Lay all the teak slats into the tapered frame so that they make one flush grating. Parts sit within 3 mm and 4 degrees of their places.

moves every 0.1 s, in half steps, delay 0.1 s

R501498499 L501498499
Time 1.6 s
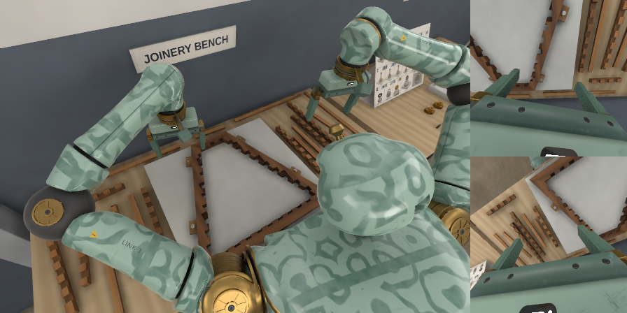C552 R568599368499600500404499472110e637566354 L466617346500600501404500472110e433582286

B500499506
B500498520
R499500499 L499500499 B500497537
B501496551
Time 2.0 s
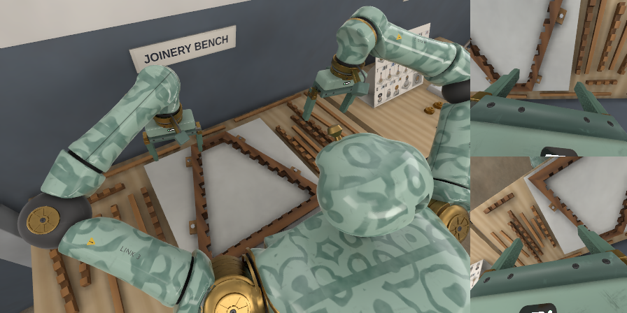C552 R563599368499600500406499467110e632566358 L462617341500600500406500466110e432582278

B501494559
B501494559
B500495553
B500497539
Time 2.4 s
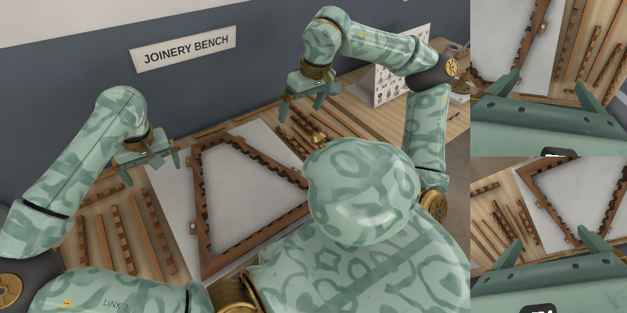C552 R544599367499600500413499451110e614566369 L450617322500600501413500450110e431583255

B500498522
hold
hold
hold
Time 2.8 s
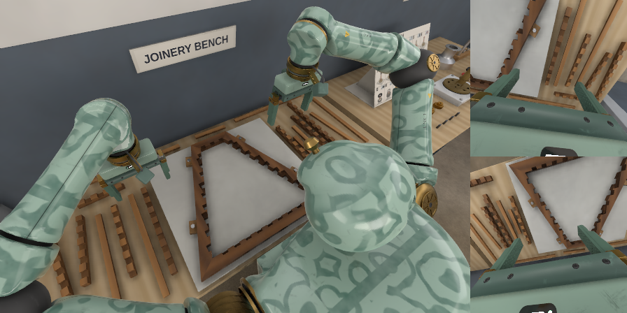C552 R540599366499600500415499447110e610566371 L448617317500600501415500447110e432583250

hold
hold
hold
L501500499
R500512500e499510504 L500512500e501500499
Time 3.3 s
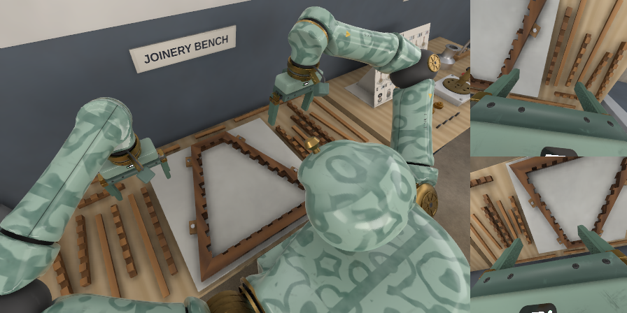C552 R540599366499600500415499447110e610566371 L448617317500600501415500447110e432583250

R499528501e496528510 L499528501e501508499
R499538504499500499500e496538513 L497538503499500499500e500518500
R500532500e498536511 L500532500e500520497
R503516494501500501500e502522507 L503516497501500501500e503510494
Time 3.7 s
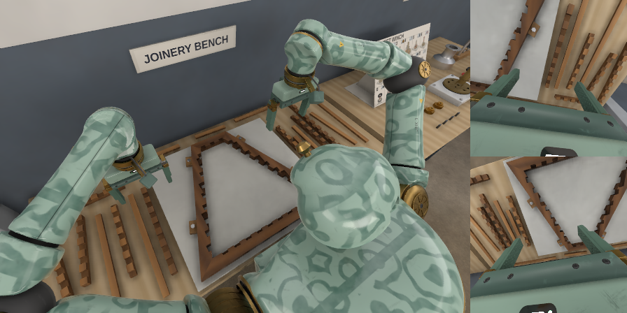C552 R540607367500600499415499447110e609573374 L447625318501600500415501447110e432586250

R504500493 L504500493
R504496496
hold
hold
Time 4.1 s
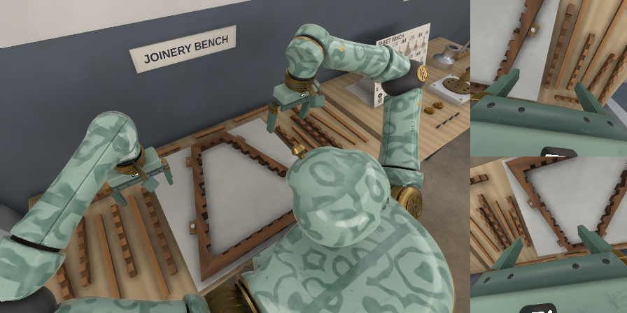C552 R540607366499600500415499447110e610573374 L448625317500600501415500447110e432586249

hold
R512516508500500500460 L498520493500500500460
R525534517500500500460 L495546487500502500460
R537554528500500500460 L491572483500502500460
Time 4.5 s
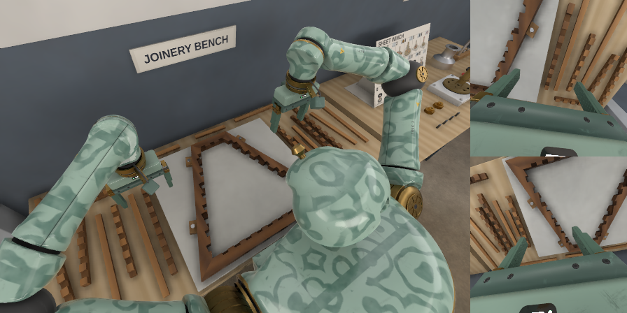C552 R543611368499600500415499447070e613576375 L447630316500600500415500448077e430589247

R547566535500500500460 L489588479500502500460
R553572537500500500479 L489588479500502500460
R553574537 L491578481500502500500
R551576539 L494558486500502500500
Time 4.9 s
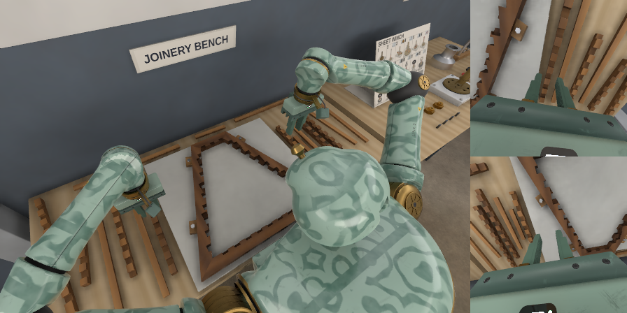C552 R554627376499600500415499447028e625587379 L444649312500600500414500449028e427600242

R551574539 L495536490
R551572539 L500516494
R551572536
R547568535
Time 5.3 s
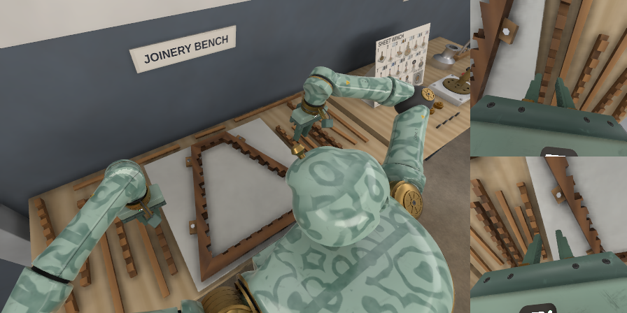C552 R565643385499600500415499447028e637598379 L444654311500600500414500449028e426603241

R543560531
R531542523
R519526515
R509512505
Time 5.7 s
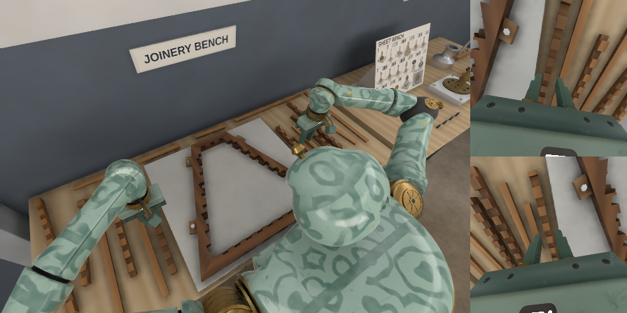C552 R572654391499600500415499447028e644604378 L444654311500600500414500449028e426603241

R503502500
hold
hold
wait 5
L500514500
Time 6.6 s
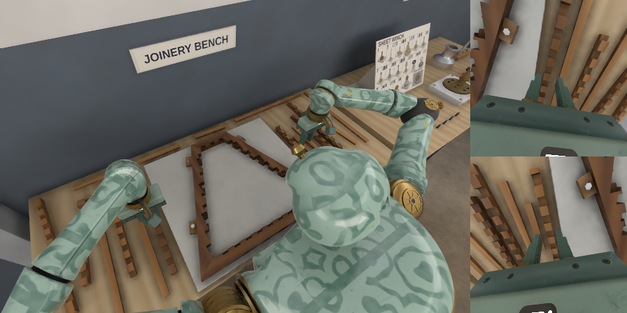C552 R572654391499600500415499448028e644604378 L444654311500600500414500449028e426603241

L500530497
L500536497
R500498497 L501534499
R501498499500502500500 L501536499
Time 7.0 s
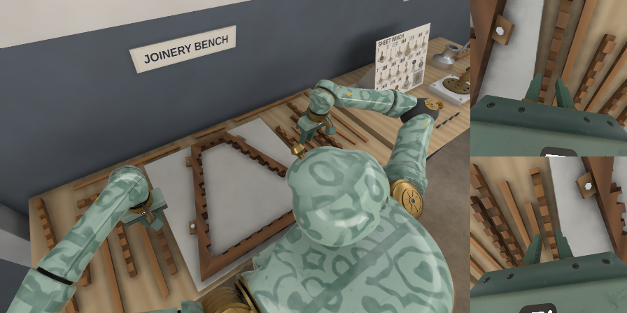C552 R572654391499600500415499448028e644604378 L444661311500600500414500449028e425606241

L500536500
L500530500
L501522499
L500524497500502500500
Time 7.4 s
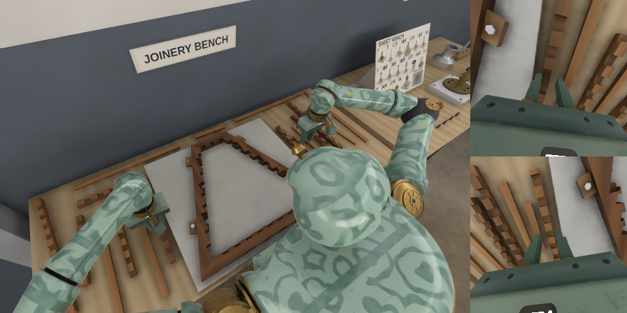C552 R572654391499600500414499448028e644604377 L444666311500600501414500449029e425608241

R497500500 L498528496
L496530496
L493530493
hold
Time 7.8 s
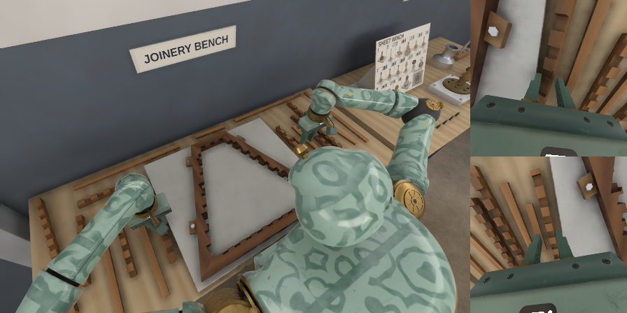C552 R572654391499600500414499448028e644605378 L444670311501600501414501450028e425610241

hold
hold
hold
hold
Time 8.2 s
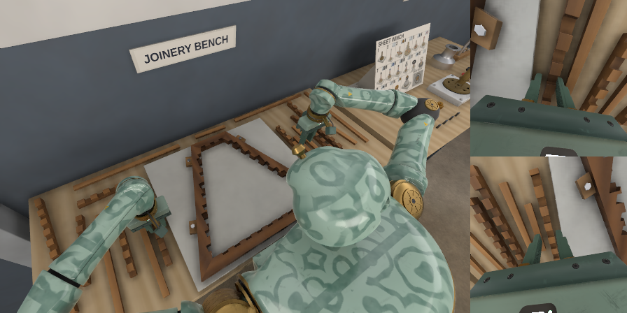C552 R572654391499600500414499448028e644604378 L444670311500600500414500450028e425610241

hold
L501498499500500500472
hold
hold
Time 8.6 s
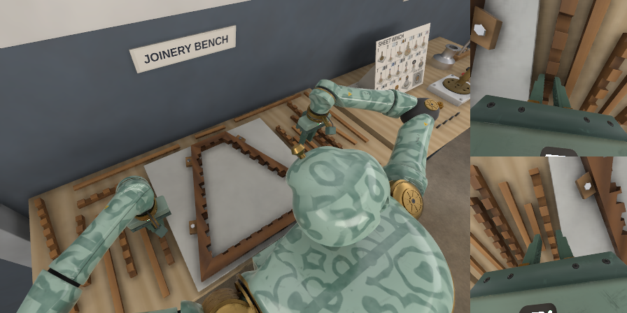C552 R572654391499600500414499448028e644604378 L444670311500600500413500450017e425610241

hold
L500488500
L500466500
L509448502500504500500
L522438509499514499500
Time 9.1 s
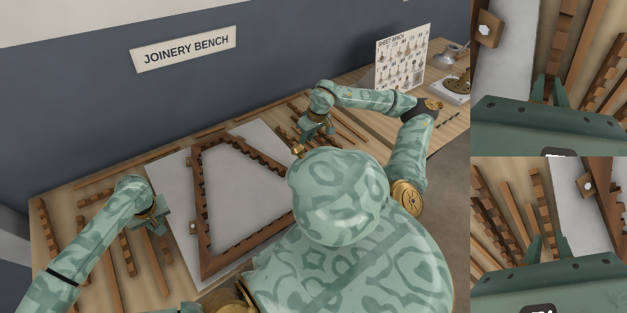C552 R572654391499600500414500448028e644604378 L444665311500600500413501450017e425608241

L536448517499526499500
L546472520499534499500
L552494523497536497500
L554500524497536497500e505482548
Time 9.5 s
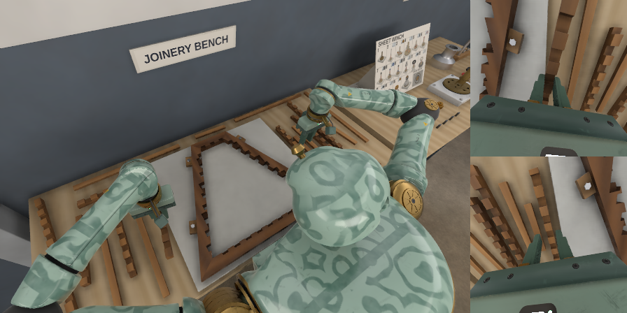C552 R572654391499600500414500448028e644604378 L454657315501600498404501472017e426603250

L554500524500538497500
L553498522500538497500
L552498523498538496500
L554500524498538496500
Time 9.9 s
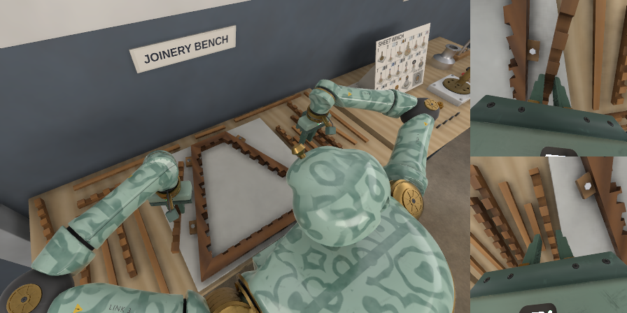C552 R572654391499600500414500448028e644604378 L464657320502600497400502498017e428600261

L552500523498538496500
L553498522498536496500
L553498522498536496500
L552498523501538496500
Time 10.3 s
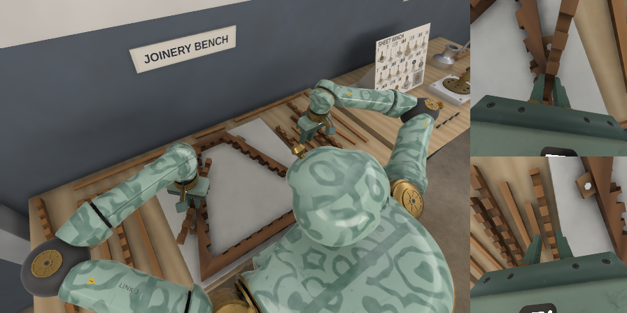C552 R572654391499600500414500448028e644604378 L477657326504600494405505529017e431599273

L552500523501538496500
L552500523500536494500
L552498523500536494500
L552498523500538494500
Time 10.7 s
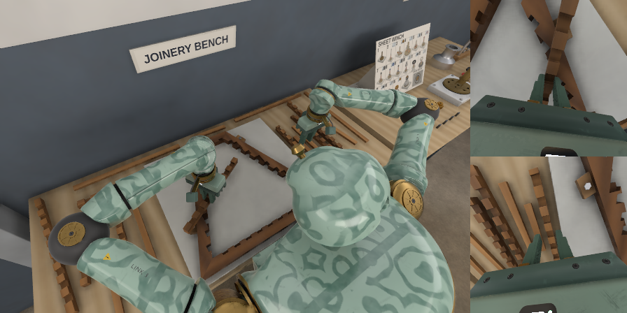C552 R572654391499600500414500448028e644604378 L487657331505600492415508552017e435600284

L555498523500538494500
L555500523501536496500
L551500522501534496500
L545500519500532494500
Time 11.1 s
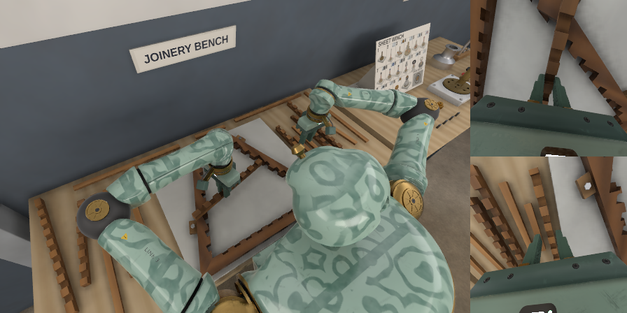C552 R572654391499600500414500448028e644604378 L499657336506599491434511574017e442602295

L535504515500526494500
L522508509503516497500
L511508502501508499500
L504502501
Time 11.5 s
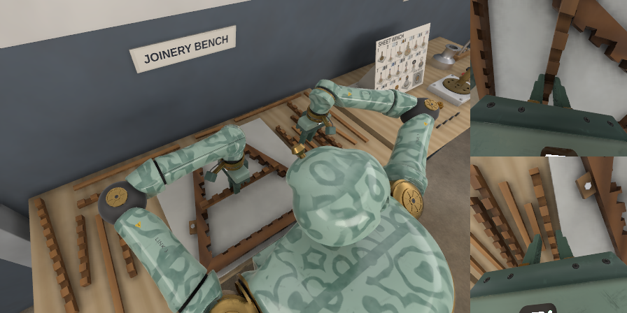C552 R572654391499600500414500448028e644604378 L505658340507599490448512584017e445605300

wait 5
L500498497
hold
hold
R500514500500500500496 L500506500
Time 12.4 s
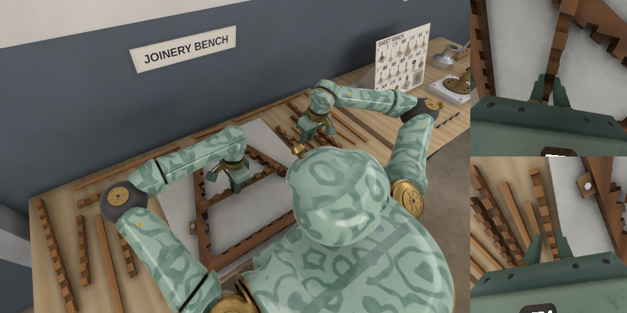C552 R572654391499600500414499448028e644604378 L505658340507599489448513584017e445605300

R500530500 L501514501
R501536501 L503516500
R503534500 L503512500
R501532499 L504506501
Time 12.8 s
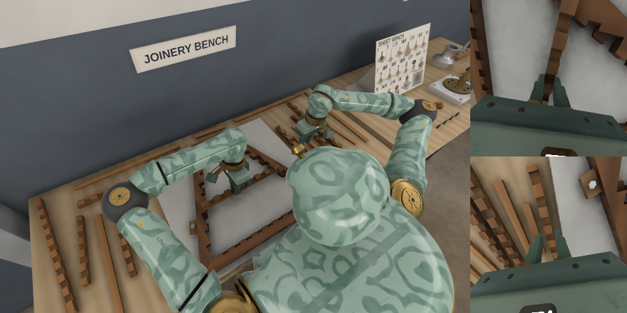C552 R572660391500600500414500448024e644607378 L505661340507599489448513584017e446607301

R501530499 L506504503
R500526500 L502504507
R500520500 L498506509501502501500
R499514499 L496506504504500504500
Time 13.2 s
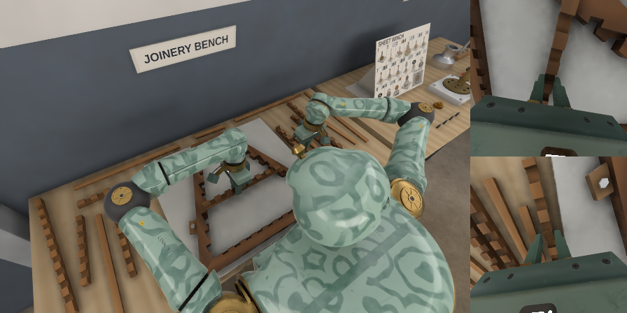C552 R572667391500600500414500448024e644610378 L506662341507599489448513584017e446607302

R501508499 L497508500509500505500
R500506500 L499514499515500508500
L500518497516500509500
L500516497510500507500
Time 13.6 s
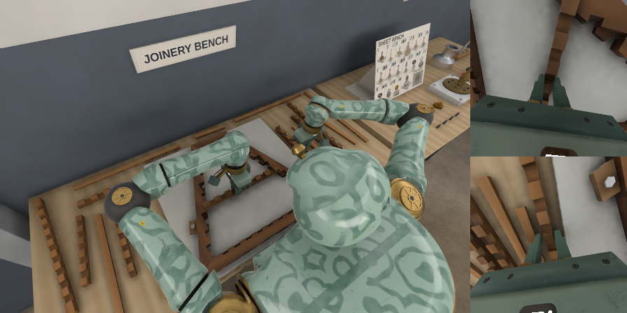C552 R572669391499600500414500448024e644610379 L506664341502600497448504585017e446608301

L501512499
L501506499
hold
hold
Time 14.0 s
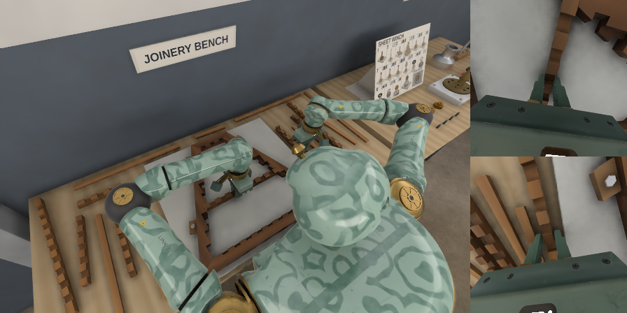C552 R572669391499600500414500448024e644610379 L506667341500600500447500585017e446609301

hold
R501500499500500500476 L501500499500500500511
hold
hold
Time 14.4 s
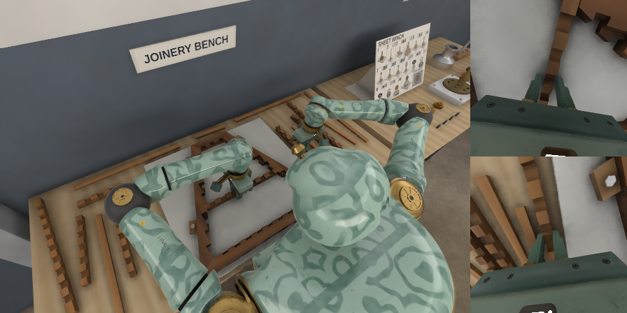C552 R572669391499600500414500448017e644610379 L506667341500600500447500585028e446609301

hold
R501488499 L499486499
R501466499 L499464499
R491446495500506500500 L480450492501508501500
R478436485500514500500 L445452483501518501500
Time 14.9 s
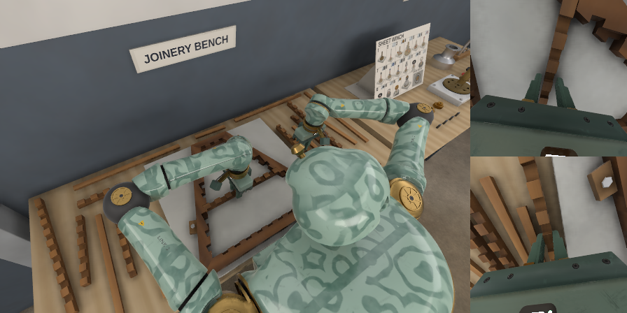C552 R572664391499600500414499449017e644608378 L505662341500600500448500586028e445605299

R464448478500522497500 L417466473500524500500e447506436
R452474473497530497500e454476521 L402482468499528499500
R446492470497534497500e449480521 L395494467500530500500
R445498469499534499500 L396498465499532501500
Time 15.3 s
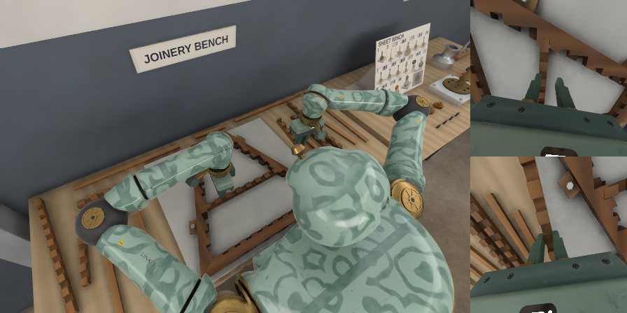C552 R563656386501600498406500466017e634602382 L487656335501600500465500594028e433608283

R446498467499536499500 L395498464499532501500
R446500467499536499500 L395498467500532500500
R446500467499534499500 L395498467499532501500
R445498469499534499500 L395498467500530503500
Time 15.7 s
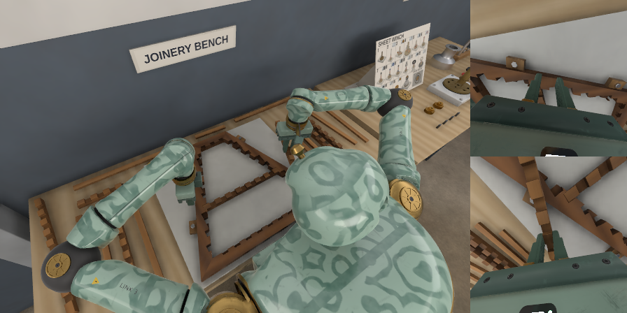C552 R551656379502600497400502493017e621601386 L464655327501600500489500599028e425614265

R446498470499536499500 L396498465501530501500
R446498467499536499500 L394498465500532500500
R446500467499534499500 L395498467499532501500
R446500467500536497500 L395498467500532503500
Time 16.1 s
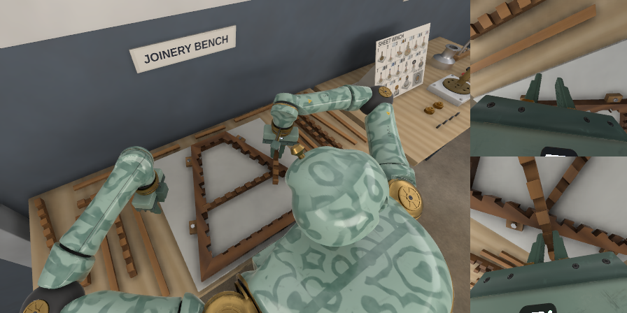C552 R538656371503600494403504522017e607602388 L438655319501600500516500599028e423618250

R446498467500536497500 L395498467500530503500
R445498469500534497500 L395498467500530503500
R446500470500534497500 L398498467501532501500
R448500468500536497500 L395498467500532500500
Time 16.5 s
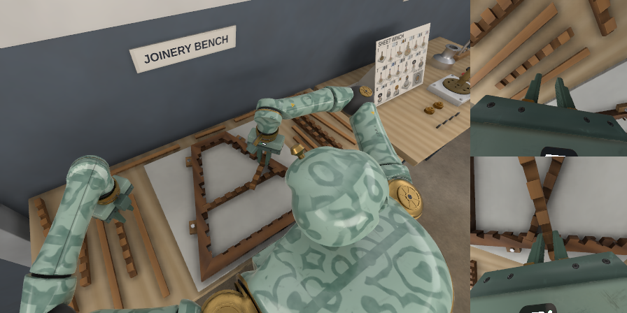C552 R527656364505600493411507545017e593602387 L418654312500600501536499593028e424621242

R446498467499536499500 L394498465499530501500
R446498467500534497500 L395496467500530503500
R446498467500534497500 L397496468500532503500
R446498467500534497500 L394498468500532503500
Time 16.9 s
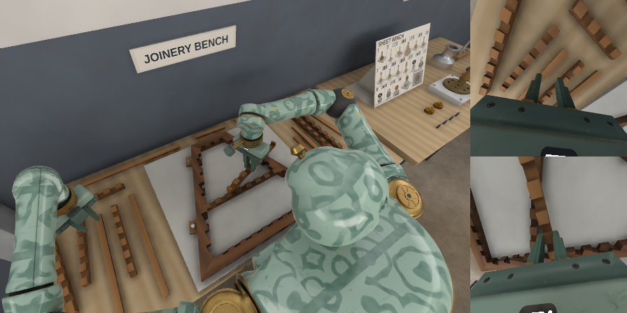C552 R515656357506599491426510567017e579603384 L395654304501600501557499582028e424623243

R449500470500532497500 L398498469500530503500
R455502475500530497500 L409496472500526503500
R467504480500522497500 L428498478500520503500
R480508487500514500500 L451498485500514503500
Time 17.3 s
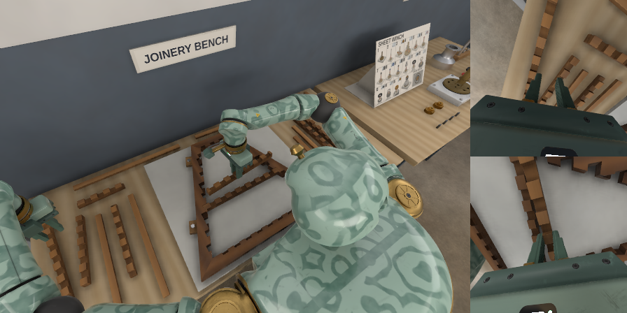C552 R504656351506599489445512582017e569605380 L374653297501600501573499568028e423623252

R491508492500508500500 L474498493500508503500
L490498499500504503500
hold
hold
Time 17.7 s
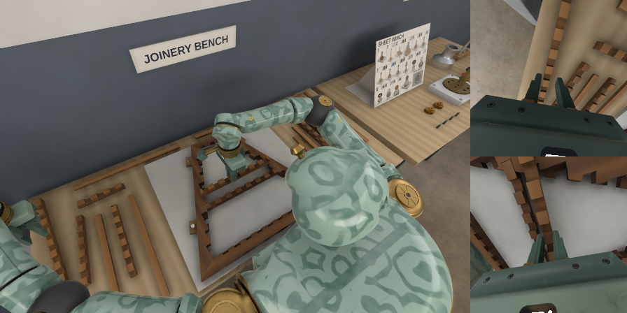C552 R502657350506599489449513585017e568606379 L369653295500600501577499564028e424623255

hold
hold
hold
L503498500
hold
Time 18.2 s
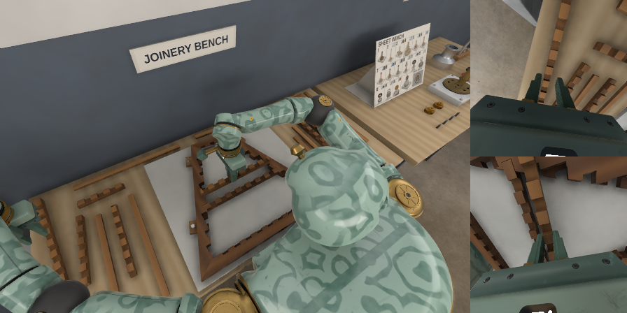C552 R502657350506599489449513585017e568606379 L369653296500600501577500564028e424623254

hold
hold
R501506499 L501514499
R503514497501498501500 L503530500
R501516499 L501536499499500499500
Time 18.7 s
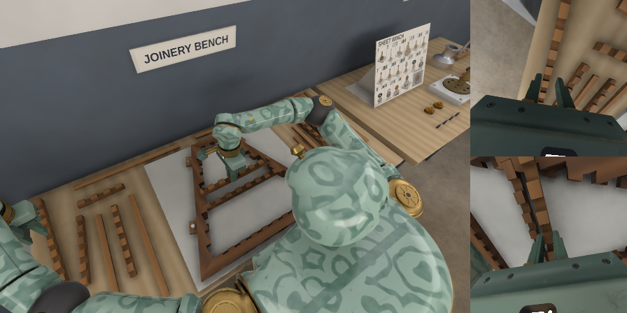C552 R502658350506599489449512585017e568606379 L369656296500600501577500564028e424625253

R501512499500500500500 L503534497
R504506501 L501532499
R507504504 L501530499
R505504507 L503526500
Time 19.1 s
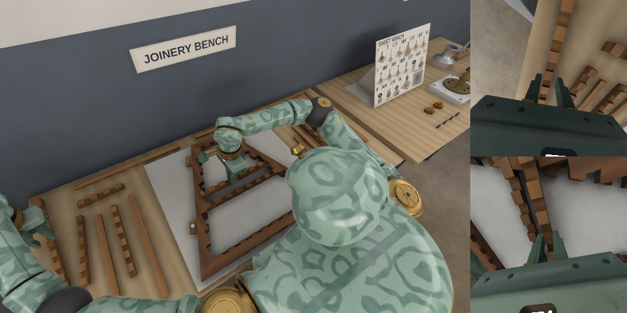C552 R502660350505599489448512585017e568607380 L369663295500600500577500564028e424628252

R499506507 L500520500
R496506504503500503500 L500514500
R497506500509500505500 L500508500
R499512499515500511500 L501504499
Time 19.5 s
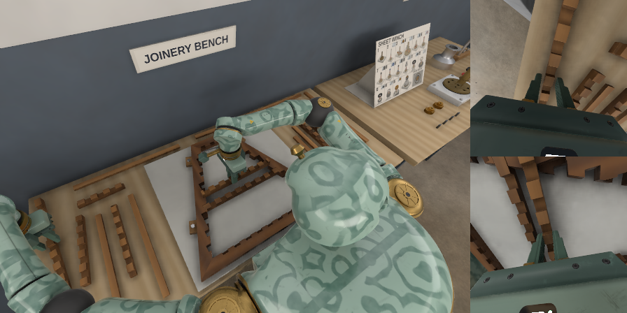C552 R502662350505599490448511585017e568608380 L369668295500600500577500564028e424630252

R501518499517500511500 L501504501
R501518499510500507500
R501512499
R501506499 L501498499
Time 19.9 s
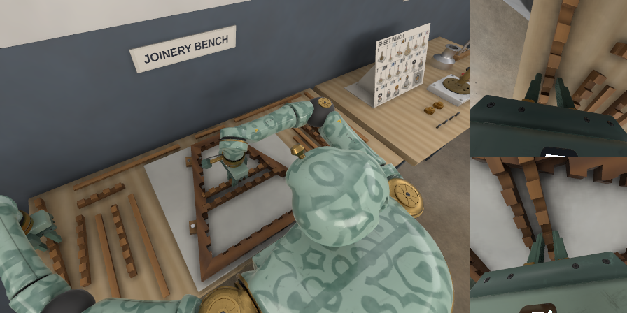C552 R502666350499600499448500586017e569609381 L369669296500600500577500564028e424630252

hold
hold
hold
R500500500501500501511 L501498499500500500472
hold
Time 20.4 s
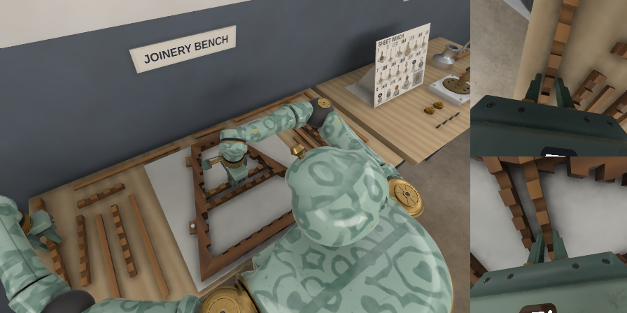C552 R503666350500600500448500585017e569609381 L369668296500600500577500564028e424630251

R501500499499500501500
hold
R501486499 L500486500
R504464501500502500500 L500464500
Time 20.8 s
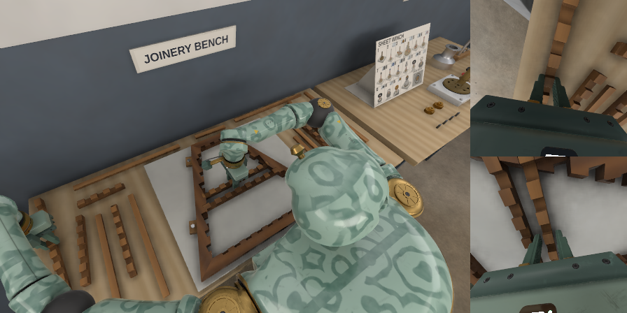C552 R503666350499600500448500585028e569609381 L369668295500600500577500564017e424630252

R521454516500510500500 L516446501500496500500
R547458537500522500500 L541434505500490500500
R568472553500532500500e575494528 L567446507497482500500
R575486560500536500500e585504529 L591472510499476499500
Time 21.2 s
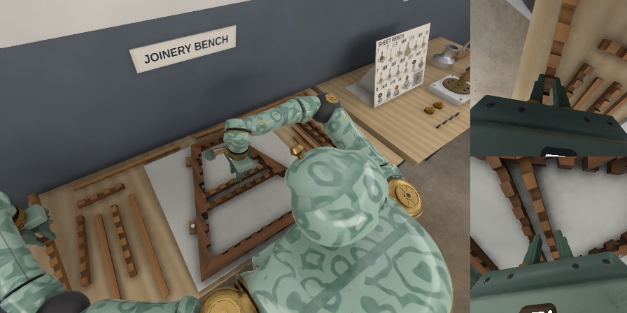C552 R509657356499600500458500591028e580604384 L375657297500600500573500568017e424625247

R575496560500536500500e585506523 L604494511498474496500
R577498562501538499500e584506517 L607502511498472496500
R578496563501538499500 L608500509497472497500
R577496562499536499500 L608498509497472497500
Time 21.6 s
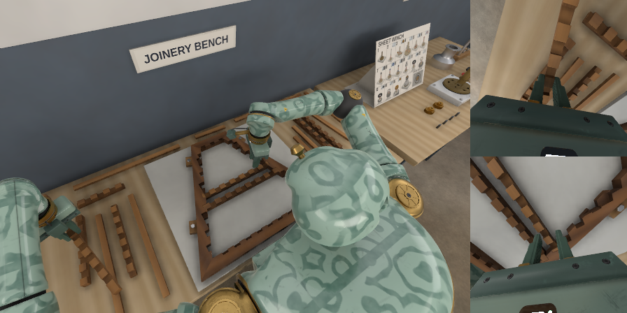C552 R526656370499600500486500599028e599606389 L396655299500600499558501581017e424623237

R577498562499536499500 L607498511498472496500
R578498563501538499500 L608500512498472496500
R577496562501536499500 L607500511497472497500
R575496560501536499500 L607498511497472497500
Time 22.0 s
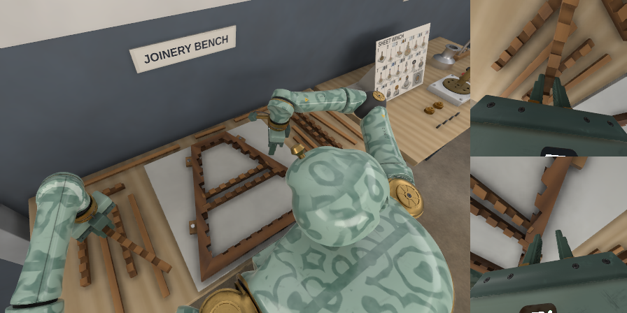C552 R542656384499600500514500599028e618607388 L419655302501600498540502592017e425621235

R575496563501536499500 L605498512497472497500
R575496563501538499500 L608498512497472497500
R577498562500538500500 L608500512496474499500
R577498562500536500500 L607500511496474499500
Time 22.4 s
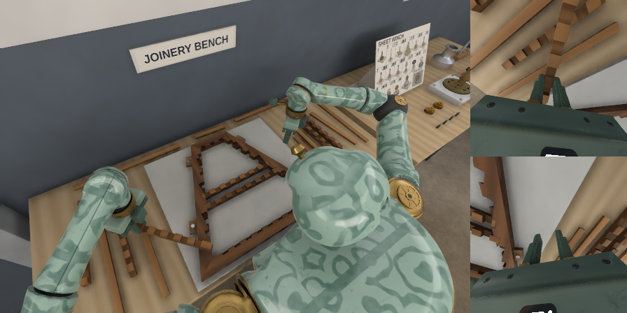C552 R559655398499600500541500591028e632609384 L442655305502600496519503598017e424619241

R574496562501536499500 L605498512497472497500
R575496563501536499500 L608498512497472497500
R575496563501536499500 L608498512496472499500
R575496563501536499500 L605498512496472499500
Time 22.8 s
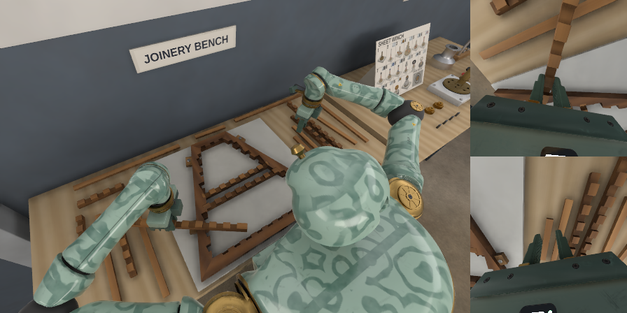C552 R576655412499600500564500577028e642610380 L465655308503600494499506600017e424614255

R571496559500536500500 L607500511499472499500
R565496554500532500500 L607500511499472499500
R553498543501526499500 L608498512496472499500
R537498531501518499500 L607498513496472499500
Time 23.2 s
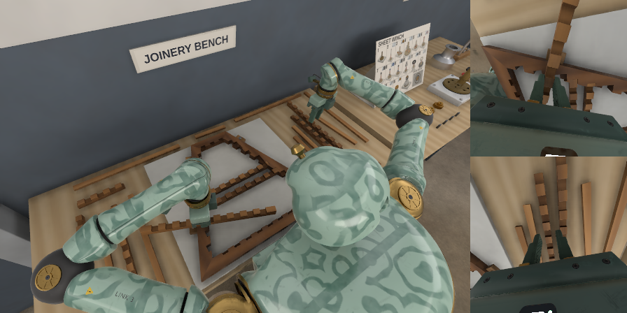C552 R591654425499600500582501558028e646611378 L488655311504600493478508597017e429607275

R521498516501510499500 L607498511496472499500
L607498511497474500500
R500498500 L601500511499474499500
L590502509499476499500
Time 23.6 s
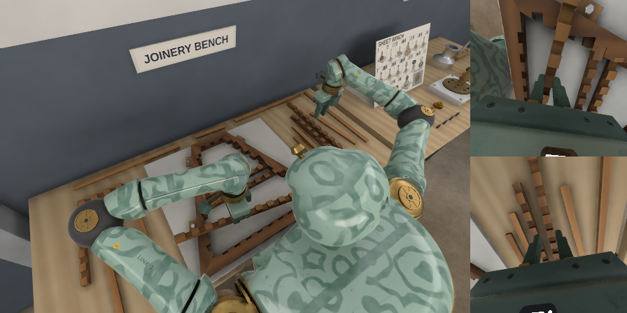C552 R595654428500600500585500552028e646611378 L510655314505599491458510590017e443599295

L568504508499482499500
L544508505499490499500
L523508502500494497500
hold
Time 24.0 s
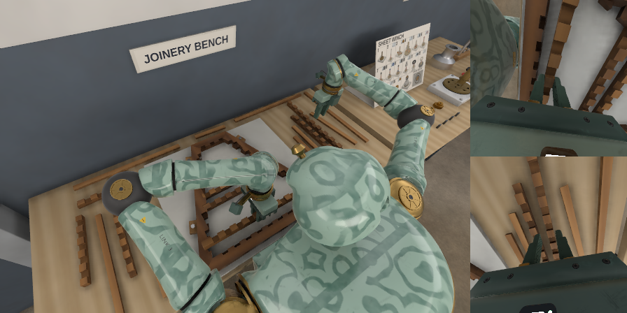C552 R595654428500600500585500552028e646611378 L523657316506599490448512585017e450597302

hold
L501498499
hold
R501508499 L501504499
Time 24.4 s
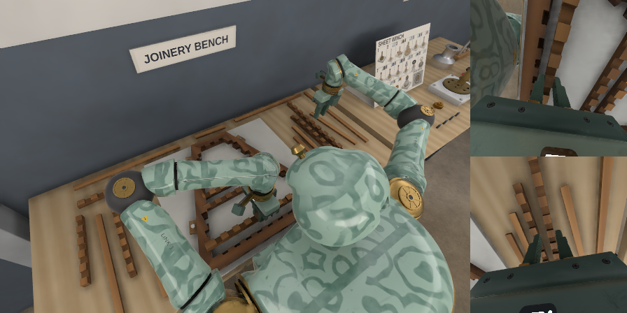C552 R594654428500600500585500552028e646611378 L523657316507599490447512584017e450598302

R501522499 L501512499
R501532499 L501516499
R501536499 L501514499e502518507
R501536499 L503510500
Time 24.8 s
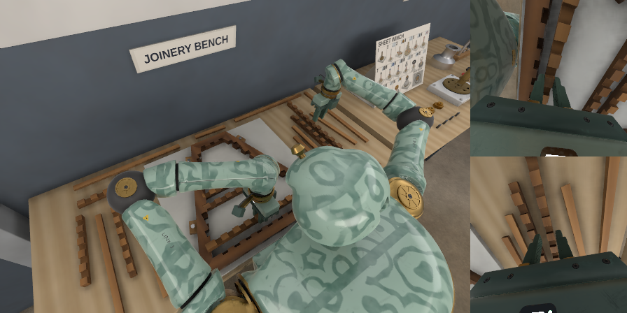C552 R595661428500600500585500552028e646614378 L524660316507599490447512584018e450600304

R501536499 L506504503
R501532499 L505504507
R501526499 L500504508
R500520497 L496504507503500503500
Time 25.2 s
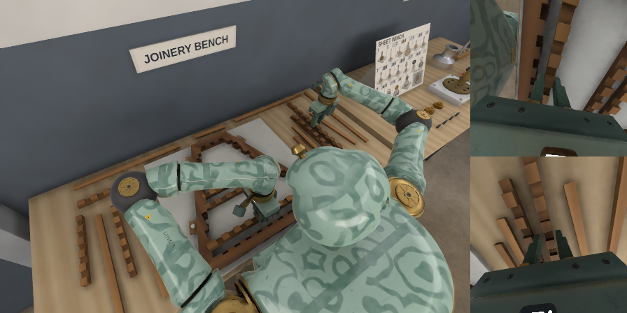C552 R595668428500600500585500552028e647616378 L524661317507599490448512584018e451601304

R500514500 L499506501504500504500
R500508500 L500510500510500507500
R500504500 L500516497516500509500
R500502500 L500518497516500509500
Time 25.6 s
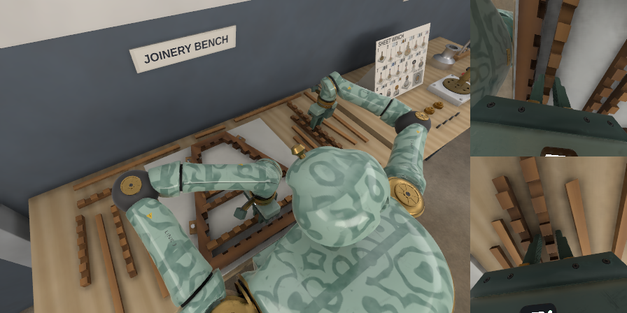C552 R595670428500600500585500552028e647617377 L524663317502600497447503585018e453600305

L501516499
L501510499
hold
hold
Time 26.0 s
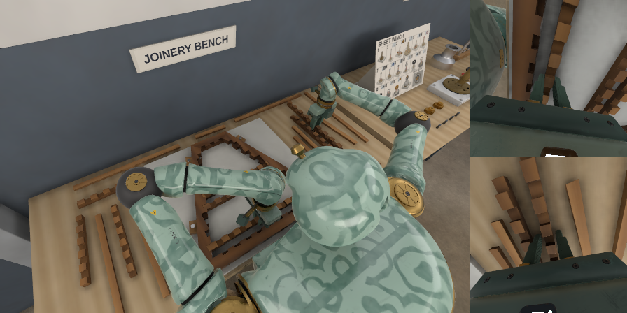C552 R595670428500600500585500552028e647617378 L524666317500600501447499585017e454600306

R501498499499500501472 L500500497500500500511
hold
hold
hold
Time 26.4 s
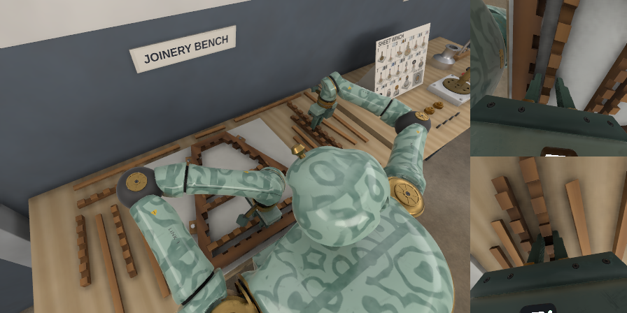C552 R595670428499600500585501552017e647617377 L524666317500600501447499585028e454600306

R499496499 L500494500
R499478499 L499476499
R498454496 L491458498500496500500
R488438478500492500500 L464456495500484500500
R471438457500482500500 L436464490500472500500
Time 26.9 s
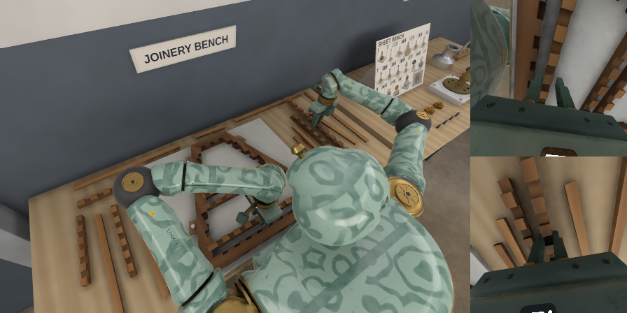C552 R594664427499600500585501553017e647615377 L522660317500600501445499583028e451595301

R455460440499474499500 L419478488500466500500e435490422
R447484425497468497500 L416490488499464501500e435506422
R444498419496464499500 L414498487499464501500e442510418
R444500419496464499500 L414498487499464501500
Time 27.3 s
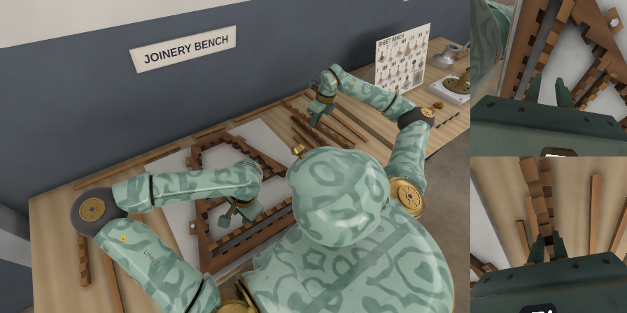C552 R584657413501600499572500570017e646612378 L505656314500600501425500567028e437595284

R442498418496464499500 L414498487499462501500
R442498418494464500500e474488514 L414498487500462500500
R444500419494464500500 L414498487500464500500
R444500419496464502500 L413496489500464503500
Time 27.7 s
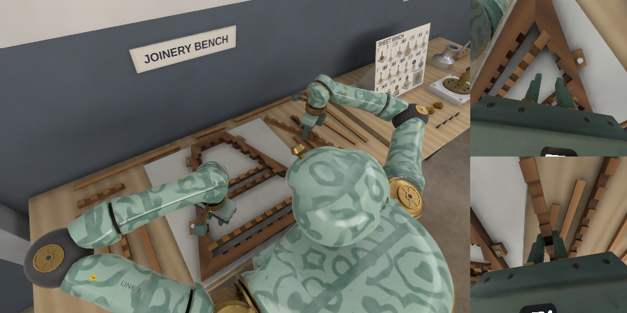C552 R570657394502600497547502588017e640610381 L484655311501600501408501540028e429598264

R442500418496466502500 L413496489500462503500
R442500418496464502500 L413498489499462501500
R442498421494464500500 L413498489499462501500
R442500418494464500500 L413498489500462503500
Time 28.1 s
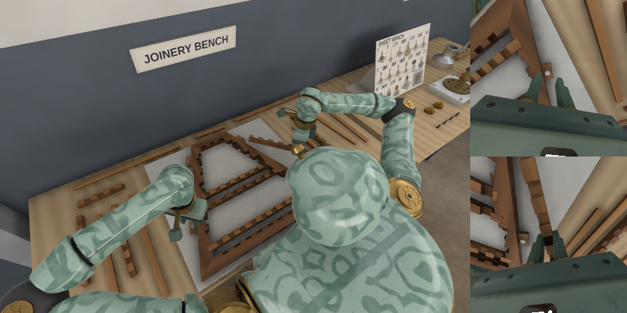C552 R558657376503600495522504598017e628609386 L465655308501600500401501513028e426603247

R441500419496466502500 L413498489500464503500
R441498419496464502500 L412498487499464501500
R441498419493464502500 L413498489499462501500
R442500421493466502500 L416496488500462503500
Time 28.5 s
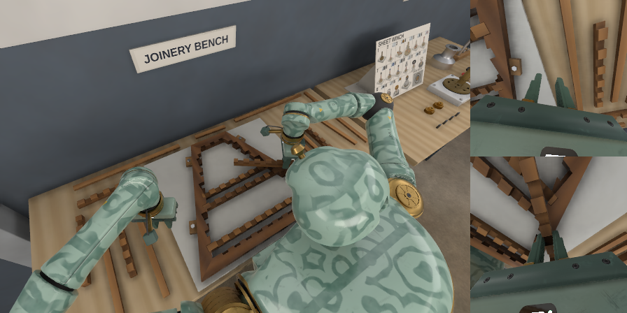C552 R547657360505600493498507600017e610608389 L448654306501600500401501489028e426607237

R444500419494464503500 L414496487500464503500
R442498418494464503500 L414498487499464501500
R441498419494466503500 L420498490499466501500
R442500421494466503500 L430498491500470503500
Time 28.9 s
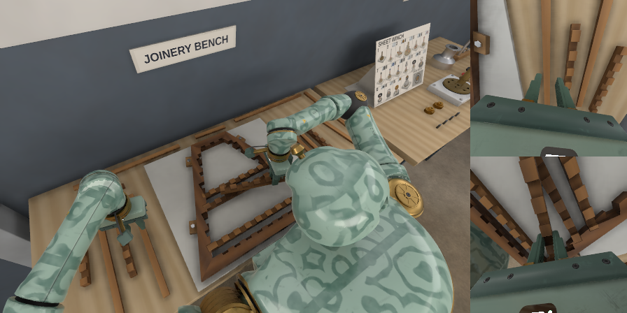C552 R534657343506599491472510595017e589607387 L430654303501600500408501462028e426609232

R446502426494468503500 L449498494500478503500
R455504437494472503500 L469498496500486500500
R468506458496482502500 L486498498
R482508475497490503500
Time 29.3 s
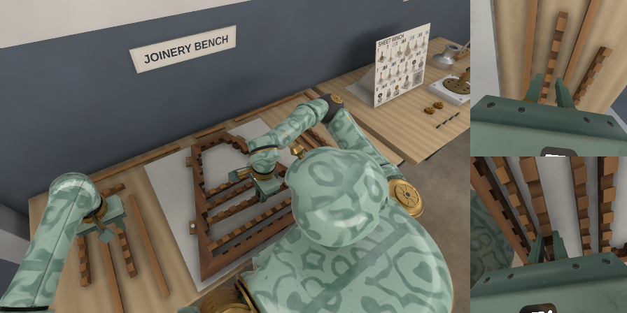C552 R523658327507599489450513586017e573608382 L419654302501600500414501449028e426610231

R494506489499496501500
hold
hold
R500506500 L501514499
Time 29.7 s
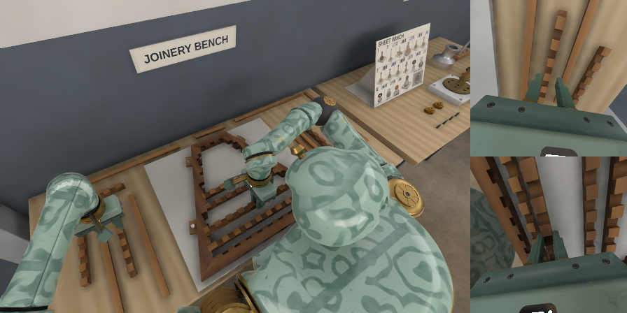C552 R522659326506599489449513585017e572608382 L419654302501600500414501449028e426610231

R500516500 L501530499501500501500
R501516499 L500536500
R501512499 L500536500
R504506501 L501536499
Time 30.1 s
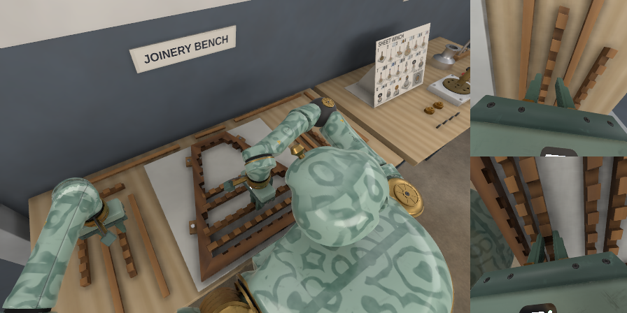C552 R522662326506599489449513585017e572610382 L419660302500600500414500449028e426613230

R507504504 L501534499
R505504507 L500530500
R498504509 L501522501
R496506504503500503500 L501516499
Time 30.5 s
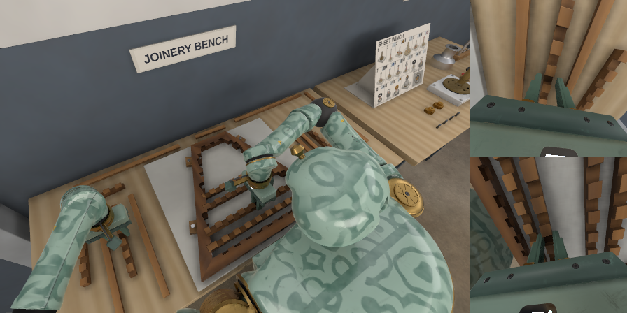C552 R523662327507599489449513585017e572610383 L419668302500600500414500449028e426615230

R500508500509500505500 L501512499
R500514500513500509500 L500508500
R500518497515500511500
R500516497510500507500 L500500500
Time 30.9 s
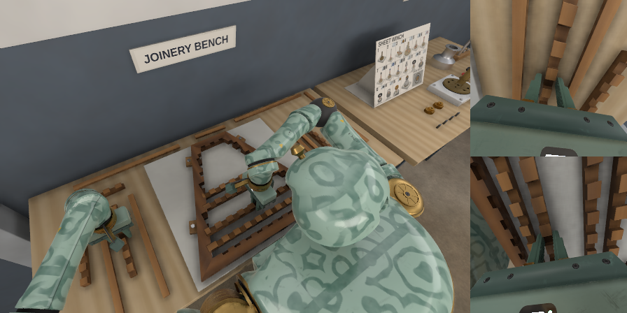C552 R522665327502600496448505585017e571610382 L419670302500600501414500449028e426615230

R501512499
hold
hold
hold
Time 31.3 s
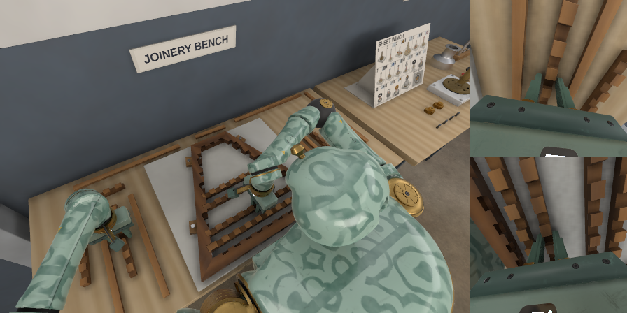C552 R522667327500600499448501585017e571610382 L419670302500600501414500449028e426615230

R501500499500500500511 L501498499500500500472
hold
hold
hold
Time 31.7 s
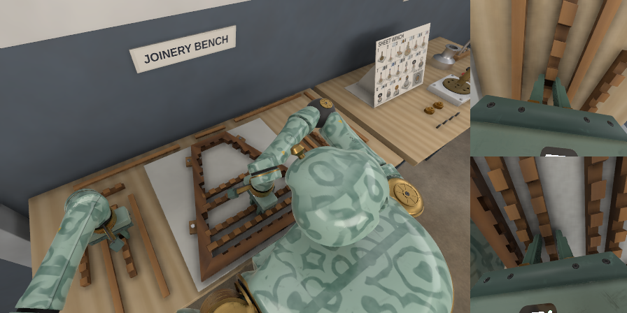C552 R522667327500600499448501585028e571610382 L419670302500600501414500449017e426615230

R500494500 L501496499
R500476500 L501478499
R504456504501502501500 L504456501
R524450524501514501500 L519440512499508501500
R545458546500526500500 L535436524499518501500e497466530
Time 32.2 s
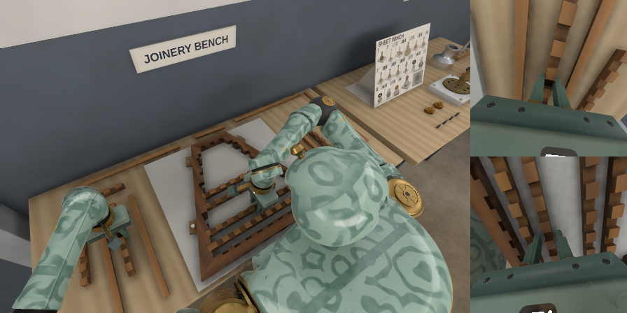C552 R523661328500600499450501586028e575606383 L420664302500600501414500449017e426613231

R557474560500532500500 L551458536499528499500e495468541
R560490565501536499500 L561486542497532497500e495476550
R558498567501538499500 L564500545497534497500e497482554
R560496565500536500500 L564498545499536499500
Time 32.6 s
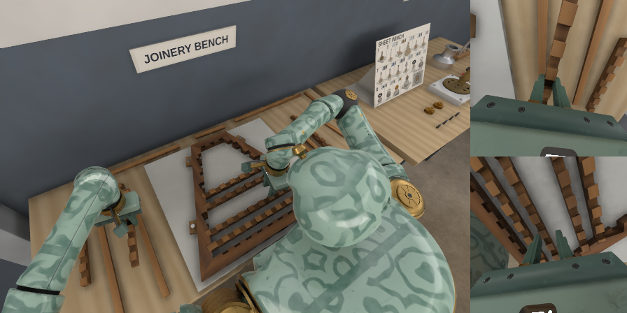C552 R535656342500600499473501596028e595605388 L431657310500600499405500469017e425607241

R563496565500536500500 L567498545500536497500
R561496566501536499500 L566500544498534496500
R560498568501536499500 L564500545498534496500
R560498565501536499500 L564498545500534497500
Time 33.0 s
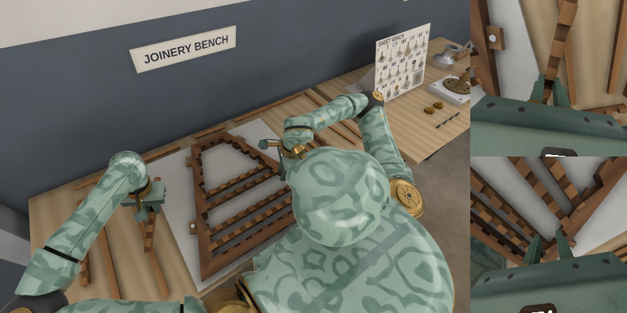C552 R550656359499600499504501600028e617607388 L447657322502600497400502499017e426604255

R561496564501538499500 L564498545500534497500
R560496565501538499500 L564498545498536496500
R558496567500536500500 L566498544498536496500
R560496568500536500500 L566500544501534496500
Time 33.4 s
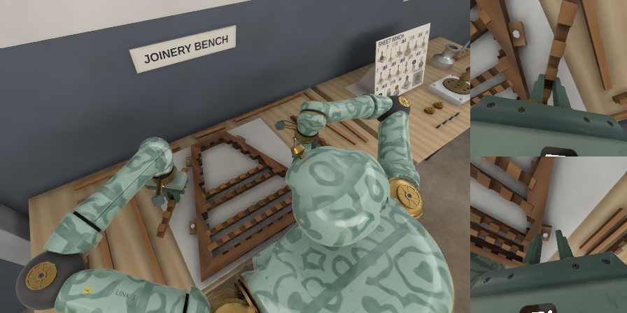C552 R561655371499600499529501596028e635609383 L460657331503600495403504522017e429603270

R561496566501536499500 L564498545501534496500
R560496565501536499500 L563498544500534497500
R558498567501536499500 L563498544500534497500
R558498567501536499500 L566498544500534494500
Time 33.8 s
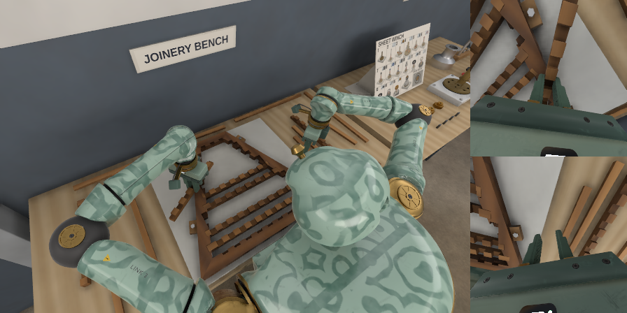C552 R575655387499600499554501584028e648612377 L474657341504600493412506547017e435603285

R558496567501536499500 L566500544500534494500
R558496567501536499500 L564500545501536496500
R554496560501534499500 L563498544501534496500
R548496554503530500500 L563498544501534496500
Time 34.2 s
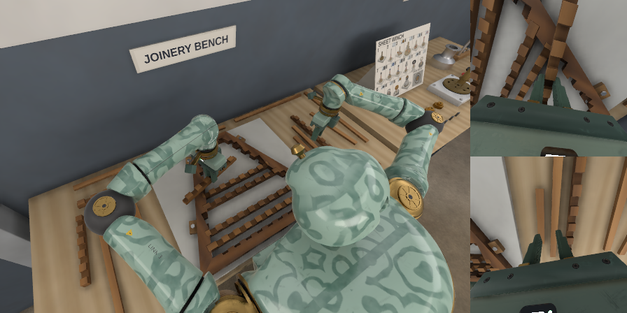C552 R589654403499600499577501564028e654614372 L490657353505599491430510571017e445604299

R534498539501522501500 L559502540501530496500
R521498524500514500500 L548502533501526496500
R509498511501506499500 L532506521501518496500
L519508512501510499500
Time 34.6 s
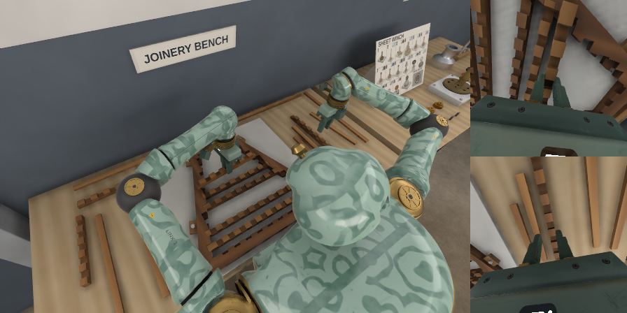C552 R595654409499600499584501554028e655614371 L500657360506599490445512583017e453607308

L509504505
R501498499
hold
hold
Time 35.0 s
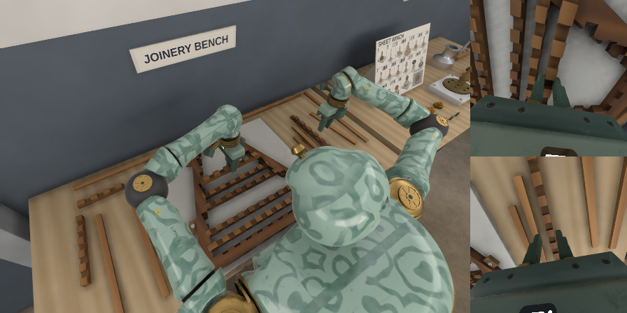C552 R595654409499600500584501554028e655614371 L501658361506599491447511584017e454608309

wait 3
L500498497
hold
L499500499
hold
hold
R499514499 L501508499
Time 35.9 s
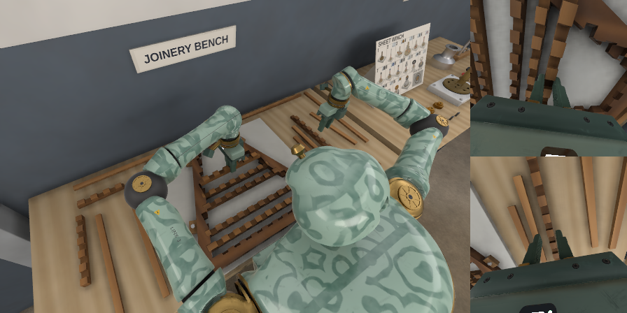C552 R595654409499600500584500555028e655614371 L501659361506599491447511584017e454608309

R499530499 L501516499499502499500
R501536499 L501520499
R501536499 L500520500
R501536499 L500516497
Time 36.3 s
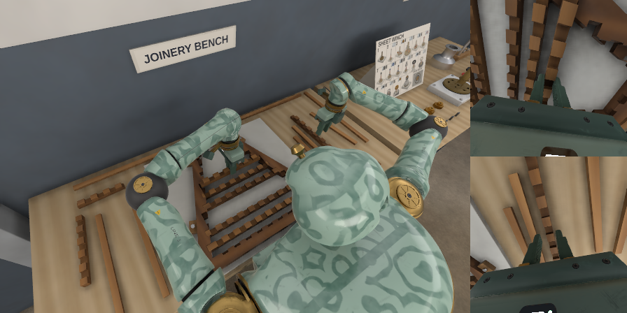C552 R595661409499600500584500554028e656617371 L501663361507599490448512585017e454611309

R500536500 L501510499
R500530500 L503506503
R501522499 L504504504
R501518499 L503506506506500503500
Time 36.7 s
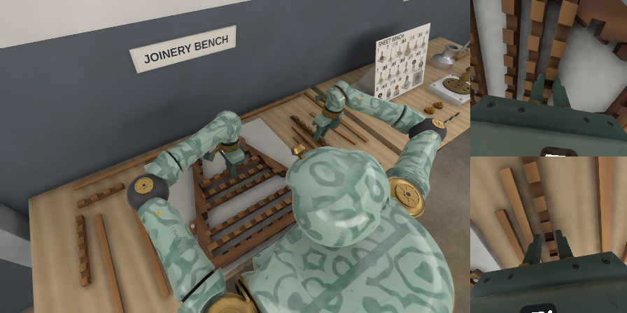C552 R594668409499600500584500555028e656618371 L501664361507599490448512584017e454612310

R500512500 L499506507509500505500
R500506500 L497506503509500505500
R500504500 L497510500510500507500
L499510499510500507500
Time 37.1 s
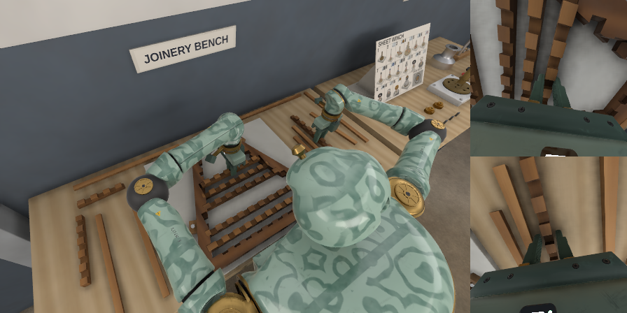C552 R595671409499600500584500555028e657619371 L501666362502600497447503585017e453612309

L499510499509500505500
hold
hold
hold
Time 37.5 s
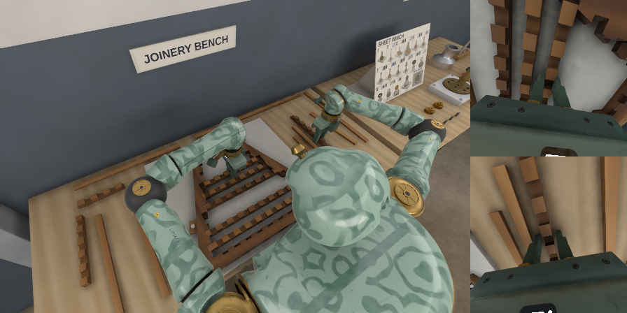C552 R595670409499600500584500554028e657619371 L501667362500600500447500585017e453613309

R500498500500500500472 L501500499500500500511
hold
hold
hold
R500486497 L500488497
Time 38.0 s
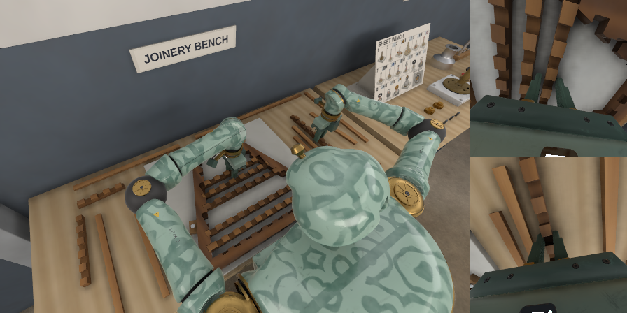C552 R595670409499600500584500555017e656619371 L501667362500600500447500585028e453613309

R500464497 L499466499
R491446489500494500500 L481450488500494500500
R473436473499484499500 L455448470500482500500
R454448455499474499500e475472518 L428464454500472500500
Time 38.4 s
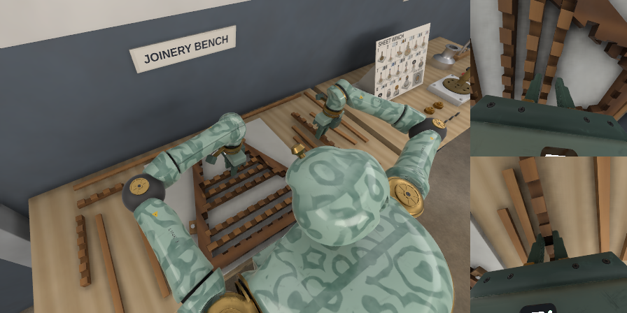C552 R593662408499600500582501557017e655616372 L499659360500600500444500583028e449606304

R441474443499468499500 L414482446500466500500
R435494438497464500500 L410494445500464500500
R433500437496462499500 L408498443499464501500
R435500435496462499500 L407496442499464501500
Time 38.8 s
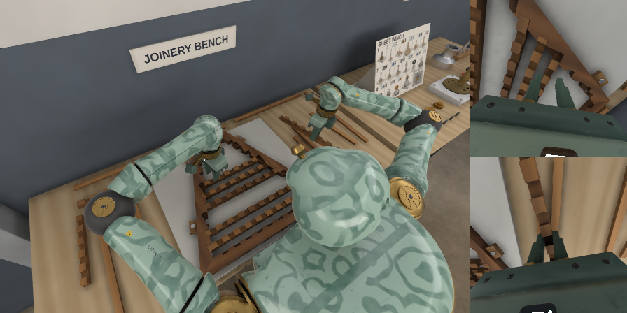C552 R578657394501600498562501578017e647612377 L478656347500600501423499564028e436603287

R435498435494462500500 L408496441497464500500
R436498436496462502500 L409498442499464499500
R433500437496462502500 L408498443500464500500
R433500437496462502500 L408498443499464501500
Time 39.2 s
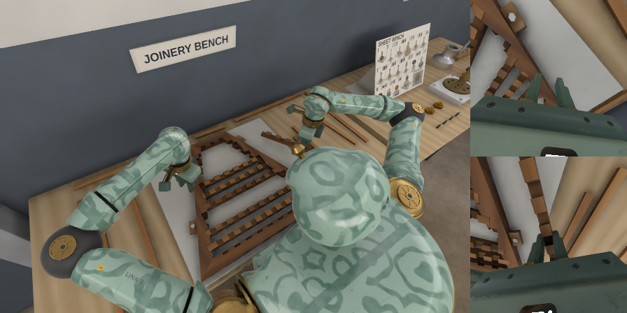C552 R566657381502600496540503592017e635610383 L460655336501600501410500544028e428604268

R435500438496464502500 L409496442499464501500
R433498437496464502500 L409496442499464501500
R433498437496462502500 L408498443499464501500
R433498437494462500500 L408498443499464501500
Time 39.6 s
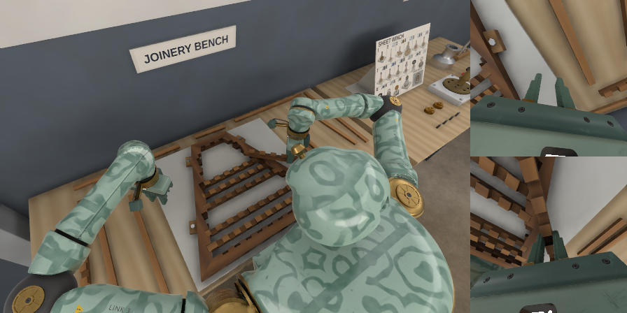C552 R551657367503600494513505599017e617609388 L440655323500600501402500518028e425606251

R435498438494462500500 L409496442499464501500
R435500438494462503500 L411496443500464500500
R433500437494462503500 L411496443500464500500
R435498438494464503500 L410496445499466501500
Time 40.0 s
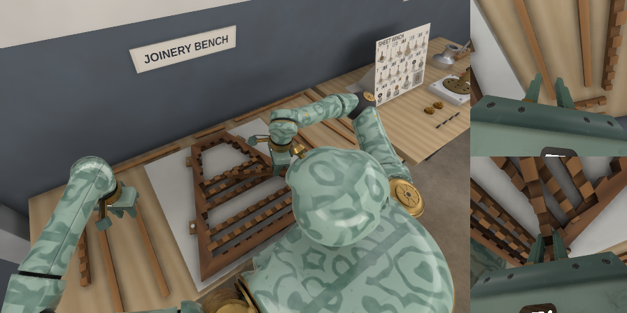C552 R536657353505600492483509598017e596608389 L420654310501600501400501490028e425610238

R433498437494464503500 L408496443500466503500
R438500441496466504500 L414496446500466503500
R445502447496470504500 L423496451499468501500
R457504461496476502500 L437496462499476501500
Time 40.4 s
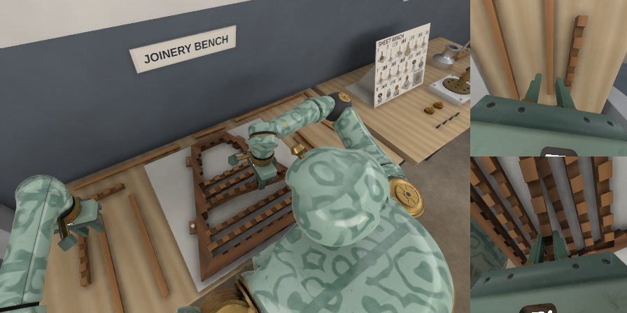C552 R522657340506599490458512590017e578607384 L401654298501600501406501465028e426612231

R473506476496484502500 L456498474499484501500
R487506488499492501500 L477498487500490503500
L493496496
hold
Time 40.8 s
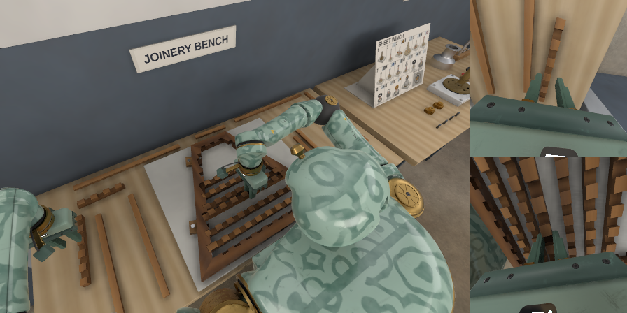C552 R517659335506599489448513585017e573608382 L393654293500600500411500454028e426612230

L501498499500500500500
hold
R501504499 L501508501
R501512499 L501522501
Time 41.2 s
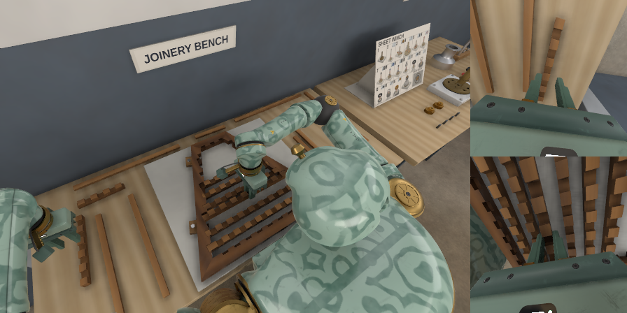C552 R517659335506599489449513585017e573608382 L393654293500600500411500454028e426613230

R501516499 L503532500
R500514500 L501536499
R503508503 L501536499
R507504504 L501536499
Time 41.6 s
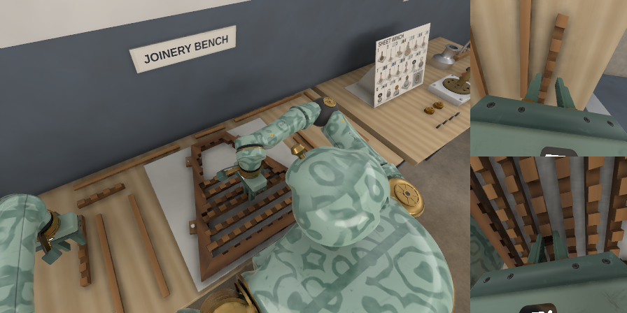C552 R517662335506599488448513585017e574610383 L393662293500600500411500454028e426615230

R509504502 L501532499
R504508501 L501526499
R500510500 L503520500
R499510499 L503514500
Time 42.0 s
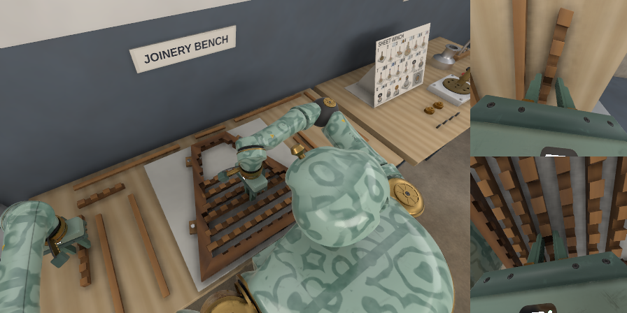C552 R518664335506599489449513585017e574611383 L393669293500600500411500454028e426617229

R499506501 L500508500
R496502504499500501500 L500504500
R497504506502500504500
R499506501507500507500 L501500499
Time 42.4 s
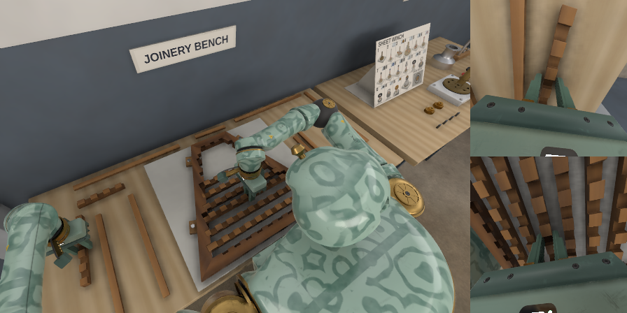C552 R517665336506599488448513585017e574612383 L393670293500600500411500454028e426617229

R500508500513500506500
R500510500516500509500 L500500500
R501508499512500508500
hold
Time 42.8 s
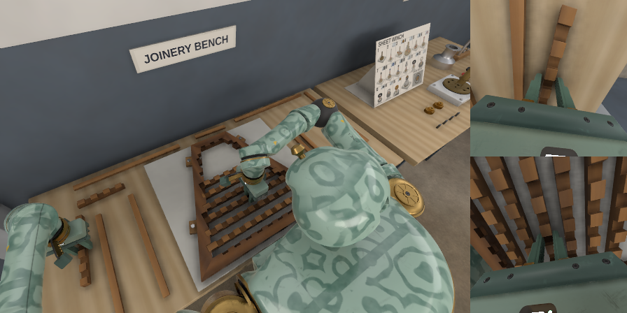C552 R517667336500600498448501586017e573611383 L393670293500600500411500454028e426617229

R501500499501500501500
R500500500
hold
hold
R501500499500500500511 L500498500500500500472
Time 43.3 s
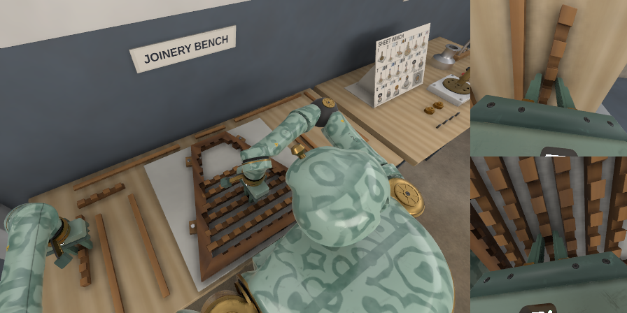C552 R517667336500600499448501586017e573611383 L393670293500600500411500454028e426617229

hold
hold
hold
R500496500 L501494499
R500476500 L501476499
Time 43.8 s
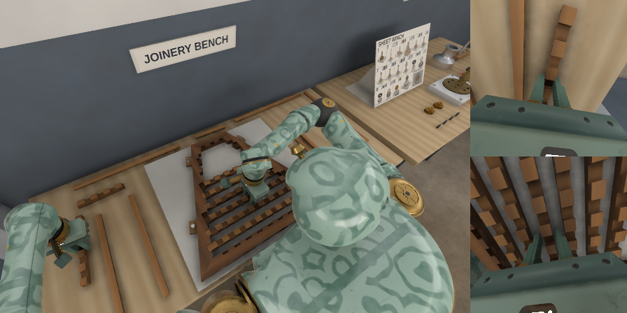C552 R517667336500600499448501585028e573611383 L393670293500600500411500454017e426617229

R506456505 L506454503500502500500
R527450527 L525440517500510500500
R546456553 L550438534501520501500
R560472571 L570460550501528501500
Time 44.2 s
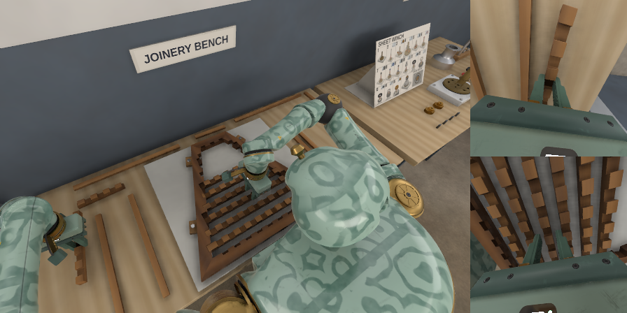C552 R521659340500600499448500585028e582605385 L396660296500600501409500459017e426614231

R569488576 L585486561501534501500e496482529
R576496571 L589500565501536501500
R585498564 L589498565501538501500
R592498551 L589498562503538500500
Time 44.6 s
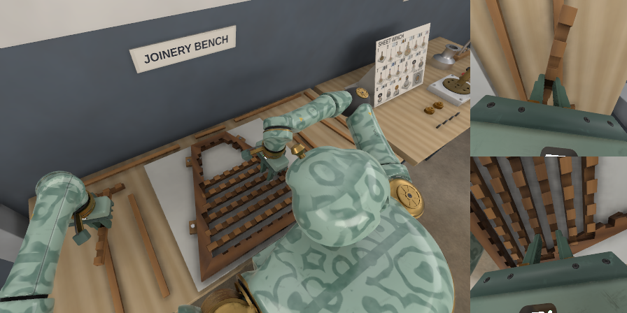C552 R536656356499600499448500585028e605604388 L414657309498600502401498483017e425611239

R598496541 L591500564504536501500
R602496528 L589500565503536503500
R604498519 L589498565501536501500
R605498512 L588498564501536501500
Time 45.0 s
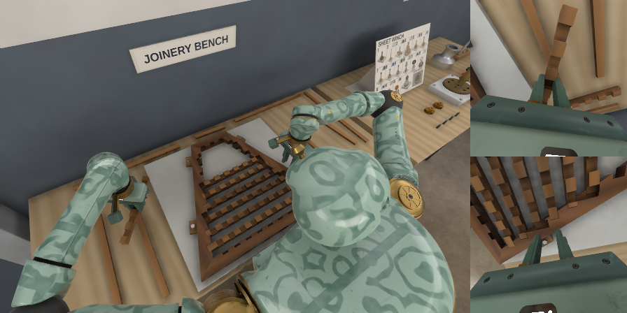C552 R560656365499600499448500585028e631606384 L436657326497600504401496515017e425608253

R606496505 L589498562503536503500e514482577
R606498502 L589498562503538503500
R608498503 L588498564503538503500
R606496505 L588500564503536503500
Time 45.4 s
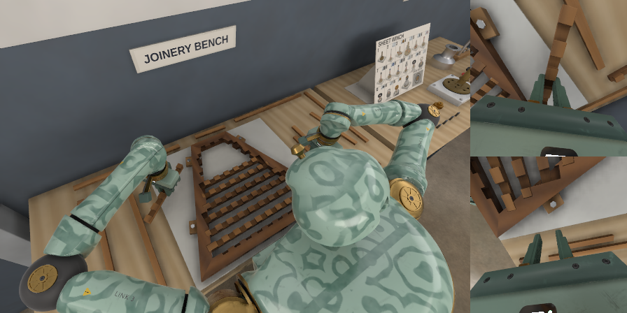C552 R584655367499600500448500585028e656612370 L455657340496600506410494543017e429605271

R606496505 L588498564502536504500
R606498505 L589498565502536504500
R606498502 L588498564502536504500
R603498502 L586498562503536503500
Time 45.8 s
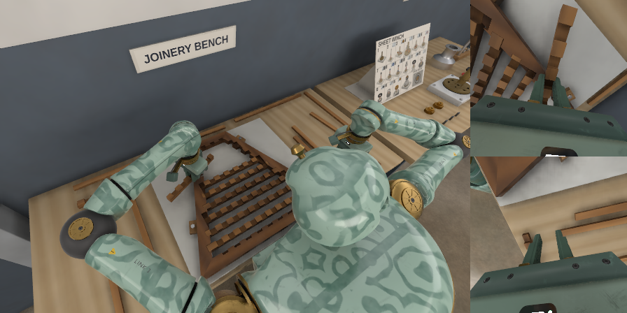C552 R604654368499600500448499585028e673624349 L472657353495600507423491563017e438605291

R603498502 L586498562503536503500
R599496504e533500398 L578502557502532504500
R587496503e527472402 L565502548502526504500
R564496501e515472430 L543506533503518503500
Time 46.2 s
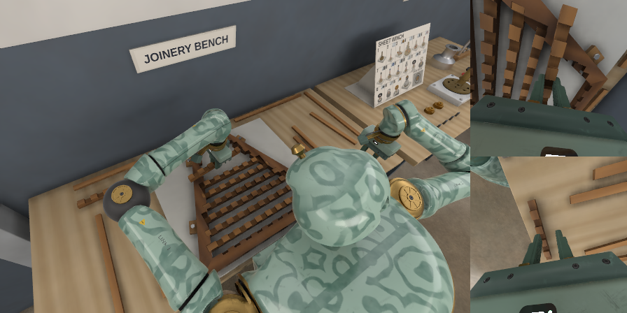C552 R626654369499600500448499585028e681625326 L491657367494599509442489581017e451606306

R541498502e507488460 L522510517501510501500
R519498503 L507504507501504501500
L501500501
hold
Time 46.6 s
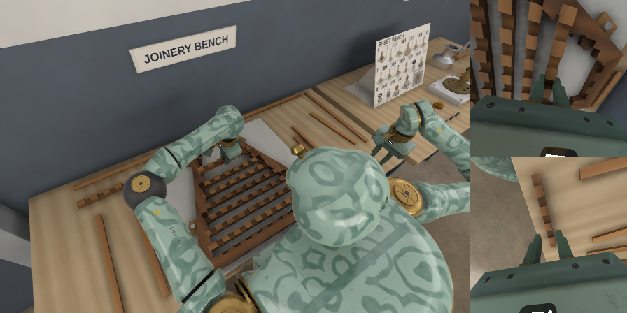C552 R634654370499600500448500585028e682623321 L495658370493599511448487584017e454607309

hold
hold
R501516499 L500506500
R501530499 L499514501
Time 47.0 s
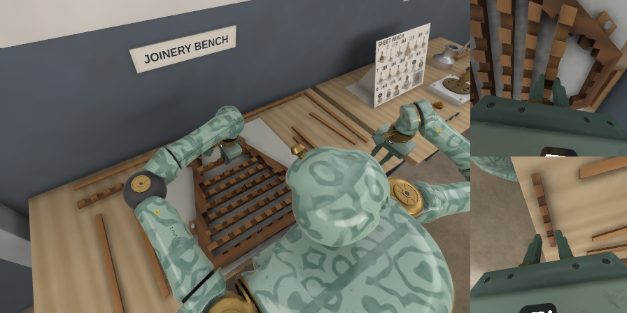C552 R634655370500600500448500585028e682624321 L495659370493599511448487584017e454608309

R501534499 L500516500
R500534497 L500512500
R500532497 L503506500
R500530500e500518494 L507504501
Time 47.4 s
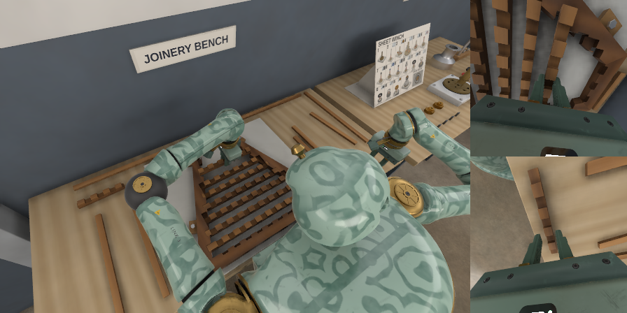C552 R634663369500600500448500585028e683626318 L495661371493599511448487584017e454609309

R500526500 L508506497
R500520500 L507506493
R501514499 L504508493496500496500
R500508500 L500508497491500495500
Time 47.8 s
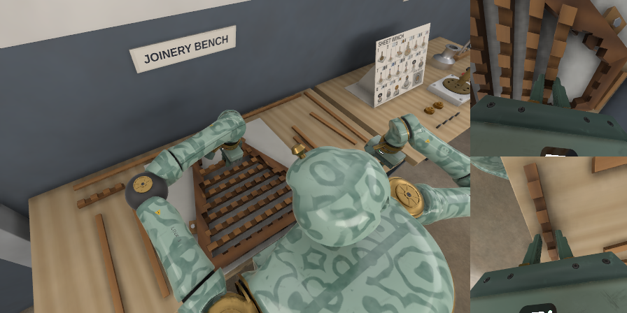C552 R634668370500600500448500585028e682628317 L496663370494599510448488584017e454610309

R501504499 L499514499485500492500
R501502499 L500518500484500491500
L500518500490500493500
R499500499 L499512501
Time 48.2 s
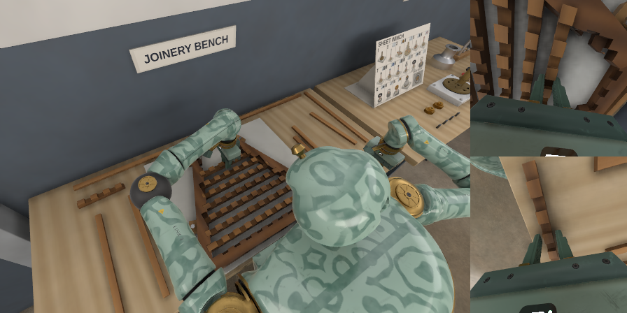C552 R634669370500600500448500586028e682628317 L496666370500600500447500585017e455613311

L499506499
hold
hold
R500500500500500500472 L500500500500500500511
hold
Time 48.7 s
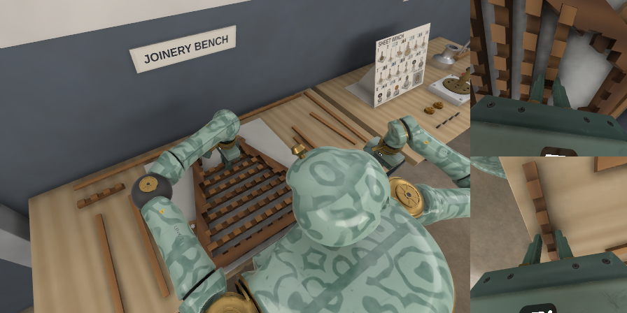C552 R634669370500600500448500586028e682628317 L496667370500600500447500585017e455613311

hold
hold
R501494499 L500496497
R501476499 L499476499
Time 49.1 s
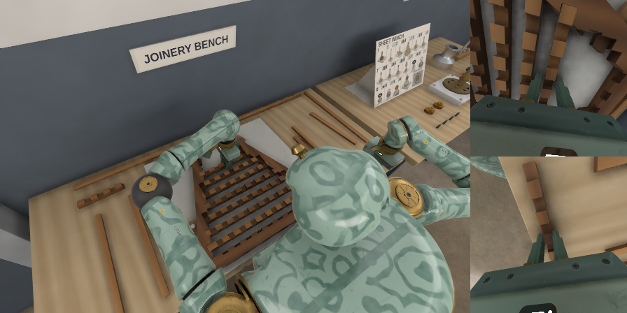C552 R634669370500600500448500585017e682628317 L496667370500600500447500585028e455613311

R496456499 L493456499
R472442501 L464448489
R442440504501500501500e489492577 L431454478
R415462507 L408472473
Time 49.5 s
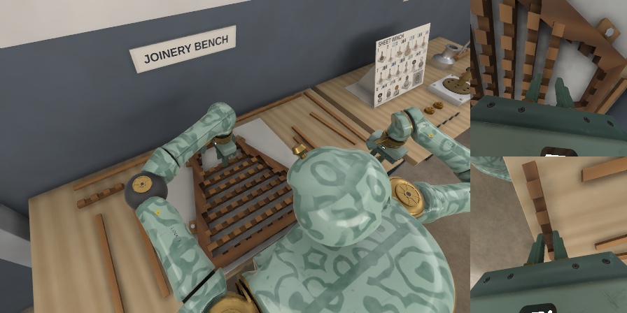C552 R628657370499600501448499585017e681625326 L488657368500600501447499585028e451607306

R400488509501500501500 L400488471
R391500509503500503500 L398496469
R390500508 L398496469
R391500509503500503500 L397496468500498500500
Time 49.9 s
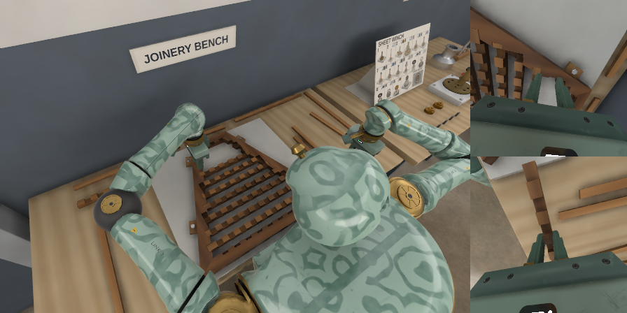C552 R605656372499600502448498586017e672621351 L466655361500600501447499585028e440608294

R390500511 L395498470
R391500509502500504500 L397498471
R391500509503500506500 L398496469
R391498509 L397494468
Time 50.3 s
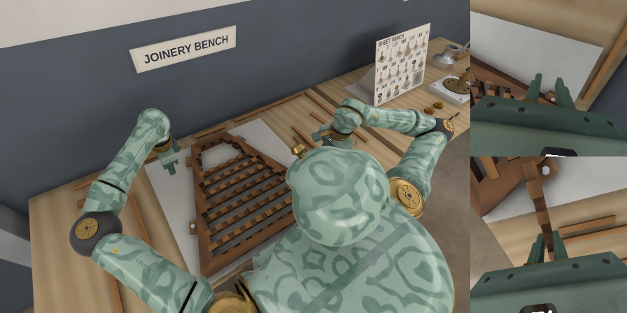C552 R581656374498600504448496585017e653614373 L443655354500600501447500585028e433611283

R391500509503500503500e394480566 L397496468
R389500510e392482556 L398496469
R390500511503500503500e392486545 L398496469
R390500511504500504500 L398496469
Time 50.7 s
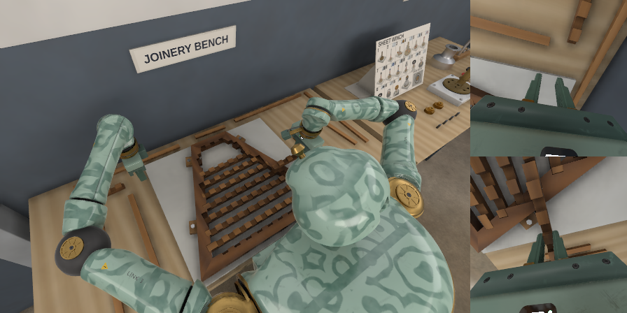C552 R556656376497600505448494585017e629610386 L420654347501600500447500585028e429613277

R390500511 L400496471
R390500511502498504500 L407496472
R390500511502500504500 L420496475
R390500511504500504500 L438496482500498503500
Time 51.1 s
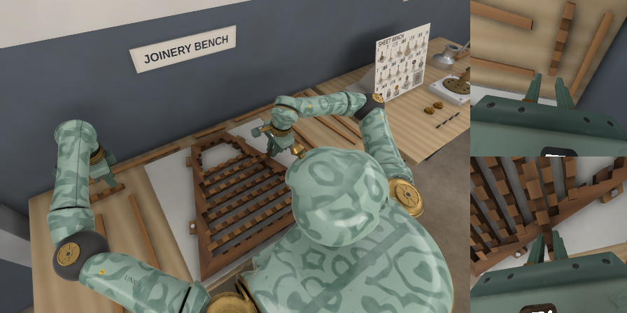C552 R532656378496600506448492585017e605609389 L399654341501600500447500585028e429614277

R390500511 L463496490
R390500511503500503500 L484496496
R393500511504500504500
R404502510
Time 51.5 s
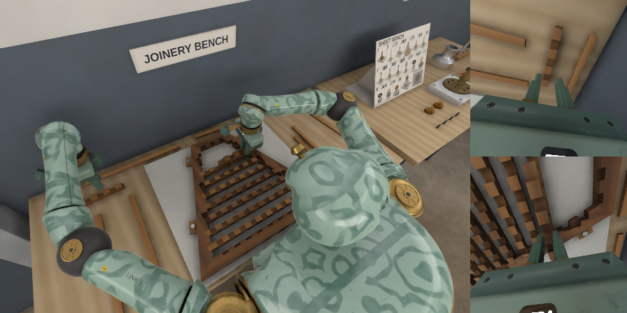C552 R508656380495600508448490585017e583608386 L394653339500600501446500584028e430614278

R416502510 L501498499
R442506507
R468508506503500503500
R487506505
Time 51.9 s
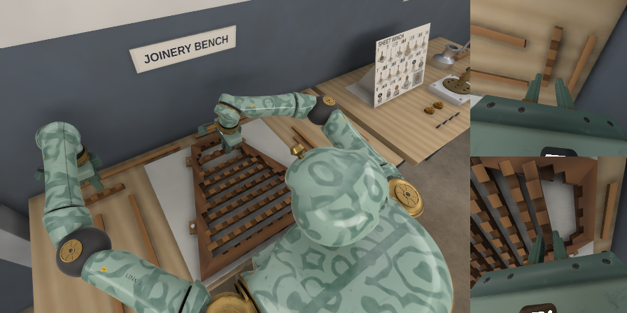C552 R495657381494599510448489585017e571608381 L394653339500600501446499584028e430614278

hold
hold
hold
R503508500 L501514499
R504516501 L501530499
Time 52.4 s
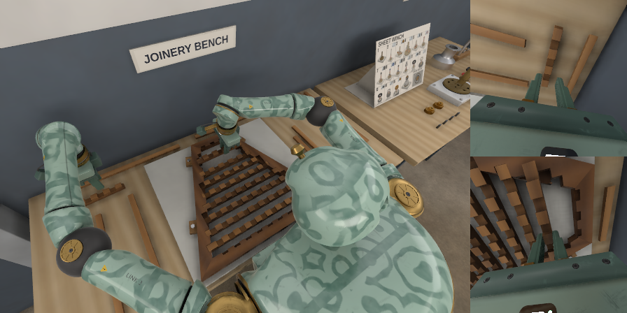C552 R495658381493599510448488585017e571609381 L394654339500600501446499584028e429615278

R504516501 L501534499
R503510500 L501534499
R504504501 L501532499
R506504503 L501530499
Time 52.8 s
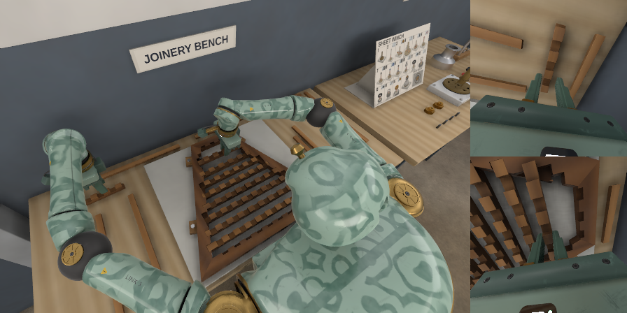C552 R495661381492599510448488585017e572610382 L394662339500600500446500584028e429619276

R507504498 L500524500
R508506494 L501518501
R507510495496502496500 L503512500
R503514500493502493500 L501510499
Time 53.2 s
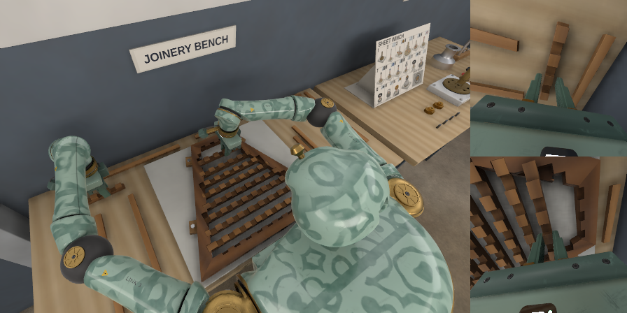C552 R496662381493599509449489585017e572611383 L394667339500600500446499584028e428621276

R499514499487500491500
R499516499484500491500 L501502499
R500516500490500493500
R500512500
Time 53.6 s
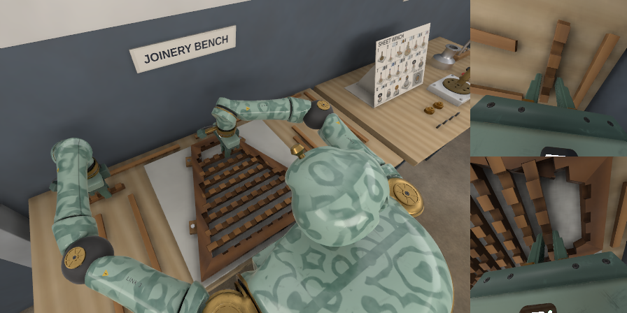C552 R496665381499600500448499586017e569613381 L394668339500600500446500584028e428622276

R500506500
hold
hold
hold
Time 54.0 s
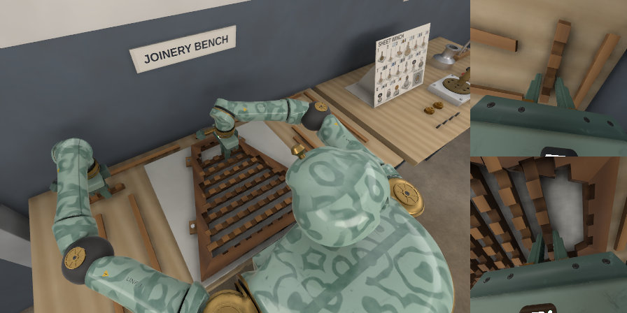C552 R496666381500600500448500585017e568613381 L394668339500600500446499584028e428622276

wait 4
R500502500499500501511 L500498500500502500472
hold
hold
L501498499
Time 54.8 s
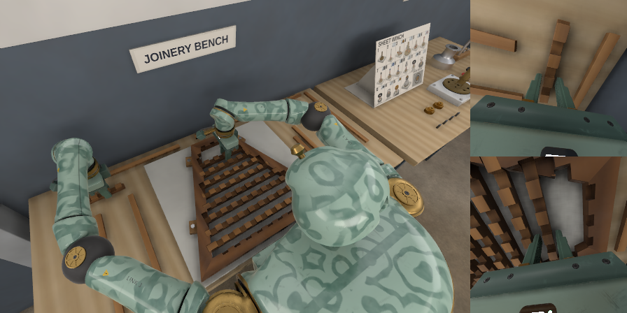C552 R495667381500600500448500585028e568613381 L394668339500600500447500585028e428622276

hold
R501498499
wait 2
R501486499 L501486499
R503464500500502500500 L501466499
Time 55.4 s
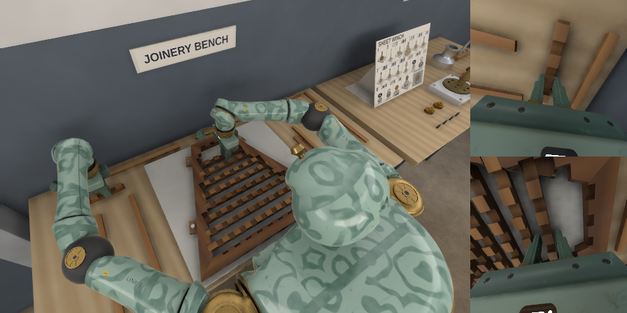C552 R495666381500600499448500585028e569613381 L394668339500600500447500585017e428621276

R520454505500510500500 L513448506
R547458511500522500500 L533436517
R567470515500532500500 L559446530
R573486518500536500500e571506526 L580474540501500501500
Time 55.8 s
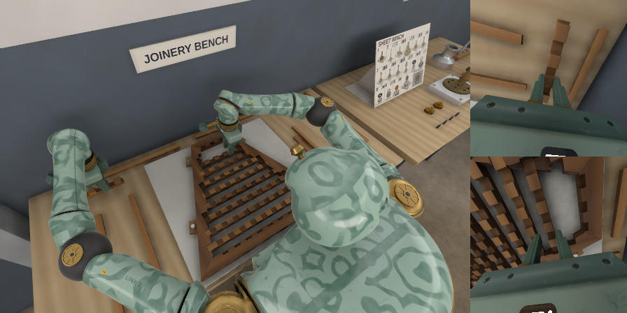C552 R504657384499600500462500592028e577608384 L401656343500600501447499584017e429616278

R573496518500536500500 L590494544503500503500
R573498518500536500500 L591500545
R574496516500538500500 L591498545503500500500
R574496516500538500500 L593498547504500501500
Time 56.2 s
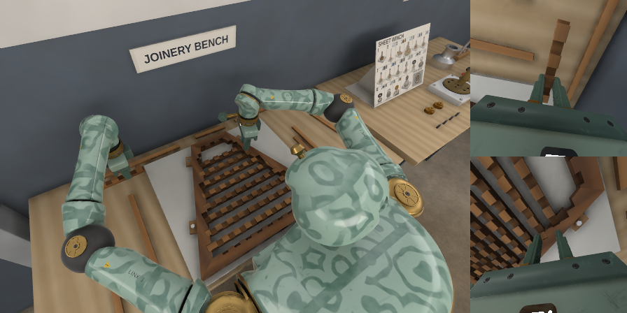C552 R518657387499600500485500599028e593610389 L418655352498600502446497584017e431615282

R573496518499536499500 L591498545504500501500
R573496518499536499500 L590498544503502500500
R573496518500536497500 L591498545503502500500
R573498518500536497500 L593498547504500501500
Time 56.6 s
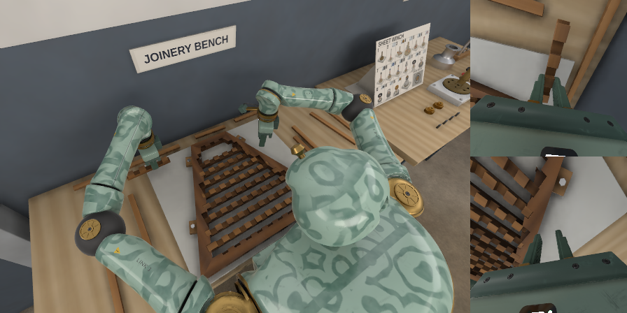C552 R536656392499600500517500599028e609611390 L441655364497600505447494585017e436613291

R573496518500536500500 L591498545504500501500
R573496518500536500500 L589500545504500501500
R574496516500538500500 L590500547
R573496518500538500500 L591498545504502501500e551488551
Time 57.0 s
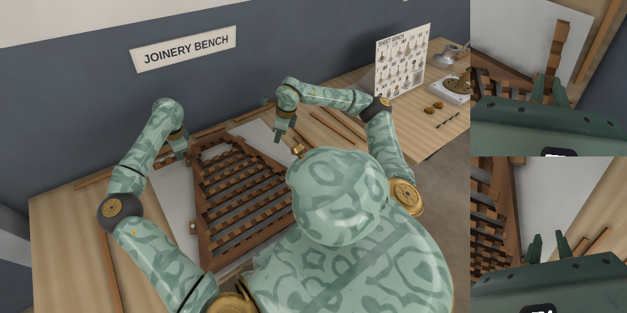C552 R550655396499600500541501591028e624613387 L458655374496600507447492584017e446612302

R572498516499536499500 L591498545e555486547
R572496516500536497500 L590498544504500501500e560494550
R573496518501536499500 L584498541504500501500e562498545
R573496518500536500500 L574500538
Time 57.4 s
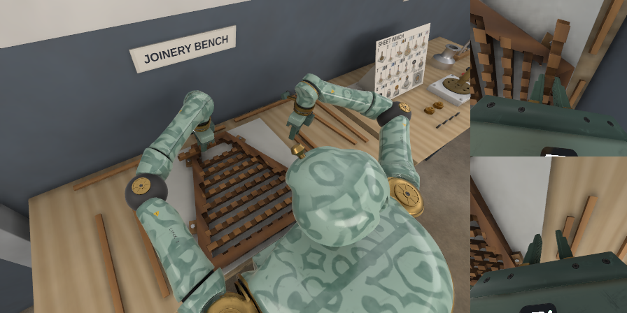C552 R569655401499600500568500574028e638614382 L480655385495599509448489585017e459610313

R569496517500534500500 L558504528503500503500
R563498514500532500500 L538508518
R550498510500526500500 L517506508
R533496508500516497500
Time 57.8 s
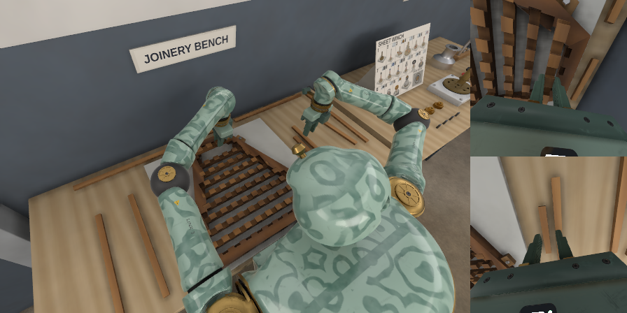C552 R581655404499600500582501557028e648615377 L489657390493599510448488584017e467611317

R517496505500510497500
R507498501500504500500
hold
R500500497
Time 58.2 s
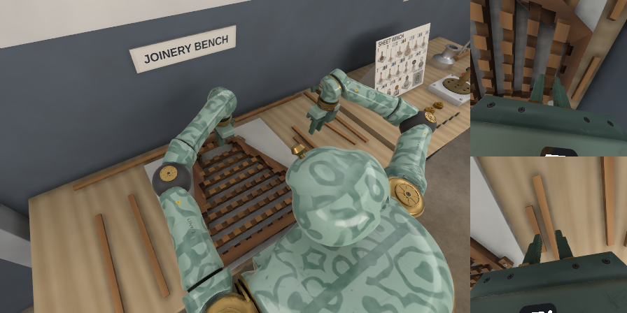C552 R585654405499600500586501552028e650615376 L489657390493599511448488584017e467611317

R500500497
hold
hold
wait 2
R500508500 L499508499
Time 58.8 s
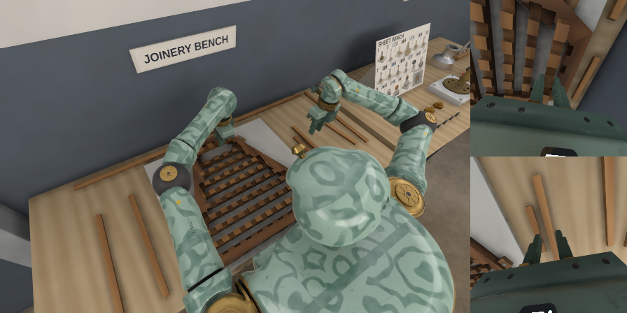C552 R585654405499600500585501552028e650615376 L489657390493599511448488584017e466611317

R500520500 L499516499
R499534499 L500516500
R500544497 L501512499
R501538499 L506506500
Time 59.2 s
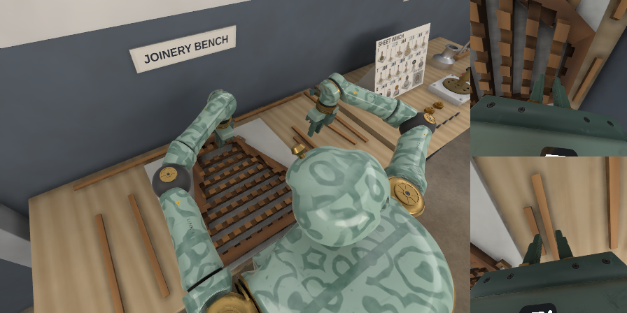C552 R584660405499600500585501552028e650618375 L489660390493599510448488584017e466613318

R500526500 L507506501
R500522500 L508506497500500497500
R500522500 L507506493
R500518500 L503508494497500497500
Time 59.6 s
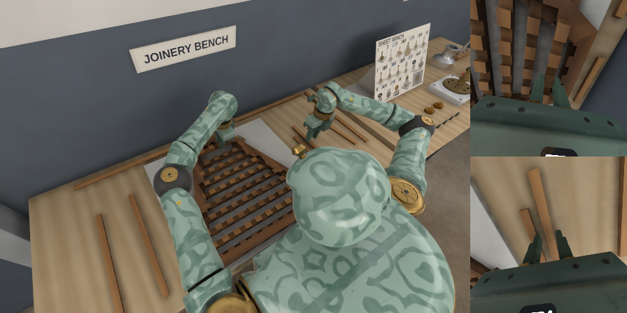C552 R584667405499600500585501552028e651620375 L490660390494599511448487584017e466613317

R501514499 L500508497493500496500
R501510499 L500512500487500491500
R501506499 L499518501483500489500
L499516501
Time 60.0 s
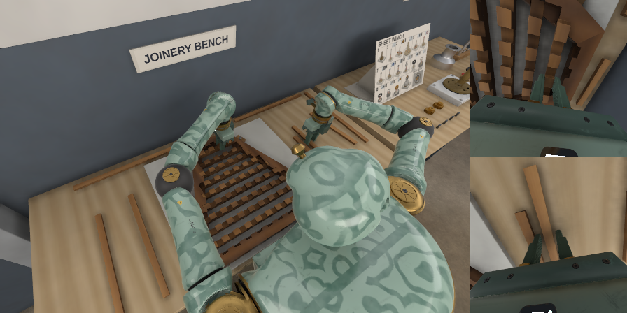C552 R585670405499600500585501552028e651621375 L490663390499600503448497585017e470615320

R501502499 L500512500
R499500499 L500506500500500500500
hold
hold
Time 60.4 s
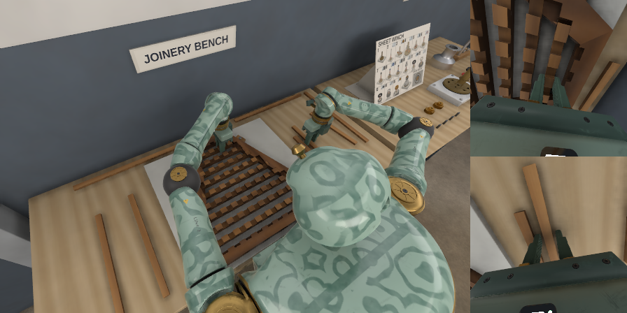C552 R584670405499600500585501552028e651621375 L490665390500600500447500585017e471616320

hold
L500500500
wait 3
R501500499500500500472 L500500500500500500511
hold
hold
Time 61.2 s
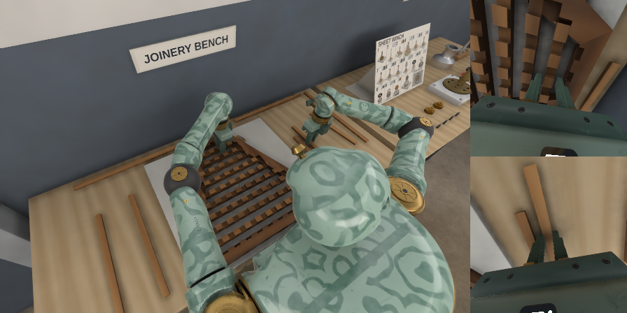C552 R585670405499600500585501552017e651621375 L490666390500600500447500585028e471616320

hold
R500490500 L501490499
R500468500 L500470497
R492448490 L492454485500508500500
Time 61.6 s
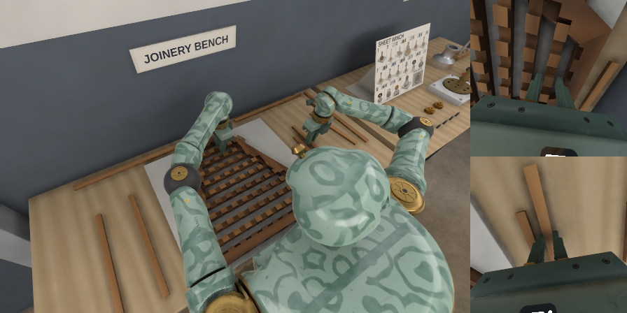C552 R584668406499600500585501552017e651620375 L490663390500600500447500585028e471615320

R476438470501500499500 L475456459500520500500
R455446451501500496500 L462468438500530500500
R439470434503500494500 L456484430500536500500
R431490424503500494500 L454494426500538500500
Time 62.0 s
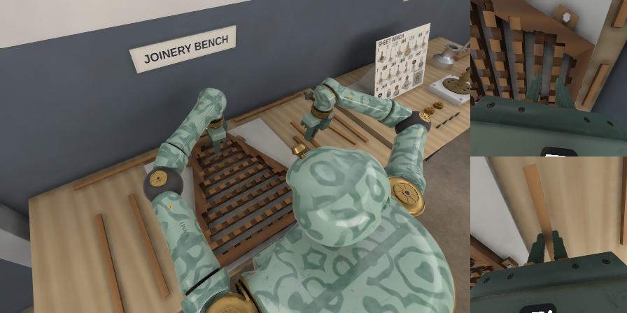C552 R575657396502600502585498552017e644616379 L483656378500600501466499594028e457612312

R430498423501500496500 L457498426499536499500
R428500421501500496500 L455498427499536499500
R427500420501500496500 L454498426499538499500
R428500421503500497500 L455498424499538501500
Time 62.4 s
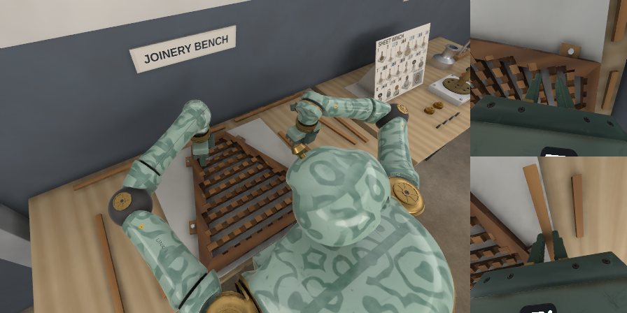C552 R558657376506600504585493552017e627616387 L472655361500600501497499600028e442614299

R428500421503500497500 L455498424499538501500
R431500424501500496500 L455496427497538500500
R437500432501500496500 L455496427499538499500
R451504444 L455498424499538499500
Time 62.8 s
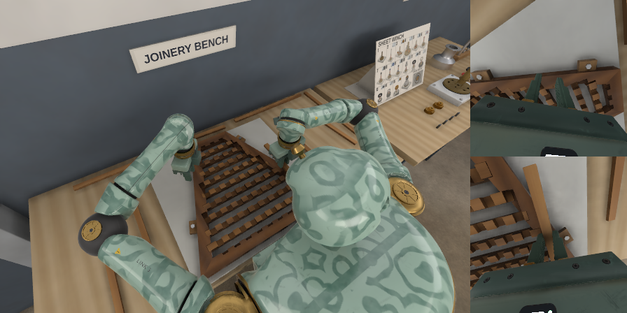C552 R545657362509599505585489552017e604615390 L464655347500600501522499598028e432617284

R470508465501500499500 L457498426497536500500
R484508482 L455498427499538501500
L455498427500538500500
R500500497 L457498426499538499500
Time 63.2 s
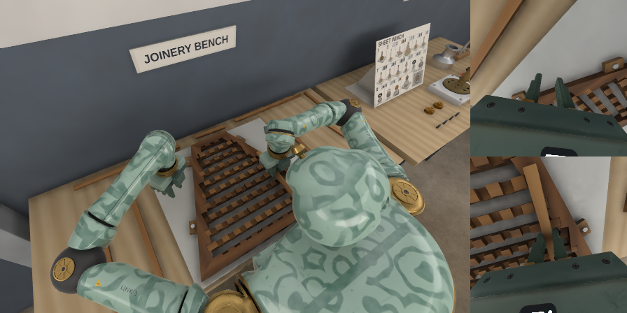C552 R540659357510599506585488551017e596616390 L454654331500600501548499588028e426620267

L457496426497538500500
L454498426499536501500
L454498426500536500500
L457498428499536499500
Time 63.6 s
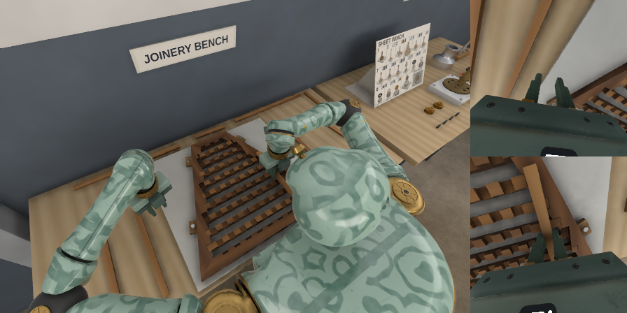C552 R540659357510599506585488551017e597617390 L444654315500600501571499571028e423622249

L462496435497534500500
L468496446499528501500
L477498460500520500500
L486500477500512500500
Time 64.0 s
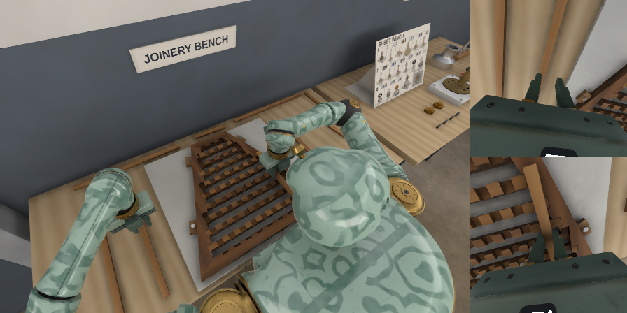C552 R540659357510599506585488551017e597617390 L437653302500600501585499553028e425622236

L495500490
hold
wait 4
L501500501
hold
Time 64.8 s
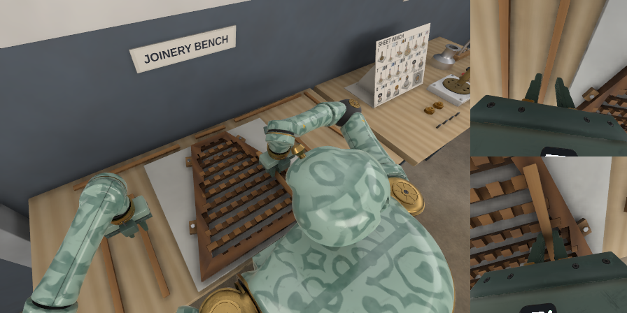C552 R540659357510599506585488551017e597616390 L437654302500600500585500552028e425622234

hold
hold
R501508499 L501508499
R501516499 L501520499
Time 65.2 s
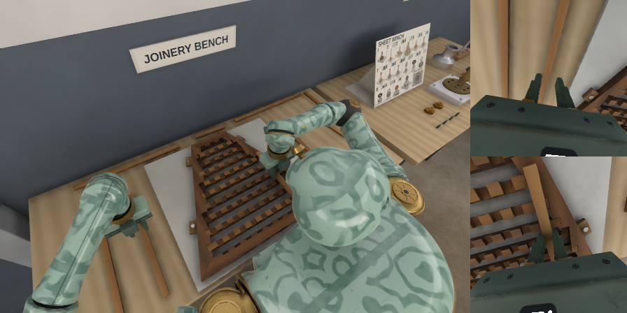C552 R540660357510599506585488552017e597617390 L437654302500600500585500553028e425623234

R501516499 L499534499
R503512497 L499544499
R504506496 L500538500
R505504491 L501528499
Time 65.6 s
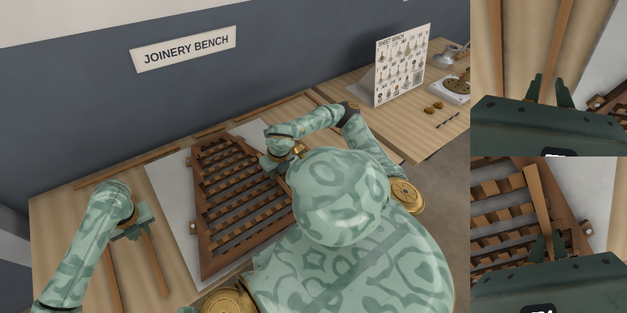C552 R541662356510599506585488551017e597619390 L436663302500600500585500553028e425626233

R500502492 L501522499
R494502495 L501520499
R496504496496500504500 L500516500
R500504500492500512500 L500514500
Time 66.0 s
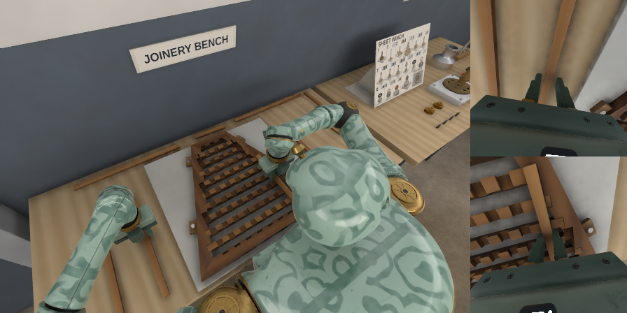C552 R540663356509599505585490552017e597620390 L436668302500600500585500552028e425628232

R501504501492500515500 L500510500
R501504501494500513500 L501506499
R500506500495500509500 L501504499
R501508499
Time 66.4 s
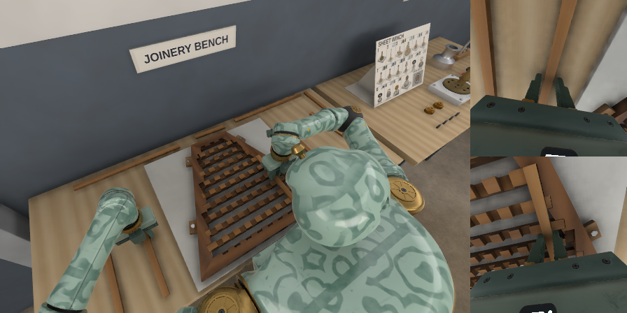C552 R540664356500600500585500552017e602625390 L437670302500600500585500553028e426628232

hold
hold
R501500499500500500511 L501500499500500500472
hold
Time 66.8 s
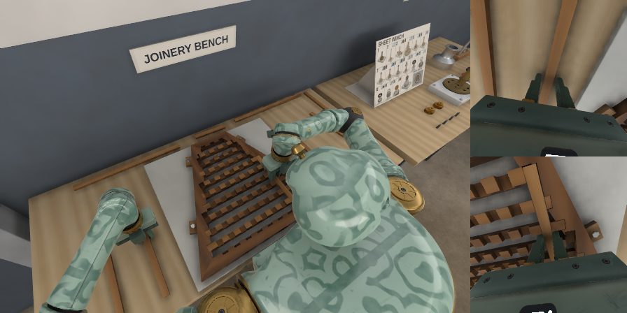C552 R540664356499600500585501552018e603625390 L436670302500600500585500553020e426628232

hold
R500500500 L500498500
R501496501 L500494500
R503478503 L500476500
R510460509 L504454501
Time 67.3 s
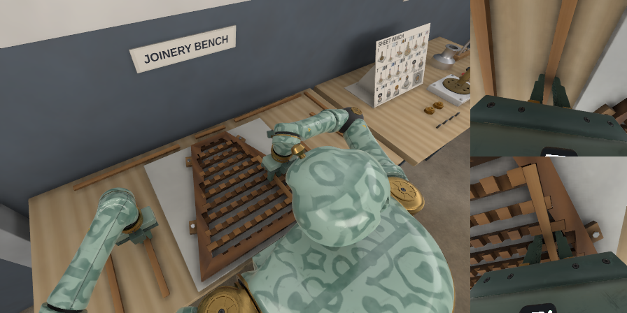C552 R540664356500600500585501552028e603624390 L436669302500600500585500552017e425628232

R530460533 L525440514499500501500
R552470558 L550440532497500503500
R564482575 L572462546496500504500
R566492576 L586486554496500504500
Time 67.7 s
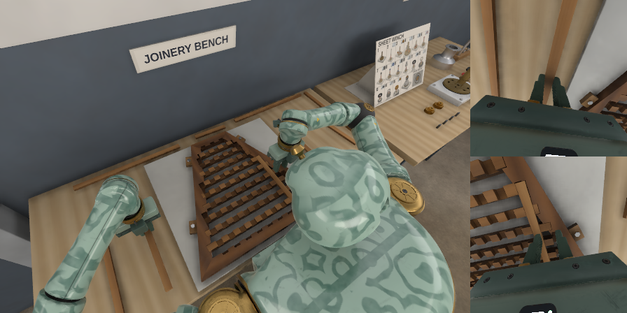C552 R548656366499600500585501552028e618619389 L444657307498600499585502553017e424624244

R564494575 L589498557496500504500
R566494576 L591500558499500504500
R566492576 L591498558499500504500
R564494575 L592498557497500503500
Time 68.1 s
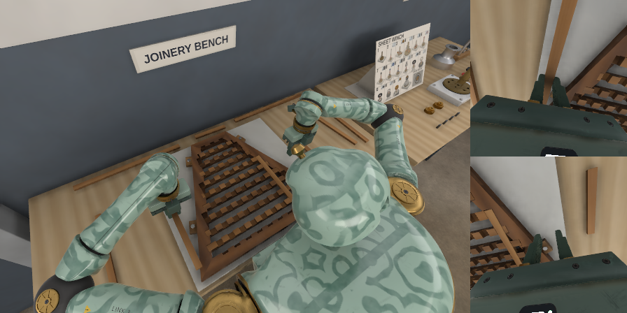C552 R563655383499600499585501552028e636617384 L463657320494600497585507553017e426619269

R558494569 L592500557497500503500
R552496561 L589500557499500504500
R539496543 L580500551500500503500
R524496527 L570504545499500501500
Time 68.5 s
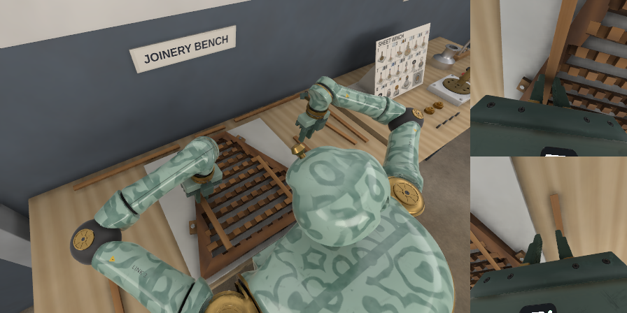C552 R576654398499600499585501552028e644616379 L485657334490599494584512552017e436614291

R510496512 L545508530500500500500
L525508517
L510504507
hold
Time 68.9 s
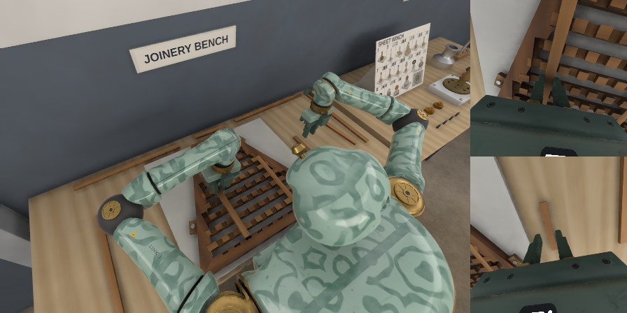C552 R577654400499600500585501552028e645616379 L491658339490599494584512552017e442615298

L501500499
hold
R501502499
R501510499 L500508500499500501500
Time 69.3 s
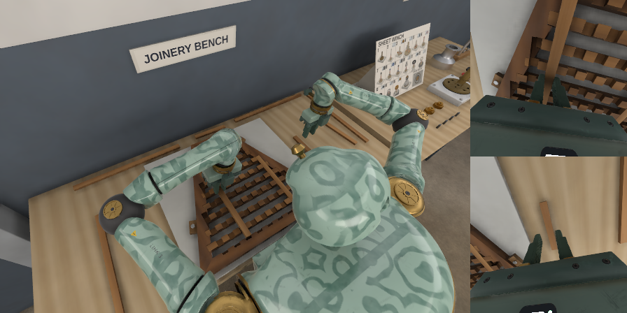C552 R577654400499600500585500552028e645616379 L492658339490599494584512552017e441615298

R500520497 L501516499
R499534499 L501516499
R500544500 L500512497
R501540499 L503506494
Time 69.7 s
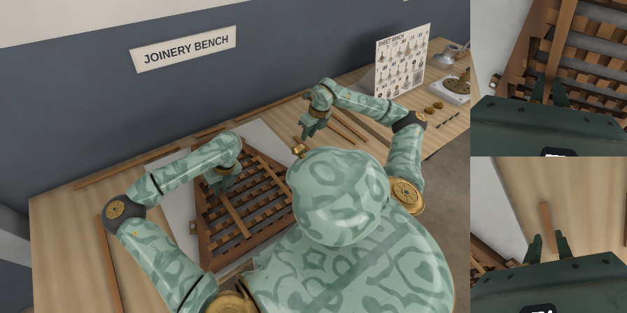C552 R577661400499600500585500552028e646619379 L492661339489599494584513552017e442617298

R501528499 L505504491
R501522499 L507504495
R501520499 L510502501
R501518499 L507504501503500494500
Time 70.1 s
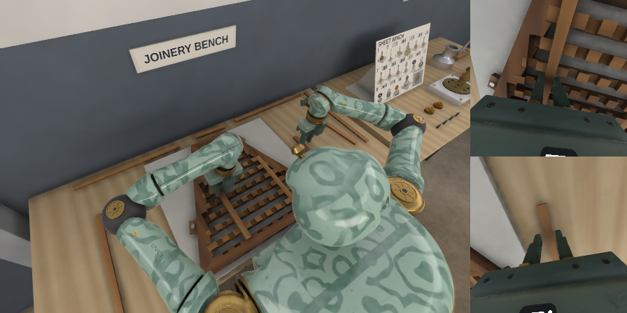C552 R577667400500600500585500552028e646621378 L493662338489599493584513552017e442617299

R500514500 L503504500508500488500
R500510500 L501504499509500484500
R501506499 L500506497508500485500
R501504499 L500506497
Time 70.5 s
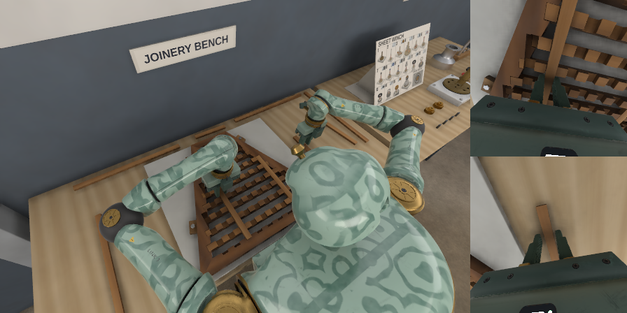C552 R577670400499600500585500552028e646622378 L492663338499600499585502553017e439623295

R500502500 L500506497
hold
hold
hold
R501498499500500500472 L501500499500500500511
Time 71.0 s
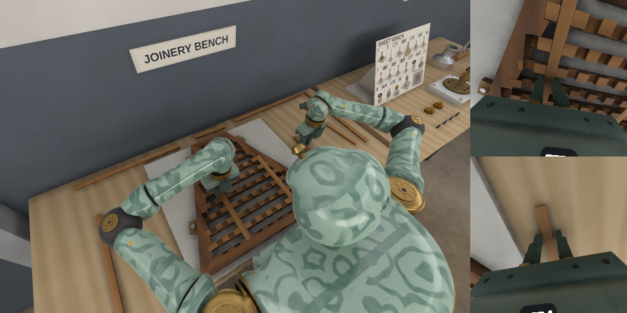C552 R577670400499600500585500552028e646622378 L492664338499600500585501552017e438624294

hold
hold
hold
R499486499 L497488497
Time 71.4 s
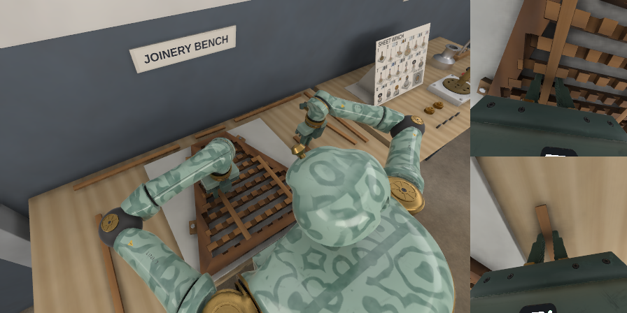C552 R577670400499600500585500552017e646622378 L492664338499600500585501553028e438624294

R500464497 L494468495
R495448485 L475458480
R484438461500500497500 L444466460e465484444
R471448433501500496500 L422480446
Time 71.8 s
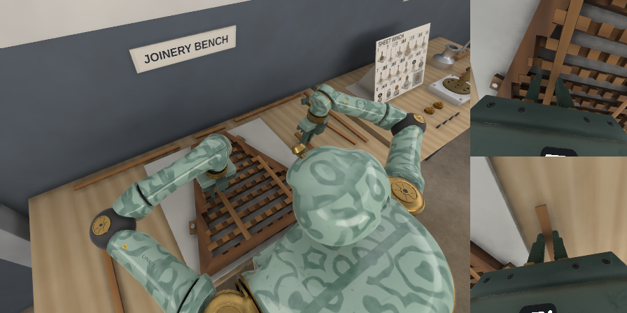C552 R576660396500600500585500552017e645619379 L486657334499600500585501553028e434620288

R462474414503500494500 L415490439
R460494404503500494500 L414496438
R457500402503500494500 L414498438
R457500399503500494500 L412496436
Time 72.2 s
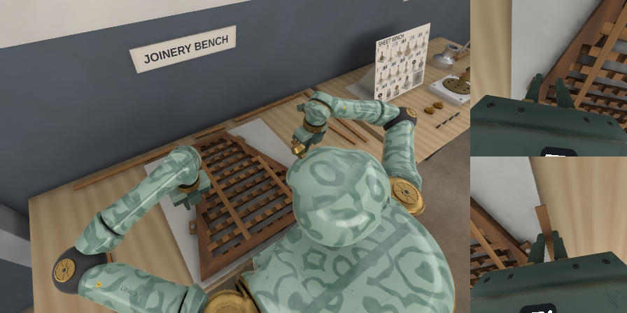C552 R567657376504600503585495552017e635617384 L468656320499600501585500553028e425620265

R458500400503500494500 L414496438
R460502407503500494500 L414496438
R464504418501500496500 L414496438
R473506435500500497500 L414496438500502500500
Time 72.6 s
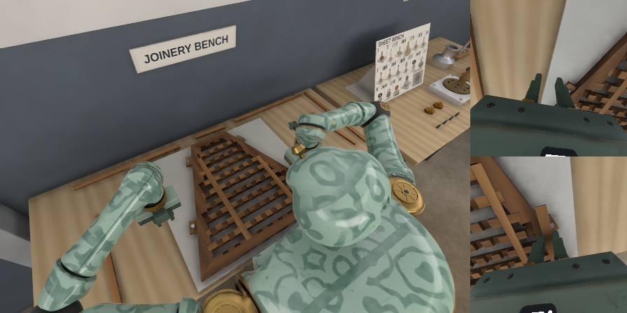C552 R557657355509599506585489552017e615617389 L446655305500600500585500552028e424621243

R484508458500500497500 L415498439
R492506479 L415496439
R497504492 L415496439
L419496440
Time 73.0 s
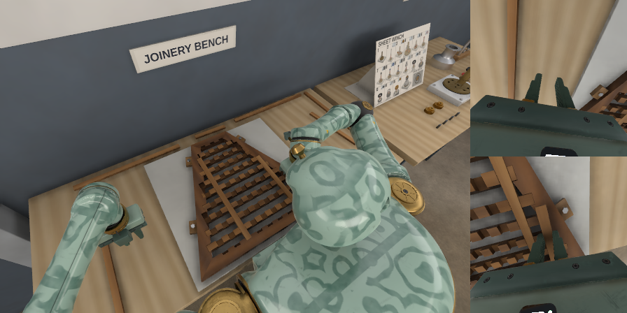C552 R556659350510599506585488552017e607619390 L430654293500600501586500552028e427621224

L425496445
L440496456
L460498472
L477500484
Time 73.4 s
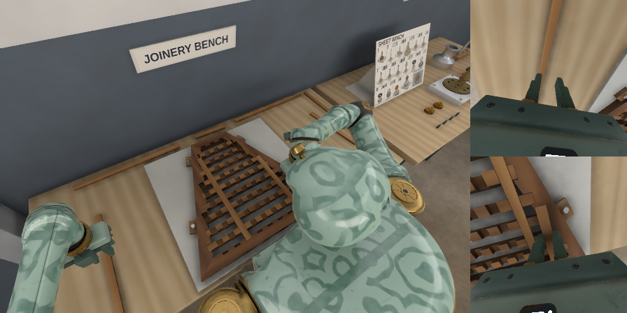C552 R556659350510599506585489552017e607619390 L417653283500600501586500552028e431620215

hold
hold
hold
R501508501 L500508500
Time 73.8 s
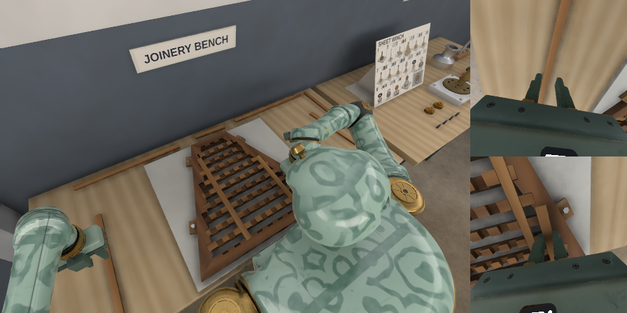C552 R556659350510599506585489552017e607619390 L415654282499600500586500552028e431619215

R501516501 L500520500
R501516499 L500534500
R501512499 L501544499
R503506494 L501538499
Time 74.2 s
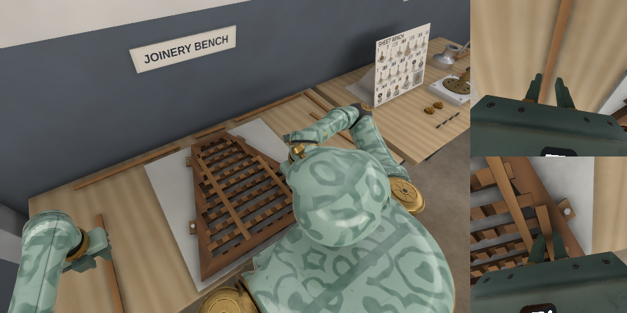C552 R556662351510599506585488552017e608620390 L415661282499600500586500552028e432620214

R504504493 L501528501
R500504492 L501522501
R494504495 L501520499
R496504496497500506500 L500518497
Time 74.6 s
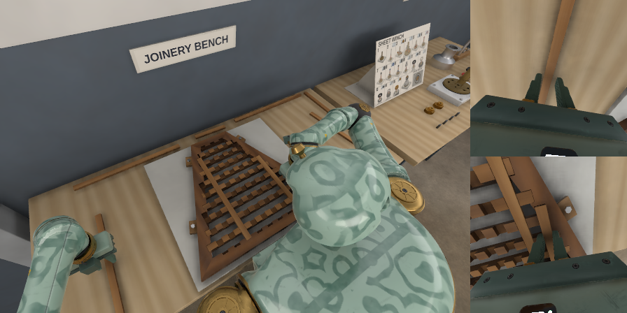C552 R556662349510599506585488552017e606621390 L415667283499600500586500552028e432620213

R500502500494500513500 L501514499
R500504500492500515500 L500510500
R501504501492500512500 L500506500
R501504501496500507500 L500504500
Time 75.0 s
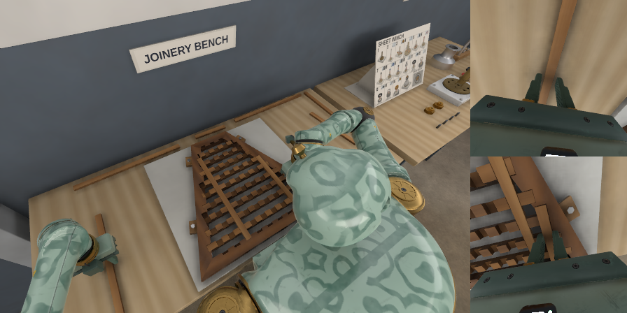C552 R556663350501600500585499552017e613625390 L415669283499600500586500552028e432620213

L500502500
hold
hold
R500500500
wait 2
L501500499
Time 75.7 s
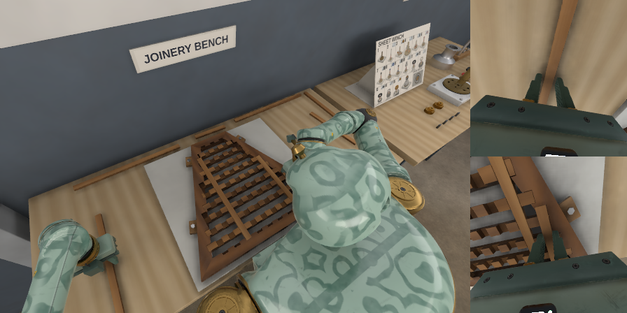C552 R556663350500600500585500552017e614626389 L415670283499600500586500552028e432620213

hold
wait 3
R500500500500500500511 L500498500500500500472
hold
hold
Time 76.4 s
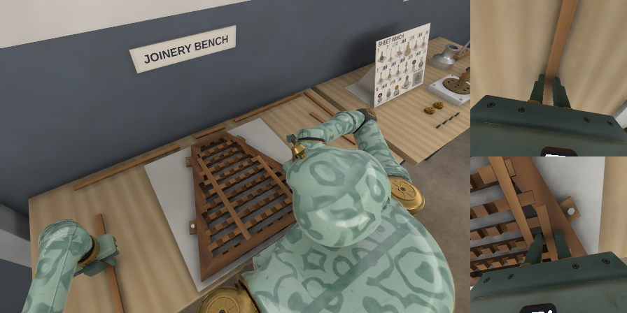C552 R556663350500600500585500552028e614626389 L415670283499600500586500552017e432620213

hold
hold
R504488501 L501484499
R507470507 L501462499
R523466529 L515446508
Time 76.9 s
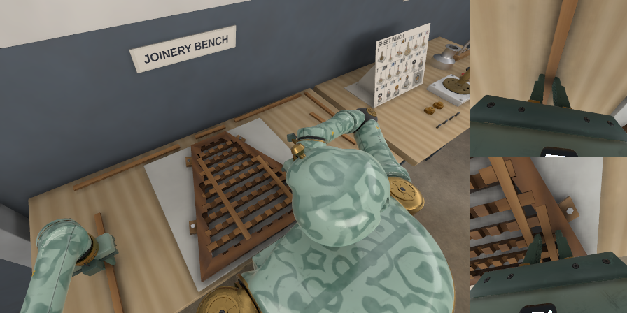C552 R556660351500600500585500552028e615624389 L415666283499600500586500552017e432620213

R545474560 L535438524497500500500
R560486579 L560450541
R563494582 L579478553497500503500
R562496581500500500500 L586496557
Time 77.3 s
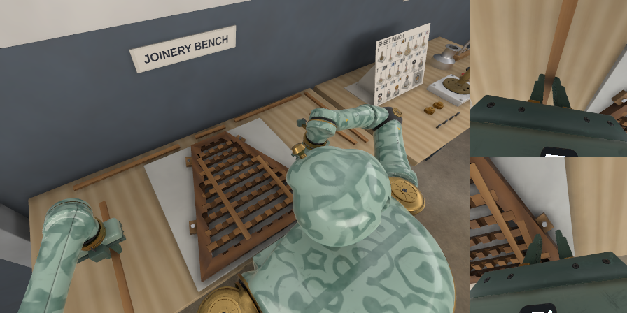C552 R569656369499600499585501552028e636620384 L430656293498600499585503552017e428622222

R561496582 L588500558499500501500
R562498583 L588498558
R562498583 L588498558499500501500
R561496582 L588500558499500501500
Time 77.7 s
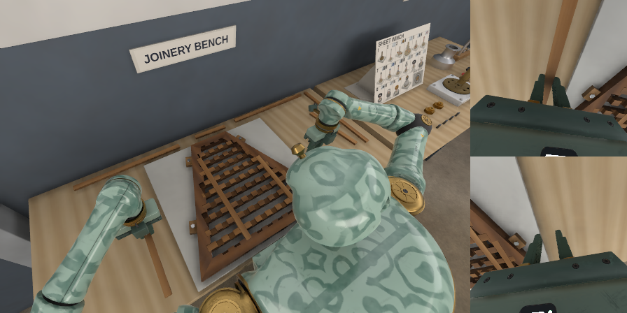C552 R581656385499600499585501552028e651619375 L446656304496600498585504552017e424623241

R562496583 L588500558e500480600
R562498583 L588498558500500500500e506472597
R561498585 L585498558499500501500
R562498586 L588498558499498501500
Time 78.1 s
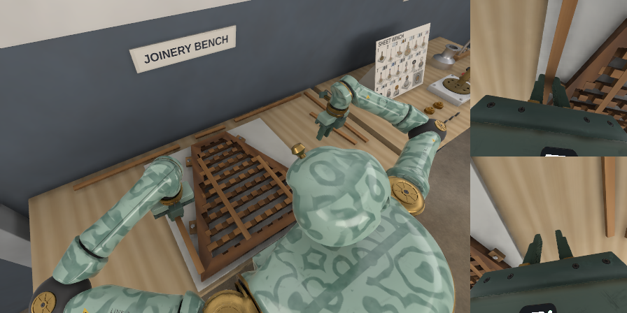C552 R596655406499600499585501552028e657618370 L468656319494600496585507552017e425618264

R562498586 L589500559
R562496583501498499500 L588498561501500501500
R559496584 L586498560
R561496585 L588500558500500500500
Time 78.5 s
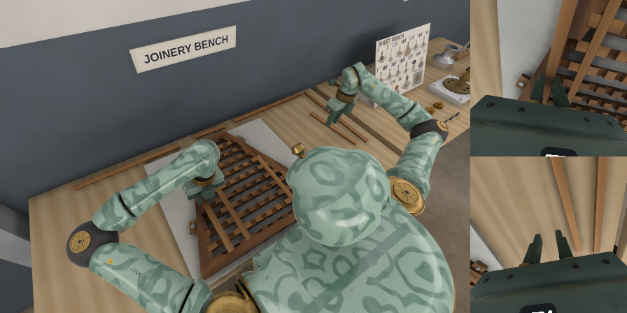C552 R610655424499600499585501553028e656618371 L487656332493600496585509552017e434614287

R562498586 L586500560499500501500e568492592
R556498581 L586498560e572496584
R552496574 L588498561500498500500e576496577
R541496559 L588500561500498500500
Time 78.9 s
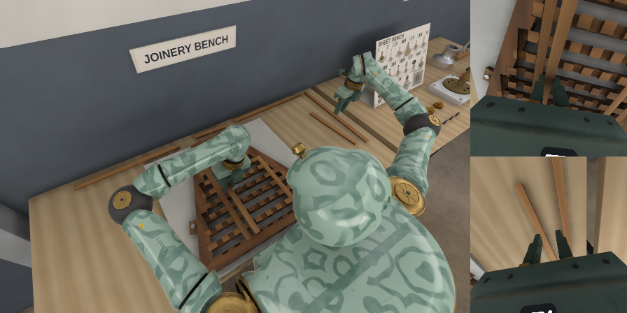C552 R621654439499600499585501553028e650616375 L503656344491599494585511552017e450612307

R527498541 L589500559501500501500
R515498522 L582500556501500501500
R505498507 L572500549
L553504537
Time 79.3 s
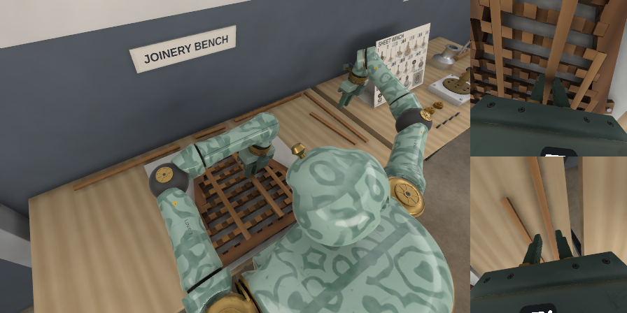C552 R625654445500600500585501553028e647615378 L521657356489599493584513552017e469610319

L532508524501500499500
L513508512
hold
hold
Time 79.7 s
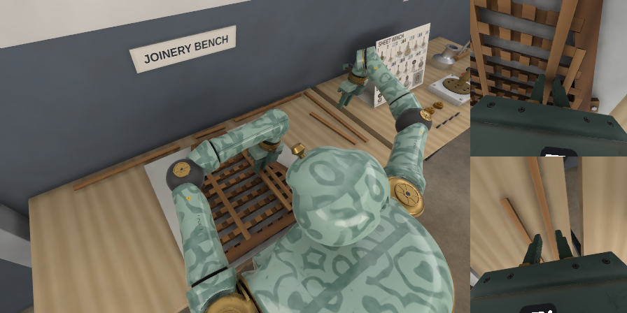C552 R625654445500600500585500553028e647615378 L526658360490599494584512552017e474612321

L501498499
hold
R500504500 L501504499
R500514500 L499512499499500501500
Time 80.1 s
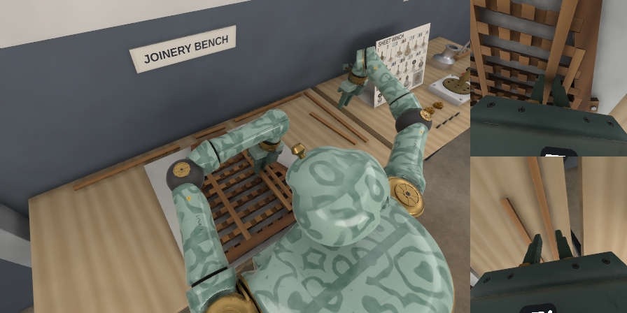C552 R625655445500600500585500553028e647616378 L526659360490599494584512552017e474612321

R499530499 L500516497
R500544497 L501514499
R500542497 L503508497
R500530497 L504504493
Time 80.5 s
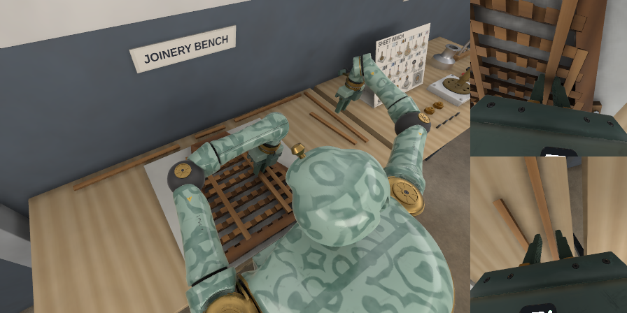C552 R625663445500600500585500553028e648619377 L526661360489599493584513552017e474614321

R501524499 L507504493
R500522500 L508502500
R501520499 L509502502503500497500
R501514499 L504502501507498490500e483526495
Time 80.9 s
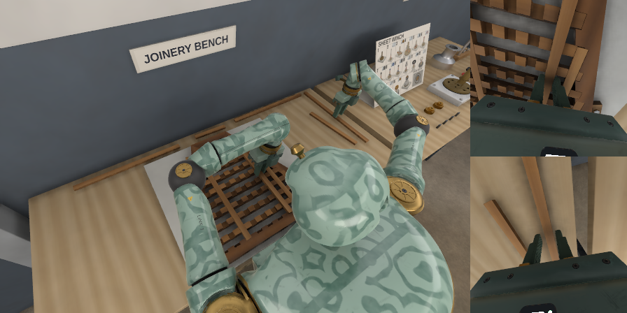C552 R625668445500600500585500553028e648621377 L527662360489599494584513552017e474614321

R501510499 L501502499508500485500
R500508500 L500504500508500485500
R500506500 L500506500507500490500
L501508499
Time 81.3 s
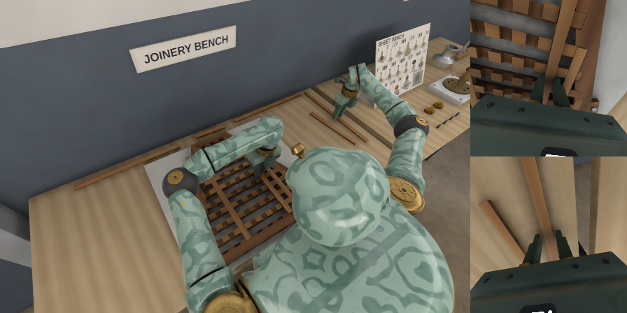C552 R625670445500600500585500553028e649622377 L526663360499600499585501553017e469621319

R501500499
R501500499 L501502499
hold
hold
R500500500500500500472 L501500499500500500511
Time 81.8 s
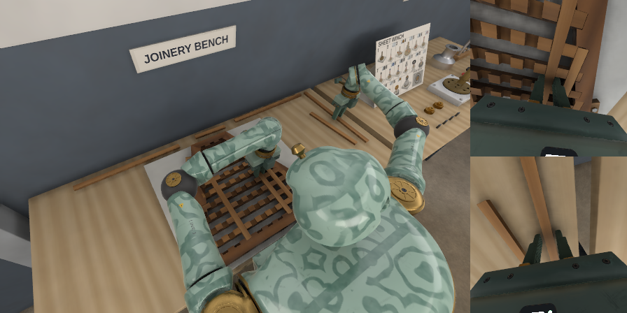C552 R625671445500600500585500553028e649622377 L526664360499600500585501553017e469621319

hold
hold
R501498499
R501492499 L499494499
R500472497 L494474500500498500500
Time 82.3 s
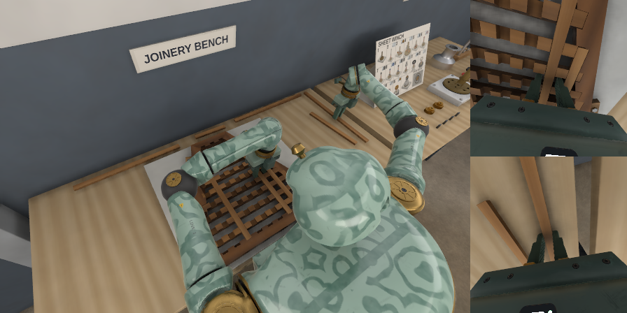C552 R625671445500600500585500553017e649622377 L527664360499600500585501553028e469621319

R494452495 L482458499501492499500
R476438478 L446462503503480500500
R453440460 L414478505503470503500
R432464441501500499500 L398488505503464503500
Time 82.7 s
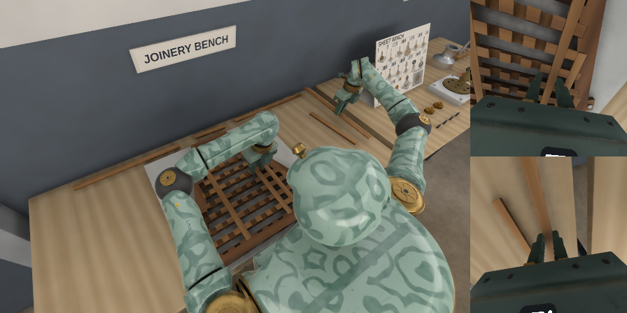C552 R621660442500600500585500553017e650618376 L518657360499600501579500561028e461615315

R420488430500500497500 L398494505506464503500
R417498427 L400496506506464503500
R414498428500500500500 L398498505504462501500e448506456
R416500426501500499500 L398498505504464501500
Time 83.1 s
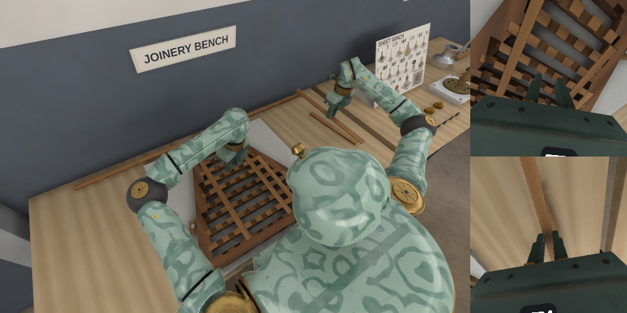C552 R604657428502600501585498553017e651619375 L496656361497600504559498581028e449614305

R414500425 L400496506506464503500
R414500428499502499500 L400496506507464501500
R414500428500500497500 L400496506507464501500
R414500428 L400496506506464500500
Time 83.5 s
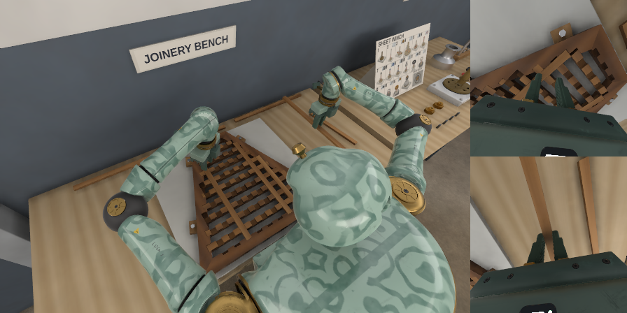C552 R586657412504600502585496552017e645619379 L474655362495600507535495594028e440615296

R416500426501500499500 L400496506506462500500
R416500429 L400496506507464501500
R414500428499500499500 L397496506507464501500
R414500428500500497500 L398496505507464498500
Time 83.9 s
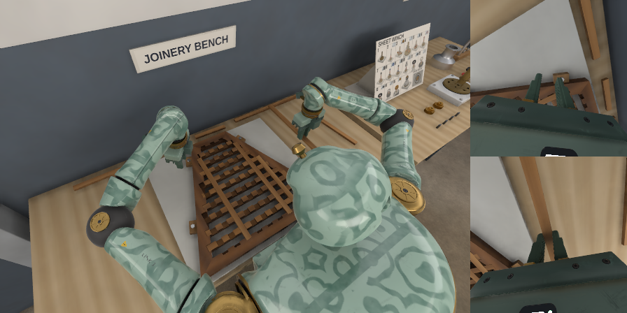C552 R567657396505600503585494552017e632620385 L451654364493599510507490599028e436616290

R416498429e415494525 L400498506507464498500
R416498429501500499500e413488521 L400498506508464500500
R419498429e406490514 L401496507508464500500
R416498429500500500500 L400494506508464500500
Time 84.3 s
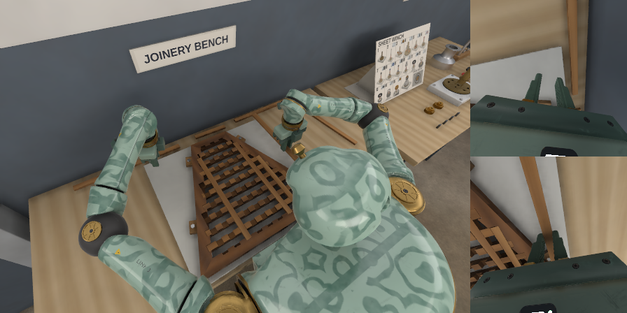C552 R549657381508600504585491552017e612618390 L429654365492599513479485597028e434617287

R416498429500500500500 L403494506508466500500
R416500429501500499500e392488494 L408496506507468498500
R417500430501500499500 L421496507507472498500
R426500438 L444496505506480500500
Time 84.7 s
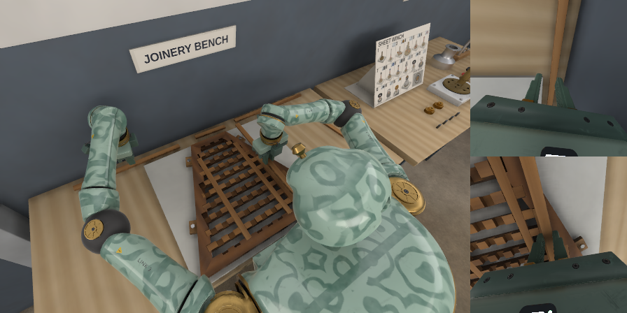C552 R530657365509599505585489552017e588616388 L408654366491598516455482587028e436616291

R439502448500500500500 L468496503504488501500
R460506466 L487496502
R478508480 L499498501501498501500
R491506492 L501498501
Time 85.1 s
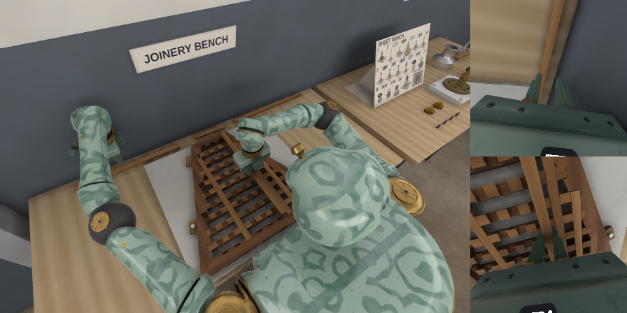C552 R519658355510599505585488552017e576617385 L401653366489598518448479583028e438616293

hold
hold
R503500500
R503508500 L501508499
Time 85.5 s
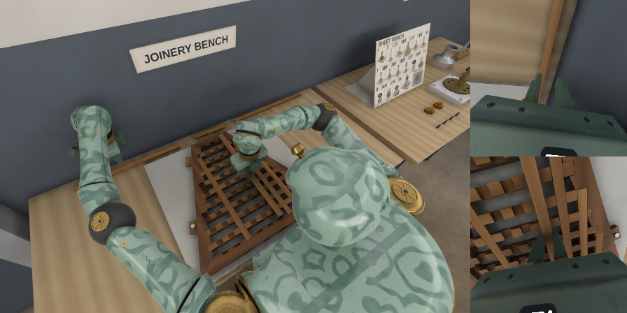C552 R518659355510599505585489552017e576617385 L401653366489598518448479583028e438616293

R503514500501500499500 L501520499
R503514500 L500534500
R501510499 L501542499
R503506494 L501538499
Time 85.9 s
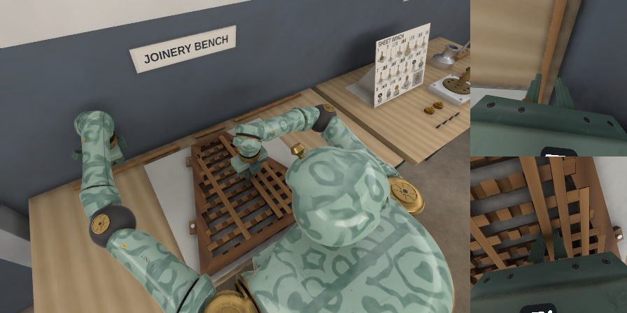C552 R518662355510599506585488552017e576619385 L401661366489598518448479583028e437620292

R504502493 L501526499
R500502492 L501522499
R494500495499500501500 L500520500
R494500497496500507500 L500518500
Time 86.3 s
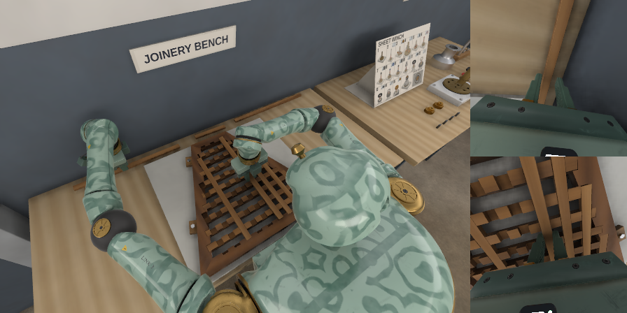C552 R518662353510599505585488552017e575619385 L401666366489598518448479583028e436623291

R499502501492500512500 L501514499
R500504503492500515500 L501508499
R501506501494500513500 L500506500
R501506501496500507500
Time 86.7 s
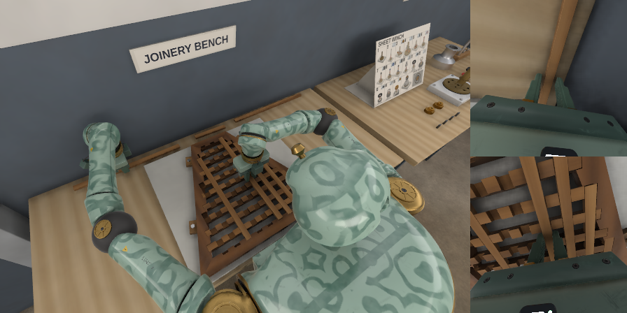C552 R518663354501600500585499552017e580625386 L401669366489598518448479583028e436624291

R501506501 L501502499
R500504500
hold
L500498500
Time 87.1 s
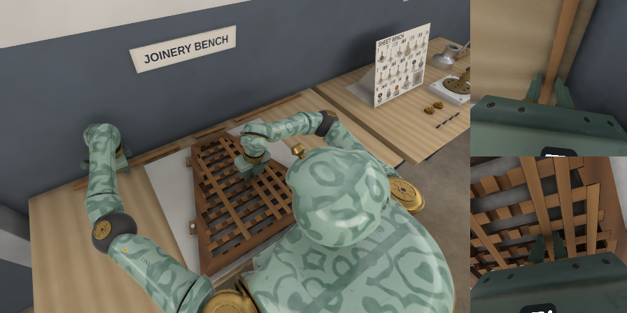C552 R518664354500600499585500552017e581626386 L401669366489598518448479583028e436624291

hold
R500500500500500500511 L500498500500502500472
hold
hold
hold
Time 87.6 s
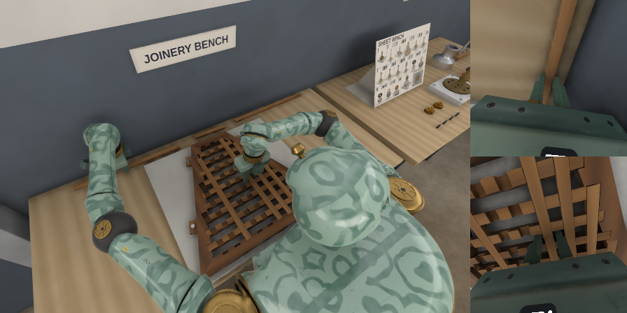C552 R518665354500600499585500552028e581626387 L401669366489598518449479583017e436624291

R503496500 L501496499
R506478503 L501476499
R513460509 L504454498
R541460529500498500500 L522436496499508501500
R569474552500496500500 L544436497496518502500
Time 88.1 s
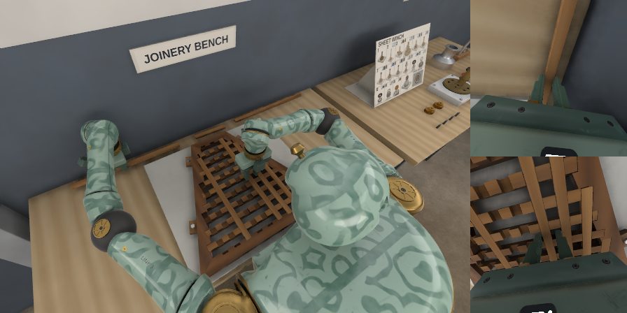C552 R522658357500600499585500553028e586621388 L403661366489598518451479585017e436621291

R582486564e600494515 L564458496494526500500
R587492568500496500500e605500509 L577486492493532502500
R585496564 L580500489493536502500
R587496565501496499500 L582500490493536499500e494498486
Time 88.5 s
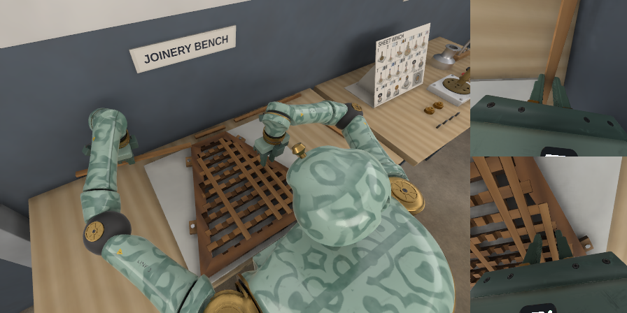C552 R540656372499600499584501555028e609620390 L418656365491598516472482594017e434620287

R585496567 L583498489493536499500
R585496567501496499500 L583498489493536499500
R585498567 L582502490494536497500
R585498567500496500500 L583502492496536499500
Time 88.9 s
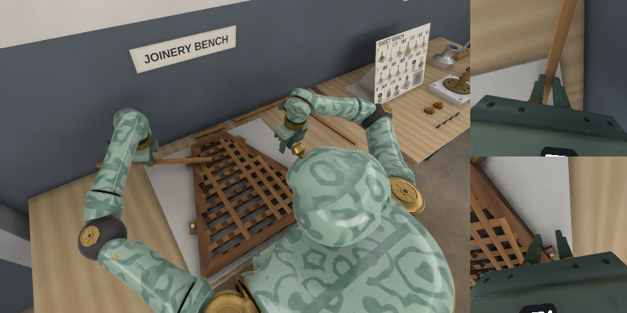C552 R557656385500600500582501557028e630618386 L433656364494599513494486599017e433619286

R585496567500496500500 L584500490494536500500
R585496567 L583498489496536499500
R585496567501498499500 L580498492496536499500
R584496565501496499500 L580500492496536499500
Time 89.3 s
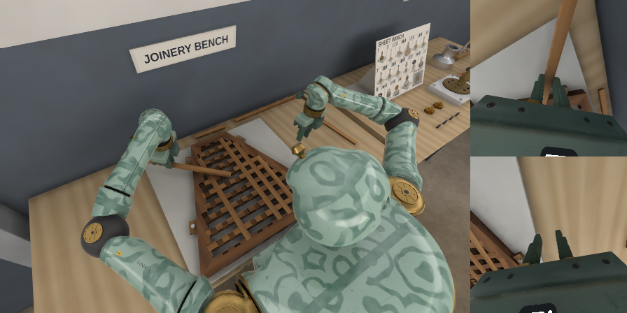C552 R575655401499600499581501559028e645617379 L451656362497599512521489597017e435619289

R585496567501496499500 L582500490496536499500
R584496568501496499500 L582500490497536497500
R584496568501496499500 L582498490497536497500
R582496567 L579498491499536499500
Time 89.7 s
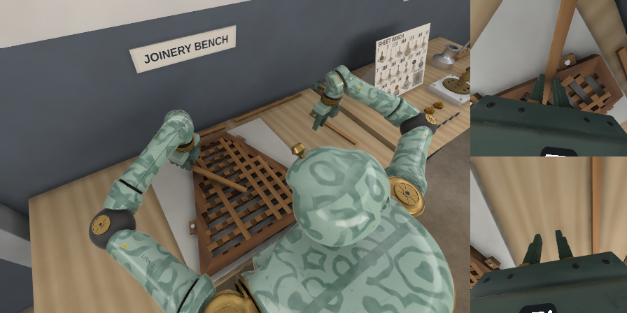C552 R594655416499600500579501562028e652617374 L469656361501600509547492588017e438619294

R577496562500498500500 L579498491499534499500
R568496553500496500500 L580498492497534497500
R549496539 L579498491497536497500
R531498525 L579500491500536497500
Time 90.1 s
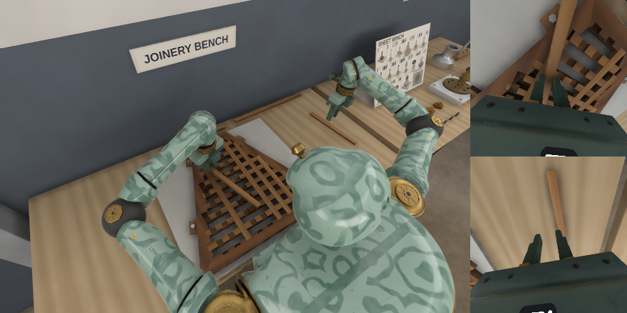C552 R610654428499600499577501564028e654616373 L487656359504600507569493572017e443619300

R513498512 L573502491500532497500
R502498504503500500500 L561502493500526497500
L541506494500518497500
L522508496499510499500
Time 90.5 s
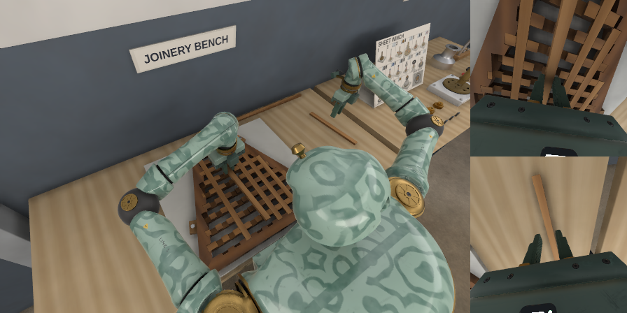C552 R613654431499600500577501564028e654616373 L501657358507600505583492555017e449621306

L510506498
hold
hold
hold
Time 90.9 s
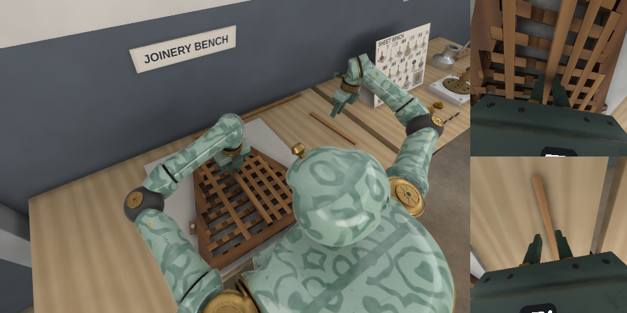C552 R613654431499600500577501564028e654616373 L503658358507600504585492552017e449621307

hold
R501508499 L501506499
R500520497 L501514499503500500500
R500536497 L501514499
R501544499 L500510497
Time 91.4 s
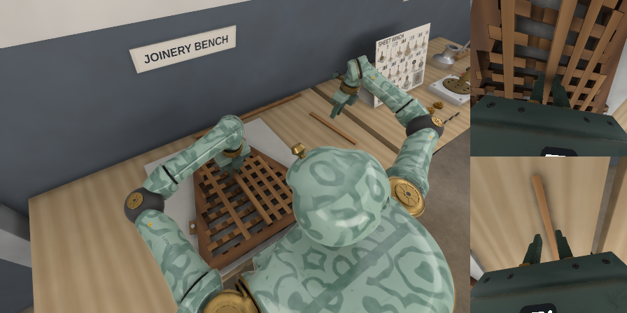C552 R613657431499600500577500564028e654618372 L503660358507600505585491552017e449623306

R501538499500500500500 L503506494
R500528497 L507504493
R499524499 L508502497
R500522500 L510502501
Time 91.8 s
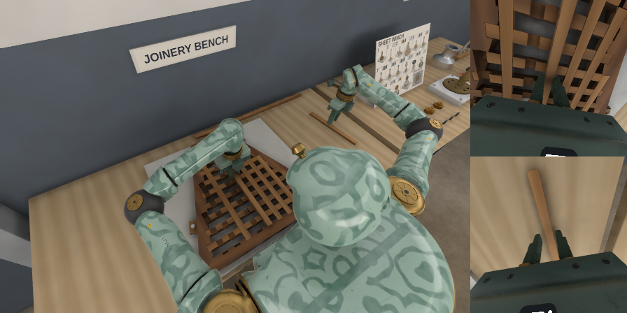C552 R613665431499600500577500564028e655620372 L504661357507600506585491552017e449624306

R501518499 L507502501503500494500
R501512499 L503504500506500487500
R500510500 L501504499508500485500
R500508500 L499506499506500487500e486538482
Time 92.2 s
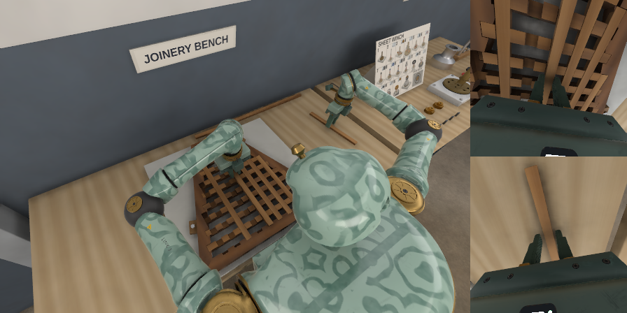C552 R613669431499600500577500564028e655621372 L504662357513599509584485552017e447628304

R501504499 L499506499505500491500
L499506499
hold
L501500499
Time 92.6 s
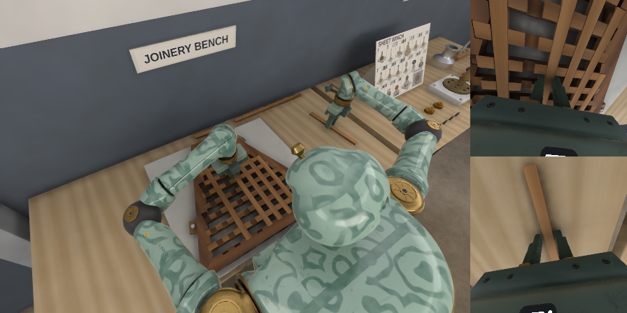C552 R613670431499600500577501564028e655621372 L504663357517598512583479551017e446632302

hold
hold
R500500500500500500472 L501500499500500500511
hold
hold
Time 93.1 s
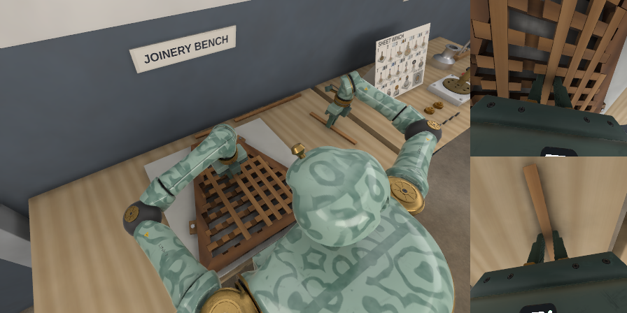C552 R613670431499600500577501564017e655621372 L504664357517598512583479551028e446632303

hold
R501486499 L497488497
R501464499 L494468495
R490446488 L474456481499500501500
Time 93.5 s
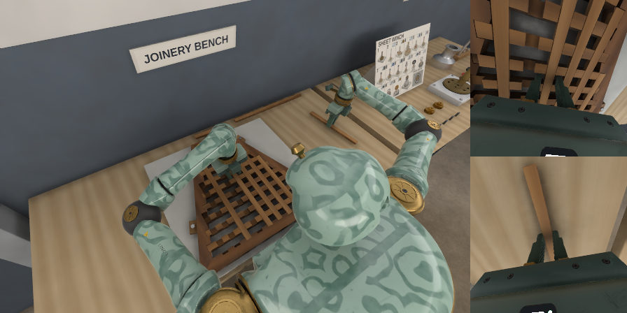C552 R613667431499600500577501564017e655620372 L503661357517598512583479551028e446630302

R467436470500500497500 L443456462497500506500
R444448452500502497500 L423464448496500507500
R426474438 L414472443495500506500
R422494431501502499500 L412478442495500506500
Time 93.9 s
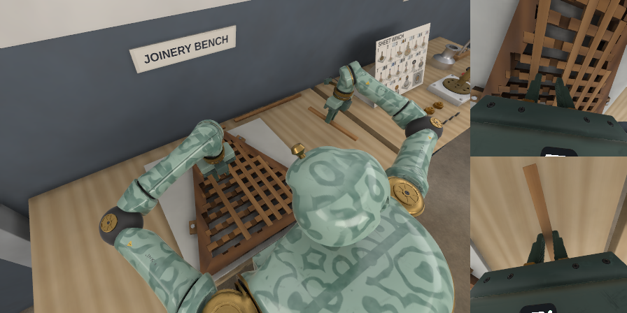C552 R602657422501600501578499563017e654618373 L488653347513599509584484552028e436622291

R419500429501504499500 L409478442496500507500
R417498427 L411478441496500507500
R417500427499502499500 L412478442495500506500
R417500427500502497500e455494529 L411478441493500507500
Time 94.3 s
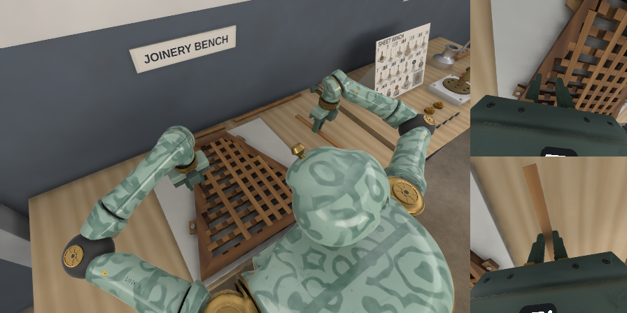C552 R584657406502600502579497561017e648618377 L469648334509599507584489552028e428618273

R417500427501504499500e448494531 L411480441495500509500e481490426
R417500427 L411478441495502509500e485490430
R417502430499502499500 L411480443493502507500e489476425
R417500430500502497500 L414480446496500507500e495470428
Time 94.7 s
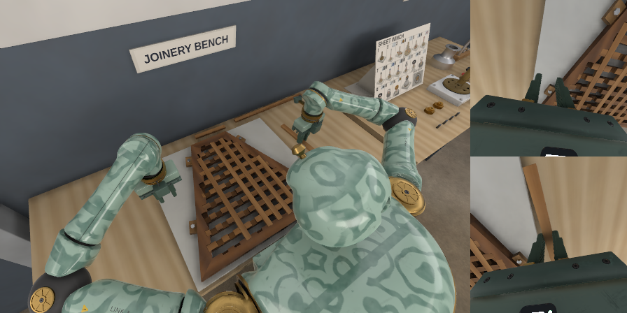C552 R566657391504600502580495559017e634618384 L450643321504600503585495552028e424614257

R417498427501502499500 L421480447496498507500e498476434
R417498427500504500500 L439484458e502478450
R417500430500504500500 L458488472497500503500e503484470
R417500430501502499500 L477494484e502492486
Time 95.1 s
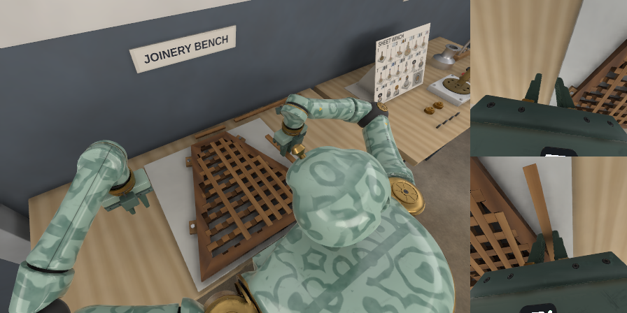C552 R547657375506600503582493557017e613618390 L436640312501600501585499553028e424610245

R417500430501502499500 L493498493
R417500430500502500500
R417500430500502500500
R417500430500502500500
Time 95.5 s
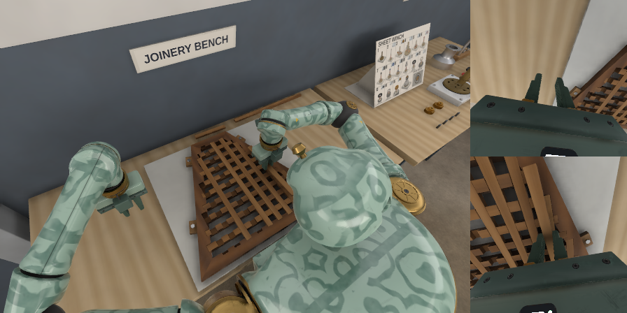C552 R529657359508600504582492556017e588618388 L435640311500600501585500553028e424610244

R417498430501504501500e400488471
R417498430503504500500e398486461
R417498430
R416498429500502500500
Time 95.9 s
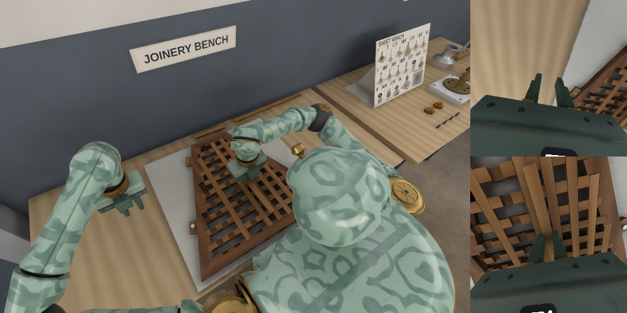C552 R511657343509599505584490554017e566616380 L435640311500600501585500553028e424610244

R415498430500502500500
R421500436500502500500
R431502442501502501500
R448504456501502501500
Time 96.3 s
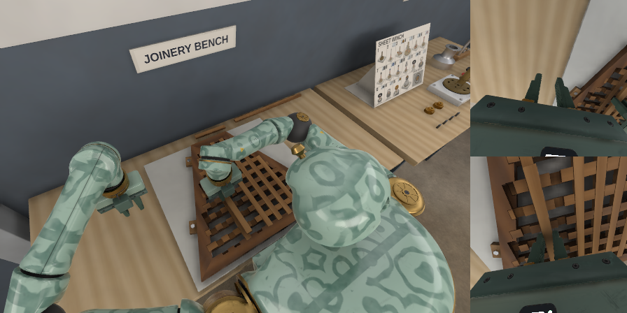C552 R494657328511599506584488552017e548614365 L435640311500600501585500553028e424610244

R468508473
R483508489
R494504497
hold
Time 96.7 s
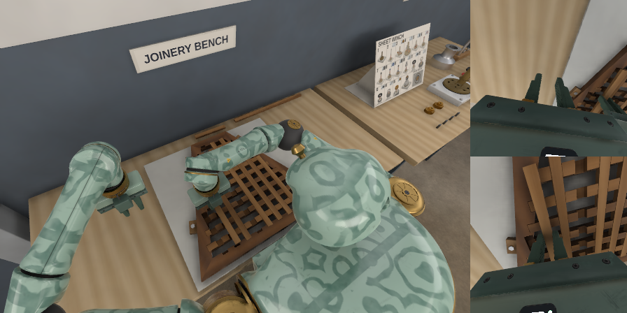C552 R489659325510599506585488552017e544614361 L435640311500600501585500553028e424610244

hold
R501508501
R501516501501500499500
R501516501
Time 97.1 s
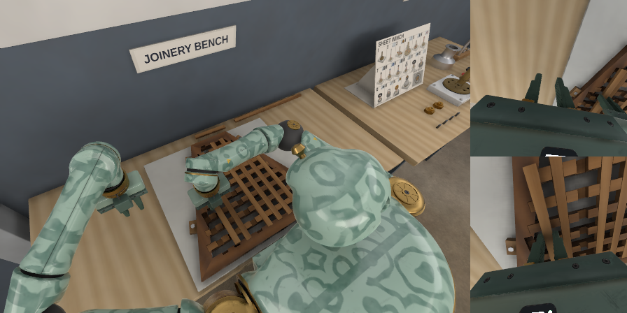C552 R489661325511599506585488552017e544615361 L435640311500600501585499553028e424610244

R501510499
R504504496
R504504493
R500504492
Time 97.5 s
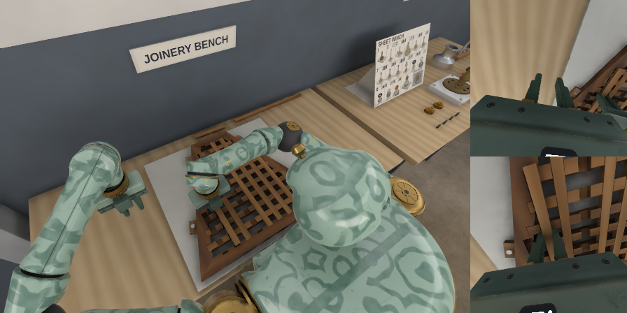C552 R490662324511599506585488552017e544616361 L435640311500600501585499553028e424610244

R494502495499500501500
R496502496496500507500
R500502500494500513500e514528518
R500504500492500515500
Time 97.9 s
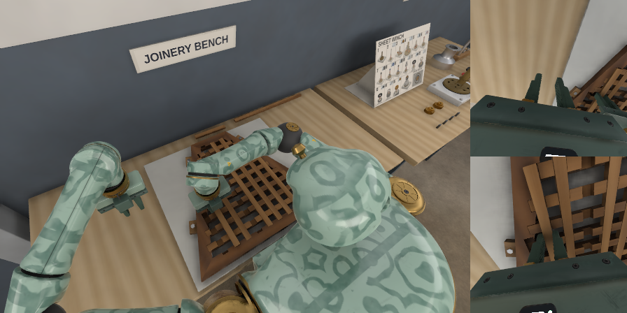C552 R489663324505600503585495552017e545619363 L435640311500600501585499553028e424610244

R501506501492500512500
R503506500493500507500
R501506499
R500504500500500500500
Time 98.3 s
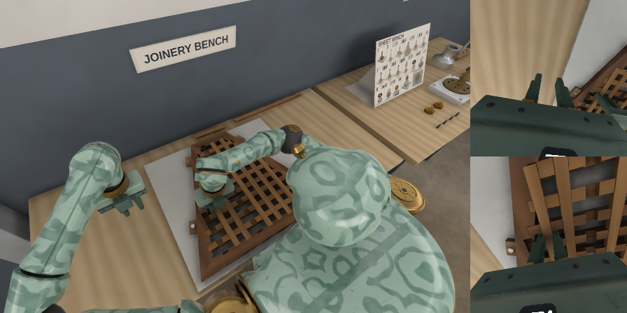C552 R489664324500600499585500552017e548624365 L435640311500600501585499553028e424610244

hold
hold
R501500499500500500511
hold
R503496500
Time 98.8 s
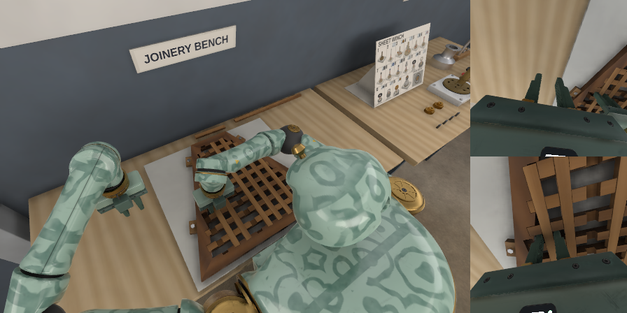C552 R489665324500600499585500552028e548624365 L435640311500600501585499553028e424610244

R504478504500502500500
R506460514500506500500
R520462543501516501500
R535474575501526501500
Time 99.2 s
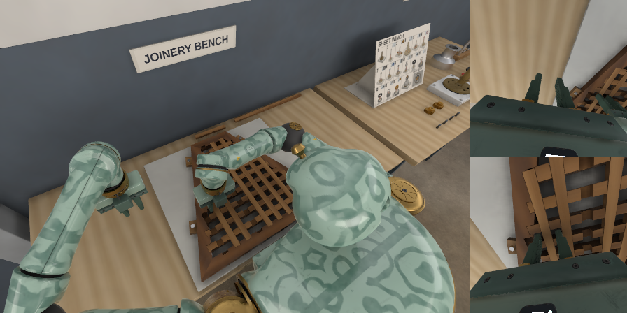C552 R490659327500600500587500549028e550620368 L435640311500600501585499553028e424610244

R541488591501532501500
R544494594501534499500
R545496593501534499500
R544496594501534501500
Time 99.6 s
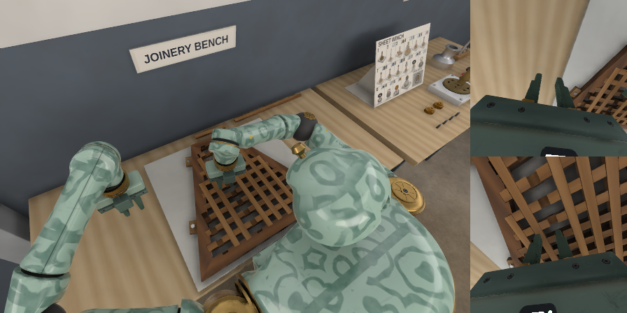C552 R500657349499600501597500523028e565619379 L435640311500600501585499553028e424610244

R544498594501532501500
R543498596501532501500
R543498596501534501500
R543496593501534501500
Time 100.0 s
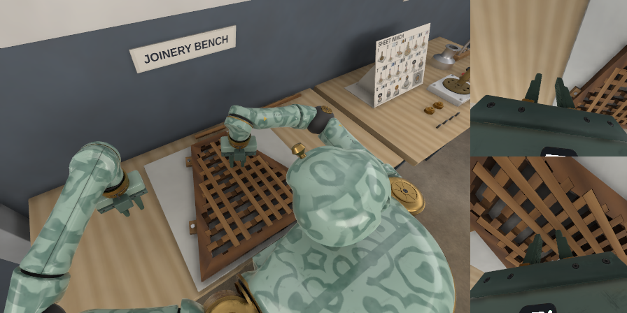C552 R509656368498600501600502501028e579620386 L435640311500600501585499553028e424610244

R543496593503534500500
R543496593503534500500
R543498593501532501500
R543498593501532501500
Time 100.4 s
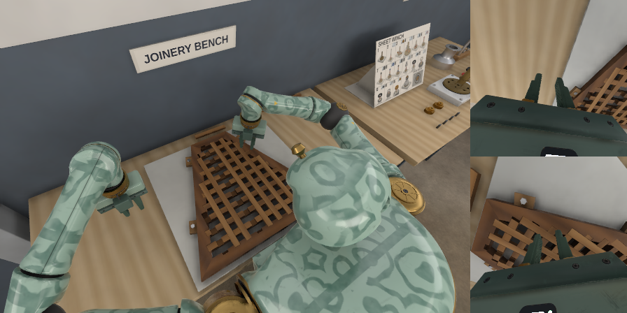C552 R518656389498600503597502475028e591619389 L435640311500600501585499553028e424610244

R543496593501532501500
R541496591501534501500
R543496593501534501500
R543498593503532503500
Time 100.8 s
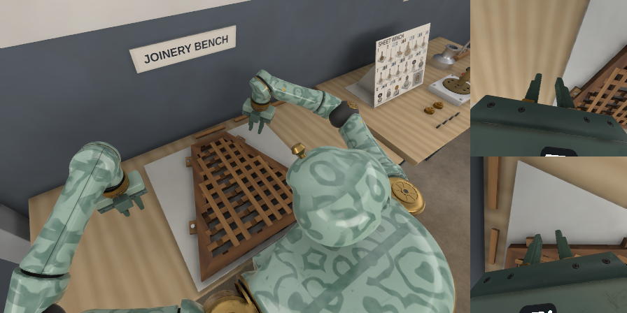C552 R527655410498600503587503452028e597618390 L435640311500600501585499553028e424610244

R543496593503534503500
R541496594500534503500
R541496594500534503500
R540496593503532503500
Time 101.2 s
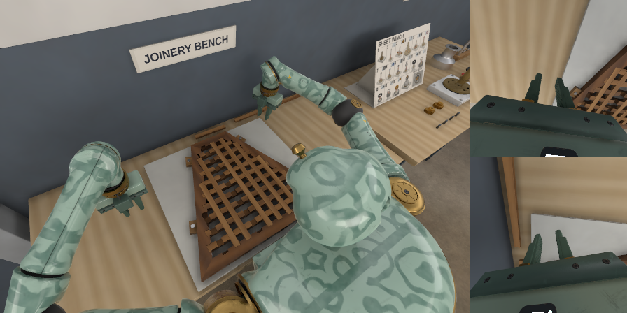C552 R537655431497600503572505431028e597616390 L435640311500600501585499553028e424610244

R537496587503530503500
R532496578501526501500
R522496556501520501500
R513496533503512500500
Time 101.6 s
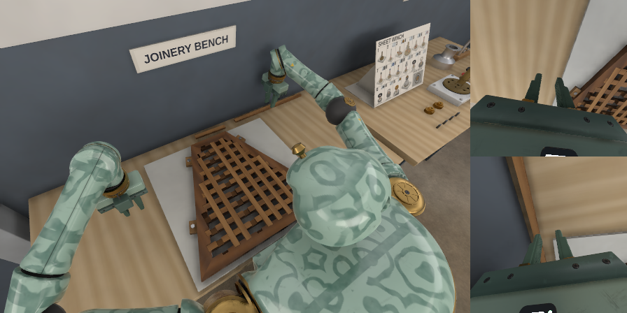C552 R545655449496600504555506417028e585612387 L435640311500600501585500553028e424610244

R505496515
hold
hold
hold
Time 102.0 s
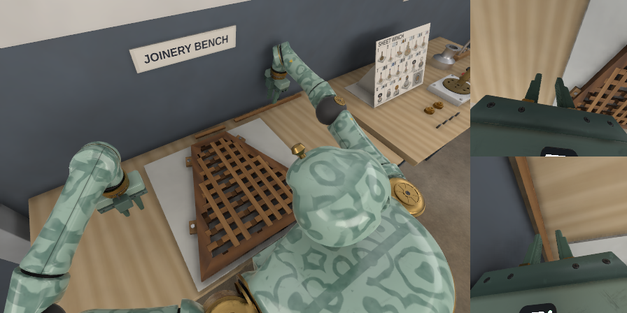C552 R546655452496600505552506415028e581611386 L435640311500600501585500553028e424610244

R500508500501500501540
R500520500501502501540
R501536501500502500527
R500544503500500500500
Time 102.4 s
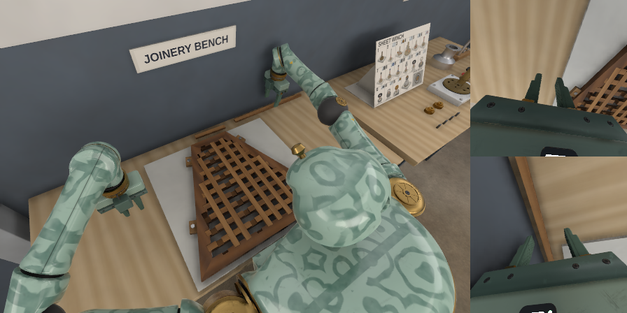C552 R546658453496600506552507415068e584614387 L435640311500600501585499553028e424610244

R499538501
R500526500
R501520499
R500520500
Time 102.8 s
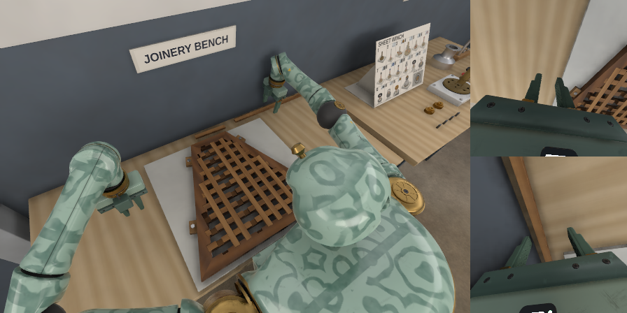C552 R546666453496600506552507415072e585618388 L435640311500600501585499553028e424610244

R500518500
R500514497
R501510499
R501506499
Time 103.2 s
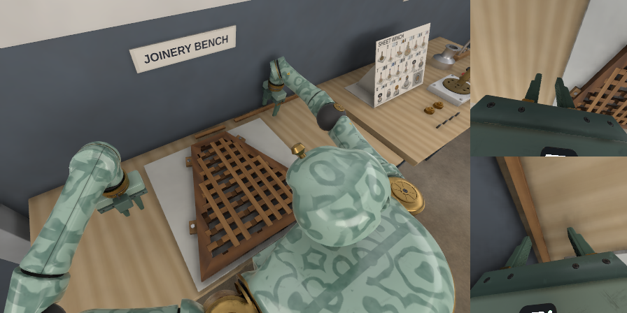C552 R546670453496600506552507415072e585620388 L435640311500600501585499553028e424610244

R500504500
hold
R501500499
hold
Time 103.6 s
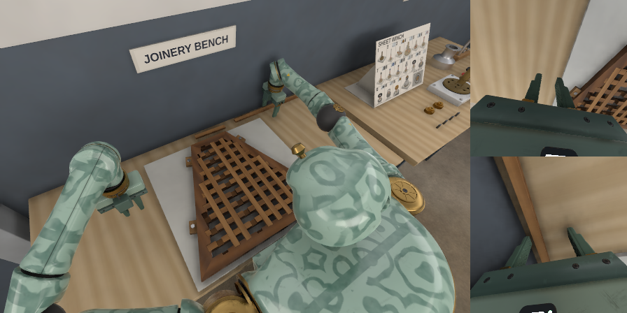C552 R546671453496600506552507415072e585621388 L435640311500600501585499553028e424610244

hold
hold
R500498500500500500460
R500498500500500500460
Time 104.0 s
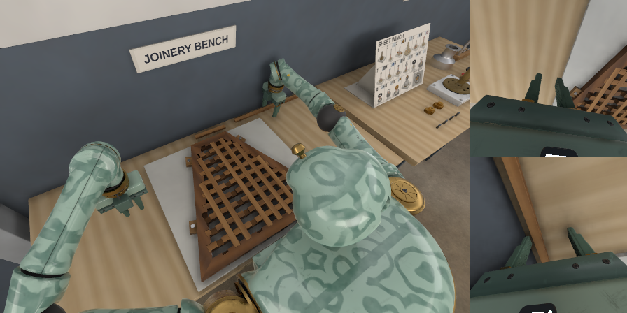C552 R546671453496600506552507415071e585621388 L435640311500600501585499553028e424610244

R500498497500500500460
R500498497500500500461
hold
hold
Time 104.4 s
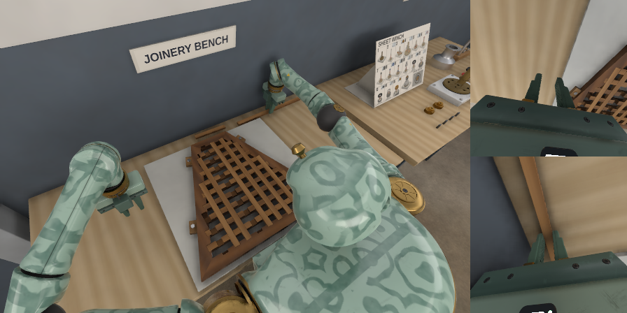C552 R545671453496600506552507415017e585621388 L435640311500600501585499553028e424610244

R501496499
R501476499
R500454497
R492440476500492500500
R482440454501482499500
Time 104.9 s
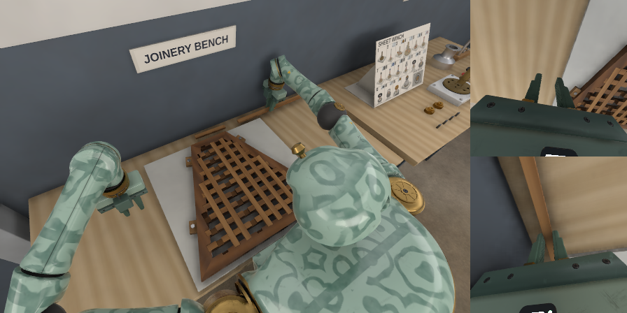C552 R545664452496600506553507415017e587617388 L435640311500600501585499553028e424610244

R474462433500472497500 L501498499
R468486417498466496500
R467498411498464496500e536516505
R466500412498464496500
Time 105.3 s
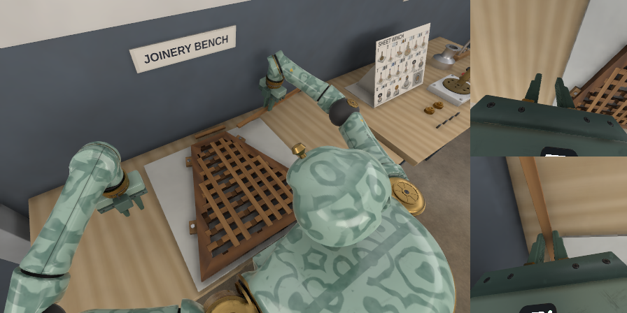C552 R539657437497600506570507429017e597617390 L435640311500600501585499553028e424610244

R465500411498464496500
R463498410498464496500
R465500411497464497500
R465500414497464497500
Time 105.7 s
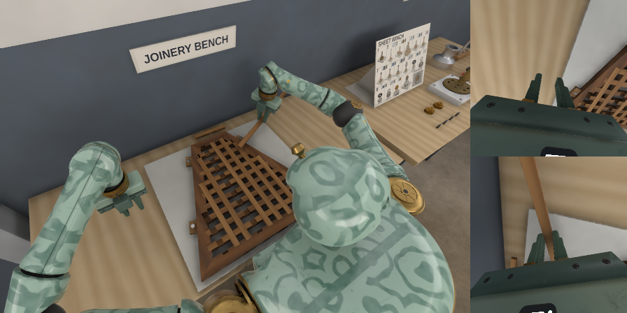C552 R531657418499600506586504450017e598618390 L435640311500600501585499553028e424610244

R465500414498464496500
R465498411498464496500
R465498411497464497500
R465498414497464497500
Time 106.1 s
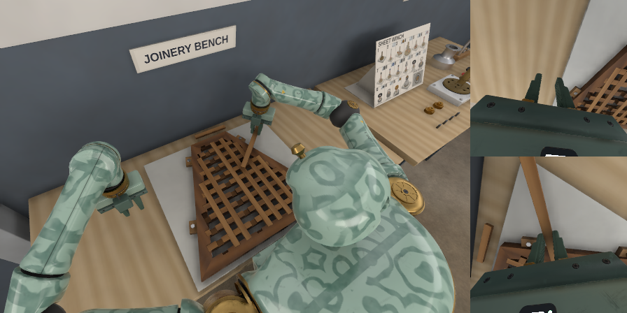C552 R523657399500600504597501475017e594617389 L435640311500600501585499553028e424610244

R465498417500466497500
R465498414500466497500
R465500414497464497500
R466500415497464497500
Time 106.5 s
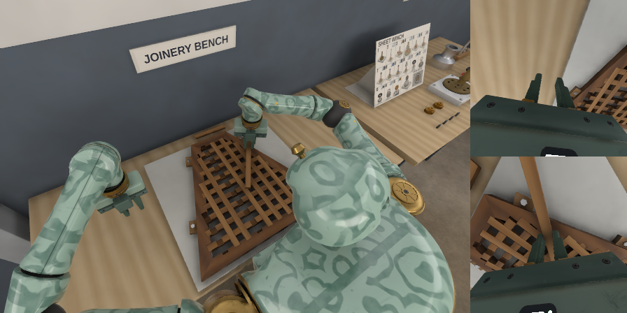C552 R516657381501600504600499502017e584616387 L435640311500600501585500553028e424610244

R466498415497466497500
R466498415497466497500e447502481
R465498414497466497500e442504477
R465500417497466497500
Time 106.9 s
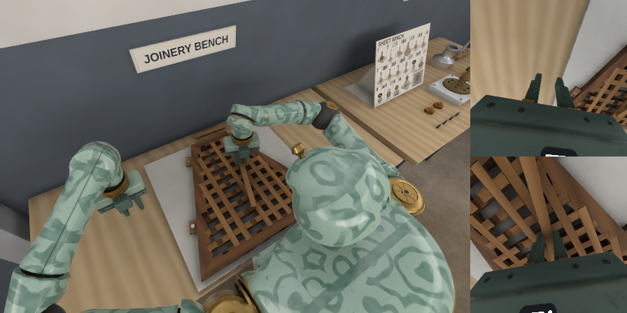C552 R508657362503600503596497529017e572616383 L435640311500600501585500553028e424610244

R468500425499468499500
R474502436499474499500
R484506455499482499500
R490508475499490501500
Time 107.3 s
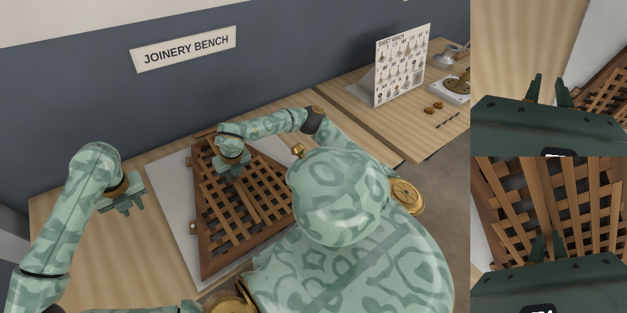C552 R502658346504600502587495549017e562616378 L435640311500600501585500553028e424610244

R497504489499496501500
hold
hold
hold
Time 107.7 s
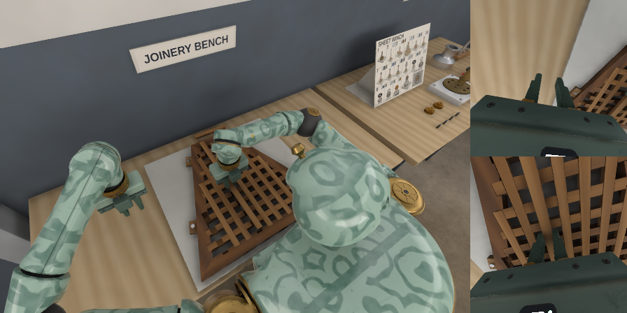C552 R501659344504600502585496552017e562616377 L435640311500600501585499553028e424610244

R503508500
R504516498499500501500
R504516498
R503510497
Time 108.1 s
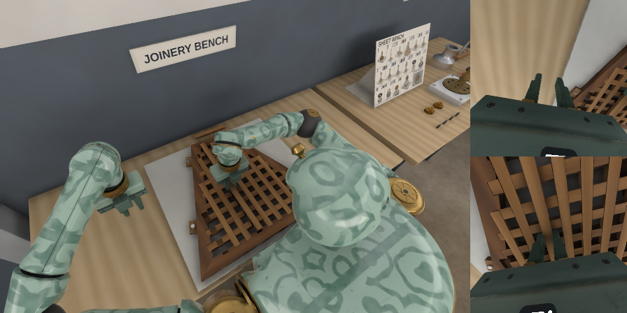C552 R501662344503600501585497552017e562619378 L435640311500600501585499553028e424610244

R505506494
R505504491
R498506493
R493504493
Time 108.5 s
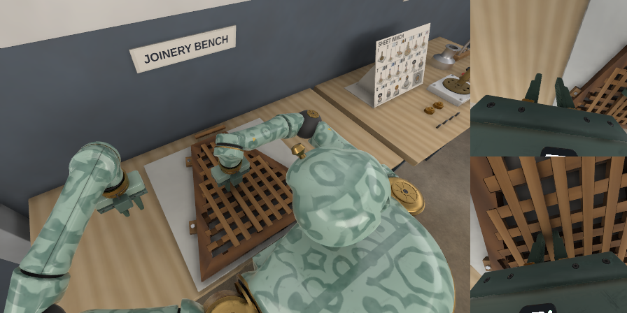C552 R501662343503600501585497552017e562619378 L435640311500600501585500553028e424610244

R494504497496500507500
R496502502494502513500
R497504503492502515500
R500506503492500515500
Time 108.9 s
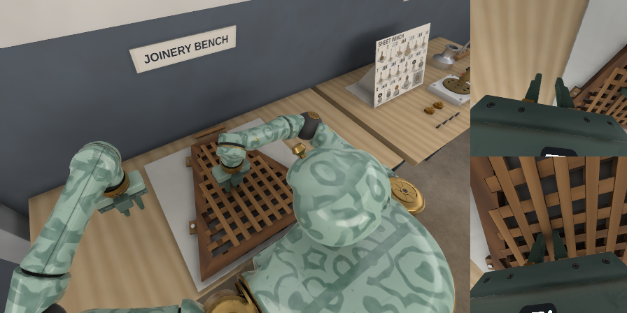C552 R501663343497600497586504552017e565623379 L435640311500600501585499553028e424610244

R500508503
R499512501
R499508501
hold
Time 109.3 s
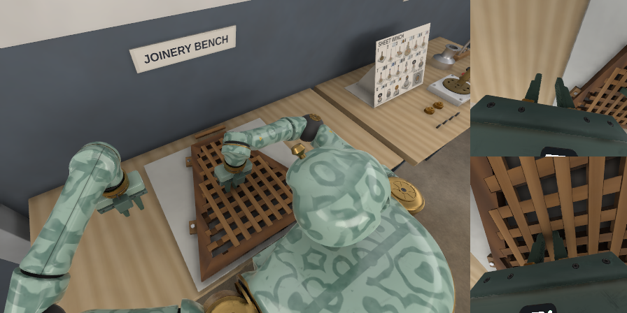C552 R501664343493600495585508552017e567625380 L435640311500600501585499553028e424610244

hold
R500500500500500500500
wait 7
R500500500500500500511
hold
hold
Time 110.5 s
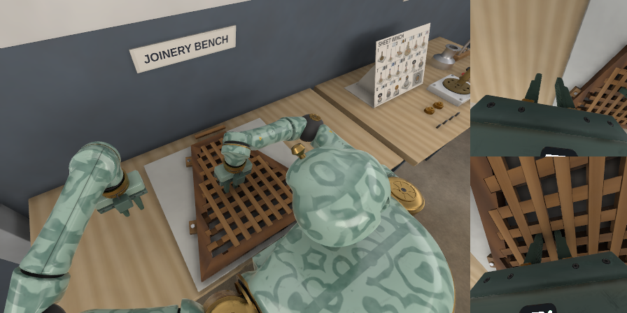C552 R501664343493600495585508552028e567625380 L435640311500600501585499553028e424610244

R501498499
R501492499
R500476503501500501500
R496462513503494503500
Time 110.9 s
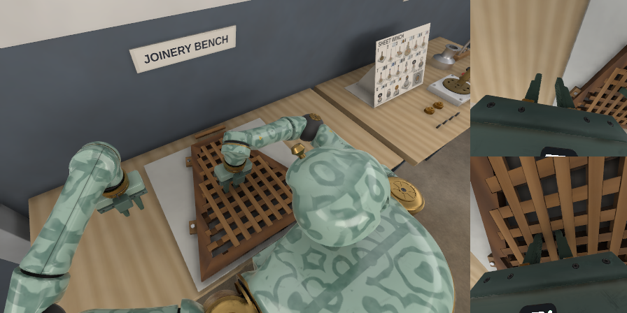C552 R501662343493600495585509552028e567624380 L435640311500600501585499553028e424610244

R490464532506482503500
R484476550509470502500
R482488559511466502500
R482494559511466502500
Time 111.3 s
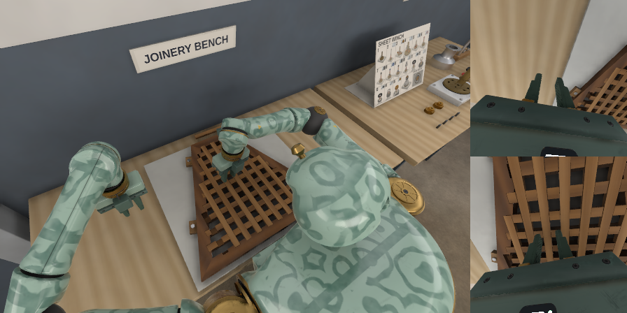C552 R498657353492600500573506568028e568616381 L435640311500600501585499553028e424610244

R482496559511464502500
R483496560511464502500
R483496560513466501500
R483496560513466501500
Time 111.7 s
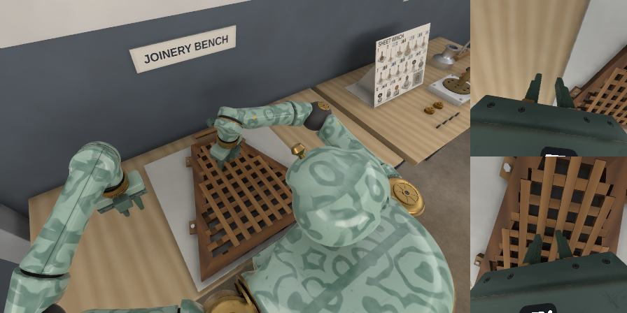C552 R494656367490599506553501585028e569612381 L435640311500600501585500553028e424610244

R482498559513464501500
R482496559513464501500
R482496559513466498500
R482496559513466498500
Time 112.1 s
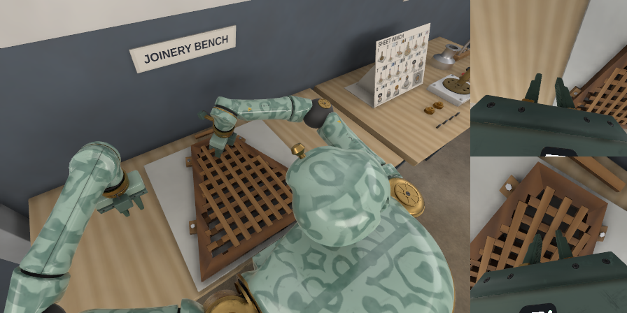C552 R489656380488599512528492596028e568609380 L435640311500600501585500553028e424610244

R482496559513466498500
R482496559514466497500
R482496559514466497500
R482496559514466497500
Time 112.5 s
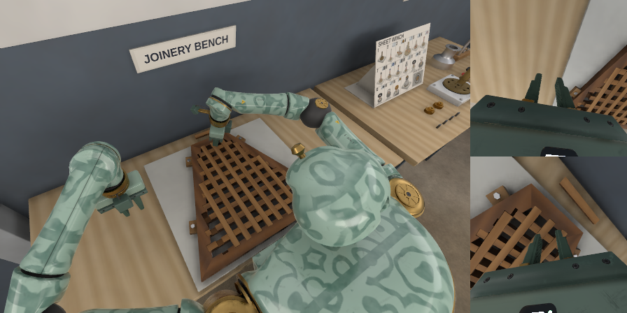C552 R485655393487597518502482598028e565607378 L435640311500600501585500553028e424610244

R482496559514466497500
R482496559515464495500
R482494559515466495500
R481496556514468494500
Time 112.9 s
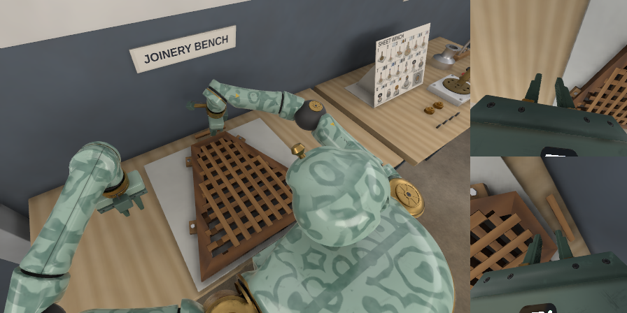C552 R481655407485596524476472593028e559607374 L435640311500600501585500553028e424610244

R481496553513468495500
R484496547513472495500
R489498533508482497500
R492498517506490497500
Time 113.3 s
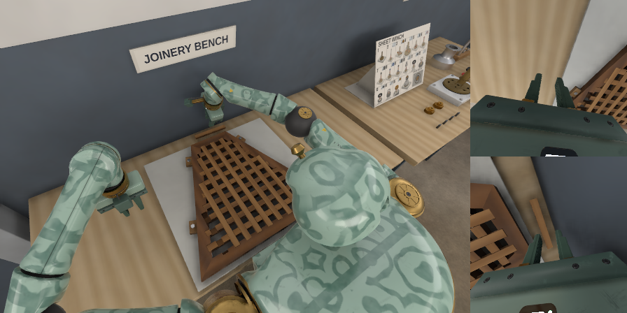C552 R478654417483594529457467584028e551609368 L435640311500600501585500553028e424610244

R496498507504494498500
hold
hold
hold
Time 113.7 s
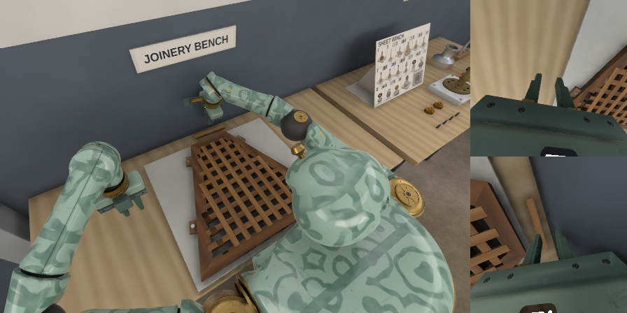C552 R477654418483594530454466582028e550609367 L435640311500600501585500553028e424610244

R501510499500500500472
R501524499
R503538500
R501548499
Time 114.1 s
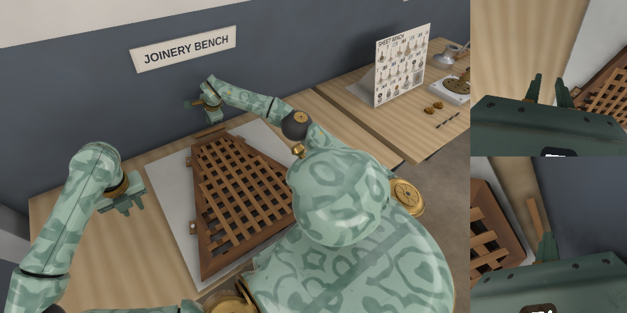C552 R477659418483594530454466582000e551612368 L435640311500600501585499553028e424610244

R501542499
R501528499
R501520499
R501516499
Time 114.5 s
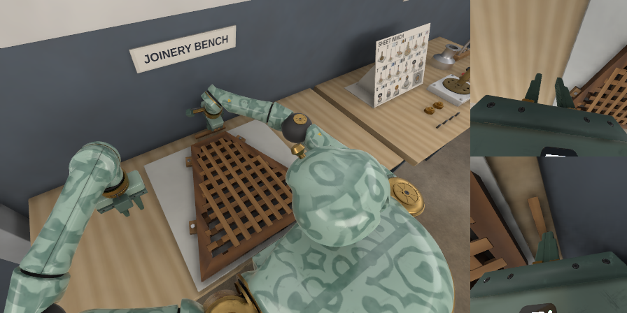C552 R477667418483594530454466582000e552616370 L435640311500600501585499553028e424610244

R501514499
R500510500
hold
hold
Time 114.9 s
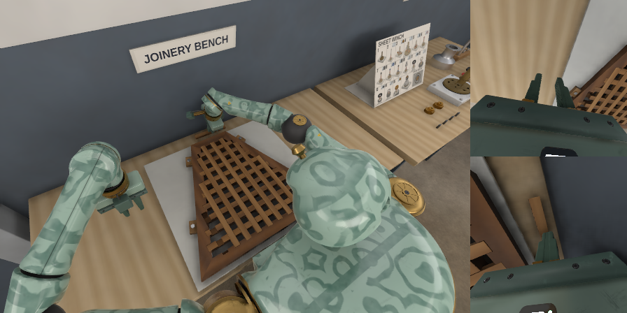C552 R477668418483594530454466582000e552617370 L435640311500600501585499553028e424610244

R501504499
R504504496
R505504491
R508504488
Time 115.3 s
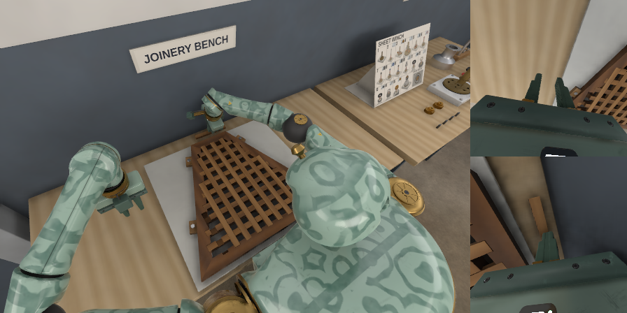C552 R478668417483594530455465582000e554616371 L435640311500600501585499553028e424610244

R507504490
R504504493
R503496494
R504484496
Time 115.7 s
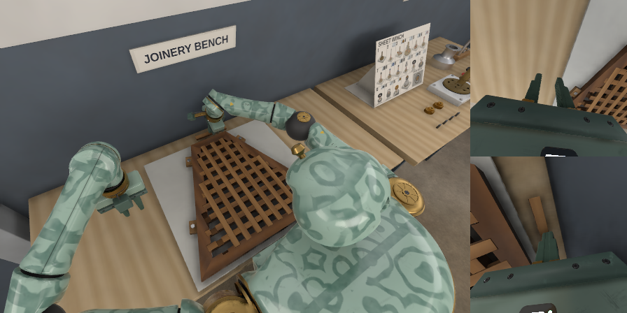C552 R478668416483594530454466582000e556616373 L435640311500600501585499553028e424610244

R501456499
R501436499
R501442499
R501462499
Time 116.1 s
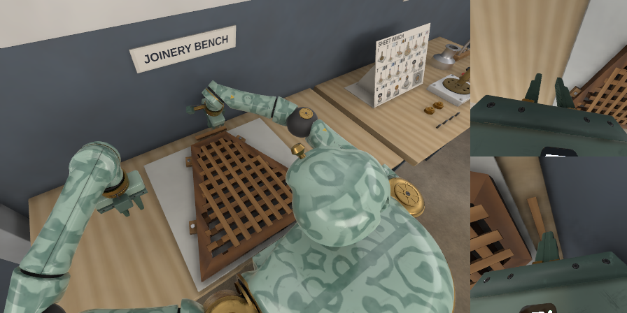C552 R479658416483594530454466582000e555610372 L435640311500600501585499553028e424610244

R500482500500502500500
hold
R501498499
hold
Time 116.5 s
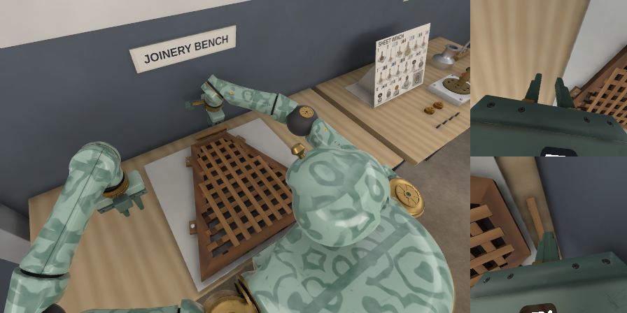C552 R479655416483594530455466583000e555609371 L435640311500600501585499553028e424610244

hold
R509498502496500499528
R517496505490500496500
R523494507487500494500
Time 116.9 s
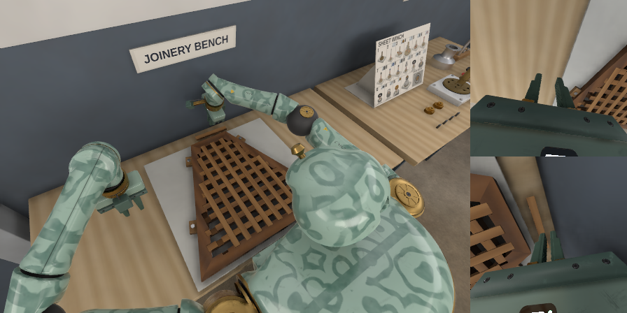C552 R480655416485595527455469584028e554609371 L435640311500600501585499553028e424610244

R526492507485500492500
R522494506490500493500
R514496502493500496500
hold
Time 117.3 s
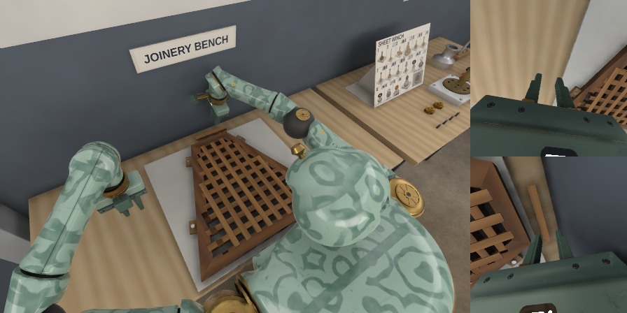C552 R485654418489598519453478586028e551609367 L435640311500600501585499553028e424610244

hold
R501498499
hold
hold
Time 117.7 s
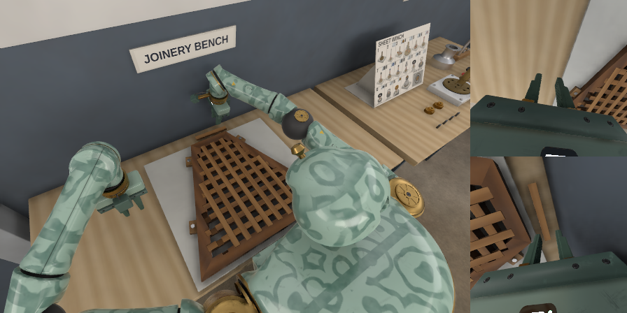C552 R485654418489598518453479586028e551609367 L435640311500600501585499553028e424610244

R500508500500500500497
R500522500
R501536499
R503544500
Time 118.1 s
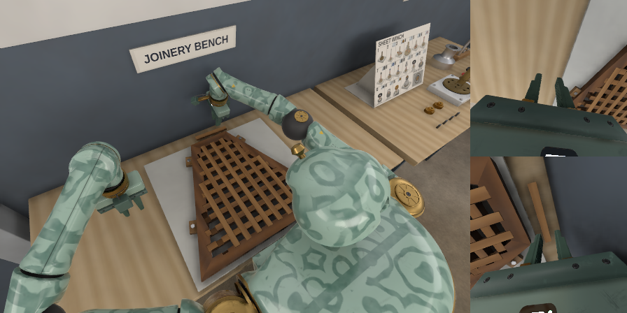C552 R485660418489598518453479586025e552611369 L435640311500600501585499553028e424610244

R501538501
R501528499500498500500
R501522499
R503520500
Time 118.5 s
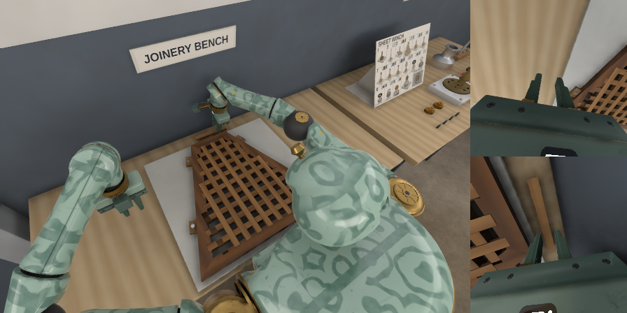C552 R485666418489598518453479586025e553614371 L435640311500600501585499553028e424610244

R500518500
R500512500
R501508499
R501506499
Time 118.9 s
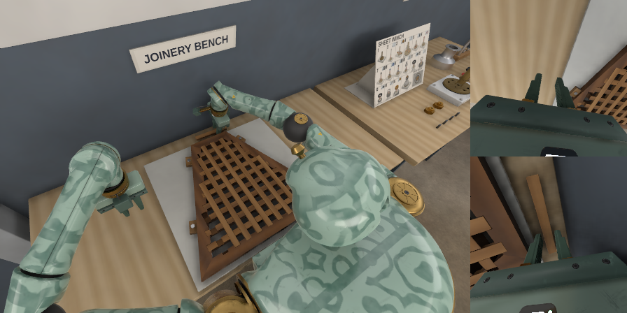C552 R485669418489598518453479586025e554616371 L435640311500600501585499553028e424610244

R501504499
hold
R500500500
hold
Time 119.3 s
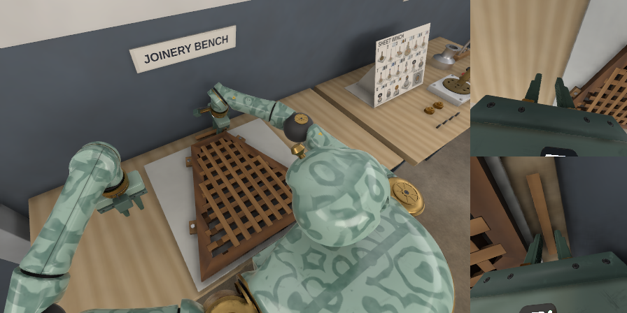C552 R485670418489598518453479586025e554617371 L435640311500600501585499553028e424610244

hold
R501498499
hold
hold
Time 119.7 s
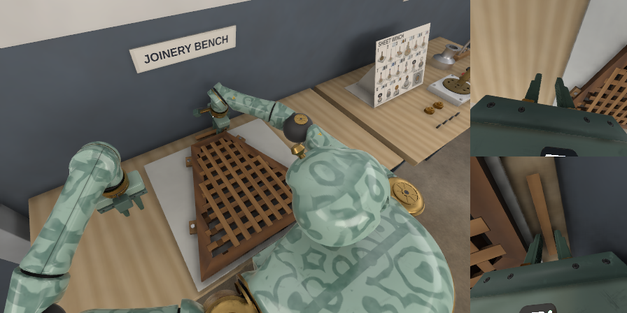C552 R485670418489598518453479586025e553617371 L435640311500600501585499553028e424610244

R501498499500500500475
hold
hold
hold
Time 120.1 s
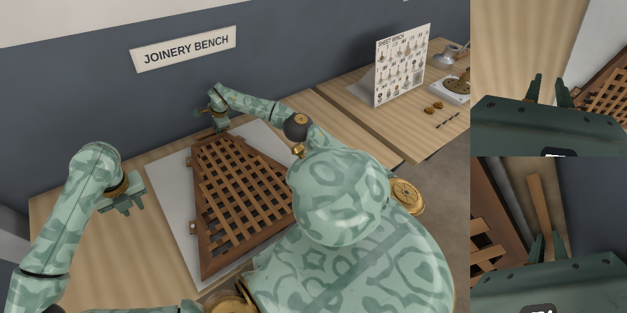C552 R485670418489598518453479586017e554616371 L435640311500600501585499553028e424610244

R500496500
R500476500
R501454496
R503440476500492497500
R502438453500480494500e528466514
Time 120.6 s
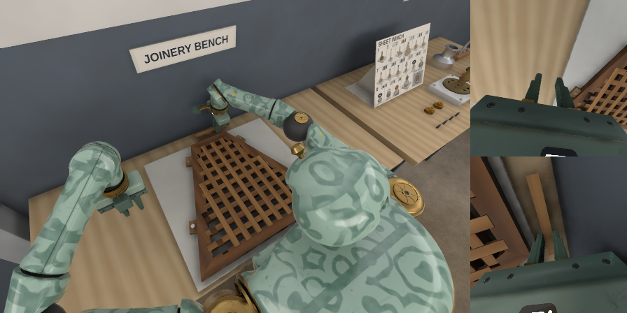C552 R485664417489598518452479585017e555612371 L435640311500600501585499553028e424610244

R501460433500472494500
R501486422497466494500
R503498416495464493500
R502500415497464494500
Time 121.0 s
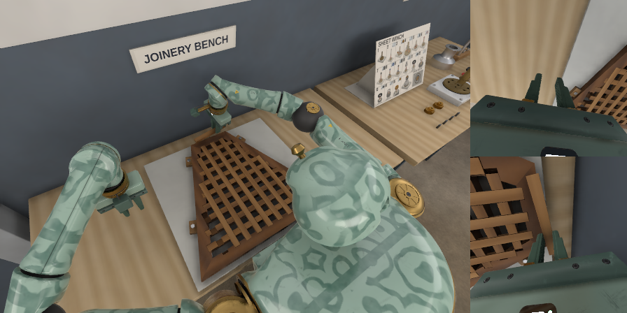C552 R485657402490598515433482572017e561607376 L435640311500600501585499553028e424610244

R502500415497464494500
R502500415497464494500
R502500415497464494500
R502500415497464494500
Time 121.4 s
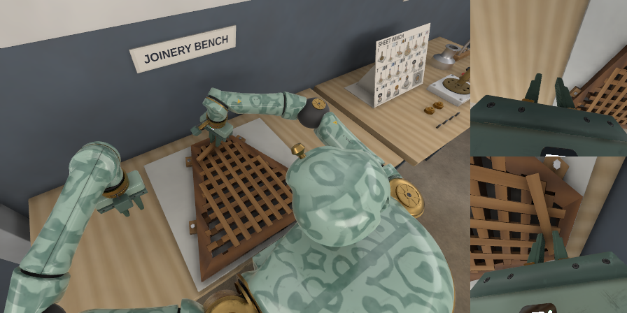C552 R485657384490599511415486551017e563605377 L435640311500600501585499553028e424610244

R502498415497464494500
R502498415497464497500
R500500416497464497500
R500500416497464497500
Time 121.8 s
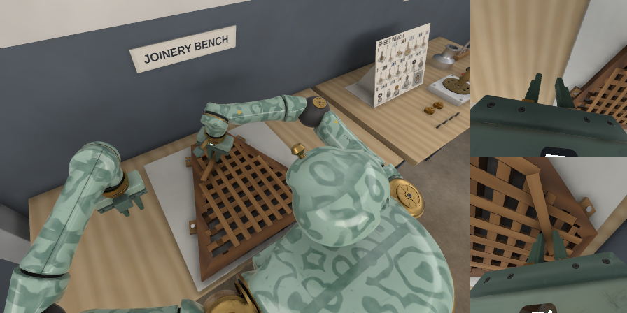C552 R486657365491599507404489526017e562604375 L435640311500600501585499553028e424610244

R500498416497464497500
R500498416497464497500
R500500416497464497500
R500500416497464497500e474508481
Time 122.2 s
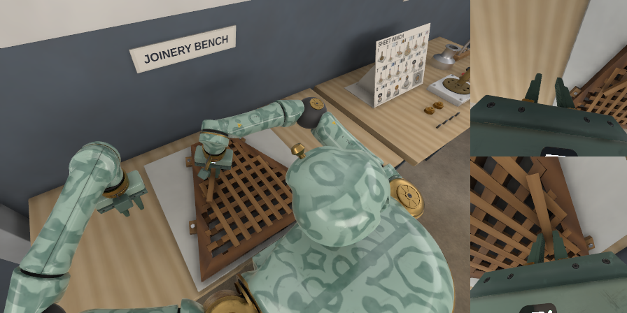C552 R485657345491600503400492495017e557603371 L435640311500600501585499553028e424610244

R502498418496464499500e474508481
R500498416497464500500
R500498416497464500500
R502500418497466500500
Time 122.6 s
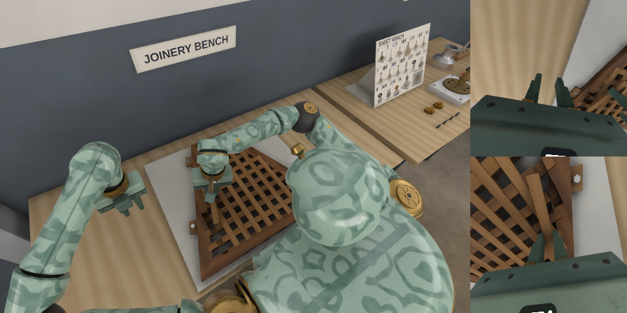C552 R486657326492600498406492468017e551603366 L435640311500600501585499553028e424610244

R502502426497468500500
R501502436497472500500
R499506456497482500500
R500508476499490501500
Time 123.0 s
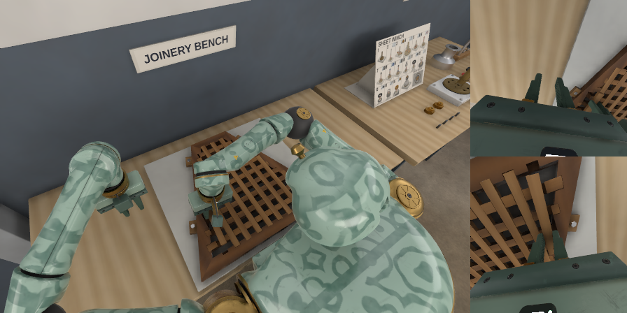C552 R486657313493600496413491451017e546603361 L435640311500600501585499553028e424610244

R501506490
hold
hold
hold
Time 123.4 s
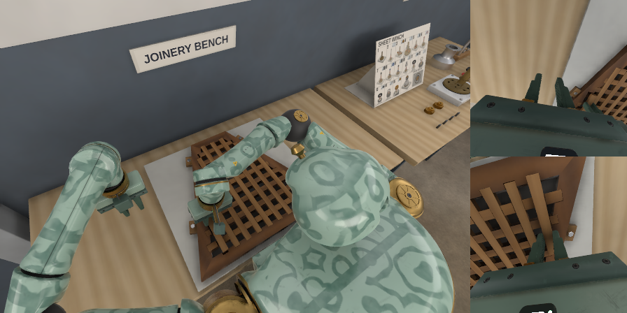C552 R486659311492600495415491449017e546604361 L435640311500600501585499553028e424610244

R501506501
R503514500500498497500
R501516499
R501512499
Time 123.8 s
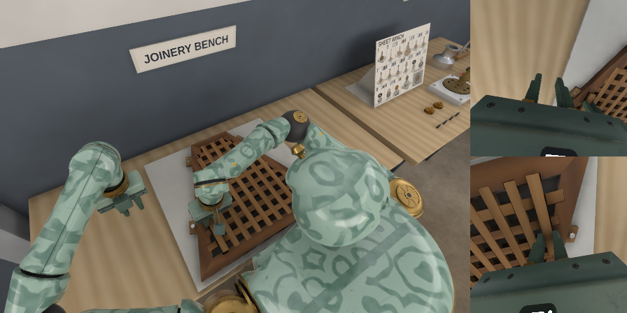C552 R486661311493600495415492448017e545605361 L435640311500600501585499553028e424610244

R504506496
R505504491
R500504492
R493504493499500501500
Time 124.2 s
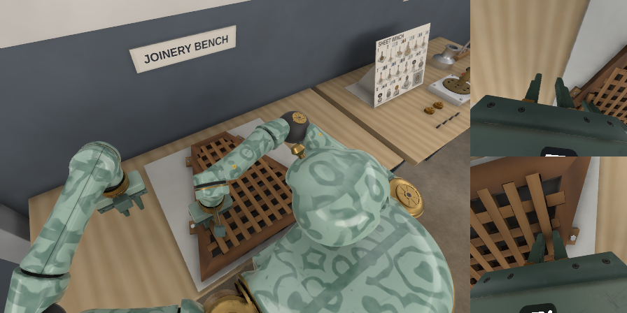C552 R486662310493600495415492448017e545606360 L435640311500600501585500553028e424610244

R494506497496500507500
R497504500494500513500
R499508501492500515500
R500510500494500513500
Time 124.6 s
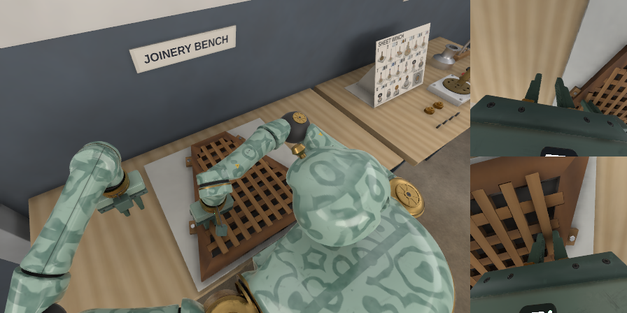C552 R486663311485598490416482449017e547609364 L435640311500600501585499553028e424610244

R501506499495500509500
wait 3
R500500500500500500500
hold
hold
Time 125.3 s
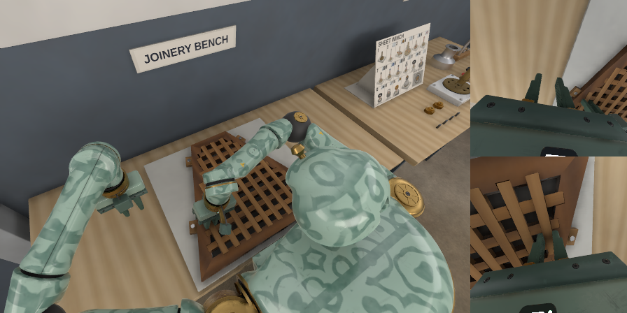C552 R486663311483598489416480449017e549610366 L435640311500600501585499553028e424610244

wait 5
R500500500500500500511
hold
hold
R501498499
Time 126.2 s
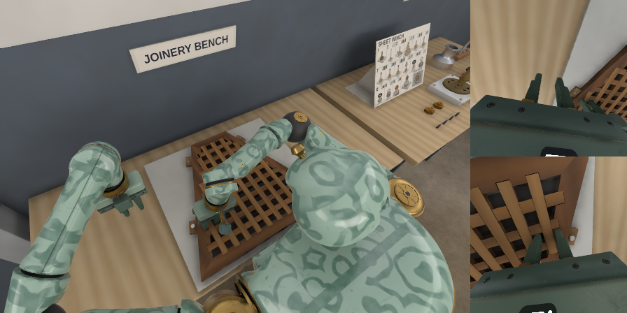C552 R486663311483598489416480449028e549610366 L435640311500600501585499553028e424610244

R503494500
R504478501
R513460506
R541450526504500496500
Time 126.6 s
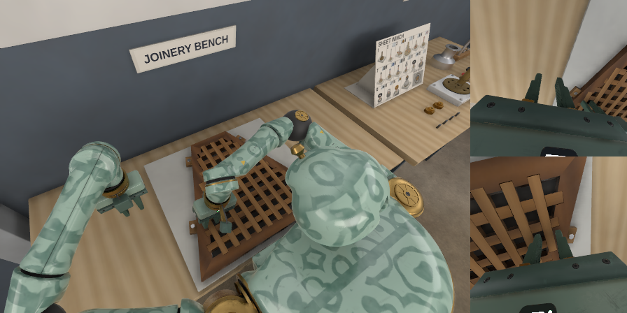C552 R487659311483598489416480449028e550607366 L435640311500600501585499553028e424610244

R567450545505500491500
R583454554507500490500
R586460557508500488500
R586462557506500487500
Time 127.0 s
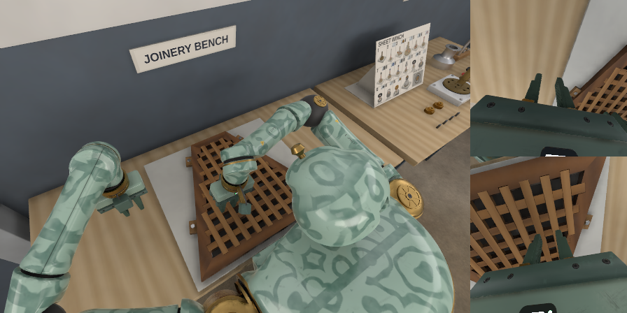C552 R503649323489599494415488448028e563598374 L435640311500600501585499553028e424610244

R585464555506500487500e572472531
R580466551506500487500e569476525
R570470545507500490500
R550478532504500493500
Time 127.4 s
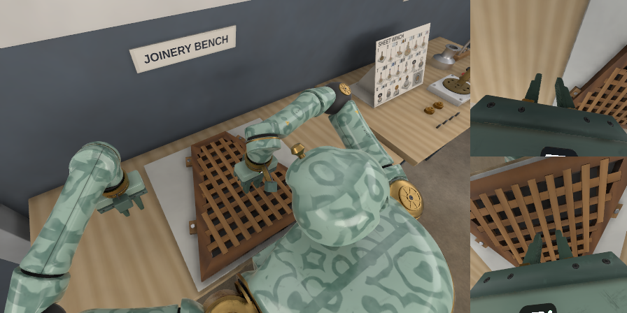C552 R520641334497600498415496448028e578592380 L435640311500600501585499553028e424610244

R532488518503500494500
R515494511
hold
hold
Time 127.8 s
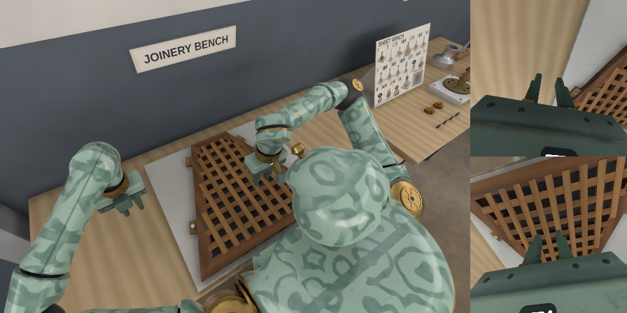C552 R524640337499600499415499448028e582591381 L435640311500600501585499553028e424610244

R501500499
hold
hold
hold
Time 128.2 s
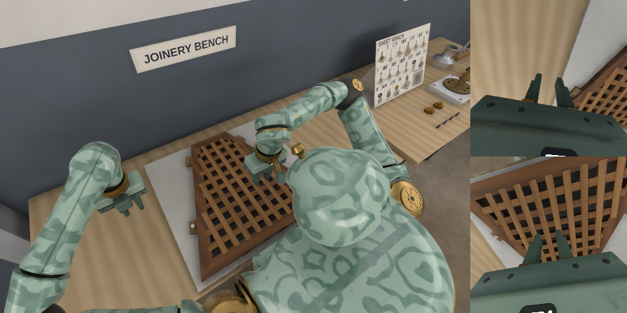C552 R524640337499600499415499448028e582591381 L435640311500600501585499553028e424610244

hold
hold
hold
hold
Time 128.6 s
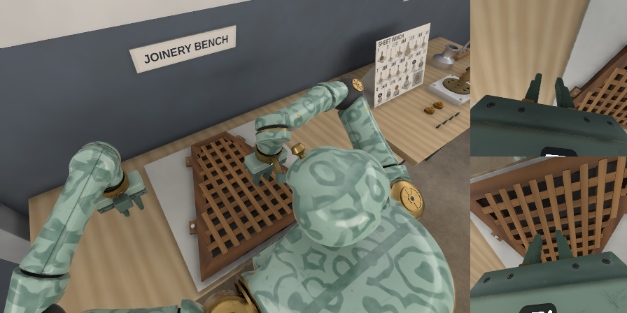C552 R524640337499600499415499448028e582591381 L435640311500600501585499553028e424610244

done
